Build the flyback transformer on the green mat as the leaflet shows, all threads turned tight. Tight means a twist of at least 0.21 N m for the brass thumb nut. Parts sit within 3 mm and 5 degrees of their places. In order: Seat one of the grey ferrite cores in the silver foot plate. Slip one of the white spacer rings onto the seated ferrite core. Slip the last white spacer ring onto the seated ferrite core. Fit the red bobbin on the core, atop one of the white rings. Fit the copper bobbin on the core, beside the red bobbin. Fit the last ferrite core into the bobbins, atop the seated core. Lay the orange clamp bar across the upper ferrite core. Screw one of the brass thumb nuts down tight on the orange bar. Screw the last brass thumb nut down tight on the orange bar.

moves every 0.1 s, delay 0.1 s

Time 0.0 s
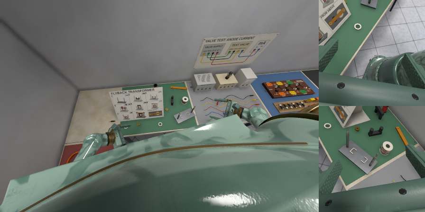C563 R588663328434557549529459587110e605596242 L459668287568565533546497411110e412607202 E484562

hold
R499493499
R498483499
R498471498
R497460498
R495452497
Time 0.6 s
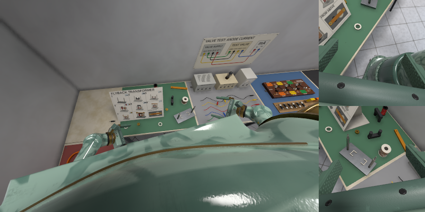C563 R587652327434557549529460587110e609590236 L459669287568565533546497411110e412607202 E484562

R494448497
R494449496
R495451497
R495458497e511480491
R496468498e507487494
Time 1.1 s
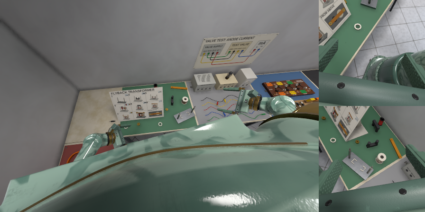C563 R585629326434557549529460587110e618579230 L459669287568565533546497411110e412607202 E484562

R498480499
hold
hold
hold
hold
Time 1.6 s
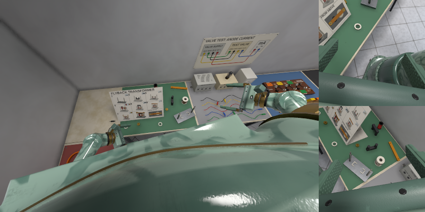C563 R584622326434557549529460587110e620574228 L459668287568565533546497411110e412607202 E484562

L500499500500501500500
L501498502502504501500
L502497505505509503500
L503496507508516506500
L503495510511523508500
L501494512514529510500
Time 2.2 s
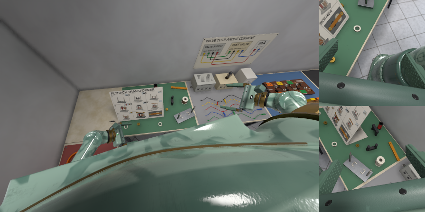C563 R584622326434557549529460587110e620574228 L460667288569566528534505406110e411607206 E484562

L497492514517534512500
L492491515518539514500e482491541
L485490516519544515500e480486546
L476488518520549517500e480482548
L467486519519552518500e480478548
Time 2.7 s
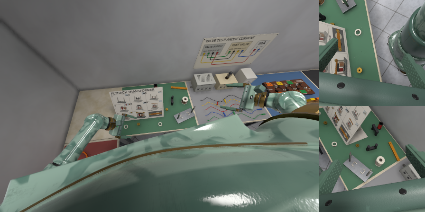C563 R584622326434557549529460587110e619575228 L456663297562578503458537417110e401602230 E484562

L458483521517553518500e479473548
L448478523515554518500e480468546
L441473524512553519500e481463542
L435467525508552520500e482460539
L431461524503549519500e484458535
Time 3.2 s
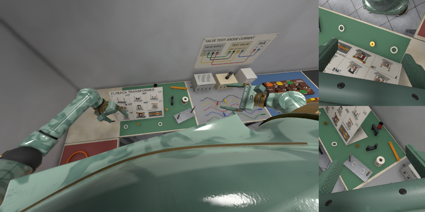C563 R584622326434557549529460587110e620575228 L433654307529594485404528492110e392589249 E484562

L431456523499546518500e486458530
L432452521497542518500e487458524
L437450518494537517500e489460520
L443450515492531515500e491463515
L451453511492525513500e493467512
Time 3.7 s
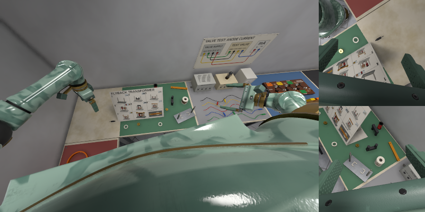C563 R584622326434557549529460587110e620575228 L395628320478595478429500570110e384564264 E484562

L460458508492520511500e494472506
L468466505493515509500e496479505
L478476503495510506500e497485503
L488486502497505504500
L495494501499502502500
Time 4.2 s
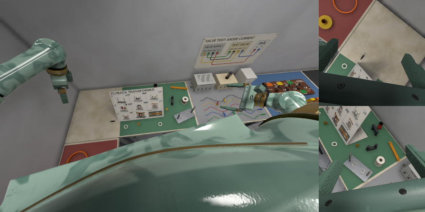C563 R584622326434557549529460587110e620575228 L378611323458588477452500588110e382554266 E484562

L499499500
hold
hold
hold
B500497498
B499493494
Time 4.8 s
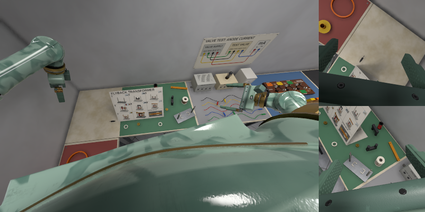C563 R584622326434557549529460587110e620575228 L377610323456587477453500588110e382553267 E484562

B499488489
B499482485
B498477480
B497473477
B497468473
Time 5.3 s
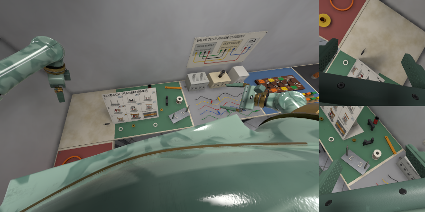C563 R584622326434557549529460587110e620574228 L377610323456587477453500588110e382553266 E484562

B497464470
B497461466
B496458464
B495456462
B495454460
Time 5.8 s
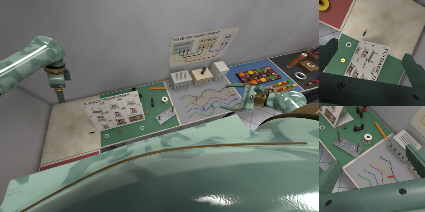C563 R584622325434557549529460587110e620574228 L377610323456587477453500588110e382553266 E484562

B495452459
B495451459
B495451459
B495452458
B495454460
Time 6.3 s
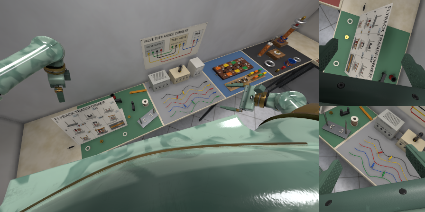C563 R584622325434557549529460587110e619574228 L377609323456587477453500588110e381553266 E484562

B496455461
B496457463
B496459465
B496463468
B497467472
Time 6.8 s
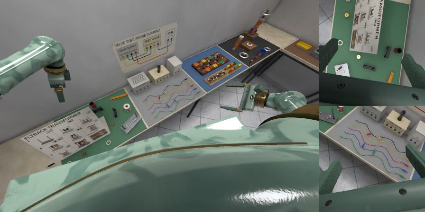C563 R584622325434557549529460587110e619574228 L377609323456587477453500588110e381553266 E484562

B498471475
B498475479
B498480483
B499485487
B500491492
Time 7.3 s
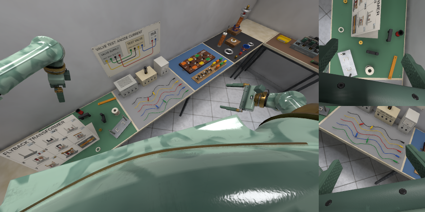C563 R584622326434557549529460587110e619574228 L377609323456587477453500588110e381553266 E484562

hold
hold
hold
hold
hold
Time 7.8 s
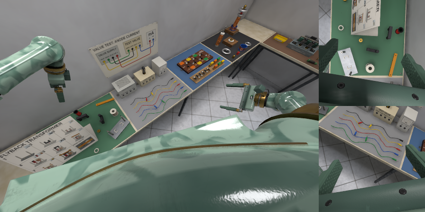C563 R584622326434557549529460587110e620575228 L377610323456587477453500588110e382553267 E484562

hold
hold
hold
hold
R500501500 L500501500
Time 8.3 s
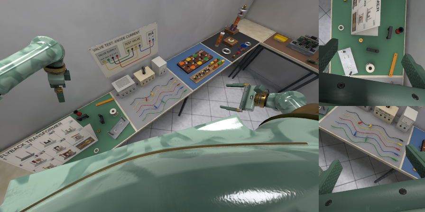C563 R584622326434557549529460587110e620575228 L377610323456587477453500588110e382553267 E484562

R501505500e502502501 L501504500e500503500
R500509500e503505501 L501509500e499507500
R500513500e503509501 L500513499e499511500
R499516499e503513501 L499516500e499514500
R500520499e503516500 L499520500e499518500
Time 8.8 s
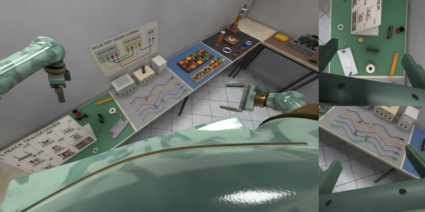C563 R584622326434557549529460587110e620573229 L377610323456587477453500588110e382552267 E484562

R500523500e502520501 L500524499e500521500
R500526500e500521502 L500526500e500523500
R500525500e500520501 L500524500e500522501
R500521500e501519501 L501522500e500520501
R500521500e501519501 L500522499e499520500
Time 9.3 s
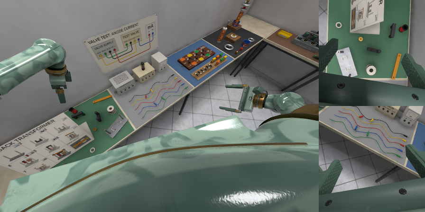C563 R584624325434557549529460587110e621572229 L377611323456587477453500588110e382552267 E484562

R500520499e501519500 L500520499e499519500
R500520499e501519500 L500520500e499520500
R500521500e501520501 L500520500e499520501
R500522500e500521501 L500522500e499521501
R500521500e500520501 L500521500e499521501
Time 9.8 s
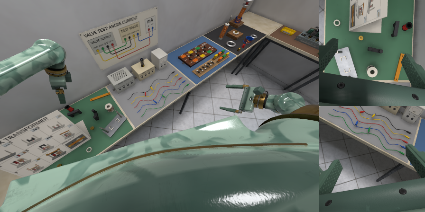C563 R584624325434557549529460587110e622570229 L377611322456587477453500588110e381551266 E484562

R500520500e500519500 L500520500e499520501
R500520499e500519501 L500520500e498519501
R500521499e500520500 L500522500e498520501
R500523500e500521501 L500523499e498522501
R500522500e500521501 L500522500e498522501
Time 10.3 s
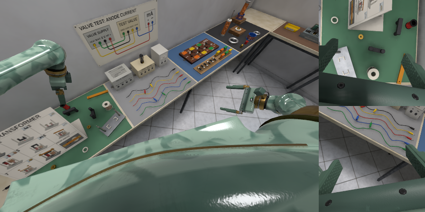C563 R585624323434557549529460587110e622570228 L377611321456587477453500588110e381551266 E484562

R500522500e500521501 L500522500e498522501
R500523499e499521501 L500523500e498522501
R500522499e499520501 L500522499e498521501
R500520500e499519501 L500520500e498519501
R500519500e500518501 L500519500e498518501
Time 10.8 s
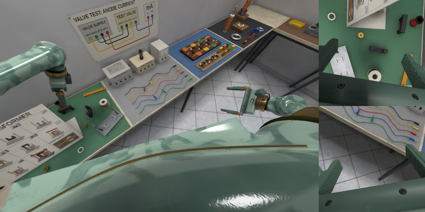C563 R585624322434557549529460587110e622569226 L378612320456587477453500588110e380550265 E484562

R500519500e500518501 L500519500e497519501
R500521500e499520501 L500521499e497521501
R500520500e499520501 L500521499e497520501
R500519500e499519501 L500520500e497519502
R500521500e499519501 L500520500e497519502
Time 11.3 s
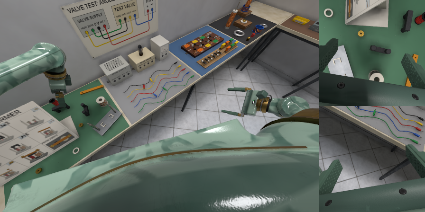C563 R586624320434557549529460587110e623568225 L378611318456587477453500588110e379549263 E484562

R500521500e499519501 L499520500e497519502
R500521499e498520501 L499521500e497520502
R500520499e498519500 L500521500e497519502
R500519500e499518501 L500520499e497518502
R500519500e499518501 L500519499e496518502
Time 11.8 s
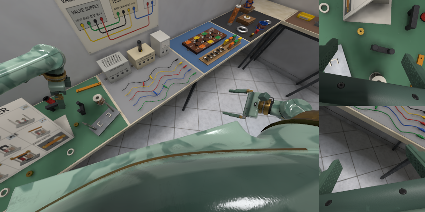C563 R586624317434557549529460587110e623567222 L379612315456587477453500588110e379548261 E484562

R500519499e499518501 L501518500e496518502
R500517499e499517500 L500516500e495516502
R500513500e499514500 L500512499e496513502
R500508500e499509500 L500508499e497508501
R500504500 L500504500e499503501
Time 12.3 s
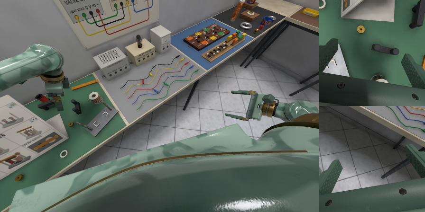C563 R587622314434557549530460587110e623565219 L380609312456587477453500588110e377547259 E484562

Le500500501
hold
hold
hold
E506498
E526493
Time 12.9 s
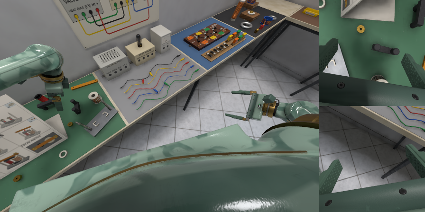C563 R587622314434557549530460587110e623565219 L380609312456587477453500588110e377546259 E484562

E557484
E592475
E621467
E638462
E641461
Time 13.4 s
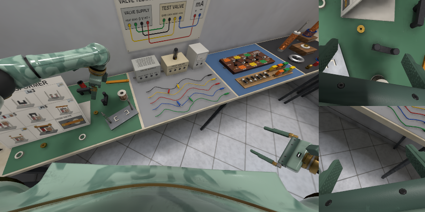C555 R615624263463557574565460564110e604568162 L429612355450587499498500600110e402549309 E511555

E630464
E607471
E573480
hold
hold
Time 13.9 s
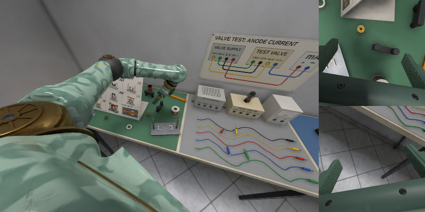C547 R616627200504557582588460524110e557571117 L499615371456587524547500588110e454552344 E540547

hold
hold
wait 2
L500500501
L503501507
L507504514
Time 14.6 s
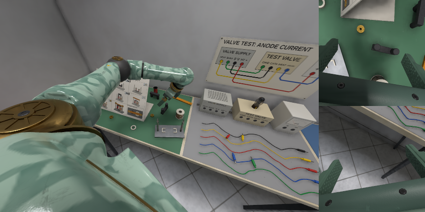C547 R615627196507557582589460520110e554571115 L505615372457587525550500586110e459552345 E542546

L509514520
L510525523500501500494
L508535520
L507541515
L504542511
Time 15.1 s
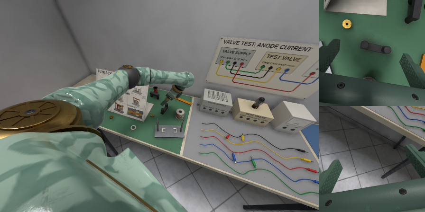C547 R615627195507557582589460520110e553571115 L509629381457587525551501586104e468562342 E542546

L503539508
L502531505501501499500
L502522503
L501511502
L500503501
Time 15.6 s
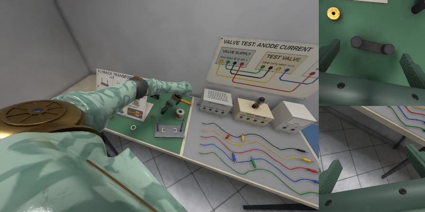C547 R615627195507557582589460520110e553571115 L510643384457587525551500586104e474569338 E542546

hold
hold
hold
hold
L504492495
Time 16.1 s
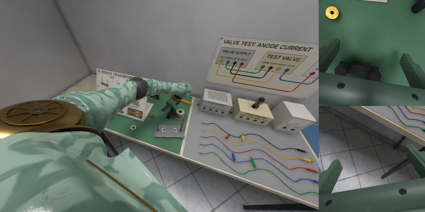C547 R615627195507557582589460520110e553571115 L510643384458587526551500586104e474569338 E542546

L510486489500499500500
L518487482500498500500
L522495477500498501500
L520505480500498501500
L513511486
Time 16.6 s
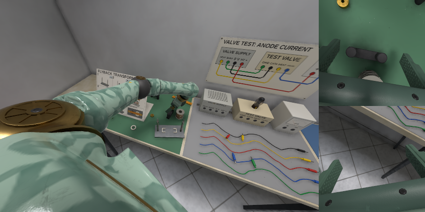C547 R615627195507557582589460520110e553571115 L518639376457587525550500587104e477568338 E542546

L506509493
hold
L500500500
hold
L498501501
L494507504
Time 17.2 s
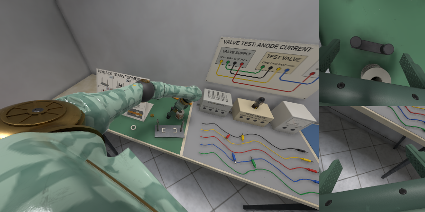C547 R615627195507557582589460520110e553571115 L520643374456586524549500587104e481570335 E542546

L490515506
L491523505499500500500
L496527502
L499523500
L500516500
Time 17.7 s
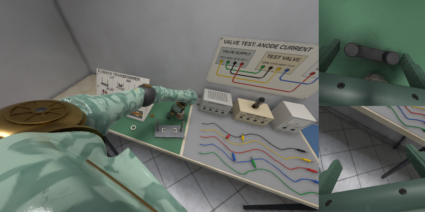C547 R615627195507557582589460520110e553571115 L517654376456587523548501587104e484575331 E542546

L500508500
hold
L500500500
L500499500501500500460
L500499500501500500460
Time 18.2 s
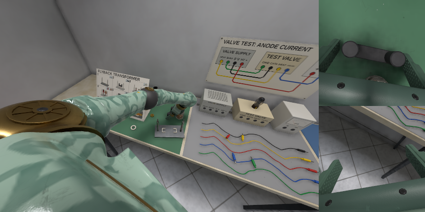C547 R615627195507557582589460520110e553571115 L517656376456587524549501587096e485576330 E542546

L500500500500500500460
L499500500500500500490
L499500500500500500490
L499500500500500500490
hold
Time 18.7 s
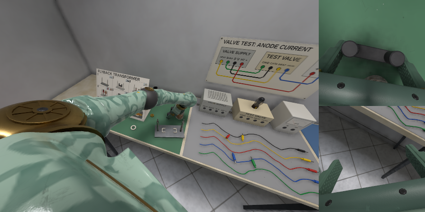C547 R615627195507557582589460520110e553571115 L517656376456587524549500587085e485576330 E542546

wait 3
L500490500
L500480499500502500500
L500469494500506500500e477482519
L499463488499510500500
L498458483499513500500
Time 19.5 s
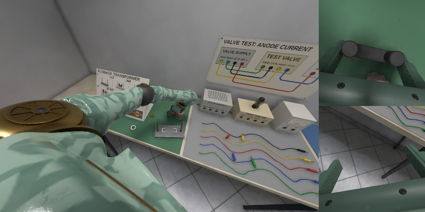C547 R615627195507557582589460521110e553571115 L517649374457587526552500585085e479573335 E542546

L498457479499516500500
L498461475500518500500
L497467471500518500500
L497474467500518501500
L497480463500518501500
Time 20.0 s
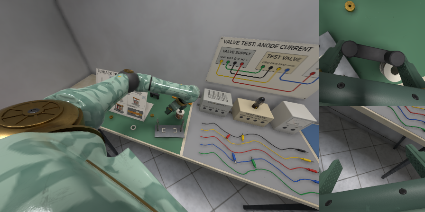C547 R615627195507557582589460520110e553571115 L516628362469587538577500564085e462561343 E542546

L496489459500519501500
L496496456499519500500
L496505459499518500500
L498512465500518501500
L499520472500518501500
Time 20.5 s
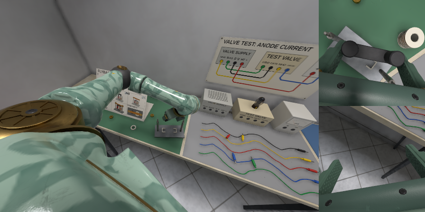C547 R615627195507557582589460520110e553571115 L514625343481587545592500539085e459561344 E542546

L499527478499518500500
L499533485499518500500
L500535491500517500500
L502530496500514499500
L502522499500510499500
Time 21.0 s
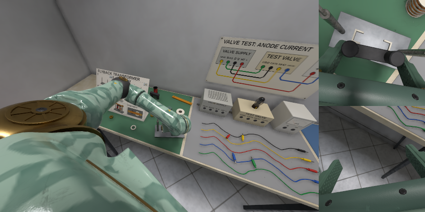C547 R615627195507557582589460520110e554571115 L514640333496587549600501507085e456571340 E542546

L500512500
L500503500500502500500
hold
L500499500
L499499501
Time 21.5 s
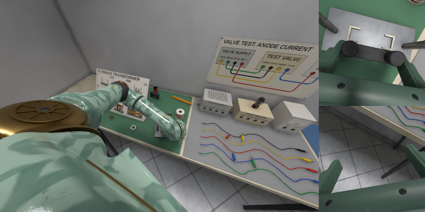C547 R615627195507557582589460521110e553571115 L515646332501587548600500498085e454574339 E542546

L499500508
L499501516501500500500
L499502518
L499502515
L499503509
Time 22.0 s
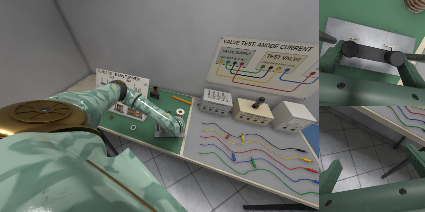C547 R615627195507557582589460520110e553571115 L514647339501587549600501498085e452573339 E542546

L499504503
L499505500
L500505499
L500506499
L500507500
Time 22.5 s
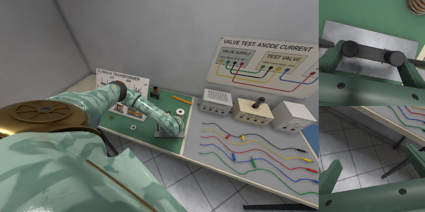C547 R615627195507557582589460520110e553571115 L514650340501587549600500498086e452574339 E542546

L500505500
hold
hold
L500500500500500500510
L500500500500500500507
hold
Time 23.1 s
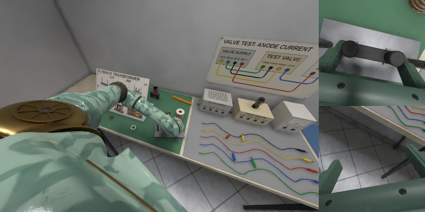C547 R615627195507557582589460520110e553571115 L514652340501587549600500498087e452575339 E542546

hold
L499495498
L499485496
L500474495500499500500
L500465495500498501500
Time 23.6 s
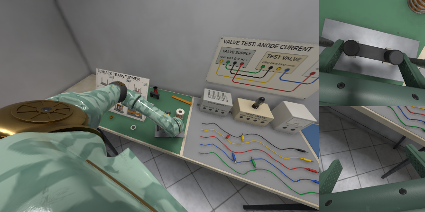C547 R615627195507557582589460520110e553571115 L514648339501587549600500498092e452573339 E542546

L499459496499496501500
L499452498499495500500
L493450500499493500500e497471510
L483452501499492500500e490468509
L471461503499492500500
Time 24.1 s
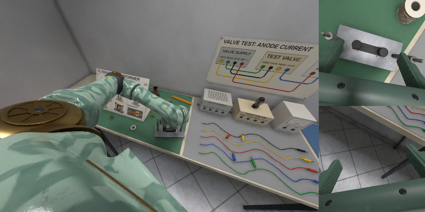C547 R615627195507557582589460520110e553571115 L513627338498588548600500505092e451564343 E542546

L459474504498491500500
L450486506498491500500
L446495506499492501500
L447504506499493501500
L448512506499493500500
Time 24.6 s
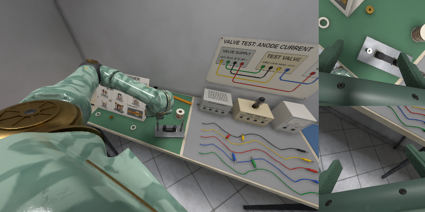C547 R615627195507557582589460520110e553571115 L489615340491589545598500520092e425553340 E542546

L452521506499492500460
L456528505499492500500
L462535504499493500500
L467540503499493500500
L471543503499494500500
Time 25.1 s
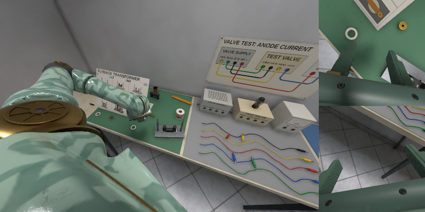C547 R615627195507557582589460520110e553571115 L468627343486590542595500532052e409551332 E542546

L475543503499494499500
L480538502499495499500
L485529501500496500500
L491517500500497500500
hold
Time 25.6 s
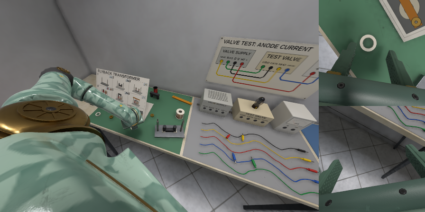C547 R615627195507557582589460520110e554571115 L456647344482590539591500542052e408555330 E542546

L499501499
hold
L500500500
L499503502
L497508506500501500500
L496513508
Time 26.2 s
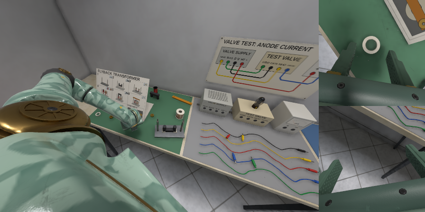C547 R615627195507557582589460520110e553571115 L455650344482590539590500543052e408556330 E542546

L496515509
L496515507
L498512503
L500508500
hold
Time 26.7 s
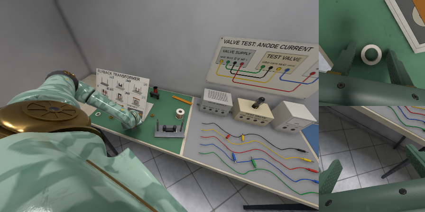C547 R615627195507557582589460520110e553571115 L453657347482590539591500542052e410559331 E542546

hold
L499499500500500500460
L499499500500500500460
L500500500500500500462
hold
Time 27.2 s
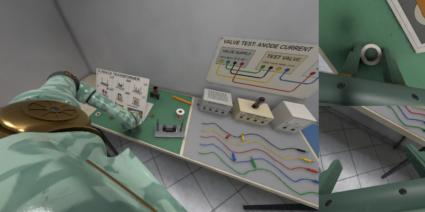C547 R615627195507557582589460520110e553571115 L453658347482590539591500542034e410559331 E542546

hold
hold
L500489500
L502478499
L507469498500499500500
L512463497500498500500
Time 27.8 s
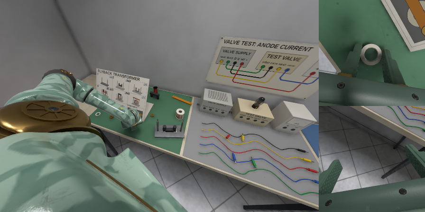C547 R615627195507557582589460520110e554571115 L454650347482590539591500542034e407555330 E542546

L518457496500497500500
L521453495500496501500
L525453494500495501500e511493509
L529454493499495500500e518495512
L535460492499496500500e528499517
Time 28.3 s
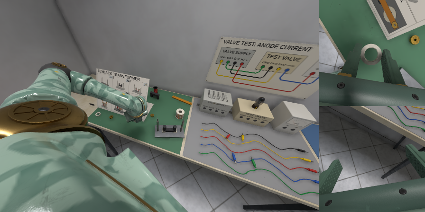C547 R615627195507557582589460520110e554571115 L466627344479590537587500549034e410551333 E542546

L541467490500496501500
L547475489500495501500
L551484489500495500500
L553494488500496500500
L552502488500496500500
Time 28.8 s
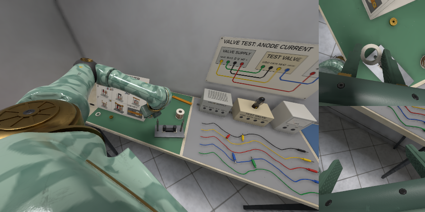C547 R615627195507557582589460520110e553571115 L490615339476590536583501555034e436552344 E542546

L548514489500495500500
L542525490500495499500
L531537492500495499500
L519543495500496499500
L508538498500497499500
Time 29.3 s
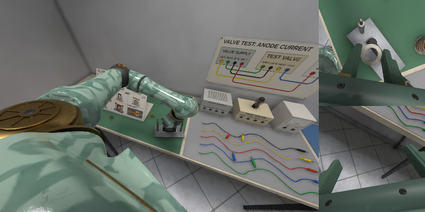C547 R615627195507557582589460520110e553571115 L509630334472590533578501563034e460562343 E542546

L502528499
L500515500
hold
L499501500
hold
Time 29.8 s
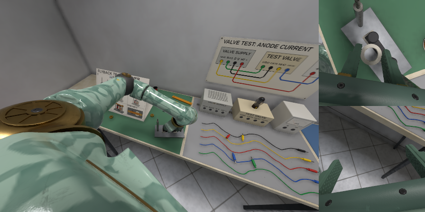C547 R615627195507557582589460520110e553571115 L510637334472590533577501564034e461567342 E542546

L498500501500499500500
L494501506
L490502512
L488503514
L489504513
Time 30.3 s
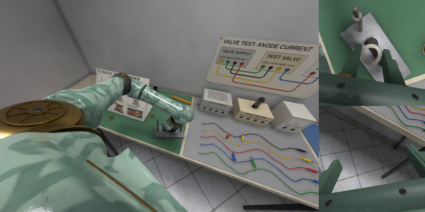C547 R615627195507557582589460520110e553571115 L507638337472590533577501564034e458567342 E542546

L493505508
L497505503
L499505500500501500500
L500506499
L500507500
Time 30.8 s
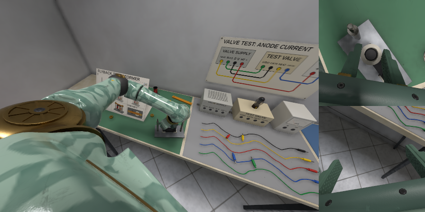C547 R615627195507557582589460520110e553571115 L505641340472590533577501564034e454568342 E542546

L500509500
L500512500
L500513500
L499513500
L499513499
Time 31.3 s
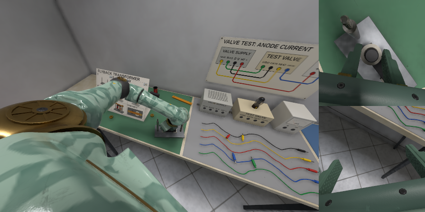C547 R615627195507557582589460520110e553571115 L505647340472590533577501564034e455571340 E542546

L499508499
hold
hold
L500500500499500500510
L500500500499500500509
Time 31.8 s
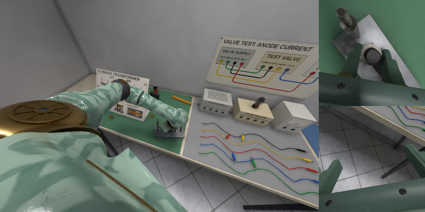C547 R615627195507557582589460520110e553571115 L505650340472590532577501564044e455572340 E542546

hold
hold
L501494499
L502484497500499500500
L503472496
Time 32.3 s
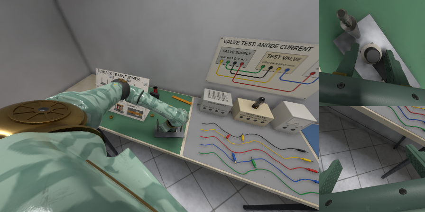C547 R615627195507557582589460520110e553571115 L505648340472591532577501564043e455572340 E542546

L503460497501498500500
L500452498501496501500
L497447500501495501500
L487450503500494501500
L473457507500493501500
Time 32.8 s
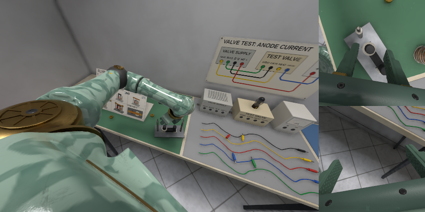C547 R615627195507557582589460520110e553571115 L505625339470590532573500568043e455560344 E542546

L460469511500493502500
L452481514501494502500
L447491515501494501500
L445496516501495501500
L446499516500495501500
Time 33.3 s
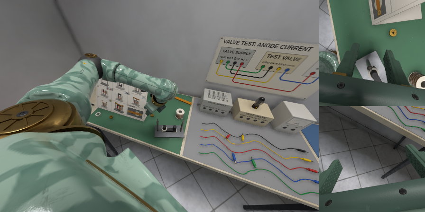C547 R615627195507557582589460520110e553571115 L483613345466589529565500576043e435549344 E542546

L446500516500495501500
L446499515501495501500
L446499515501495502500
L446499515501495501500
L446500516501495501500
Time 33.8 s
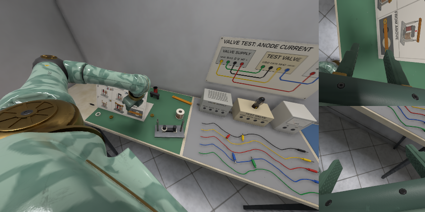C547 R615627195507557582589460520110e553571115 L454613353462589526558501581043e408546332 E542546

L447500515501495501500
L447499515501495501500
L447501515501495501509
L447504515501495501500
L448510515501495501500
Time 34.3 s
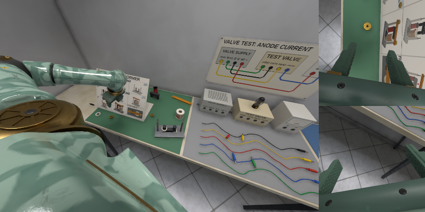C547 R615627195507557582589460520110e553571115 L426614362459588524551501586052e391540316 E542546

L450516515501495501500e489498484
L453523514501495501500e494501491
L457529512501495501500e499503499
L460535511501495501500e503504505
L465539510501495500500
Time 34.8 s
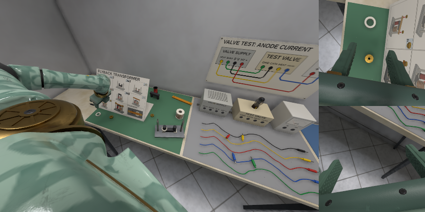C547 R615628196507557582589460520110e554571115 L399628369455587520541501591052e387540310 E542546

L468542509500496500500
L470541509501496501500
L475536508501496501500
L482528506501497500500
L490517504
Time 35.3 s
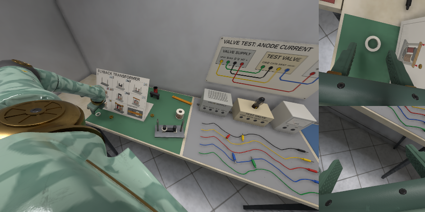C547 R615627195507557582589460521110e554571115 L385646373453586517535500594052e393543318 E542546

L496507501500499500500
hold
hold
hold
L500500500
L499501500
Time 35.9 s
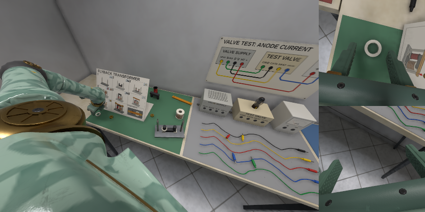C547 R615627195507557582589460520110e554571115 L383649374452586517534500594052e395545321 E542546

L497507502
L495513504
L494516506
L495516505501501500500
L497514503
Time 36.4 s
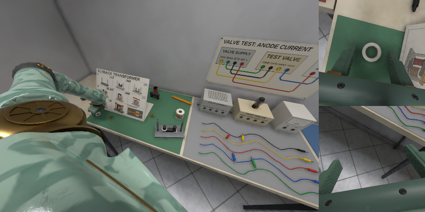C547 R615627195507557582589460520110e554571115 L381654375452586517534500594052e399548324 E542546

L499510501
L499506500
L500502499
hold
L500499500500500500460
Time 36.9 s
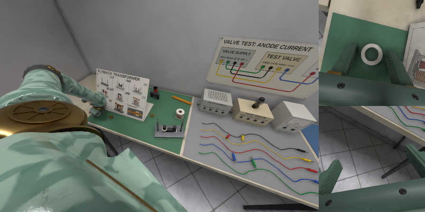C547 R615627195507557582589460520110e554571115 L381658376453586518535500594052e401550326 E542546

L500499500500500500460
L500500500500500500460
L500500500500500500490
L500500500500500500490
L500500500500500500490
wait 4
L501490500
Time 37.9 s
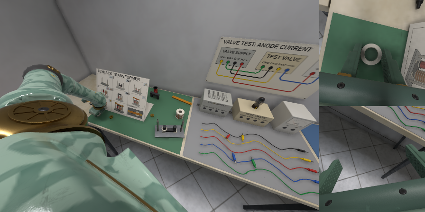C547 R615627195507557582589460520110e554571115 L381658376453586518535500594035e402550326 E542546

L503479499500501500500
L509470496500504500500
L517465494500507500500
L525461493500509500500
L530458492499511500500
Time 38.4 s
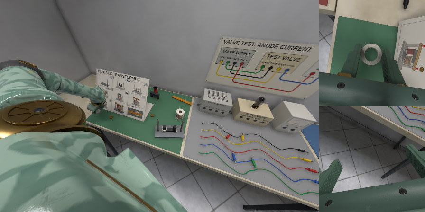C547 R615627195507557582589460520110e554571115 L388643374454586522543500590035e392542317 E542546

L532458491499513500500
L534458490500513500500
L537462489500513500500
L541467488500514500500e494495489
L545473486500514500500e497499494
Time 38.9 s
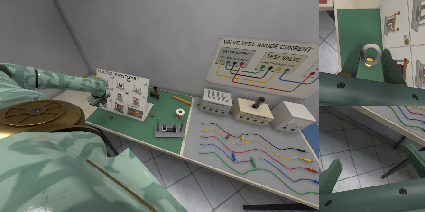C547 R615627195507557582589460520110e554571115 L404624369460586531561500579035e386537308 E542546

L548479485500514500500e502502502
L551487484499514500500e506503510
L553492485499513500500e511506518
L554497484499513500500e513509522
L554500483500513500500
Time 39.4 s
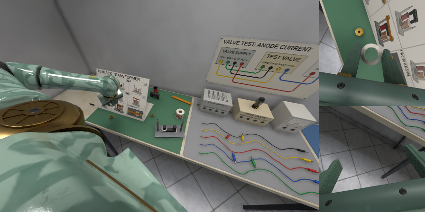C547 R615627195507557582589460520110e554571115 L430615361468586540579500562035e387537310 E542546

L553501483500513500500
L553501483499513500500
L553500483499512500500
L553500484500512500500
L553500483500513500500
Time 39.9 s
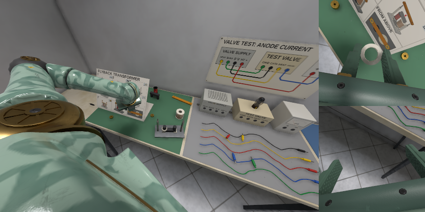C547 R615627195507557582589460520110e554571115 L458615352478586545591501542035e399544325 E542546

L553500483500513500500
L553500483500513500500
L553500483500512500500e549512524
L553500483499512499500
L553500483499513499500
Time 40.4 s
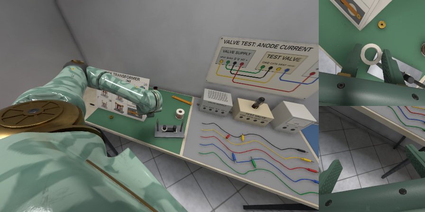C547 R615627195507557582589460520110e553571115 L488616343490586549598501518035e427553341 E542546

L553502483500514500500
L552506483500514500500
L549515484500515499500
L543525485500516499500
L532536489500517499500
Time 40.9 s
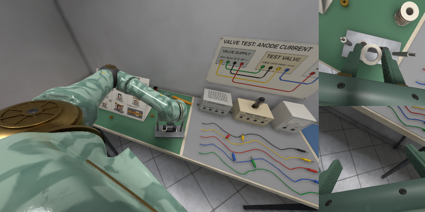C547 R615627195507557582589460520110e553571115 L514622334503586550600501492035e451562344 E542546

L521542493500515499500
L510538497500512499500
L503528499500508500500
L500515500500504500500
hold
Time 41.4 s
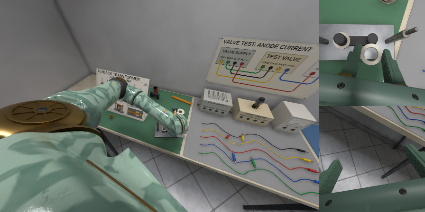C547 R615627195507557582589460521110e554571115 L521638332512586549597501474035e453571340 E542546

hold
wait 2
L499500500
L500500505
L502501512
L504502517499500499500
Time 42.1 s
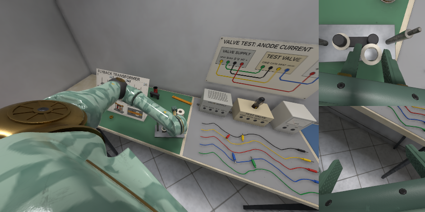C547 R615627195507557582589460520110e553571115 L521638334512586549597501474035e453571340 E542546

L504503518
L503503513
L501504506
L500505502
L500506500
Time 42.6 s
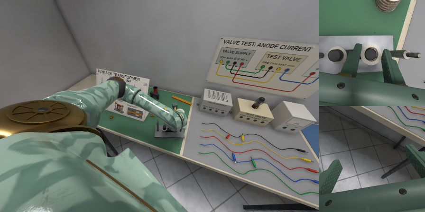C547 R615627195507557582589460520110e553571115 L522641340513587548597500474035e452570341 E542546

L500507500
L499508500
L499510500
L499513500
L500514500
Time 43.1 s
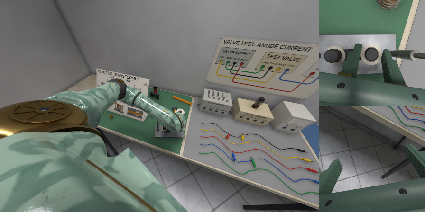C547 R615627195507557582589460520110e553571115 L522646340513587548597500474035e452573340 E542546

L500514500
L499511500
hold
hold
hold
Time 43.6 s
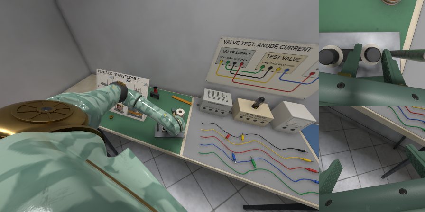C547 R615627196507557582589460520110e554571115 L522650340513587548597500474035e453575339 E542546

L499501500500500500510
L499501500500500500508
hold
hold
L500495499
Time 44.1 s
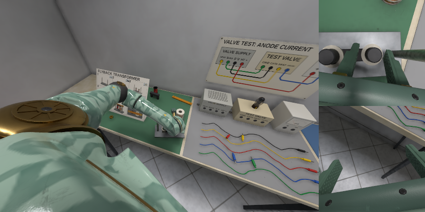C547 R615627195507557582589460520110e553571115 L522650340513587548597500474043e452575339 E542546

L500486497
L499474495499497500500e501487506
L498464495498494501500
L498459500497490501500
L498458509496487500500
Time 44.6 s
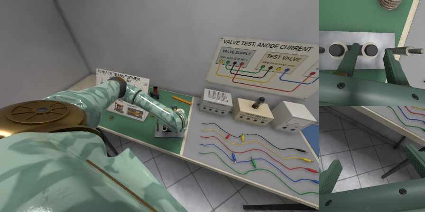C547 R615627195507557582589460520110e553571115 L521638338510587547598500479043e452570341 E542546

L498463521496485500500
L498474534495484500500
L498485544495484500500
L498492549496484500500
L498497549496485500500
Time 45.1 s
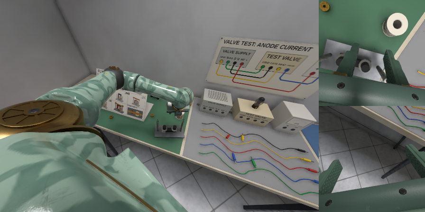C547 R615627195507557582589460520110e553571115 L520624357497591541600500510043e452560344 E542546

L499500549496486499500
L499503548497487499500
L499506546497487499500
L499509538497489499500
L499511527499491499500
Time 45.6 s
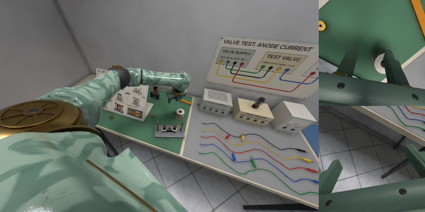C547 R615627195507557582589460520110e553571115 L520626379489594532595500532043e456560344 E542546

L499510515500495500500
L499505506500498500500
hold
hold
hold
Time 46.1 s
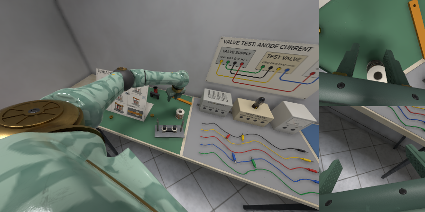C547 R615627195507557582589460520110e553571115 L520629385487594530593500538043e460562343 E542546

B500502499
B500508497
B499516493
B499525490
B499533487
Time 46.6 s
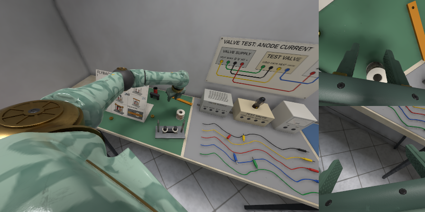C547 R615627196507557582589460520110e553571116 L520629385487594531593500538043e460562343 E542546

B499541484
B498547481
B498552479
B498555478
B499557477
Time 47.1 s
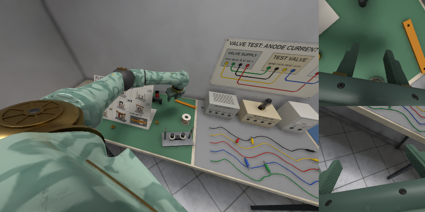C547 R615627195507557582589460520110e554571115 L520629385487594531593500538043e460562343 E542546

B499557477
B499557477
L500500500 B498554479
B498551480
B498546482
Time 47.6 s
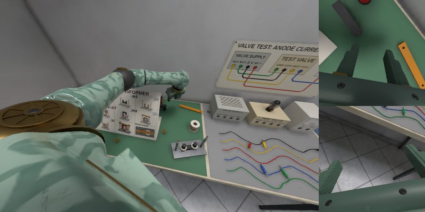C547 R615627195507557582589460520110e556571114 L520629385487594530593500538043e462562341 E542546

B499540484
B499533487
B499525490
B499516493
hold
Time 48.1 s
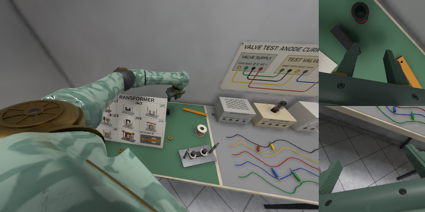C547 R615627195507557582589459520110e555571114 L520629384487594530593500538043e461562342 E542546

hold
hold
hold
hold
hold
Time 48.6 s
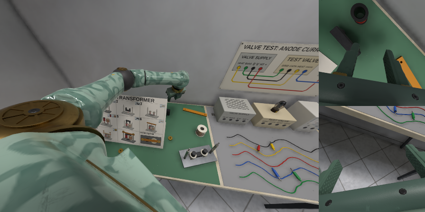C547 R615627195507557582589460520110e553571115 L520629385487594531593500538043e460562343 E542546

hold
E498500
E483505
E455513
E425522
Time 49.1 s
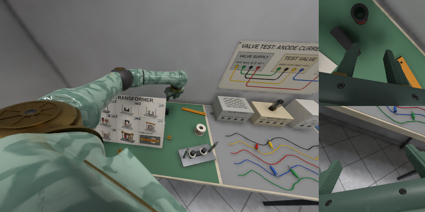C548 R617627203502557582588460526110e560571119 L510629386486594530590500543043e453561341 E539547

E408527
E414526
E440518
hold
hold
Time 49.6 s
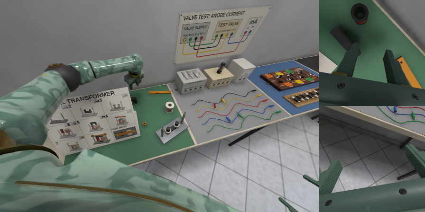C554 R618624249472557577573460556110e595568150 L452626381476594522569500573043e416559318 E518553

hold
hold
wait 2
L495503500499496499500
L490506501499492497500
L484510502498487496500
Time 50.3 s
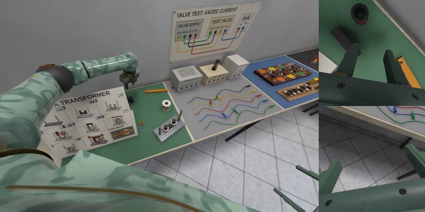C554 R618624252470557577571460558110e597568153 L447627380475595520564500577043e413559316 E516554

L479513502498484495515
L478515502497482495500
L477515502497482495500
L479515502498482494500
L479514502498483494500
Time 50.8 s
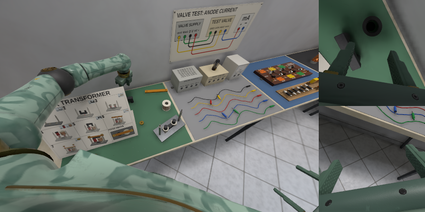C554 R618624252470557577571460558110e597568152 L437634381480598509538500592058e413562315 E516554

L483510502498486496500
L488508501499490497500
L494504500
hold
L500499500500500500500
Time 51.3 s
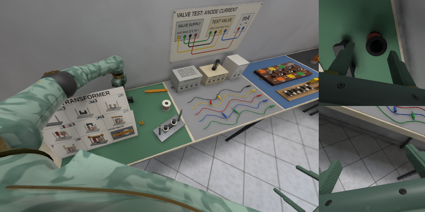C554 R618624252470557577571460558110e597568152 L430639382485599503520500598058e414564315 E516554

hold
hold
L494505505500500501492
L489511509
L490519507
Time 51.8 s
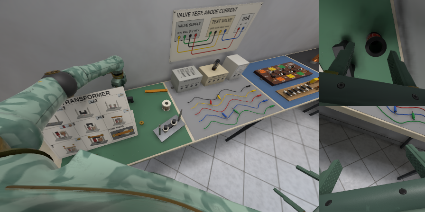C554 R618624252470557577571460558110e597568153 L429640383484599503520500598049e417565316 E516554

L494523504
L497521501
L499515500
L500507500500500500500
hold
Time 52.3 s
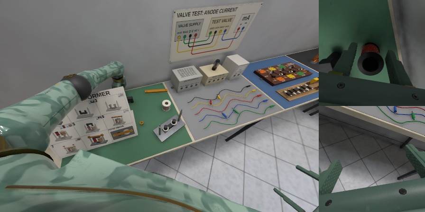C554 R618624252470557577571460558110e597568152 L426649385484599503520500598050e425568316 E516554

hold
L500499500500500500460
L500499500500500500460
L500500500500500500462
hold
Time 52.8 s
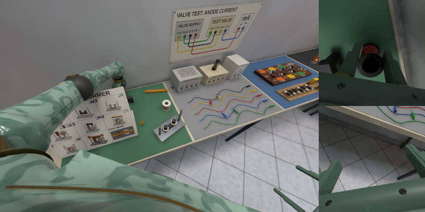C554 R618624252470557577571460558110e597568153 L426650385484599502520501598038e426569317 E516554

hold
hold
L501490499500501500500
L503478498500502500500
L507468493500504500500
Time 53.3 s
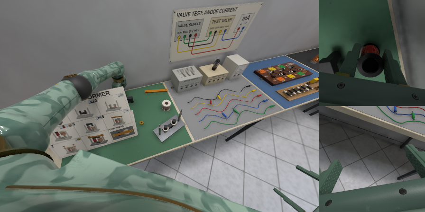C554 R618624252470557577571460558110e597568152 L427647384484599503521501598038e425568316 E516554

L514463487500507499500e464482496
L520460482499511500500
L523457479499513500500
L525455477499513500500
L526455477499513500500
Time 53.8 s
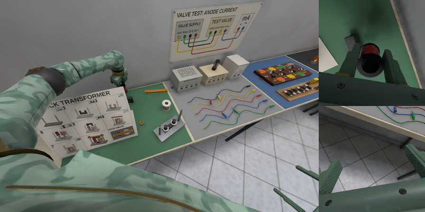C554 R618624252470557577571460558110e597568152 L436627377484599506537500593038e407559314 E516554

L527457477499514500500
L528459476499514500500
L531464473499514500500
L534469470499515500500
L538475467499515499500
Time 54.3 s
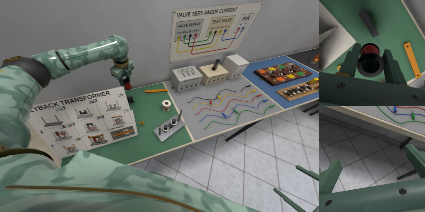C554 R618624252470557577571460558110e597568153 L451606364486599510559500581038e402551313 E516554

L541481466499515499500
L542489465499515500500
L543495464499514500500
L543498463499514500500
L543499462499514500500
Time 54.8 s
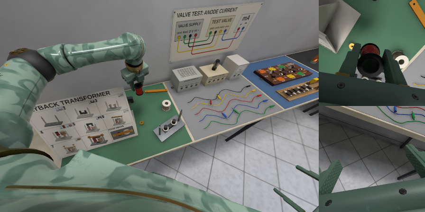C554 R618624252470557577571460558110e597568152 L472599346490599513578500562038e407547316 E516554

L542500463499514500500
L542500464499513500500
L542501464499513500500
L542502463500514499500
L540508464500515499500
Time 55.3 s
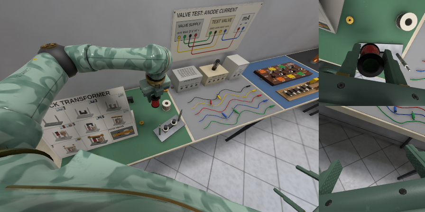C554 R618624252470557577571460558110e597568152 L494600327492599514591501541038e424546322 E516554

L538516466500517499500
L532530472499518500500
L525541479499518500500
L515548488500516499500
L507548494500514499500
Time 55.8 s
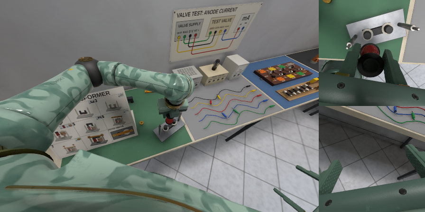C554 R618624252470557577571460558110e597568152 L511614312497599515599502511038e441556322 E516554

L501541498500511499500e495537487
L499529500501507500500e494527489
L498516501501504500500e496514494
hold
hold
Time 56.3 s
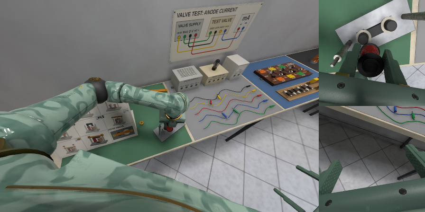C554 R618624252470557577571460558110e597568153 L512630311500599515600501497038e441572316 E516554

hold
hold
L494501506
L489502512
L488503512500500499500
L491504509
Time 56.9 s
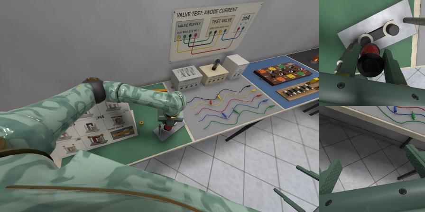C554 R618624252470557577571460558110e597568153 L509630314500599515600501497038e438572316 E516554

L495505504
L498506501
L499506500
L500506500
L500508499
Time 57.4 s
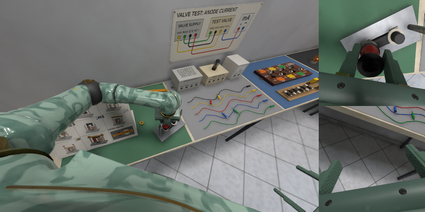C554 R618624252470557577571460558110e597568152 L507633316500599515600500497038e435573315 E516554

L500511499
L499514500
L500513500
L500508500
hold
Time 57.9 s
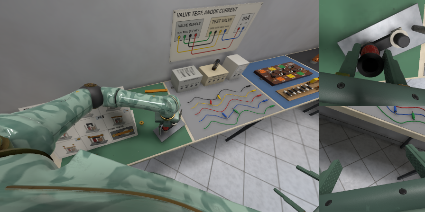C554 R618624252470557577571460558110e597568152 L507639316500599515600500497038e435577314 E516554

hold
L499502500500500500510
L499502500500500500509
hold
L500499500
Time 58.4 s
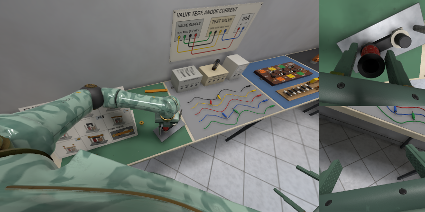C554 R618624252470557577571460558110e597568152 L507640316500599515600500497047e435577313 E516554

L500494499
L500485497
L500480504502501500500
L501481517505502499500
L502486533509503499500
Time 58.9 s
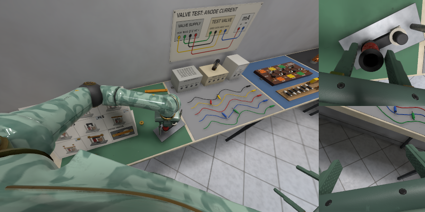C554 R618624252470557577571460558110e597568152 L507635316501599517600500496047e435575315 E516554

L503493545511505499500
L503498551513506499529
L503501553513506499500
L502505551513506498500
L502510547513506498500
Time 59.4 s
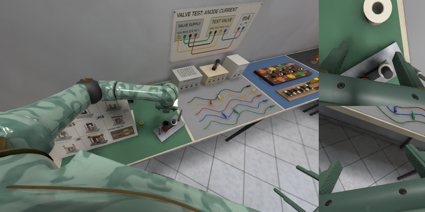C554 R618624252470557577571460558110e597568152 L509632339504594535599500488076e434572316 E516554

L502514538512505498500
L502514526509503498500
L501511514506502499500
L501506505
L500502501
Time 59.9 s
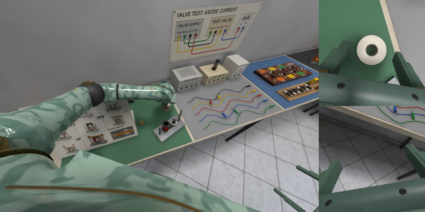C554 R618624252470557577571460558110e597568152 L509638356510586550598500481076e435575315 E516554

L500500500
hold
L501503502
L502509507501501500500
L502516508
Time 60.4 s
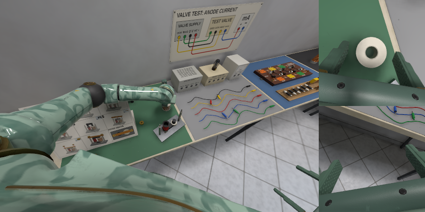C554 R618624252470557577571460558110e597568153 L510640358510586551598500480076e436576314 E516554

L501520505
L501519501
L500515500
L500509500
L500504500
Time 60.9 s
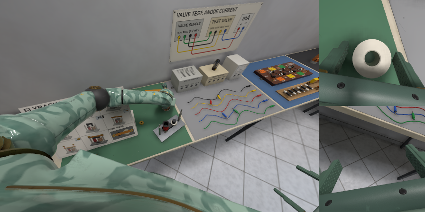C554 R618624252470557577571460558110e597568152 L510648359510585551598501480076e438579312 E516554

hold
hold
L500500499500500500460
L499500500500500500460
L500500500500500500460
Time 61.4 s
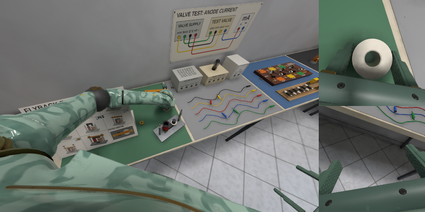C554 R618624252470557577571460558110e597568152 L511649359510585551598500479057e439579312 E516554

L499500500500500500490
L500500500500500500490
L500500500500500500490
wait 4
L500489499
L500478498
L502466495
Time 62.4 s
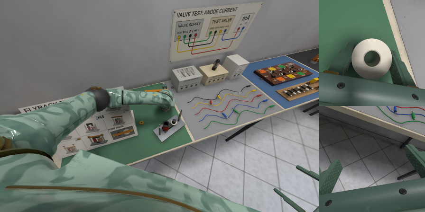C554 R618624252470557577571460558110e597568152 L511646359510585551598500479057e437578313 E516554

L503460490
L505453486500501500500
L505449483500502500500
L506449479
L508451474500501500500
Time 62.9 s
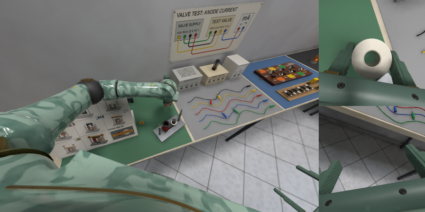C554 R618624252470557577571460558110e597568152 L512626353511585551598500478057e434571316 E516554

L511457467500502500500
L513465461
L515478454500501500500
L516492450500502500500
L516509452
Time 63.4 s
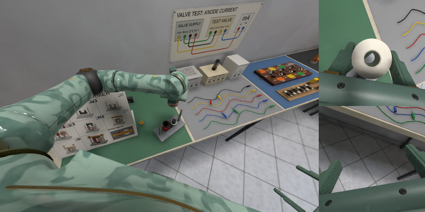C554 R618624252470557577571460558110e597568152 L518607335513585551597500475057e439564320 E516554

L513525458499502500500
L509538470499502500500
L505543482500502500500
L502538491
L501528496500501500500
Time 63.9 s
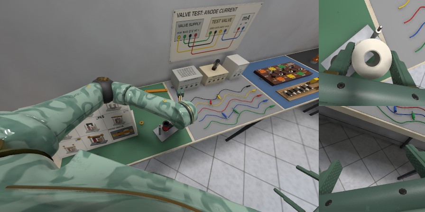C554 R618624252470557577571460558110e597568152 L524623317514585550596500472057e448575314 E516554

L500514499
hold
L499500500
hold
L499499501
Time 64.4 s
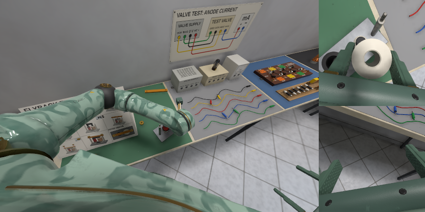C554 R618624252470557577571460558110e597568152 L524629316515585550596500471057e448577313 E516554

L497499507
L495500514
L493501519
L493502519
L495502513
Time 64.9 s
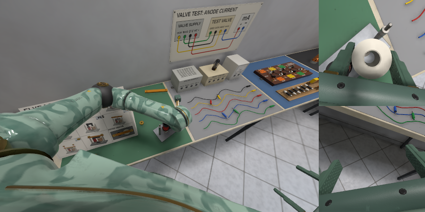C554 R618624252470557577571460558110e597568152 L522629321515586550596500471057e445575314 E516554

L498503506
L499504502
L499505501
L499505500
L499506499
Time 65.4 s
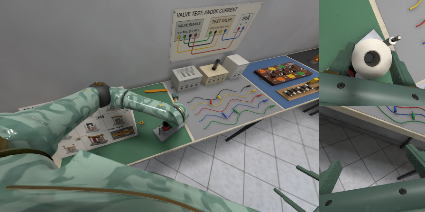C554 R618624252470557577571460558110e597568152 L521632325515585550596500471057e443576314 E516554

L500508499
L500511500
L500512500
L499511500
L499506499
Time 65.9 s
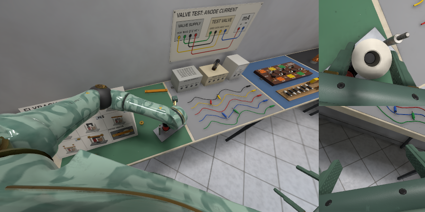C554 R618624252470557577571460558110e597568152 L521638325515585550596500471057e443578313 E516554

hold
hold
L500502500499500500510
L500502500499500500507
hold
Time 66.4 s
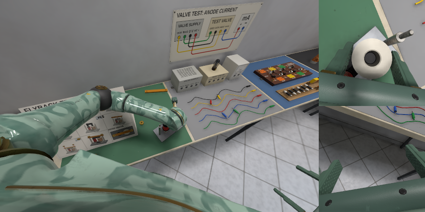C554 R618624252470557577571460558110e597568152 L521639325515586550596500471067e443578313 E516554

hold
L499494498
L498485496
L498475494
L499467494
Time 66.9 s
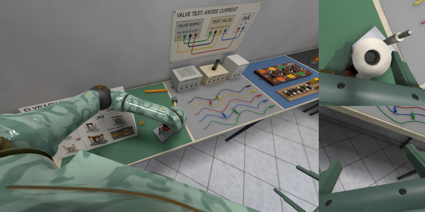C554 R618624252470557577571460558110e597568152 L520635324515586549596500471064e442577314 E516554

L499466496
L499470498
L500480500
L500491500
hold
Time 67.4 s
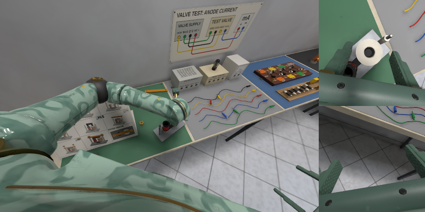C554 R618624252470557577571460558110e597568152 L520621323515586550596500471064e442571317 E516554

hold
L500500500
Le502492503
Le505477509
L501499500e508466512
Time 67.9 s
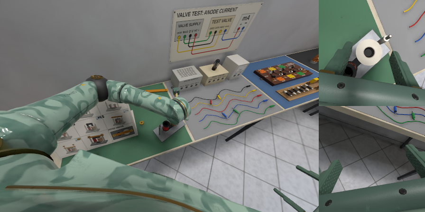C554 R618624252470557577571460558110e597568153 L520621323515586550596500471064e443567318 E516554

Le510463512
Le511461510
Le513462507
Le511469504
hold
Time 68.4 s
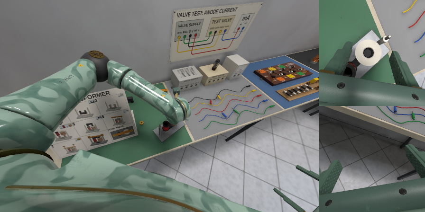C554 R618624252470557577571460558110e597568153 L520621323515586550596500471064e450549323 E516554

L499499500
hold
L500499500
hold
L496494502
L490485505499498500500
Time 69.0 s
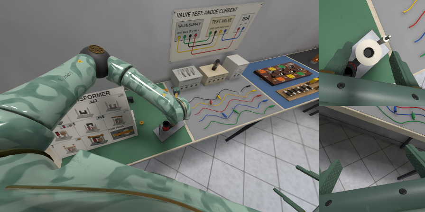C554 R618624252470557577571460558110e597568153 L520621323515586549596500471064e450548323 E516554

L482473509498497500500
L475464512497496501500
L470459516496495501500
L466460518495495501500
L462464520495495501500
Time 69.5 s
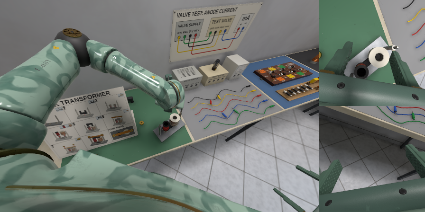C554 R618624252470557577571460558110e597568153 L508605329511588546597499478064e433534324 E516554

L458469522495495501500
L455476525496494501500
L452484526496494501500
L451491527496495501500
L450496527496495501500
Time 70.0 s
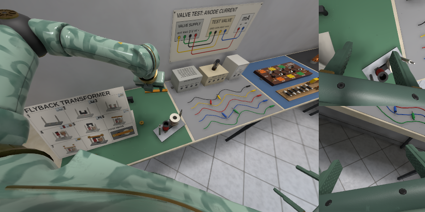C554 R618624252470557577571460558110e597568153 L486592341506592539599499487064e408529317 E516554

L450499527496495501500
L450500527496495501500
L450502527496495500500
L450503527496494500539
L453511526496494501500
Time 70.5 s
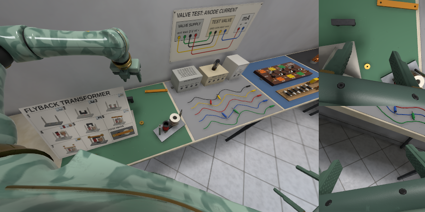C554 R618624252470557577571460558110e597568153 L462592354503594533600499495064e394532309 E516554

L456521524495494501500
L465534518495493500500e496511497
L475545513495493500500
L486552507496494500500
L495556502496495500500
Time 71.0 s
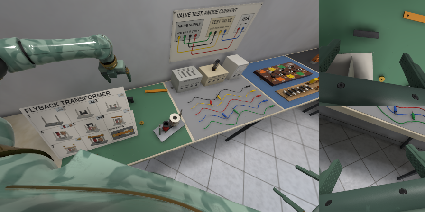C554 R618625252470557577571460558110e597568153 L442606365499597524600499507103e389538305 E516554

L499556499497495500500
L501554499497495500500
L501547499497496500500
L502536498498497500500e512513507
L501521499
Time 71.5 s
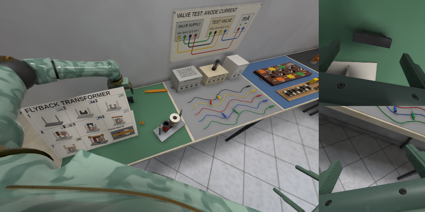C554 R618625252470557577571460558110e597568153 L440634366497599517599500516103e396549309 E516554

L501508500
L501501499500500499500
hold
hold
L500502503
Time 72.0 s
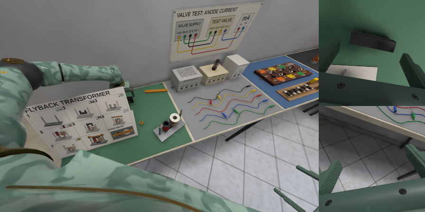C554 R618624252470557577571460558110e597568152 L440639365498599516599500517103e397551310 E516554

L499507508
L498512510500500501500
L498516508
L500515504
L500512502500500500500
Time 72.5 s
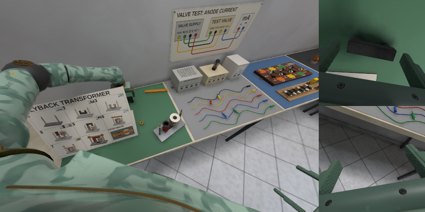C554 R618624252470557577571460558110e597568152 L440644369497599516599500517103e401554312 E516554

L500507500
L499503500
hold
L500500500500500500460
L500499500500500500460
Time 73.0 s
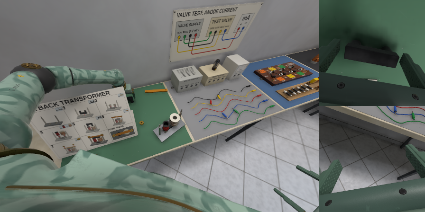C554 R618624252470557577571460558110e597568152 L440647369497599515599500517103e402556312 E516554

L500499500500500500460
L500499500500500500490
L500499500500500500490
L500499500500500500490
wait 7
L500498499
hold
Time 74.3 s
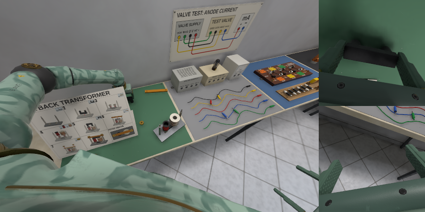C554 R618624252470557577571460558110e597568152 L440647369497599515599500517085e402556312 E516554

hold
L500497500
L500488499
L502477498500499500500
L506466496500498500500
L510457493500498500500
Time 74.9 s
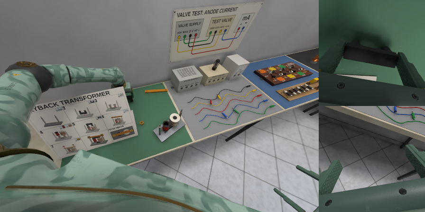C554 R618624252470557577571460558110e597568152 L440641369497599515598500518085e400551311 E516554

L513451490500497500500e491474498
L516447488500496500500e494473499
L517446487499495500500e496474499
L517446487499496500500e497475499
L517446487499496500500e500475500
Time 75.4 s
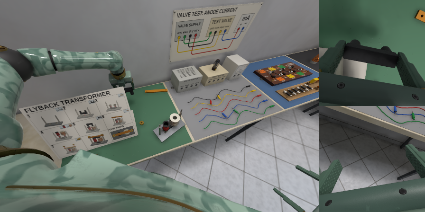C554 R618625252470557577571460558110e597568153 L448615363496599515597500524085e396539311 E516554

L517446487500496500500e503474501
L518445487500495500500e505473501
L518446487499495500500e505472500
L520446486499496499500e510470500
L522448484500496500500
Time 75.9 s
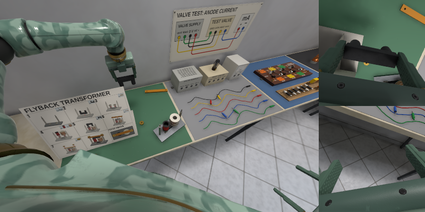C554 R618624252470557577571460558110e597568153 L456588357494599515595500532085e398525311 E516554

L527453480500495500500
L534460475500495500500
L540470471499495500500
L544480468499495500500
L546493467500495500500
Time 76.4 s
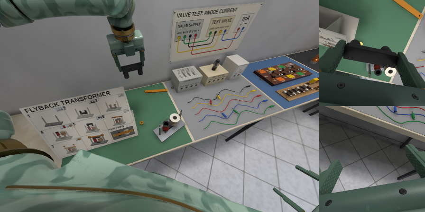C554 R618625252470557577571460558110e597568153 L471569347493599515592501539085e407513312 E516554

L546504467500496500500
L544515468500496499500
L540524470499495499500
L536534473499495499500e538505509
L532541476500495500500
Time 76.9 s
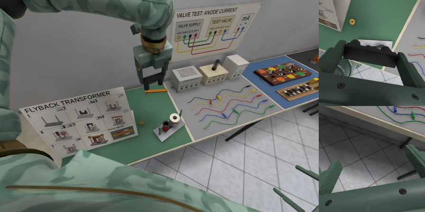C554 R618625252470557577571460558110e597568153 L495574329492599514588501548085e430508317 E516554

L527545480500496500500
L524548482500496500500
L522549483499496499500
L522550483500496499500
L522549483500496499500
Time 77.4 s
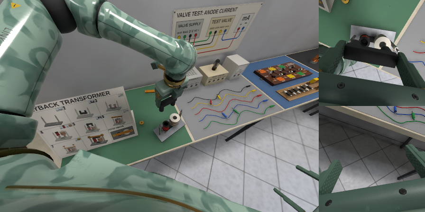C554 R618624252470557577571460558110e597568152 L508599319490599513584501554085e448519321 E516554

L521546484500496500500
L517537487500497500500
L512526491500498499500
L506513495
L501504498
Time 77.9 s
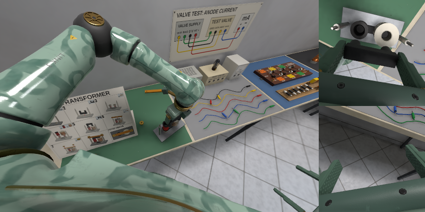C554 R618624252470557577571460558110e597568152 L517617313490599513581501559085e459530321 E516554

L500499500500500500500
L500499500
hold
L499495500503500502500
L498490501506500504500
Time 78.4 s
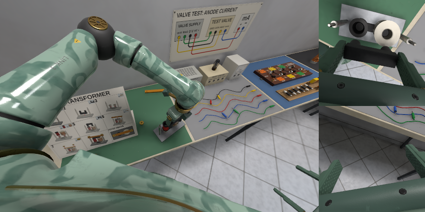C554 R618624252470557577571460558110e597568152 L517619313490599513581500559085e460531321 E516554

L499484501509499507500
L499483500510499509500
L499491500512500509500
L498503501512500509500
L498508501509499507500
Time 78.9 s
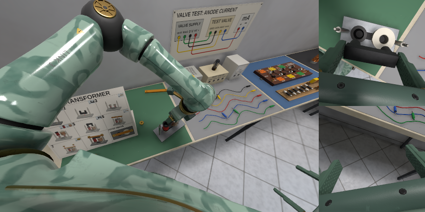C554 R618624252470557577571460558110e597568153 L516613313477592530580500560085e473523315 E516554

L499507500506499505500
L499503500504500503500
hold
L500499499
hold
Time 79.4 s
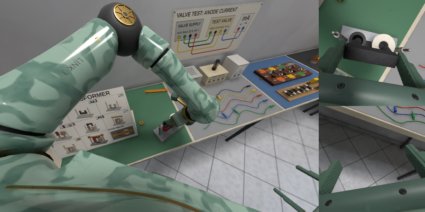C554 R618624252470557577571460558110e597568153 L516616314470588538580501560085e478524313 E516554

hold
hold
hold
L499500499
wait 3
L495498507
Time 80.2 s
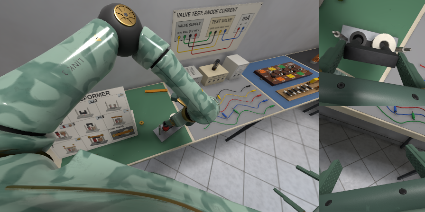C554 R618624252470557577571460558110e597568152 L516616313471588538580501560085e478524313 E516554

L491498513
L489499515500501500500
L491500513
L494502508
L498503503
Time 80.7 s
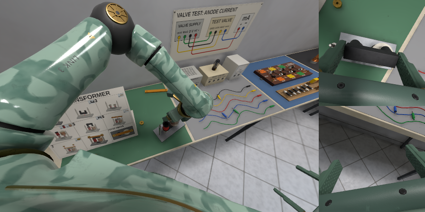C554 R618624252470557577571460558110e597568152 L512617319471588538580501559085e472525316 E516554

L499504500
L499505499
L499507499
L500509500
L500511500
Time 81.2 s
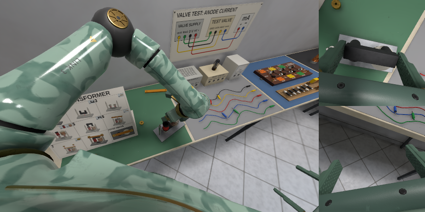C554 R618624252470557577571460558110e597568152 L511620320471588538580501559085e473528316 E516554

L500512499
L500513499
L499516499
L499517499
hold
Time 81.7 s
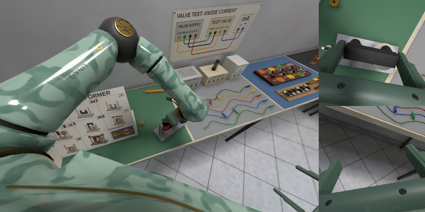C554 R618625252470557577571460558110e597568153 L512625320470587539581501559086e475531316 E516554

hold
hold
L499504500499500500500
L500500500
L500499500498500499500
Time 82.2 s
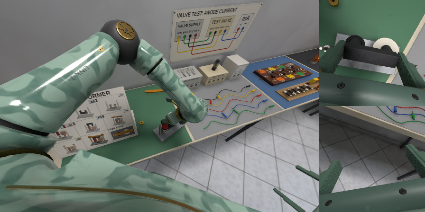C554 R618624252470557577571460558110e597568153 L512625320470587539581501559085e475531316 E516554

L500499499497500498500
L500498499496500497500
L500498499495500496500
L500498499494500495500
L501498499493500494500
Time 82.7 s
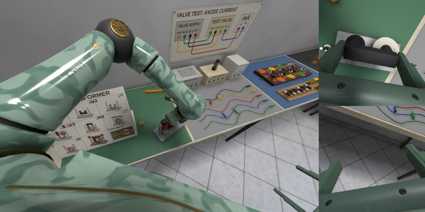C554 R618624252470557577571460558110e597568152 L512625319474591533581501559085e469531318 E516554

L501498499493499494500
L501499499492499494500
L500499499492500494500
L500499500492500494500
L500499499493500494500
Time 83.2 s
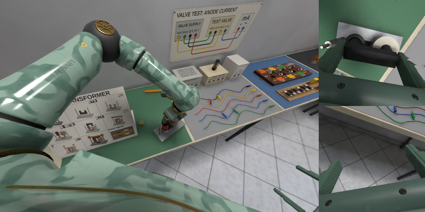C554 R618624252470557577571460558110e597568152 L512624319483596521580501560085e461533321 E516554

L501500499493500495500
L501500500494500496500
L500499500495499496500
L500499500497499497500
hold
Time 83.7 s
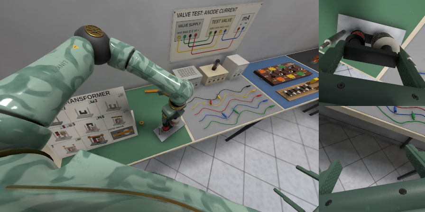C554 R618624252470557577571460558110e597568152 L512625319493599508580501560085e452536323 E516554

L500499500
hold
hold
L500502499502501501500
L500505498
L500509498502501501500
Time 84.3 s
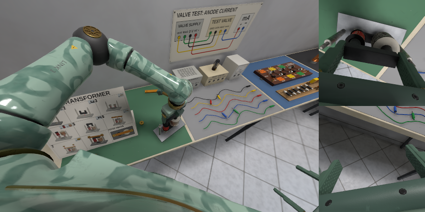C554 R618624252470557577571460558110e597568152 L513625319493599508580501560085e453536323 E516554

L499511499
L499511499
L500509500
L500505500
hold
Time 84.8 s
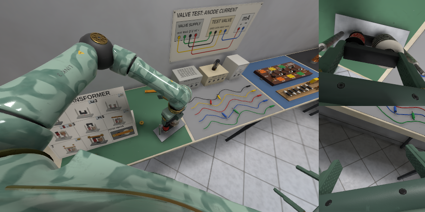C554 R618624252470557577571460558110e597568152 L513631318492599510581501559085e455540322 E516554

hold
R502495506e501505503 L499501500500500500510
R504489514e504508507 L499499500500500500507
R507482522e509510512 L498490499
R509477528e516506516 L496478499
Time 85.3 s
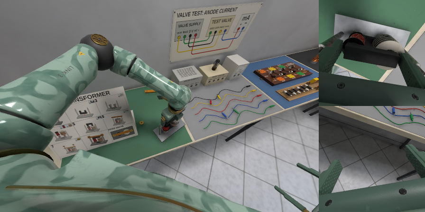C554 R618622254470557577571460558110e598570154 L512631318492599510581501559094e455540323 E516554

R510476530 L486469503
R510476529 L475463508
R507481523 L467461511
R504486516 L464460512
R502493508 L464461512
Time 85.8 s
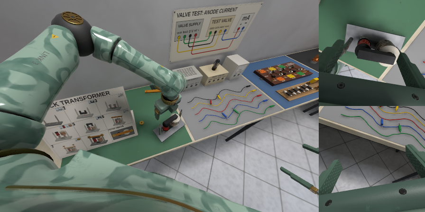C554 R624611270470557576571460558110e610568163 L502613321492599510581500559092e438525323 E516554

L467463512
R500499500 L473470510
L480478507
L489488503
hold
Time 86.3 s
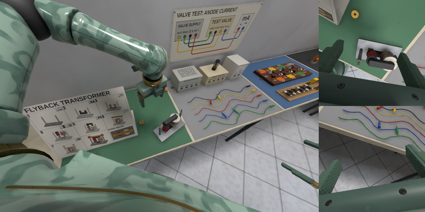C554 R624609271470557577571460558110e610568164 L488598326492599510581500559092e425518320 E516554

hold
hold
hold
hold
B502496500
B506488500
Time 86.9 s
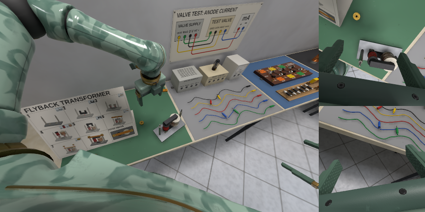C554 R624609271470557577571460558110e610568164 L487597327492599510581501559092e424517319 E516554

B511479500
B515471500
B519463500
B522456501
B525450501
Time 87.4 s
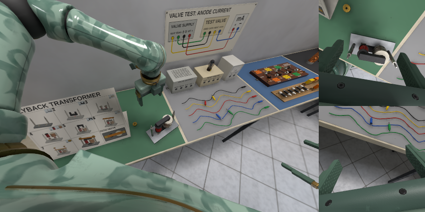C554 R624609271470557577571459558110e614568164 L488597327492599510581501559092e427517320 E516554

B528445500
B531441500
B532438500
B532437501
B532437501
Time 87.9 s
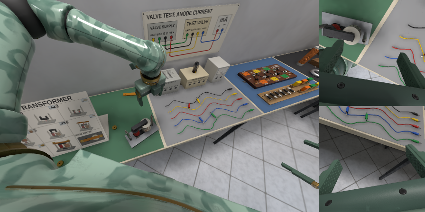C554 R624609271470557577571460558110e614568164 L487597327492599510581501559092e427517320 E516554

B532437501
R500500500 B531440500
B529443500
B527447500
B524453500
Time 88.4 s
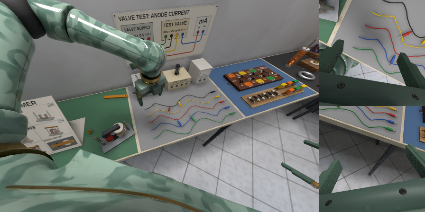C554 R624610271470557577571460558110e610568164 L487597327492599510581501559092e424517319 E516554

B521460500
L498500500 B517467500
B513475501
B508484500
B504492500
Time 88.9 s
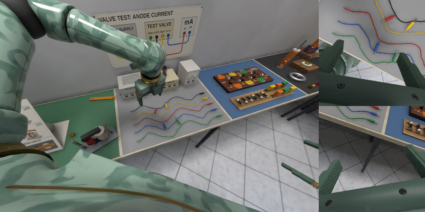C554 R624610271470557577571460558110e610568164 L487597327492599510581501559092e423517319 E516554

hold
hold
hold
hold
hold
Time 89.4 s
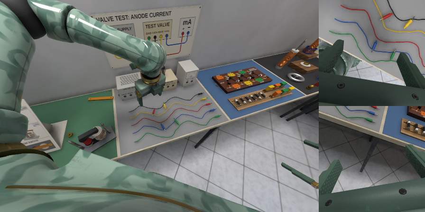C554 R624609271470557577571460558110e610568164 L487597327492599510581501559092e424517319 E516554

R500504500e500503500 L500504500e499507502
R499512500e500509501 L499512500e498519504
R500520500e500515502 L500521500e498528507
R500525500e499519502 L500525501e499531507
R500524500e499520502 L500524500500500500500e499529507
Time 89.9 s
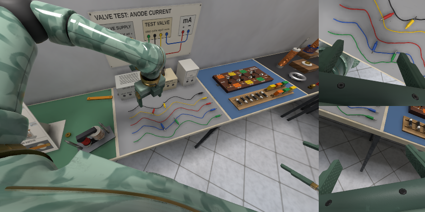C554 R624611269470557577571460558110e610568163 L487599325492599510581501559092e423522320 E516554

R500520500e499520501 L500521499e498527507
R500513500e498517500 L499514499e498522505
Le498513503
R500500499
hold
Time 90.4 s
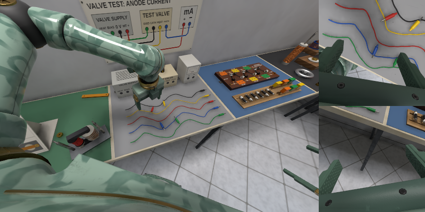C554 R623609266470557577571460558110e608566159 L486597321492599510581501559092e421522318 E516554

hold
L500500500
E502500
E517497
E546493
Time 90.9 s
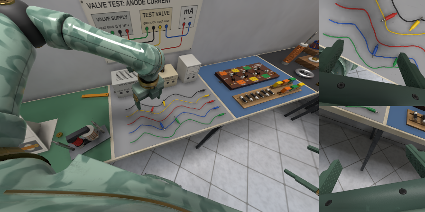C554 R623609266470557577571460557110e608566159 L486597321492599510581501559092e421522319 E516554

E581488
E612483
E631480
E636479
R499500500 E625481
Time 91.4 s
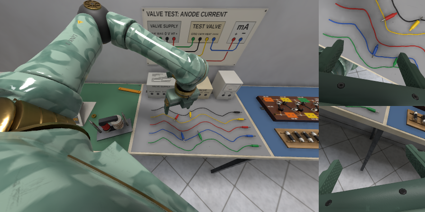C550 R625611202510557582590460517110e562567115 L531599316497599513599501514092e472524344 E544550

E599485
E563490
hold
hold
hold
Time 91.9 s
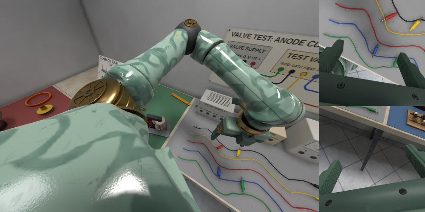C546 R603612152542557570589460479110e510569098 L563600294503599513596501472092e521525344 E568546

hold
hold
hold
L497500511501497500500
L494500524502494500500
L491500539502491500500
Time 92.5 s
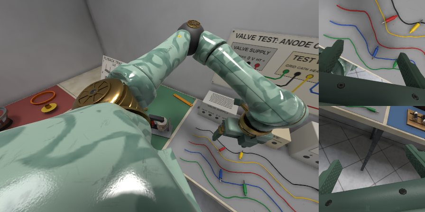C546 R603612151543557570589460478110e509569098 L563600296502599514597501474092e521525344 E569546

L489500550503489500500
L488499555503488500500
L487499556504488500500
L487499556504487500500
L487500557504487500500
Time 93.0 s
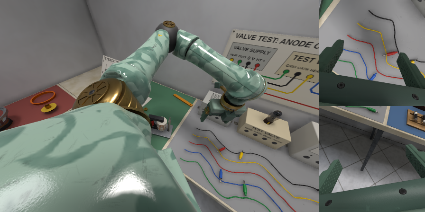C546 R603612151543557570589460478110e509569098 L557600326499598519600502497092e500527356 E569546

L488500556504487501500
L487499557504487501500
L487499556504488500500
L487499556505488500500e479502504
L487501556505487500500e482504503
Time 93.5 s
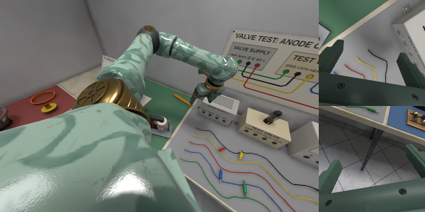C546 R603612151543557570589460478110e509569098 L550600355493597524598502520092e486531360 E569546

L488504556504487500500e488505502
L488511555504486501500
L488516553505486501460
L488524549505486501460
L489531546504486501460
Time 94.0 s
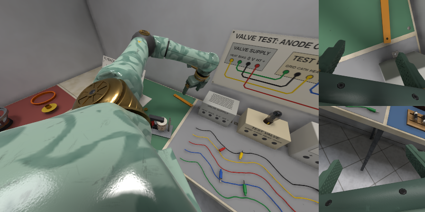C546 R603613151543557570589460478110e509569098 L544607383485595528590501544057e483535361 E569546

L491537541504487501485
L492541537504487501500
L492542534504488502500
L493541531504489501500
L495534524503491501500
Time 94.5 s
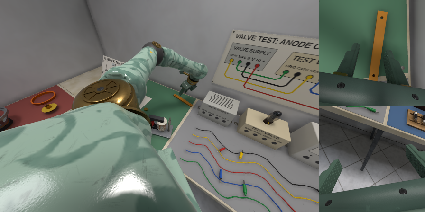C546 R603613151543557570589460478110e509569098 L539626401476593529579501562042e491542360 E569546

L497524517502493500500
L500512508
hold
L501500500501500500500
hold
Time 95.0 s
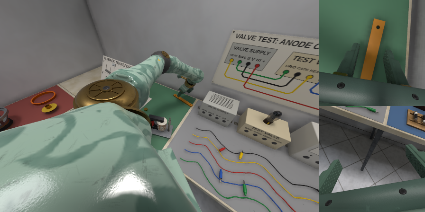C546 R603613151543557570589460478110e509569098 L538635407473592529573500568042e498550358 E569546

hold
L499507502500501500500
L498514505
L498519505500501500500
L499518504
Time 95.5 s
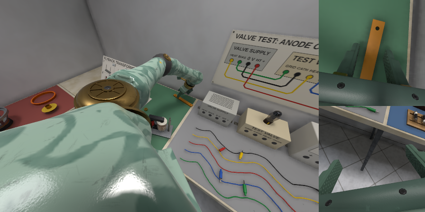C546 R603613151543557570589460478110e509569098 L537640408473592529574500567042e500554356 E569546

L500515503
L500511501
hold
hold
hold
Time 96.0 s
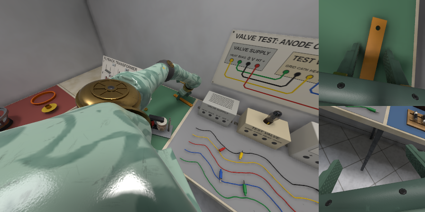C546 R603613151543557570589460478110e509569098 L537644409473592529574500567042e503557355 E569546

L500500500500501500460
L500500500500501500460e501497501
L500500500500500500472e501497500
Le501498499
hold
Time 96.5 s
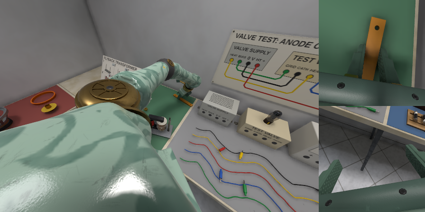C546 R603612151543557570589460478110e509569098 L537644409473592530574500567023e503556355 E569546

hold
hold
L499490499
L497479497500499500500
L492468492500497500500
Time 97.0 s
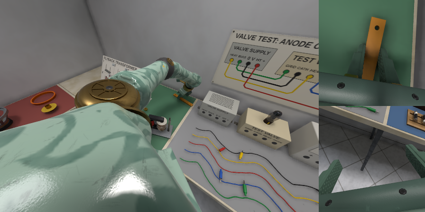C546 R603612151543557570589460478110e509569098 L537640409473592530574500567023e500553356 E569546

L487463485500495500500
L483459479499492500500
L480457475499491500500
L477457473499490501500
L475460470499490501500
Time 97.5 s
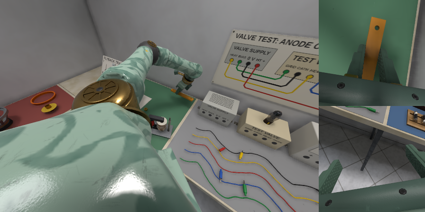C546 R603612151543557570589460478110e509569098 L528619398470592527565499576023e482540361 E569546

L472465466499490501500
L469471463499489501500
L467478460499489501500
L465485458499489501500
L464492457499490501500
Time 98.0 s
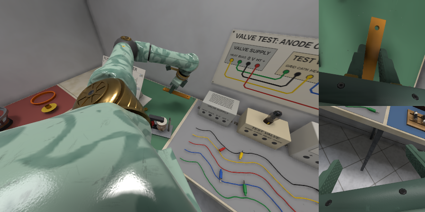C546 R603612151543557570589460478110e509569098 L513606379466592521550499587023e461540360 E569546

L464496456499490501500
L464499456499490501500
L464500456499490502500
L465500456499490502500
L467500459500491501500
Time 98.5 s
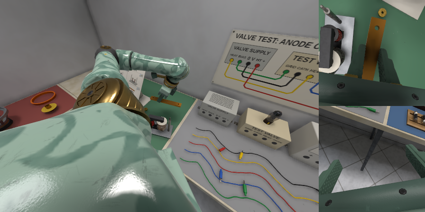C546 R603612151543557570589460478110e509569098 L496605358463592515536499593023e446545356 E569546

L473500467500493501500
L480500476499495501500
L489500487
hold
hold
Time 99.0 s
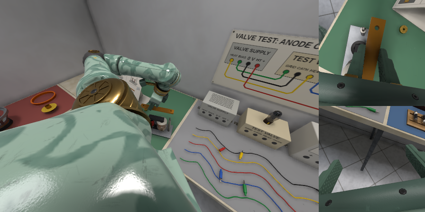C546 R603612151543557570589460478110e509569098 L486605346461591512528500596023e436547351 E569546

L500500500500499500500
hold
hold
L499501493500501500500
L497503486500502500500
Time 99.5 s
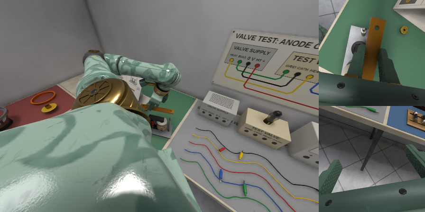C546 R603612151543557570589460478110e509569098 L486605345461591511527500596023e436547351 E569546

L497504486499502500500
L498504491
L499504495
L500504498
L500504499
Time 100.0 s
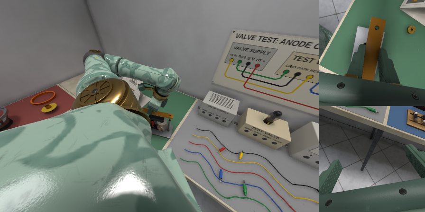C546 R603612151543557570589460478110e509569098 L485607340461591511529501596023e437547351 E569546

L500504500
L500503500
L500503500
L500506500
L500507500
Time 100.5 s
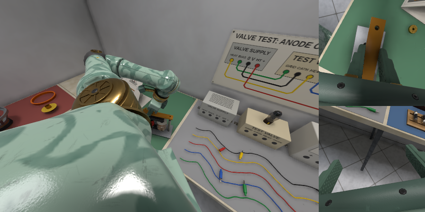C546 R603612151543557570589460478110e509569098 L485609340461591511529501596023e437547352 E569546

L500505500
hold
hold
hold
L500503500
L499507500
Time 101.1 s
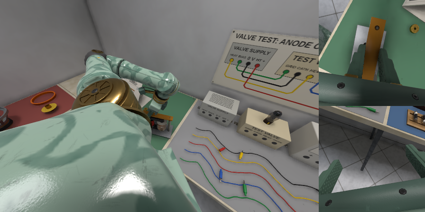C546 R603612151543557570589460478110e509569098 L485611340461591511529501596023e437547352 E569546

L499509500
L500509500
hold
hold
L500503500500500500500
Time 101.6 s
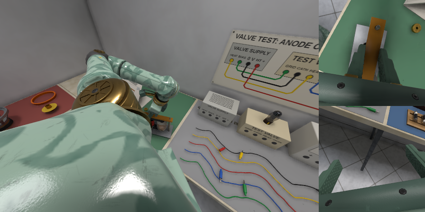C546 R603613151543557570589460478110e509569098 L485614340461591512529500596023e438548353 E569546

hold
hold
L500503500499500500510
L500503500499500500508
hold
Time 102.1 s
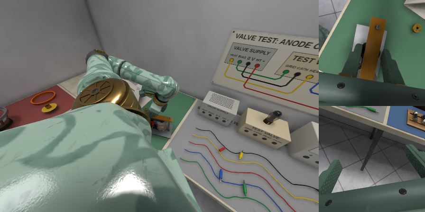C546 R603612151543557570589460478110e509569098 L485615340461591511529501596031e438547352 E569546

hold
L500497500
L506490502500501498500
L514481505499502496500
L525473510497502492500
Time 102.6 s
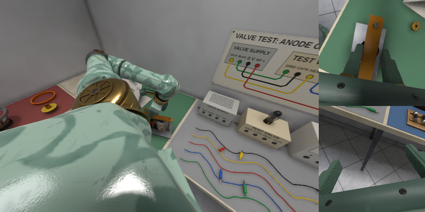C546 R603612151543557570589460478110e509569098 L487612341463592511530500595031e438547352 E569546

L534468516496503488500
L540466519495504486500
L542465520494505485500
L541466520495505485500
L538467519496504486500
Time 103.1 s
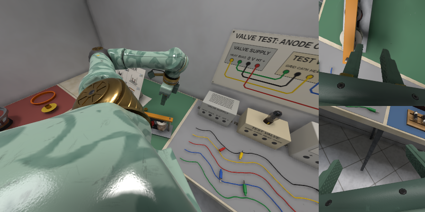C546 R603612151543557570589460478110e509569098 L505596350485599505537501593031e441546354 E569546

L531473515496503489500
L523480511497502492500
L512489506499501495500
hold
hold
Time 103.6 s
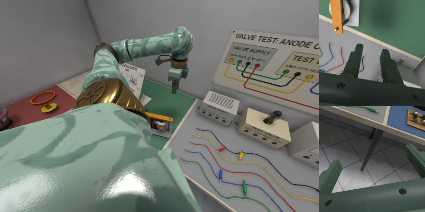C546 R603612151543557570589460478110e509569098 L518585355500600500540500591031e446543356 E569546

hold
B500500501
B498501507
B495501518
B492502532
B489503545
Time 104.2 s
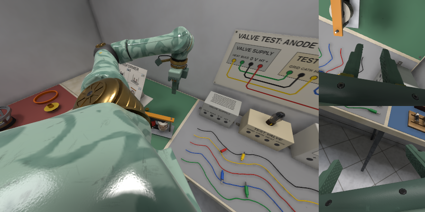C546 R603612151543557570589460478110e510569098 L517585355500600500540500592031e443543356 E569546

B486504556
B484504565
B482504573
B481504577
B480504578
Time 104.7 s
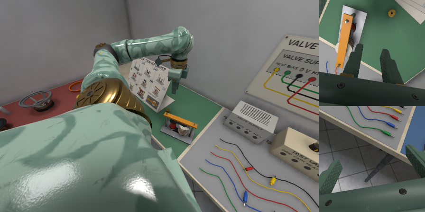C546 R603612151543557570589460478110e509569098 L518585355500600500540500592031e446543356 E569546

B480504577
B481504573
B483504567
B486504559
B488503549
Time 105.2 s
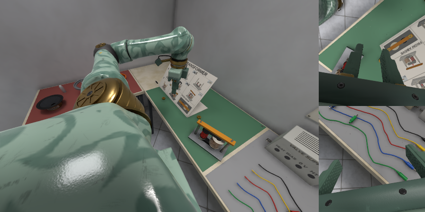C546 R603612151543557570589460478110e510569098 L518585355500600500540500592031e446543356 E569546

B491502537
B494501524
hold
hold
hold
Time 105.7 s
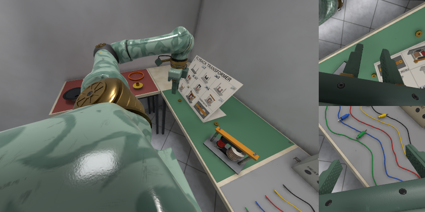C546 R603612151543557570589460478110e509569098 L518585355500600500540500592031e446543356 E569546

hold
hold
hold
hold
E492500
E469498
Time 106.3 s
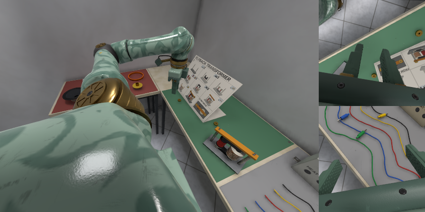C546 R603612151543557570589460478110e509569098 L518585355500600500540500592031e446543356 E569546

E436497
E403495
E380494
E375493
E386494
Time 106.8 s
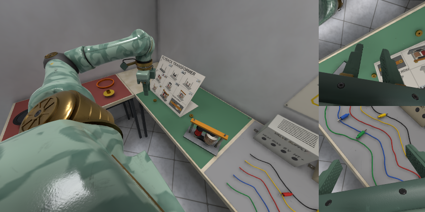C545 R622613190517557580591460509110e552569109 L474586354500600500508500600031e406543331 E549545

E415495
hold
hold
hold
hold
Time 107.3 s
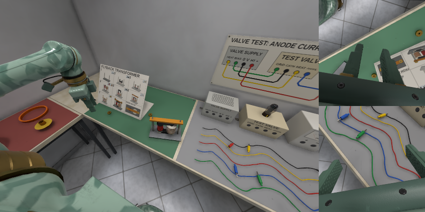C544 R627613245482557580579460546110e596570142 L423586332500600500465500594031e371544283 E525543

hold
hold
hold
L495500510
L490500522
L484500534
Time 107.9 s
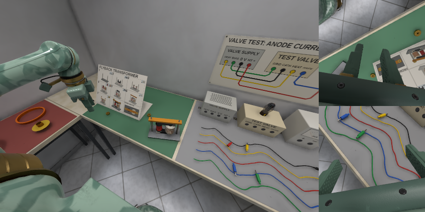C544 R627613246482557580579460547110e597570142 L421586337500600500465500594031e372543285 E524543

L480502543
L478508547
L478516547
L480526542
L483534537
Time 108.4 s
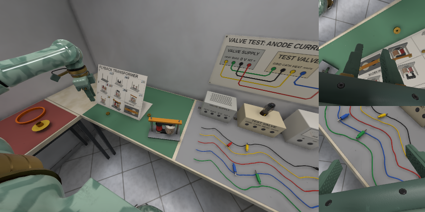C544 R627613245482557580579460547110e597570142 L410593359500600499465501594031e378540295 E524543

L486543530
L489548523502500501513
L491552518
L492553515e514508515
L493552514e517509517
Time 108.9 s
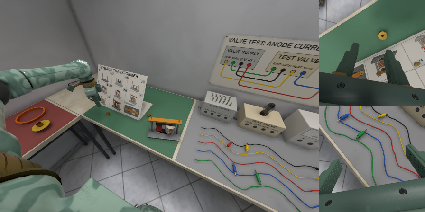C544 R627613245482557580579460547110e597570142 L405618371500600499465501594044e385543304 E524543

L493548513
L495539510
L496528507
L498515504
hold
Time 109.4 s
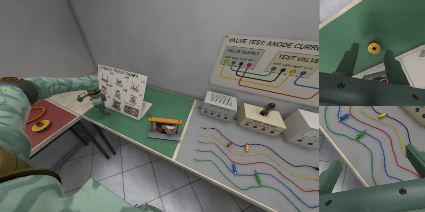C544 R627613245482557580579460547110e597570142 L403636376500600500465500594044e393549311 E524543

hold
hold
hold
L503506503
L505513505499500500500
L506518505498501501500
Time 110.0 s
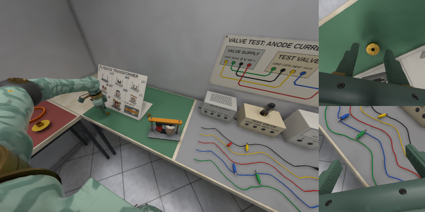C544 R627613246482557580579460547110e597570142 L403638377500600500465500594044e394550312 E524543

L505518504
L502515502
L500511501
L500506500
hold
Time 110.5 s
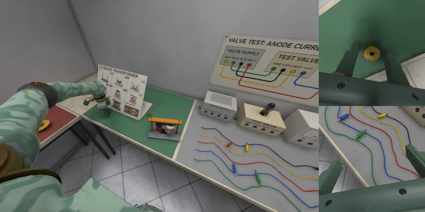C544 R627613245482557580579460547110e597570142 L405646378499600498466501594044e401556315 E524543

hold
L499499500500500500460
L500499500500500500460
L500499500500500500467
hold
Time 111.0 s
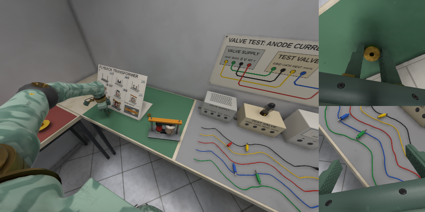C544 R627613245482557580579460547110e597570142 L405646378499600498466501594027e401556315 E524543

hold
hold
L501490499500499500500
L502480499500498500500
L507472496500493499500
L512470494500488499500
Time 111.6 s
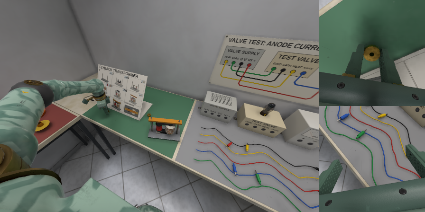C544 R627613245482557580579460547110e597570142 L406639377499600499461501592027e397552314 E524543

L519466491500482500500e487478493
L524462489500478500500
L527458487499474499500
L528457486499473499500
L531459486499472499500
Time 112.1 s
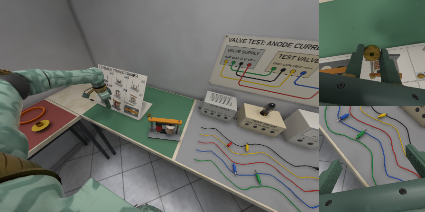C544 R626613245482557580579460547110e597570142 L417621373500600499431500573027e391543310 E524543

L535462485500471500500
L539467483499470500500
L543472481499469499500e505484503
L546480479499469499500e510483507
L548488478500470500500
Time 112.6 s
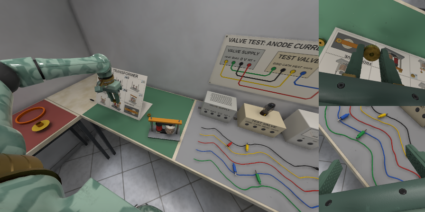C544 R627613246482557580579460547110e597570142 L439603363500600500403500522027e392534310 E524543

L549494478499471500500
L549497478499472500500
L550499478500472499500
L549500477500472499500
L549500478500473499500
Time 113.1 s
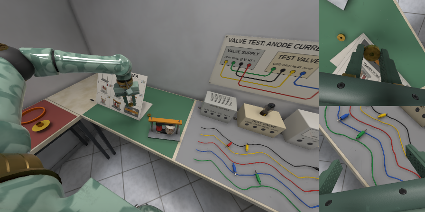C544 R627614246482557580579460547110e597570142 L464602352499600500404499471027e404528317 E524543

L547499479500474500500e537483514
L542499481500476500500
L535499484500480499500
L525499488500486499500
L516499492499490500500
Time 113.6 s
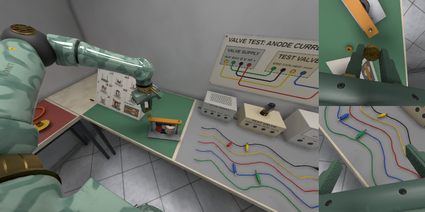C544 R626613245482557580579460547110e597570142 L484601343499600500422499437027e420521322 E524543

L509500496
L503500498500498499500
hold
L499499500
hold
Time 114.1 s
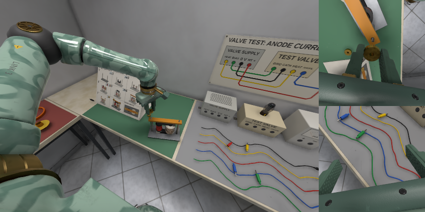C544 R627613245482557580579460547110e597570142 L487601341500600500425500433027e422520323 E524543

hold
L500499500
L500499500
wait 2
L500508498500500501500
L500515497
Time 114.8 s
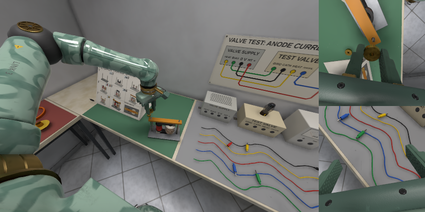C544 R627613245482557580579460547110e597570142 L487602341499600500425499434027e422520323 E524543

L500515497
L500512498
L500509499
L500507499
L500506500
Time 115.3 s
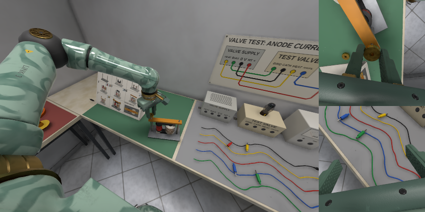C544 R626613245482557580579460547110e597570142 L487609341499600500425499434027e423523324 E524543

L500506500
L500508500
L500509500
hold
L500501500
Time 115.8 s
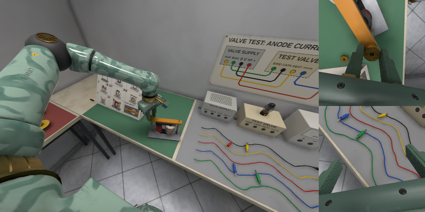C544 R627613245482557580579460547110e597570142 L487613341498600500425499434027e424526325 E524543

hold
hold
L500500500500525500500
L500500500500550500500
L500500500500560500500
L500500500500561500500
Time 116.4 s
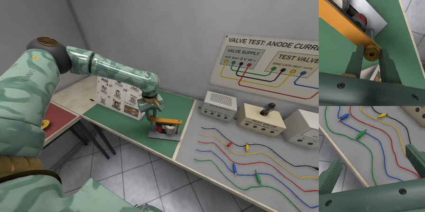C544 R627613245482557580579460547110e597570142 L487613341499600500404499473027e423528325 E524543

L500500500500562500500
L500500500500562500500
L500500500500562500500e496510500
L500501500500557500500
L500500500500537500500
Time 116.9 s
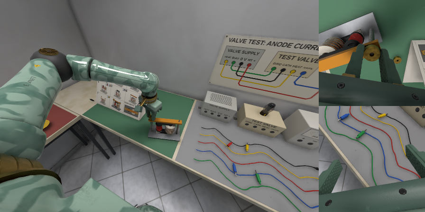C544 R627613245482557580579460547110e597570142 L487613341499600500433499574027e420534325 E524543

L500500500500514500500
hold
hold
L499500500500522500500
L499501501500545500500
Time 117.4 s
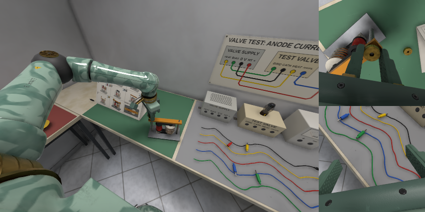C544 R626613245482557580579460547110e597570142 L487613341499600500453499588027e419536325 E524543

L499501501500555500500
L499501501500556500500
L499501501500556500500
L499501501500556500500
L499501501500556500500e500506500
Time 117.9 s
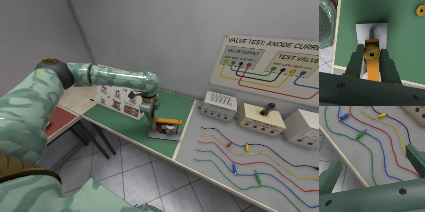C544 R626613245482557580579460547110e597570142 L487613341500600500557500582027e417542325 E524543

L499501501500556501500
L500501501500556501500
L500501501500556500500
L500501501500556500500
L499501501500557500500
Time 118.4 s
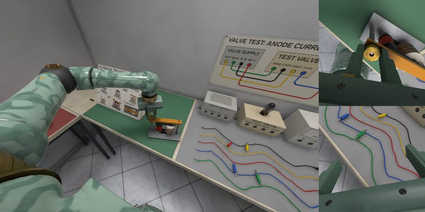C544 R626613245482557580579460547110e597570142 L487613341499600499600501495027e417546325 E524543

L500501501500557500500
L500501500500556500500
L500501500500556500500
L500501500500556500500
L500501500500556500500e500506499
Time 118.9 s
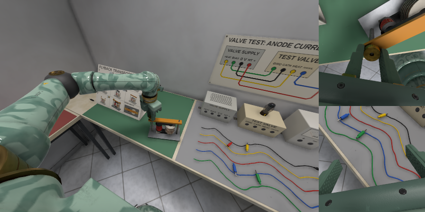C544 R626613245482557580579460547110e597570142 L487613341499600499556500417027e417550324 E524543

L499501500500552500510
L499501500500534500509
hold
L500499500500502500500
L500499500500496500500
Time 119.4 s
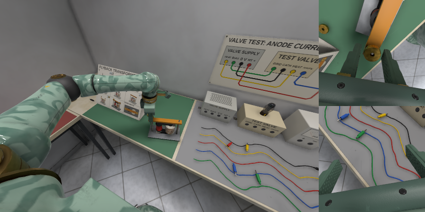C544 R627613245482557580579460547110e597570142 L487613341498600500499500400036e417553324 E524543

L500500500500475500500
L499500499500452499500
L499499499501441499500
L500499500501439500500
L501499500500438500500
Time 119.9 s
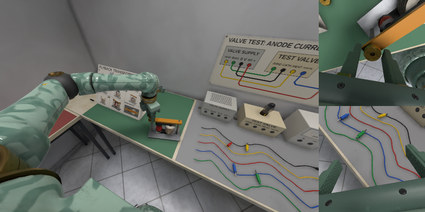C544 R627613245482557580579460547110e597570142 L487613341499600500562500422036e417551324 E524543

L500500500500438500500
L499500500500438500500
L500499500500438500500e501487501
L500499500500438500500
L500499500500439500500
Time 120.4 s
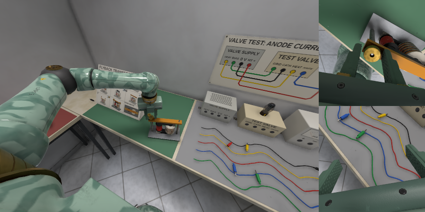C544 R627613246482557580579460547110e597570142 L487613341499600500598501522036e418546325 E524543

L500500499500438500500
L500500499500438500500
L500499500500438500500
L500499500500439500500
L500500500500439500500e504487501
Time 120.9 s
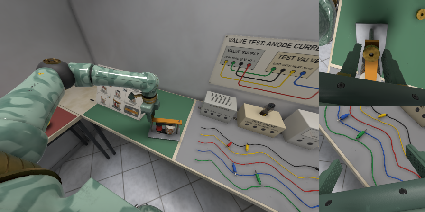C544 R627613246482557580579460547110e597570142 L487613341499600500512500599036e419540325 E524543

L500500500500438500500
L500499500500438500500
L499499500500439500500
L499499499500439500500
L500500499500438500500
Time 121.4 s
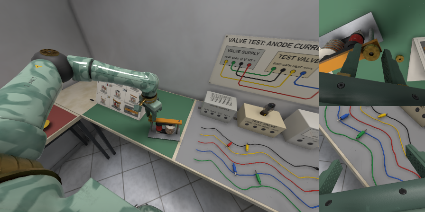C544 R626613245482557580579460547110e597570142 L487613341499600500423499564036e420535325 E524543

L500499500500438500500
L500499500500438500500e505484499
L500499500500439500500
L500500500500438500500
L500500499500438500500
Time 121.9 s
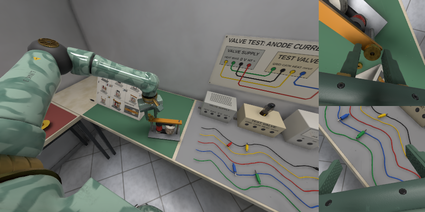C544 R627614246482557580579460547110e597570142 L487613341499600499415499448036e424527325 E524543

L500499500501443500464
L500499499501464500500
L500499500500486499500
hold
L500499500500500500500
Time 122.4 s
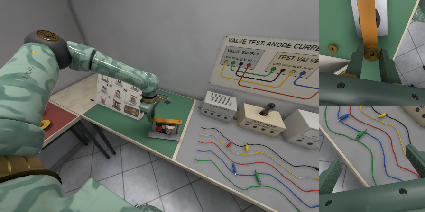C544 R627614246482557580579460547110e597570142 L487613341499600499455499411026e425524325 E524543

hold
hold
L500499500500525500500
L500500500500550500500
L500500500500561500500
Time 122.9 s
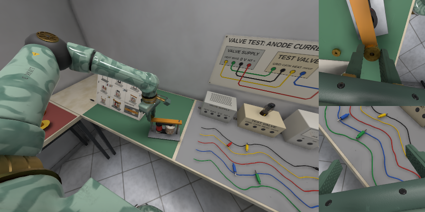C544 R627614246482557580579460547110e597570142 L487613341499600500427499431026e424526325 E524543

L500500500500562500500
L500500500500562500500
L500500500500561500500
L500500500500562500500
L499500500500562500500e496509500
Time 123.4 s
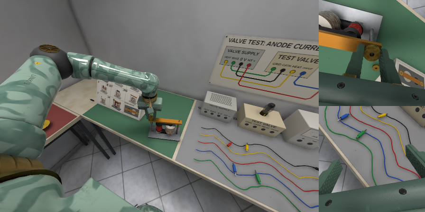C544 R627614246482557580579460547110e597570142 L487613341499600500403499524026e421532325 E524543

L499500500500562500500
L499500500500562501500
L499500500500561500500
L499500500500561500500
L499500500500562500500
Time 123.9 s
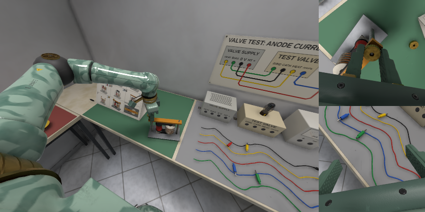C544 R626613245482557580579460547110e597570142 L487613341499600500491500600026e419539325 E524543

L499500501500562500500
L499500501500562500500
L499500501500562500500
L499500501500561500500e500506500
L499500501501561500500
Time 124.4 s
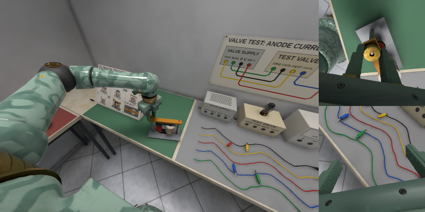C544 R626613246482557580579460547110e597570142 L487613341499600499579501561026e418544325 E524543

L499500501501562500500
L499500501500562500500
L499500501500562500500
L499500501500562500500
L499500501500562500500
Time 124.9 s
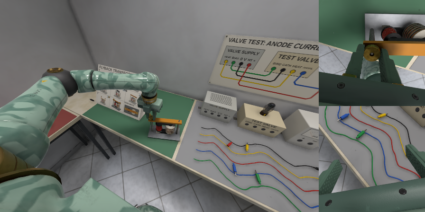C544 R626613245482557580579460547110e597570142 L487613341499600499584500445026e417549325 E524543

L499500500500561500500
L499500500500562500500
L499500500500558500510e500506499
L499500500500537500500
L500500500500514500500
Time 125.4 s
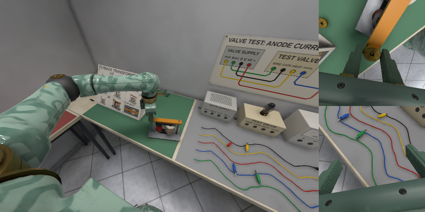C544 R626613245482557580579460547110e597570142 L487613341499600500501500400036e417553324 E524543

hold
L501499500500496500500
L500499499500475500500
L500500499500452500500
L499500500500441500500
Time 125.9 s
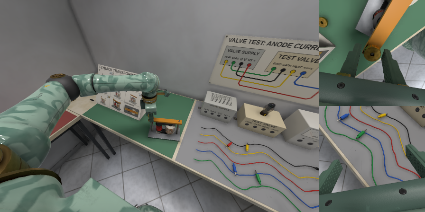C544 R627613245482557580579460547110e597570142 L487613341499600500522500403036e417553324 E524543

L500499500500438500500
L500499500501438500500
L500500499501438500500
L500500500500438500500
L500499500500439500500e501488501
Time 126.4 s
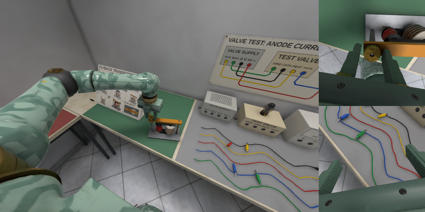C544 R626613245482557580579460547110e597570142 L487613341499600500597501478036e417549325 E524543

L500499500500439500500
L500499500500438500500
L500500500500438500500
L500499500501438500500
L499499499501438500500
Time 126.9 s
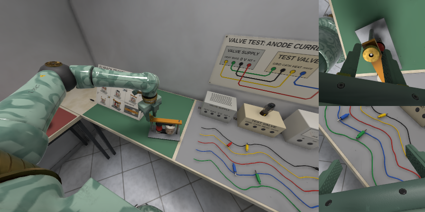C544 R627613245482557580579460547110e597570142 L487613341499600500554501584036e418542325 E524543

L500499499500438500500e503488501
L500500500500439500500
L500500500500439500500
L500499500500438499500
L499499499500438499500
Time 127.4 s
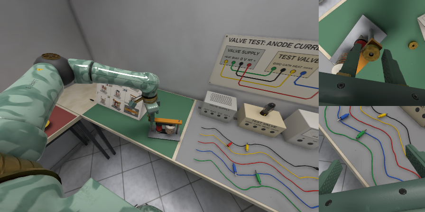C544 R626613245482557580579460547110e597570142 L487613341499600500457500590036e419538325 E524543

L499499500500439500500e505486500
L500500500500438500500
L500499500500438500500
L500500499500439500500
L500499500500439500500
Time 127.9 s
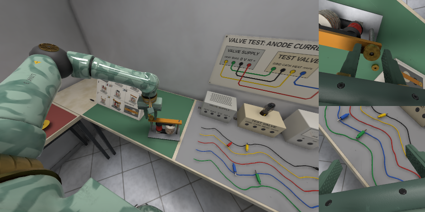C544 R627613245482557580579460547110e597570142 L487613341499600500401499490036e422530325 E524543

L500499500500438500500
L500499500500438500500
L500500499500442499464
L500500499500464499500
L500500499500486500500
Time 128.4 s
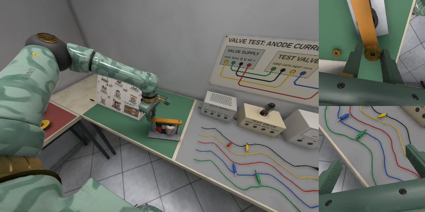C544 R627613246482557580579460547110e597570142 L487613341499600499453499412027e425525325 E524543

hold
hold
hold
L500500500500526500500e498502500
L500500500500550500500
L500500500500561500500
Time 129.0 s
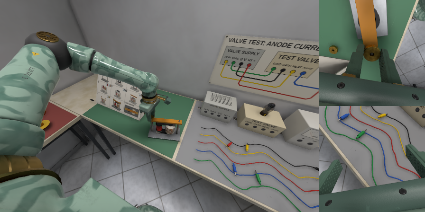C544 R627613246482557580579460547110e597570142 L487614341499600499435499424027e424526325 E524543

L500500500500561500500
L500500500500562500500
L500500500500562500500
L500500500500562500500
L500500500500561500500
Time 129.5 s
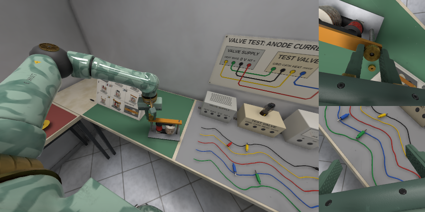C544 R627613246482557580579460547110e597570142 L487614341499600500403499525027e421534325 E524543

L499500500500562500500
L499500500500562500500
L499500500500562500500
L499500500500562500500e498507500
L499500501500562500500
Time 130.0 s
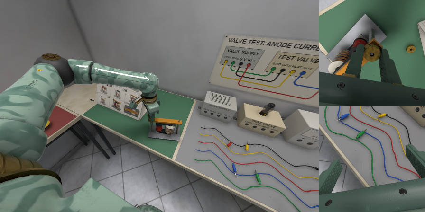C544 R627614246482557580579460547110e597570142 L487614341499600500480500598027e419539325 E524543

L499500501500562500500
L499500501500562500500
L499500501500561500500
L499500501500561500500
L499500501500562500500
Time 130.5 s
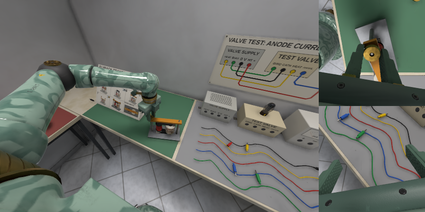C544 R626613245482557580579460547110e597570142 L487613341499600499579501561027e418545325 E524543

L499500501500561500500
L499500501500561500500
L499500501501562500500e499506499
L499500501501562500500
L499500500500561500500
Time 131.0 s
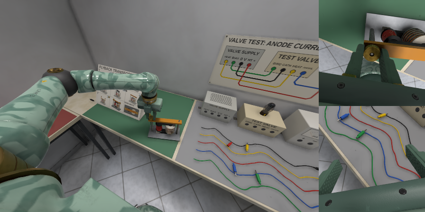C544 R626613245482557580579460547110e597570142 L487613341499600499594501465027e417548325 E524543

L499500500500561500500
L499500500500562500500
L499500500500558500510
L499500500500537500509
hold
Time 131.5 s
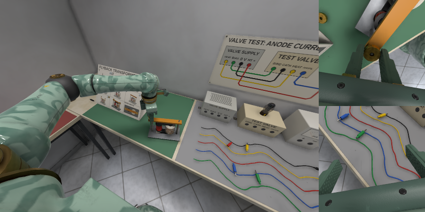C544 R626613245482557580579460547110e597570142 L487613341499600500512500401036e417553324 E524543

L500500500500502500500
L501499500500496500500
L500499500500475500500
L500499499500452500500
L500500499500441500500
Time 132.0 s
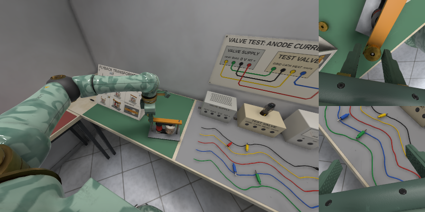C544 R626613245482557580579460547110e597570142 L487613341499600500513500401036e417553324 E524543

L500500500500439500500
L500500500500438500500e501488502
L500499500500438500500
L500499500501438500500
L500499500500438500500
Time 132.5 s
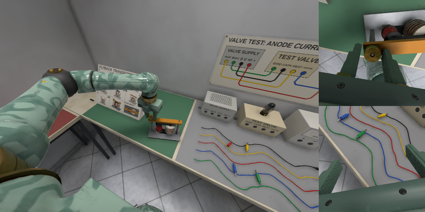C544 R626613245482557580579460547110e597570142 L487613341499600500597501477036e417547325 E524543

L500500499500438500500
L500500500500438500500
L500499500500438500500
L500499500500438500500e503487501
L499499499500439500500
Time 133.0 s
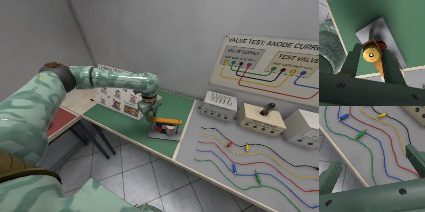C544 R626613245482557580579460547110e597570142 L487613341499600500563501578036e418542325 E524543

L499499499500439500500
L500500500500439500500
L500500500500438500500
L500500500500438500500
L500499499500438500500
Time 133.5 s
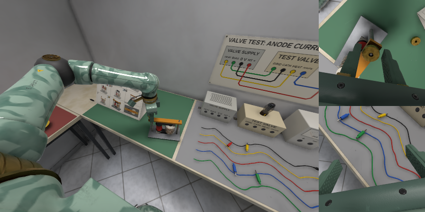C544 R626613245482557580579460547110e597570142 L487614341499600500457500590036e420537325 E524543

L500499500500438500500e504486500
L500499500500438500500
L500499500500438500500
L500500499500438499500
L500500499500439499500
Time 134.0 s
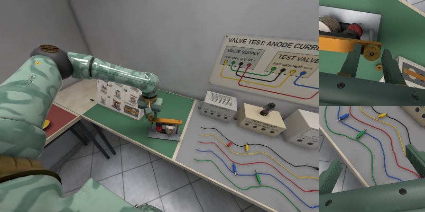C544 R626613245482557580579460547110e597570142 L487613341499600500400499501036e422531325 E524543

L500499500500439500500
L500499500500439500500
L500499500500442500464e509484499
L500500499500463500500
L500499500
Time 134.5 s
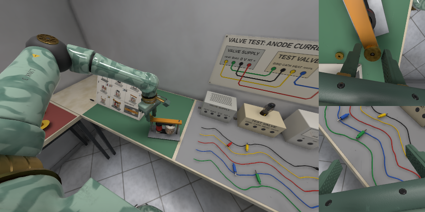C544 R627613245482557580579460547110e597570142 L487614341499600499444499417026e424525325 E524543

hold
hold
hold
hold
L500499500500524500500
L500499500500549500500
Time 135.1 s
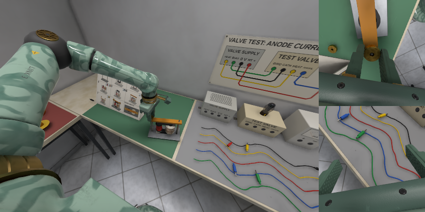C544 R626613245482557580579460547110e597570142 L487613341499600499452499412026e425525325 E524543

L500499500500561500500
L500499500500562500500
L500499500500562500500
L500499500500562500500
L500500500500562500500
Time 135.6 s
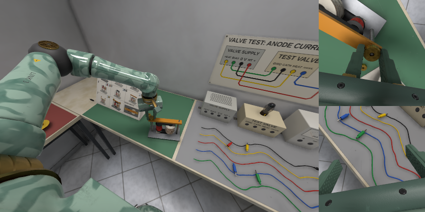C544 R626613245482557580579460547110e597570142 L487613341499600500400499491026e422531325 E524543

L500500500500561500500
L499500500500561500500
L499499500500562500500
L499500500500562500500e499508500
L499500500500562500500
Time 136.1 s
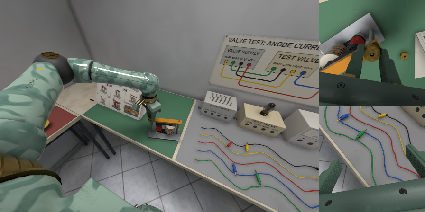C544 R626613245482557580579460547110e597570142 L487613341499600500459500591026e419538325 E524543

L499500500500561500500
L499500501500562501500
L499500501500562501500
L499500501500561500500
L499500501500561500500
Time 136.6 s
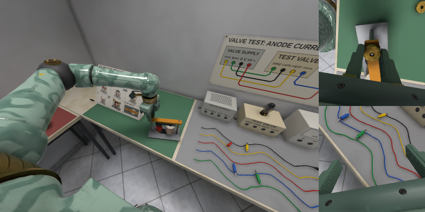C544 R626613246482557580579460547110e597570142 L487614341499600500555501583026e418543325 E524543

L499500501500562500500
L499500501500562500500
L499500501500561500500e499506499
L499500501500562500500
L499500501500562500500
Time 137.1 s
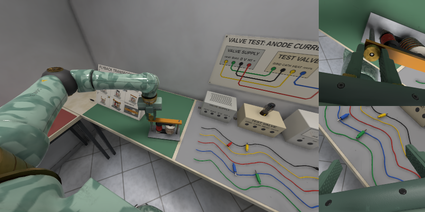C544 R626613246482557580579460547110e597570142 L487614341499600499597501476026e417549325 E524543

L499500501500562500500
L499500500500562500500
L499500500500562500500
L499500500500557500510
L499500500500537500500
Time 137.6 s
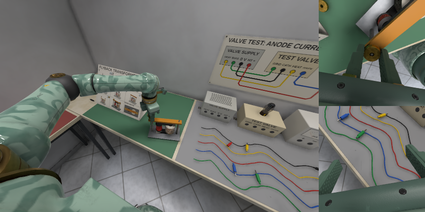C544 R626614246482557580579460547110e597570142 L487614341499600500532500405026e417553324 E524543

L500500500500515500500
hold
L500500499500496500500
L499500499500476500500
L500499500500455500500
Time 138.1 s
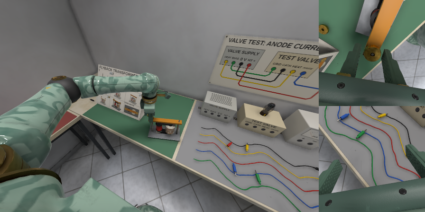C544 R627614246482557580579460547110e597570142 L487614341499600500501500400036e417555324 E524543

L500499500500444500500
L500500500500443500500e500488502
L500499500501442500500
L500499500501442500500
L500499499500442500500
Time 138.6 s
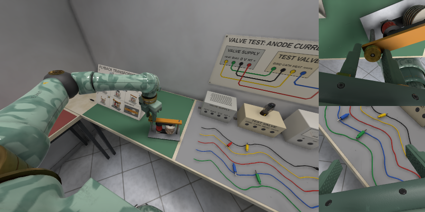C544 R626613245482557580579460547110e597570142 L487614341499600500587501450036e417549325 E524543

L500500499500442500500
L500499500500442500500
L500499500500442500500
L500500500500442500500
L500500500500442500500
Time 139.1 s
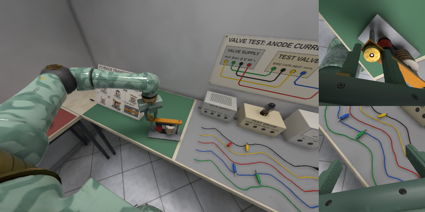C544 R626613245482557580579460547110e597570142 L487614341499600499586501551036e418545325 E524543

L500499500500442500500e503488501
L500499500500442500500
L500499499500443500500
L500500499500443500500
L500500500500442500500
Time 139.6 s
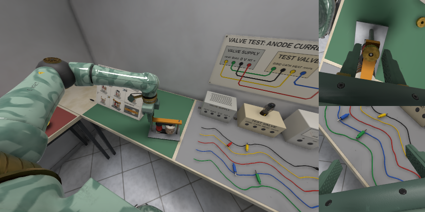C544 R626613245482557580579460547110e597570142 L487614341499600499509501600036e419540325 E524543

L499500500500442500500
L499499499500442500500
L500499499500442500500e504486500
L500499500500442500500
L500499500500442500500
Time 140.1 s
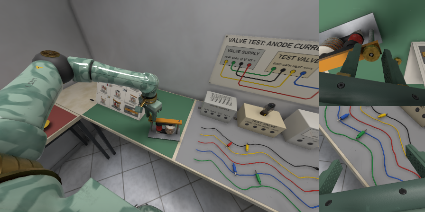C544 R627613245482557580579460547110e597570142 L487614341499600500413500549036e421533325 E524543

L500500500500442500500
L500499500500447500464
L500499500500465500500
hold
hold
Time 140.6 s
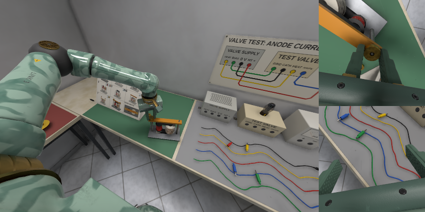C544 R627613245482557580579460547110e597570142 L487614341499600499405499468026e423530325 E524543

hold
hold
L500499499500524500500
L500499499500548500500
L500499499500559500500
L500499499500560500500
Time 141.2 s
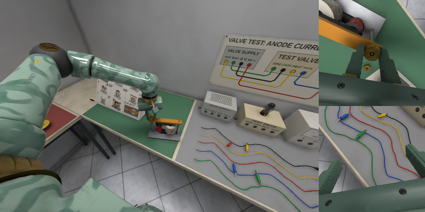C544 R626613245482557580579460547110e597570142 L487614341499600500400499501026e422532325 E524543

L499499499500561500500
L499499500500560500500e498508500
L499499500500560500500
L499499500500560500500
L498499500500561500500
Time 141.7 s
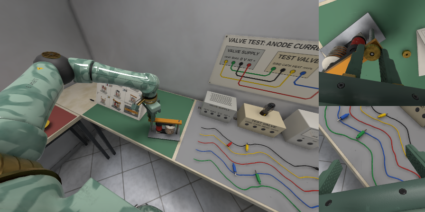C544 R626613245482557580579460547110e597570142 L487614341499600500465500594026e419539325 E524543

L498499500500560500500
L498499500500560500500
L498500501500560501500
L498500501500560501500
L498500501500560500500
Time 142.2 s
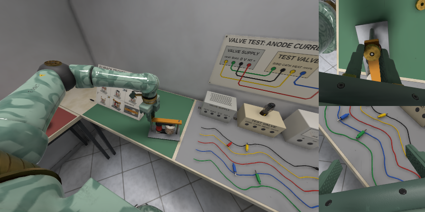C544 R626613246482557580579460547110e597570142 L487614341499600499558501581026e418543325 E524543

L499500501500560500500e498506499
L499500501501556500500
L499500502501536500500
hold
hold
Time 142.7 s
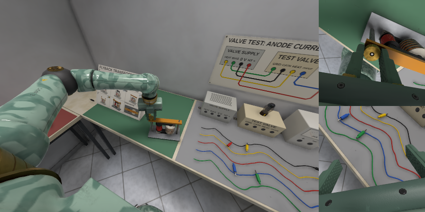C544 R627614246482557580579460547110e597570142 L487614341499600500600501499026e418547325 E524543

hold
L499500501500519500500
L499500501500539500500
L499500501500547500500
L499500500500549500500
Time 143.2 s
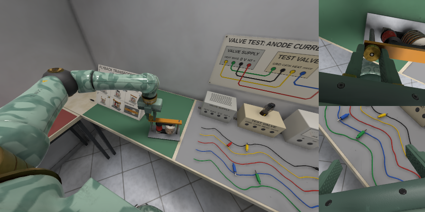C544 R627614246482557580579460547110e597570142 L487614341499600499596501472026e417549325 E524543

L499500500500549500500
L499500500500545500500
L499500500500529500500
L499500500500512500500
hold
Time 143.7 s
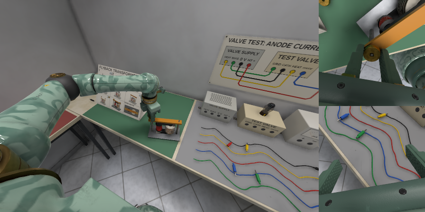C544 R627614246482557580579460547110e597570142 L487614341499600499549500413027e417553324 E524543

hold
L499500500501511500500
L499500500501519500500
L499500500500515500500
hold
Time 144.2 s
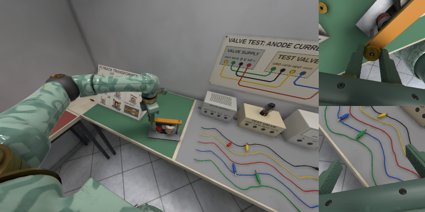C544 R627614246482557580579460547110e597570142 L487614341499600500533500406026e417553324 E524543

hold
hold
L500500501500511500500
L500500501500520500500
L499500500500516500500
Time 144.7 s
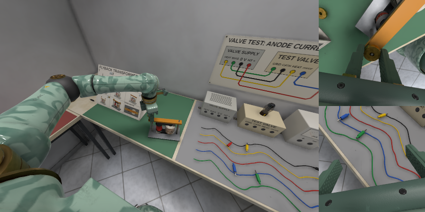C544 R627614246482557580579460547110e597570142 L487614341500600499522500403027e417554324 E524543

hold
hold
L500500500500512501500
L500500500500521501500
L500500500500516500500
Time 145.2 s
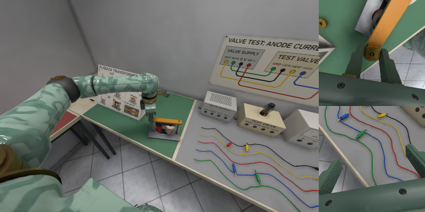C544 R627614246482557580579460547110e597570142 L487614341499600499508500400027e417555324 E524543

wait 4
L499500500
hold
hold
L499500500500500500510
L499500500500500500508
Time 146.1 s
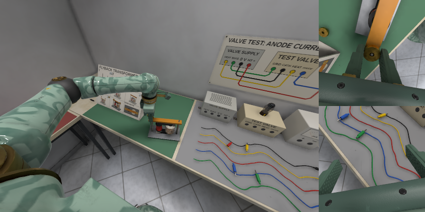C544 R627614246482557580579460547110e597570142 L487614341499600500494500400036e417555324 E524543

hold
hold
L499495500500499500500
L497488502500496499500
L497484504500492498500
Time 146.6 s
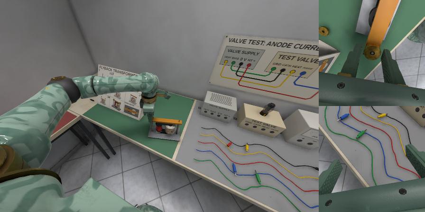C544 R627614246482557580579460547110e597570142 L486612341499600500496500400035e416554323 E524543

L498485506501487497500e494488500
L500489508501484496500
L500492510501482496500
L500494512501482496500
L499496513502482496500
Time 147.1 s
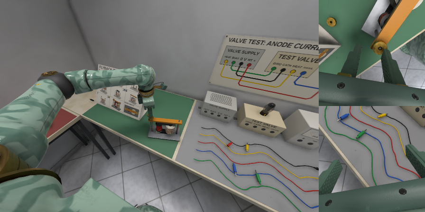C544 R626613245482557580579460547110e597570142 L486606346506600502524501403035e413550323 E524543

L499497514502482496500
L499498514502482497500
L500498515502482497500
L500499515503481497500
L499500514503482497500
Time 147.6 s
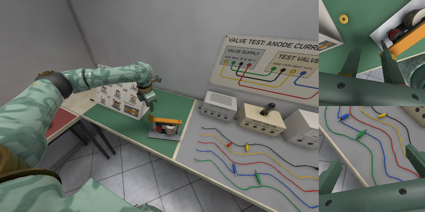C544 R626613245482557580579460547110e597570142 L486606353510599509555502416035e412550323 E524543

L498501513503482497500
L499503512503482497500
L499505512504482498500
L499506511504482498500
L498506510504482498500
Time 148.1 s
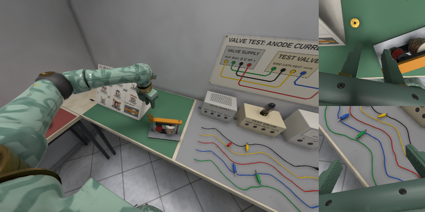C544 R626613245482557580579460547110e597570142 L485608360510598518579503439035e413551323 E524543

L498507509504482499500
L498508508504482499500
L499509508504482499500
L498510507504482500500
L498510507504482500500
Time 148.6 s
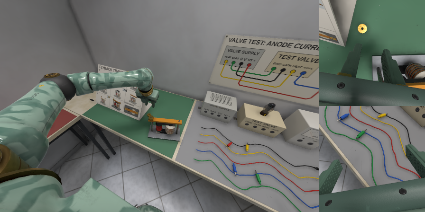C544 R626613245482557580579460547110e597570142 L484612365504596527595505469035e415552323 E524543

L498510507505482500500
L498510507505482500509
L498511506505482500500
L498511506504482500500
L498512505504482500500e512501503
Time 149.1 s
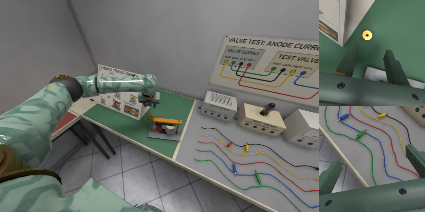C544 R626613245482557580579460547110e597570142 L483618368493594535600506502044e420555325 E524543

L497512505504482501500
L497511504505482501500
L497512504505482501500
L498513504504482500500
L498513504504481500500
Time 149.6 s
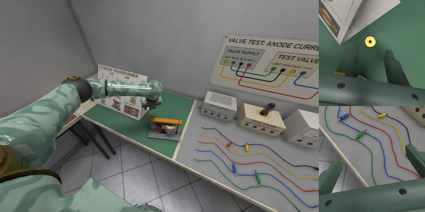C544 R627613246482557580579460547110e597570142 L482624371481591538595506532044e425556326 E524543

L498512504505482501500
L498512503505482501500
L497512503504482501500
L497512503504482500500
L498512503504483500500
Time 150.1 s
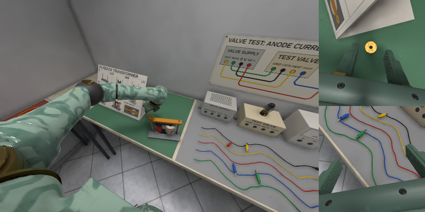C544 R627613246482557580579460547110e597570142 L481631373468587536579503562044e434560327 E524543

L498511502504485501500
L498508501503489501500
L499505501502493500500
hold
hold
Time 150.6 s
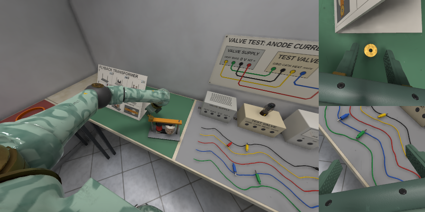C544 R627613246482557580579460547110e597570142 L480636374460585533564500577044e441563326 E524543

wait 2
L498506501501500500500
L496512503502500500500
L496517503502500500500
L497517502
L498514501501500500500
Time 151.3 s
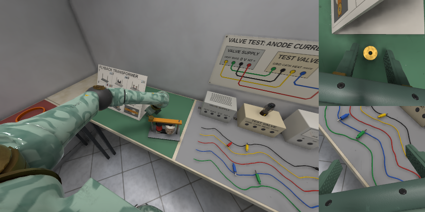C544 R627613246482557580579460547110e597570142 L479641375460585535564499577044e442567325 E524543

L499510500
L500505499
hold
hold
L500499500500500500460
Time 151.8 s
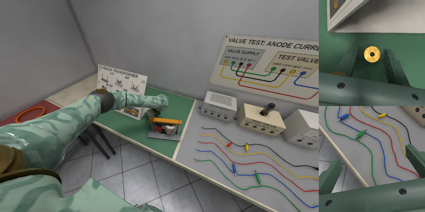C544 R627613246482557580579460547110e597570142 L479645375460584536564498577044e442568325 E524543

L500499500500500500460
L500500500500500500464
hold
hold
hold
L500490500
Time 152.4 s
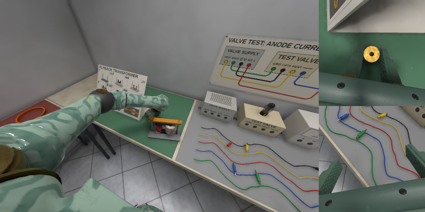C544 R627613246482557580579460547110e597570142 L479645375460584535564498577026e442568325 E524543

L500478500500502500500
L500467501500505500500
L500460500499509500500e483476506
L501452501499513500500
L503449500499516501500
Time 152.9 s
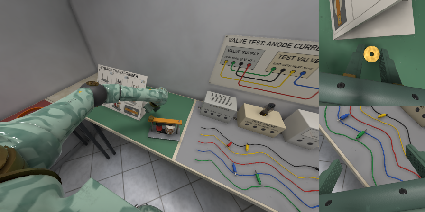C544 R627613246482557580579460547110e597570142 L479630375464585539571498570026e437561326 E524543

L507451495500517501500
L512457489500518500500
L519467482499518500500
L525475476499518501500
L531485469499519501500
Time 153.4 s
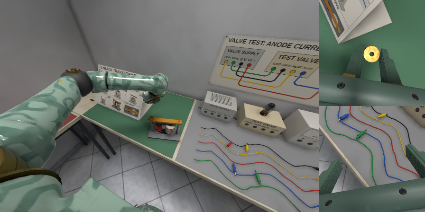C544 R627613246482557580579460547110e597570142 L486608370477585548590499544026e428550327 E524543

L536491465499519501500
L538496461499518500500
L538499460499517500500
L538500460500517500500
L538501460500517500500
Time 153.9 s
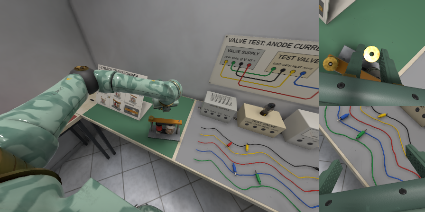C544 R627613246482557580579460547110e597570142 L504605351493585552599500513026e435548328 E524543

L538500461499517500500
L535500463499515501500
L528500470499512500500
L520500478500509500500
L510500489500505500500
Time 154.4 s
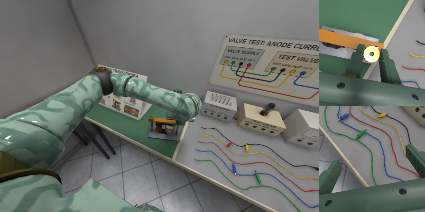C544 R626613246482557580579460547110e597570142 L522605332507586551599501485026e451549328 E524543

L503499496
hold
hold
L501501508500500499500
L502503516500500498500
L501505517500500498500
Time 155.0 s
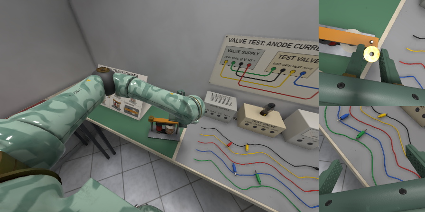C544 R626613246482557580579460547110e597570142 L524605333508586551599500484026e451551328 E524543

L501505512
L501505506
L500506502500500499500
L500506500
L499507500
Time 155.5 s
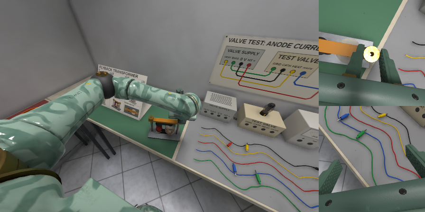C544 R626613246482557580579460547110e597570142 L524608337510585551599499483026e449553328 E524543

L500508500
L500509500
L500506500
hold
hold
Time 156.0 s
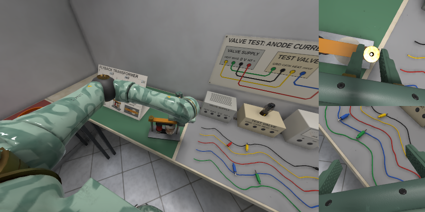C544 R627613246482557580579460547110e597570143 L525612337510585551599499484026e450556328 E524543

L500501500500500500514
L500500500498500500500
L500500500490500503500
L499501498481498505500
L499501497476489503500
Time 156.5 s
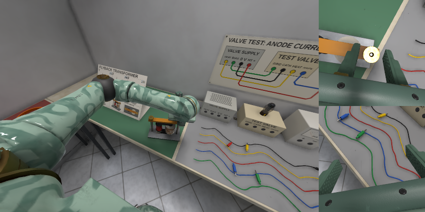C544 R627613246482557580579460547110e597570142 L524612337507590543599500484040e450554328 E524543

L499501498475477501500
L500500498475462497500
L500500497477451495500
L500499498486446495500
L500499500495444498500
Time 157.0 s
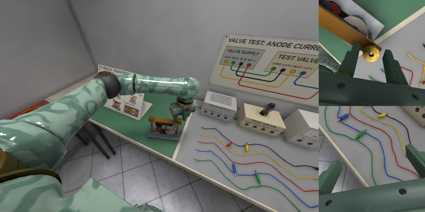C544 R626613246482557580579460547110e597570142 L524613336499600505594500535040e453552328 E524543

L500499500499444499500
L500500499500444500500
L499500499500444500500
L500499500500444500500
L500499500500444500500
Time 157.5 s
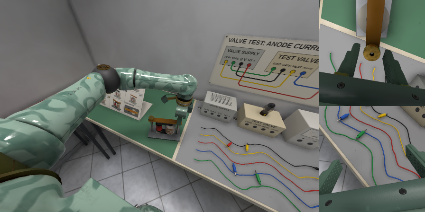C544 R627613245482557580579460547110e597570142 L524613336499600500520500598040e453546328 E524543

L500499500500444500500
L499499500500444500500e503482499
L499500500500444500500
L500499500500443500500
L500500499500444500500
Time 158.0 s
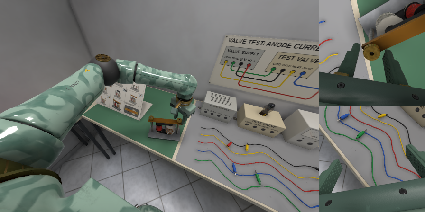C544 R627614246482557580579460547110e597570142 L524613336499600500427499568040e455539328 E524543

L500499500500444500500
L500499500500444499500
L500499500500444499500
L500499499500448500460
L500499499500467500500
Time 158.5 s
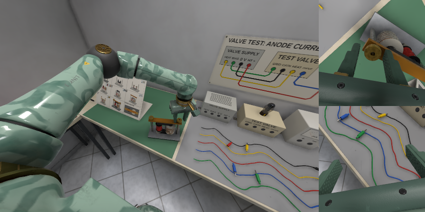C544 R627614246482557580579460547110e597570142 L524613336500600500407499464040e458530326 E524543

L500499500500487500500
hold
hold
L500500501
L500501501
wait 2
L500501500500523500500
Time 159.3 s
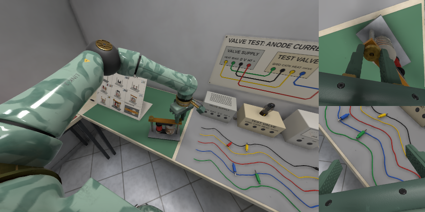C544 R627614246482557580579460547110e597570143 L524613336499600500416499446026e459529326 E524543

L500501499500546500500
L500501499500557500500
L500501499500558500500
L500501499500558500500
L500501499500558500500e495513502
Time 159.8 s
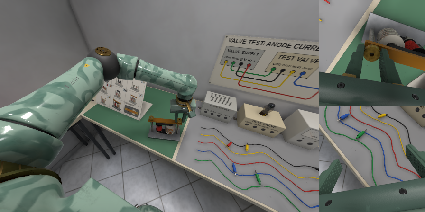C544 R627614246482557580579460547110e597570142 L524613336499600500403499525026e456537328 E524543

L500501499500559500500
L500501499500559500500
L500501499499559500500
L500501499500559500500
L500502499500559500500
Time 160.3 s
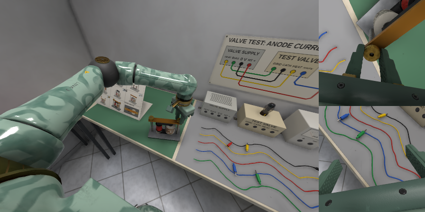C544 R627613245482557580579460547110e597570142 L524613336499600500472500596026e453543328 E524543

L500502499500558500500
L500502499500558500500
L500502499500559500500
L500502499500559500500
L500502499500559500500
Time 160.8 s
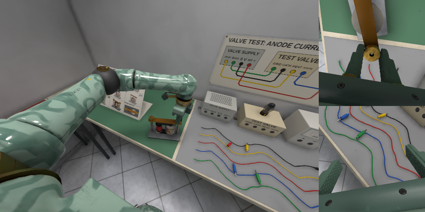C544 R627613245482557580579460547110e597570142 L524613336499600500561500580026e453549328 E524543

L500502498500558500500
L500502498500558500500
L500502498500559500500
L500502498499559500500
L499502498499559500500
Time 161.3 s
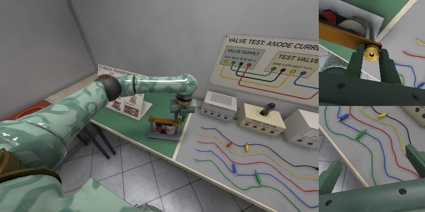C544 R627613245482557580579460547110e597570142 L524613336499600500599501488026e452556327 E524543

L499502498500559500500
L499502498500558500500
L499502498500558500500
L499502498499559500500
L499502498499555500510
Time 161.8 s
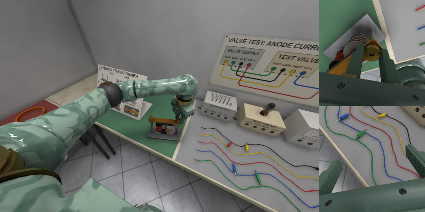C544 R626613245482557580579460547110e597570142 L524613336500600500531500405026e453563325 E524543

L499502498500535500500
L499501499500514500500
hold
L500499500500496500500
L500499500500476500500
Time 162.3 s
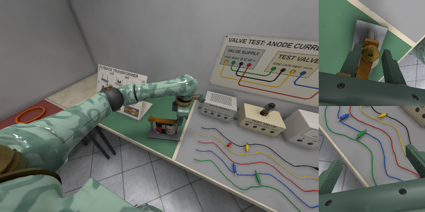C544 R626613245482557580579460547110e597570142 L524613335500600500490500400036e453565325 E524543

L499499500500453500500
L499500500500441500500
L500499500500438500500
L500499500500438500500
L500499500500438500500
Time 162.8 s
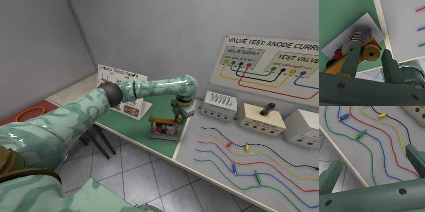C544 R627613245482557580579460547110e597570142 L524613336500600500563500422036e452561326 E524543

L500500500500439500500
L500500500500438500500
L499500500500438500500
L499499500500438500500
L500499499500438500500
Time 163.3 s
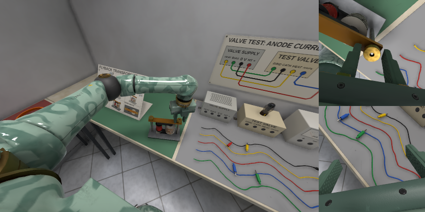C544 R626613245482557580579460547110e597570142 L524614336499600500597501523036e452554327 E524543

L500499499500438500500
L500499500500439500500
L500499500500439500500
L500500500500438500500
L500499500500438499500
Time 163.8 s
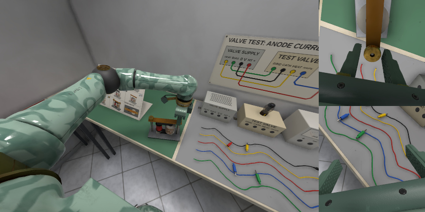C544 R626613245482557580579460547110e597570142 L524613336499600500522500598036e453547328 E524543

L500499500500438499500e502482500
L499499499499439500500
L500499499499439500500
L500499500500438500500
L500500500500438500500
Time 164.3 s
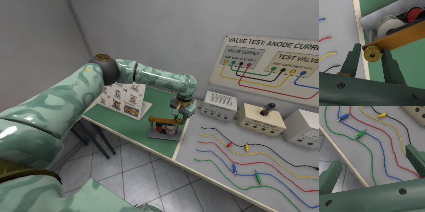C544 R626613245482557580579460547110e597570142 L524613336499600500422500562036e455538328 E524543

L500499500500438500500
L500499500500439500500
L499499500500438500500
L500500499500439499500
L500499499500443499464
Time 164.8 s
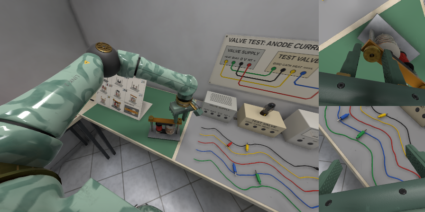C544 R626613245482557580579460547110e597570142 L524613336499600500410499457036e458530326 E524543

L500499499500463500500
hold
L499499499500498500500
hold
hold
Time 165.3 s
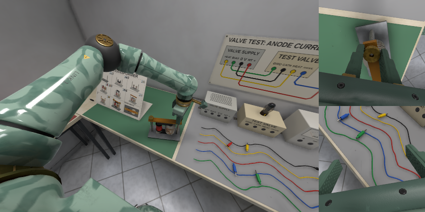C544 R626613245482557580579460547110e597570142 L524613335499600500446500416027e460526325 E524543

L499499499500525500500e499503501
L499500499500550500500
L499500499500561500500
L499500500500562500500
L499500500500561500500
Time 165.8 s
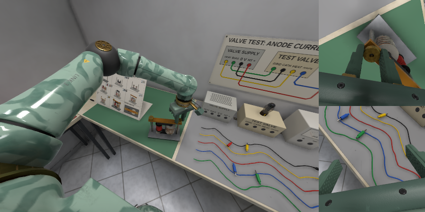C544 R626613245482557580579460547110e597570142 L524613335500600500405500468027e458530326 E524543

L500500500500561500500
L500500500500562500500
L500500500500562500500
L500500500500561500500
L500500500500561500500
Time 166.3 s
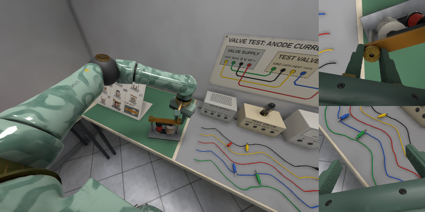C544 R627613245482557580579460547110e597570142 L524613336499600499430500571027e455539328 E524543

L500500500500562500500
L501500499500562500500
L501500499500562500500
L501500499500562499500
L501500499500562499500
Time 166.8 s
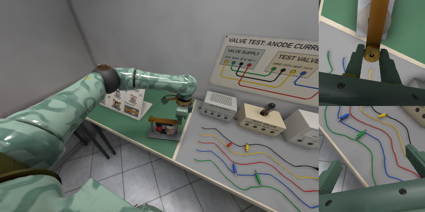C544 R627613245482557580579460547110e597570142 L524613336499600500534501594027e453547328 E524543

L500500498500562500500
L500500498500562500500
L500500498500562500500
L500500498500562500500
L500500497500562500500
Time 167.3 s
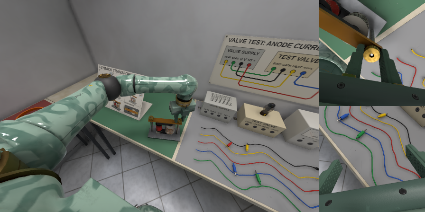C544 R626613245482557580579460547110e597570142 L524613336499600500600501500027e452556327 E524543

L500500497499562500500
L499500497499562500500
L499500497499562500500
L499500497499561500500
L498500498499561500500
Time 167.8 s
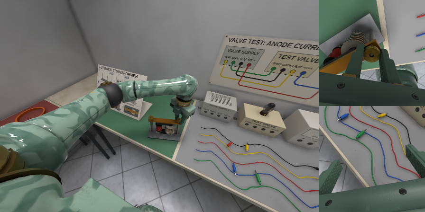C544 R626613245482557580579460547110e597570142 L524613336499600500543500410027e453563325 E524543

L498500498499558500510
L498500498500537500509
L498500498500514500500
hold
L501500500499496500500
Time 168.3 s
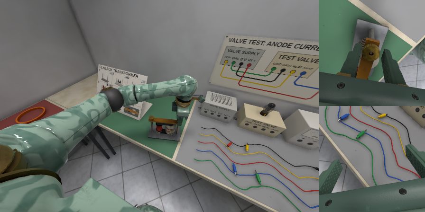C544 R627613245482557580579460547110e597570142 L524614336500600500489500401036e453566325 E524543

L500500500499475500500
L500499500500453500500
L500499500500441500500
L500499499500438500500
L500500499500437500500
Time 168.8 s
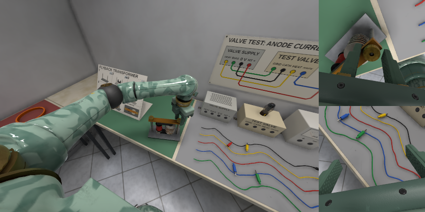C544 R627613245482557580579460547110e597570142 L524614336500600500554500416036e453563326 E524543

L500499500500438500500
L500499500500438500500
L500499500500439500500
L500499500500439500500
L500499500500438500500
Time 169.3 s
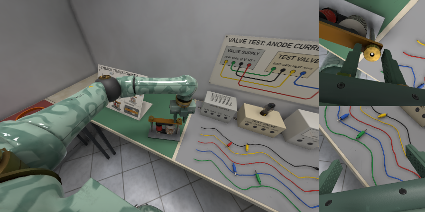C544 R627613245482557580579460547110e597570142 L524614336500600500599500512036e452556327 E524543

L500500499500438500500
L500499499500439500500
L500499500500439500500e502483501
L500499500500439500500
L499499500500438500500
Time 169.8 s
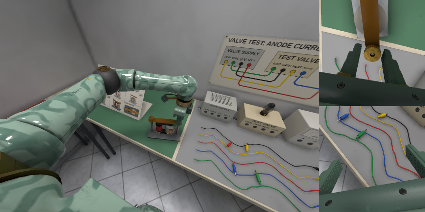C544 R627613246482557580579460547110e597570142 L524614336499600500533500595036e453548328 E524543

L499500499499438500500
L500499500500439499500
L500499500500439500500
L500499499500438500500
L500500500500438500500
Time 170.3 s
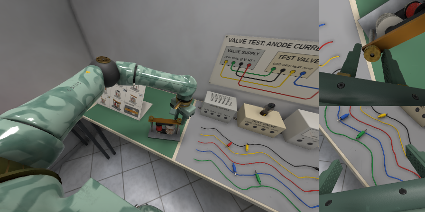C544 R627614246482557580579460547110e597570142 L524614336499600500422499562036e455539328 E524543

L500500500500438500500
L500499500500438499500e505483498
L500499500500438499500
L499499499500439500500
L499499499499439500500
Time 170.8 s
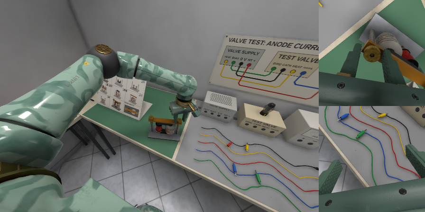C544 R626613245482557580579460547110e597570142 L524614336499600500406499467036e457532327 E524543

L500499500500443500464
L500499500500463500500
L500499500500486500500
hold
hold
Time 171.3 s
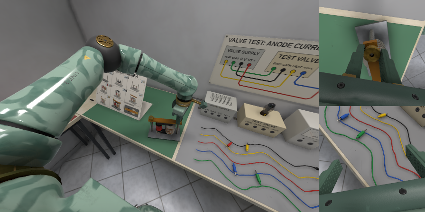C544 R626613245482557580579460547110e597570142 L524613336499600500446499416026e460527325 E524543

hold
hold
L500499499
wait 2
L500499499500525500500e497503501
L500499499500550500500
L500499499500560500500
L500499499500561500500
L500499499500562500500
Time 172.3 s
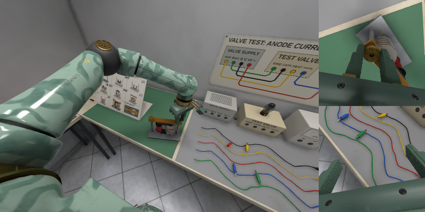C544 R627613245482557580579460547110e597570142 L524614335499600500405499468026e457532327 E524543

L500499499500562500500
L500499499500562500500
L500499499499562500500
L500499499499562500500
L500499499500562500500
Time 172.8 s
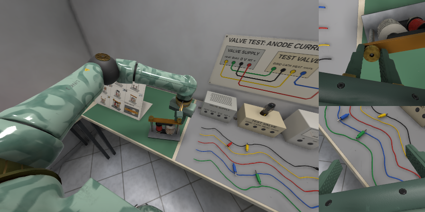C544 R627613245482557580579460547110e597570142 L524614336499600500430500572026e454541328 E524543

L500499499500561500500
L500499499500562500500
L500499499500562500500
L500499499500562500500
L500499498500561500500
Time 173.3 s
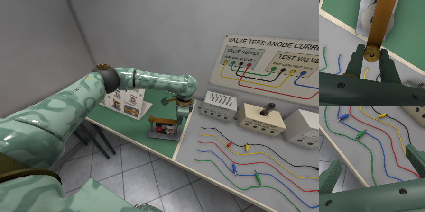C544 R626613245482557580579460547110e597570142 L524614336499600500534500594026e453549328 E524543

L500499498500562500500e499510499
L500499498500562500500
L500499498500562500500
L500499498499562500500
L500499498499562500500
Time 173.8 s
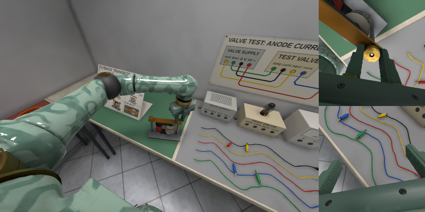C544 R626613245482557580579460547110e597570142 L524614336499600500598501522026e452554327 E524543

L499499498500562500500
L499499498500562500500
L499499498500562500500
L499499498499562500500
L499500498499562500500
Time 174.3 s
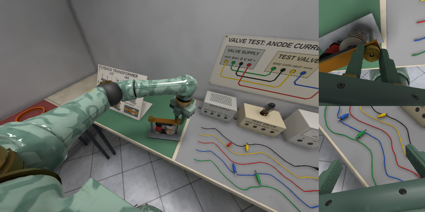C544 R626613245482557580579460547110e597570142 L524614336500600500553500415026e452562325 E524543

L499500498500558500510
L499500498500537500500
L499499499500514500500
hold
L500500500500496500500
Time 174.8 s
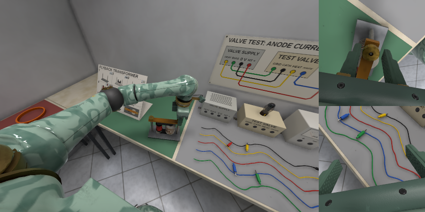C544 R627613245482557580579460547110e597570142 L524613336500600500489500401036e453565325 E524543

L499500499500475500500
L499500499500452500500
L500499500500440500500
L500499500500438500500
L500499500500439500500
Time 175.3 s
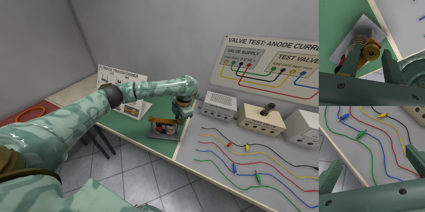C544 R627613245482557580579460547110e597570142 L524614335500600500545500411036e452562326 E524543

L500499500500439500500
L500499500500438500500
L500500500500438500500
L500500499500438500500
L500499500500439500500
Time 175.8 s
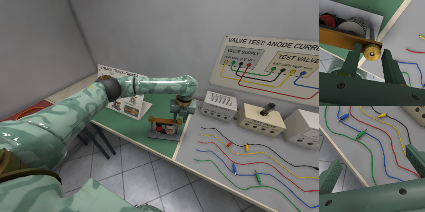C544 R626613245482557580579460547110e597570142 L524614336499600500599501512036e452554327 E524543

L499499500500438500500
L499499500500438500500
L500499500500438500500
L500499499500438500500
L500500499500438500500
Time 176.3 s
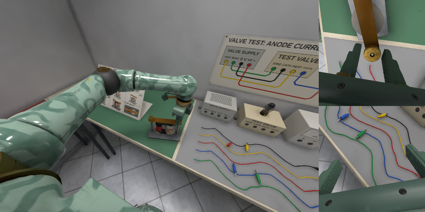C544 R627613245482557580579460547110e597570142 L524614336499600500532500595036e453547328 E524543

L500499500500439500500
L500499500500439499500
L500499500500439499500
L499500500500438500500
L499499500500438500500
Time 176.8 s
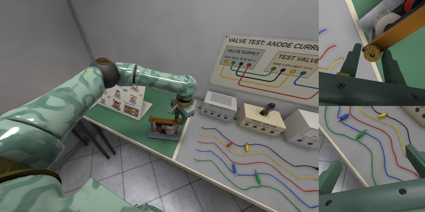C544 R626613245482557580579460547110e597570142 L524614336500600500438500578036e454541328 E524543

L500499499500438500500e505482498
L500499499499439500500
L500499500500438500500
L500499500500439499500
L500499499500439499500
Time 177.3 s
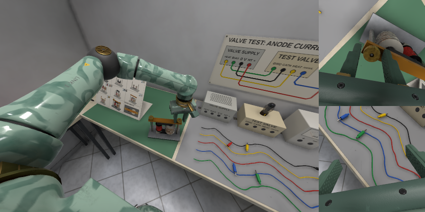C544 R626613245482557580579460547110e597570142 L524613336499600500406499467036e458531327 E524543

L500499500500442500464
L500500500500463500500
L500500499500486500500
hold
hold
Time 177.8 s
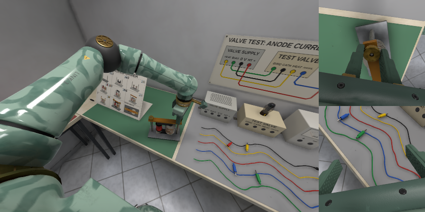C544 R626613245482557580579460547110e597570142 L524613336499600500446500416027e460527325 E524543

hold
L499500499500525500500
L499500499500550500500e494513504
L499500499500561500500
L499500499500562500500
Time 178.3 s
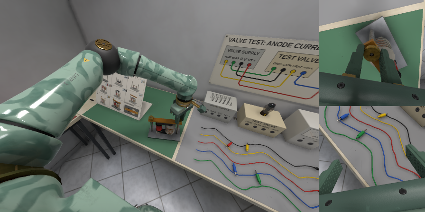C544 R626613245482557580579460547110e597570142 L524613335499600500410500457027e457531327 E524543

L500500500500563500500
L500500500500562500500
L500500500500562500500
L500500500500562500500
L500500499500562500500
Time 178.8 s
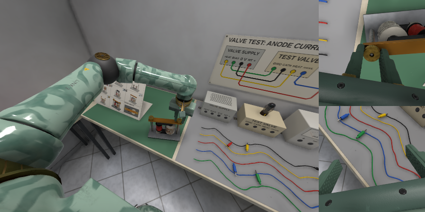C544 R626613245482557580579460547110e597570142 L524613335500600500422500563027e454540328 E524543

L500500499500562500500
L500500499500562500500e499512500
L500500499500562500500
L500500499500562500500
L500500499500561500500
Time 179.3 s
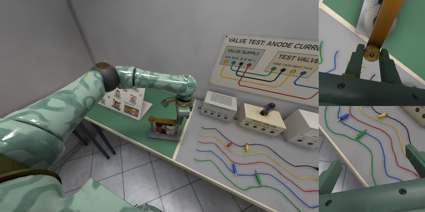C544 R626613245482557580579460547110e597570142 L524613336500600500512500599027e453545328 E524543

L500500499500561500500
L500500498500562500500
L500501498500562500500
L500501498500562500500
L500501498500562500500
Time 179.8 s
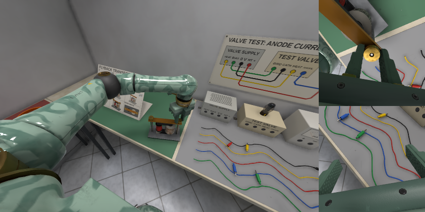C544 R626613245482557580579460547110e597570142 L524613336499600500598501522027e452554327 E524543

L500501498500562500500
L499501498500562500500
L499501498499562500500
L499501497499561500500
L499501498499562500500
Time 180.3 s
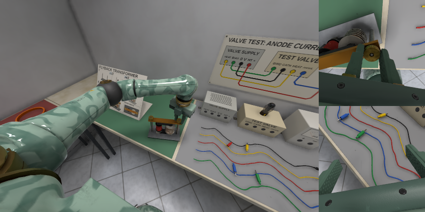C544 R626613245482557580579460547110e597570142 L524613336499600500563500422027e452561326 E524543

L499501498500562500500
L498501498500557500510
L498501498499537500509
L499500499500515500500
hold
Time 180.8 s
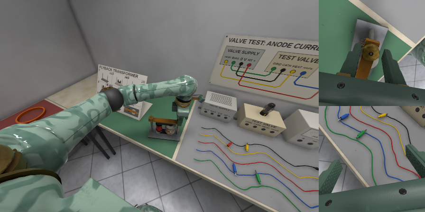C544 R627613245482557580579460547110e597570142 L524614335500600500489500401036e453566325 E524543

L500499500500496500500
L500499500500476500500
L500499500500454500500
L500500500500443500500
L500500500500442500500
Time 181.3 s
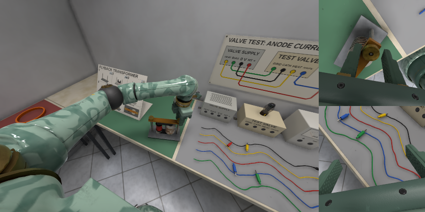C544 R626613245482557580579460547110e597570142 L524614335500600500532500405036e453564325 E524543

L499500500500442500500
L500499500500441500500
L500499499500441500500
L500499499500442500500
L500499500500442500500
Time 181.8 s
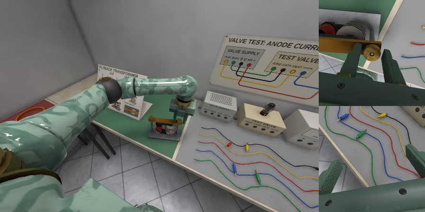C544 R626613245482557580579460547110e597570142 L524614335499600500600501493036e452556327 E524543

L500499500500442500500
L500499500500441500500
L500499500500441500500
L500500500500441500500
L499500499500442500500
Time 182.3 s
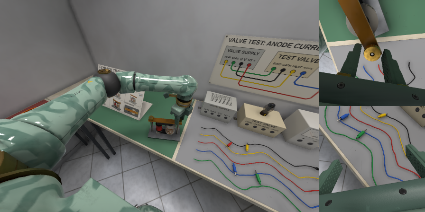C544 R626613245482557580579460547110e597570142 L524614336499600500564501577036e453551328 E524543

L499499500500442500500
L500499500500441500500
L500499499500441500500
L500499499500441500500
L500499500500442499500
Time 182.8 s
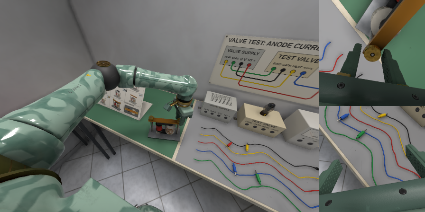C544 R626613245482557580579460547110e597570142 L524614335499600500463500593036e454544328 E524543

L500499500500442499500
L499499500500442500500
L499500500500442500500e506483498
L500500500500441500500
L500499500500445500464
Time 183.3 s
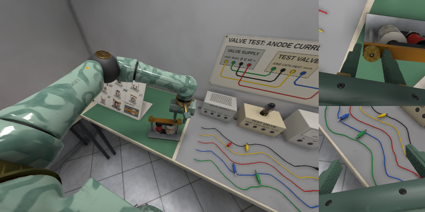C544 R627613246482557580579460547110e597570142 L524614336499600500401499513036e456537328 E524543

L500499499499465499500
L500499500500487499500
L499500500500498500500
hold
hold
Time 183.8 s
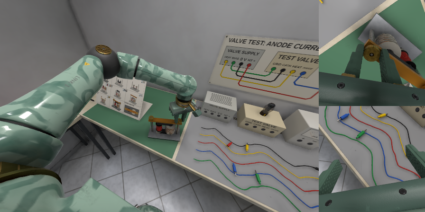C544 R627614246482557580579460547110e597570142 L524614336500600500404499472026e457533327 E524543

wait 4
L500500499
hold
hold
L500501499500525500500
L500501499500549500500
L500501499500560500500
L500501499500561500500
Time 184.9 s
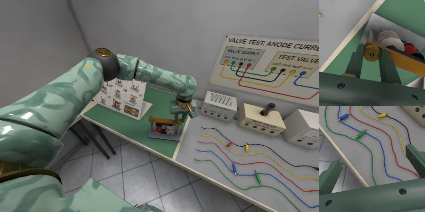C544 R627614246482557580579460547110e597570142 L524614336500600500400500505026e456535328 E524543

L500501499500562500500
L500501499500562500500
L500501499500562500500
L500501499500562500500
L500501499500562500500
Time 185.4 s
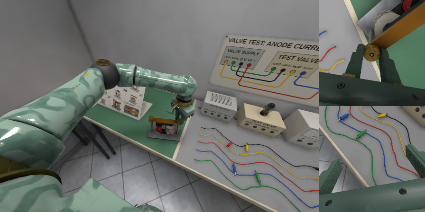C544 R627613246482557580579460547110e597570142 L524614336500600500470500595026e453545328 E524543

L500501499500562500500
L500501499500562500500
L500501498500562500500
L500501498500562500500
L500501498500562500500
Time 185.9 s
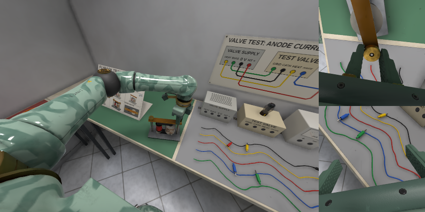C544 R627614245482557580579460547110e597570142 L524614336499600500564501577026e453551328 E524543

L500501498500562500500
L499501498500558500500
L499501498499537500500
L499501498499514500500
hold
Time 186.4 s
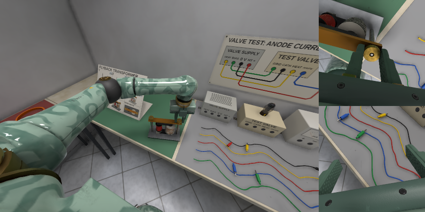C544 R626614246482557580579460547110e597570142 L524614336499600500599501489026e452557327 E524543

L499501498500501500500
hold
hold
L499501498499511500500
L499501498499521500500
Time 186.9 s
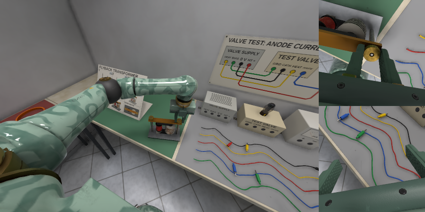C544 R626614246482557580579460547110e597570142 L524614336500600500599500486026e452558327 E524543

L499501498499517500500
hold
hold
L499501498500521500500
L499501498500540500500
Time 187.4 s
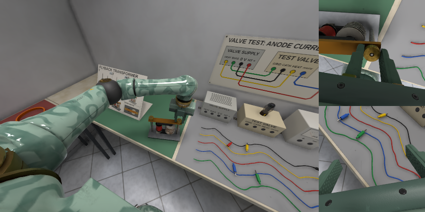C544 R626614246482557580579460547110e597570142 L524614336500600500594500467026e452559326 E524543

L499501499500548500500
L500501500500548500500
L500501500500549500500
L500501499500547500500
L500500499500530500500
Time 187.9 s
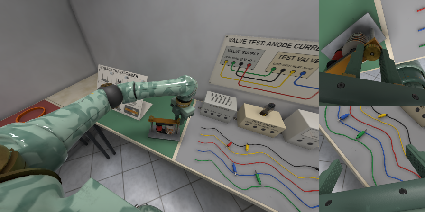C544 R627613246482557580579460547110e597570142 L524614336500600500538500407027e453564325 E524543

L500500499499512500500
hold
hold
L501500499500501500510
L501500499500501500509
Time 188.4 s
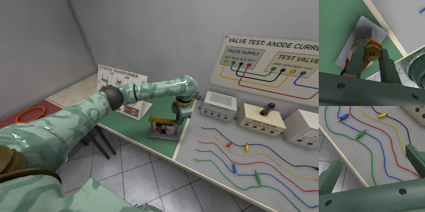C544 R627613246482557580579460547110e597570142 L524614336499600500521500402031e453565325 E524543

L500498500
L498490500500500498500
L498481500501500495500
L500473500502500490500
L503469500503500486500
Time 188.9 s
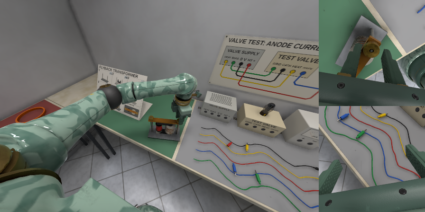C544 R627613246482557580579460547110e597570142 L524609336504600501520500402035e449563326 E524543

L504467501503500484500
L505467501503500483540
L505467501503500483540
L504469501503500485540
L503476500503500488513
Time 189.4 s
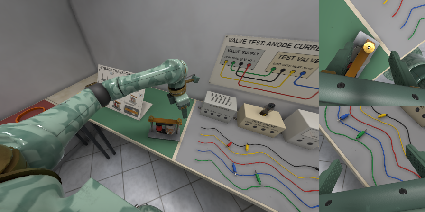C544 R627614246482557580579460547110e597570142 L526594336530595506520500402075e440562326 E524543

L503483500502500491500
L501491500
hold
hold
hold
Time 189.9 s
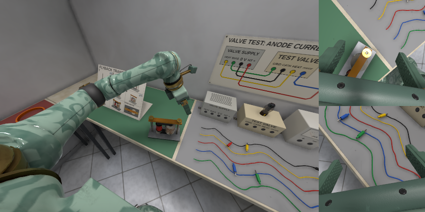C544 R627613246482557580579460547110e597570142 L527586336543590509520500402088e436562326 E524543

hold
hold
hold
hold
hold
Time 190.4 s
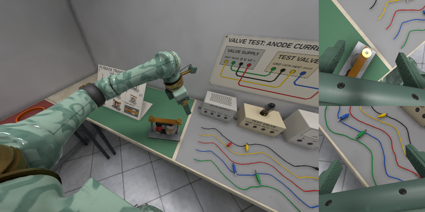C544 R627614246482557580579460547110e597570142 L527586336542590509520500402088e436562326 E524543

hold
hold
hold
hold
hold
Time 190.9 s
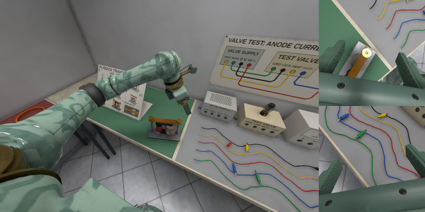C544 R627614246482557580579460547110e597570142 L527586336542590509520500402088e436562326 E524543

done
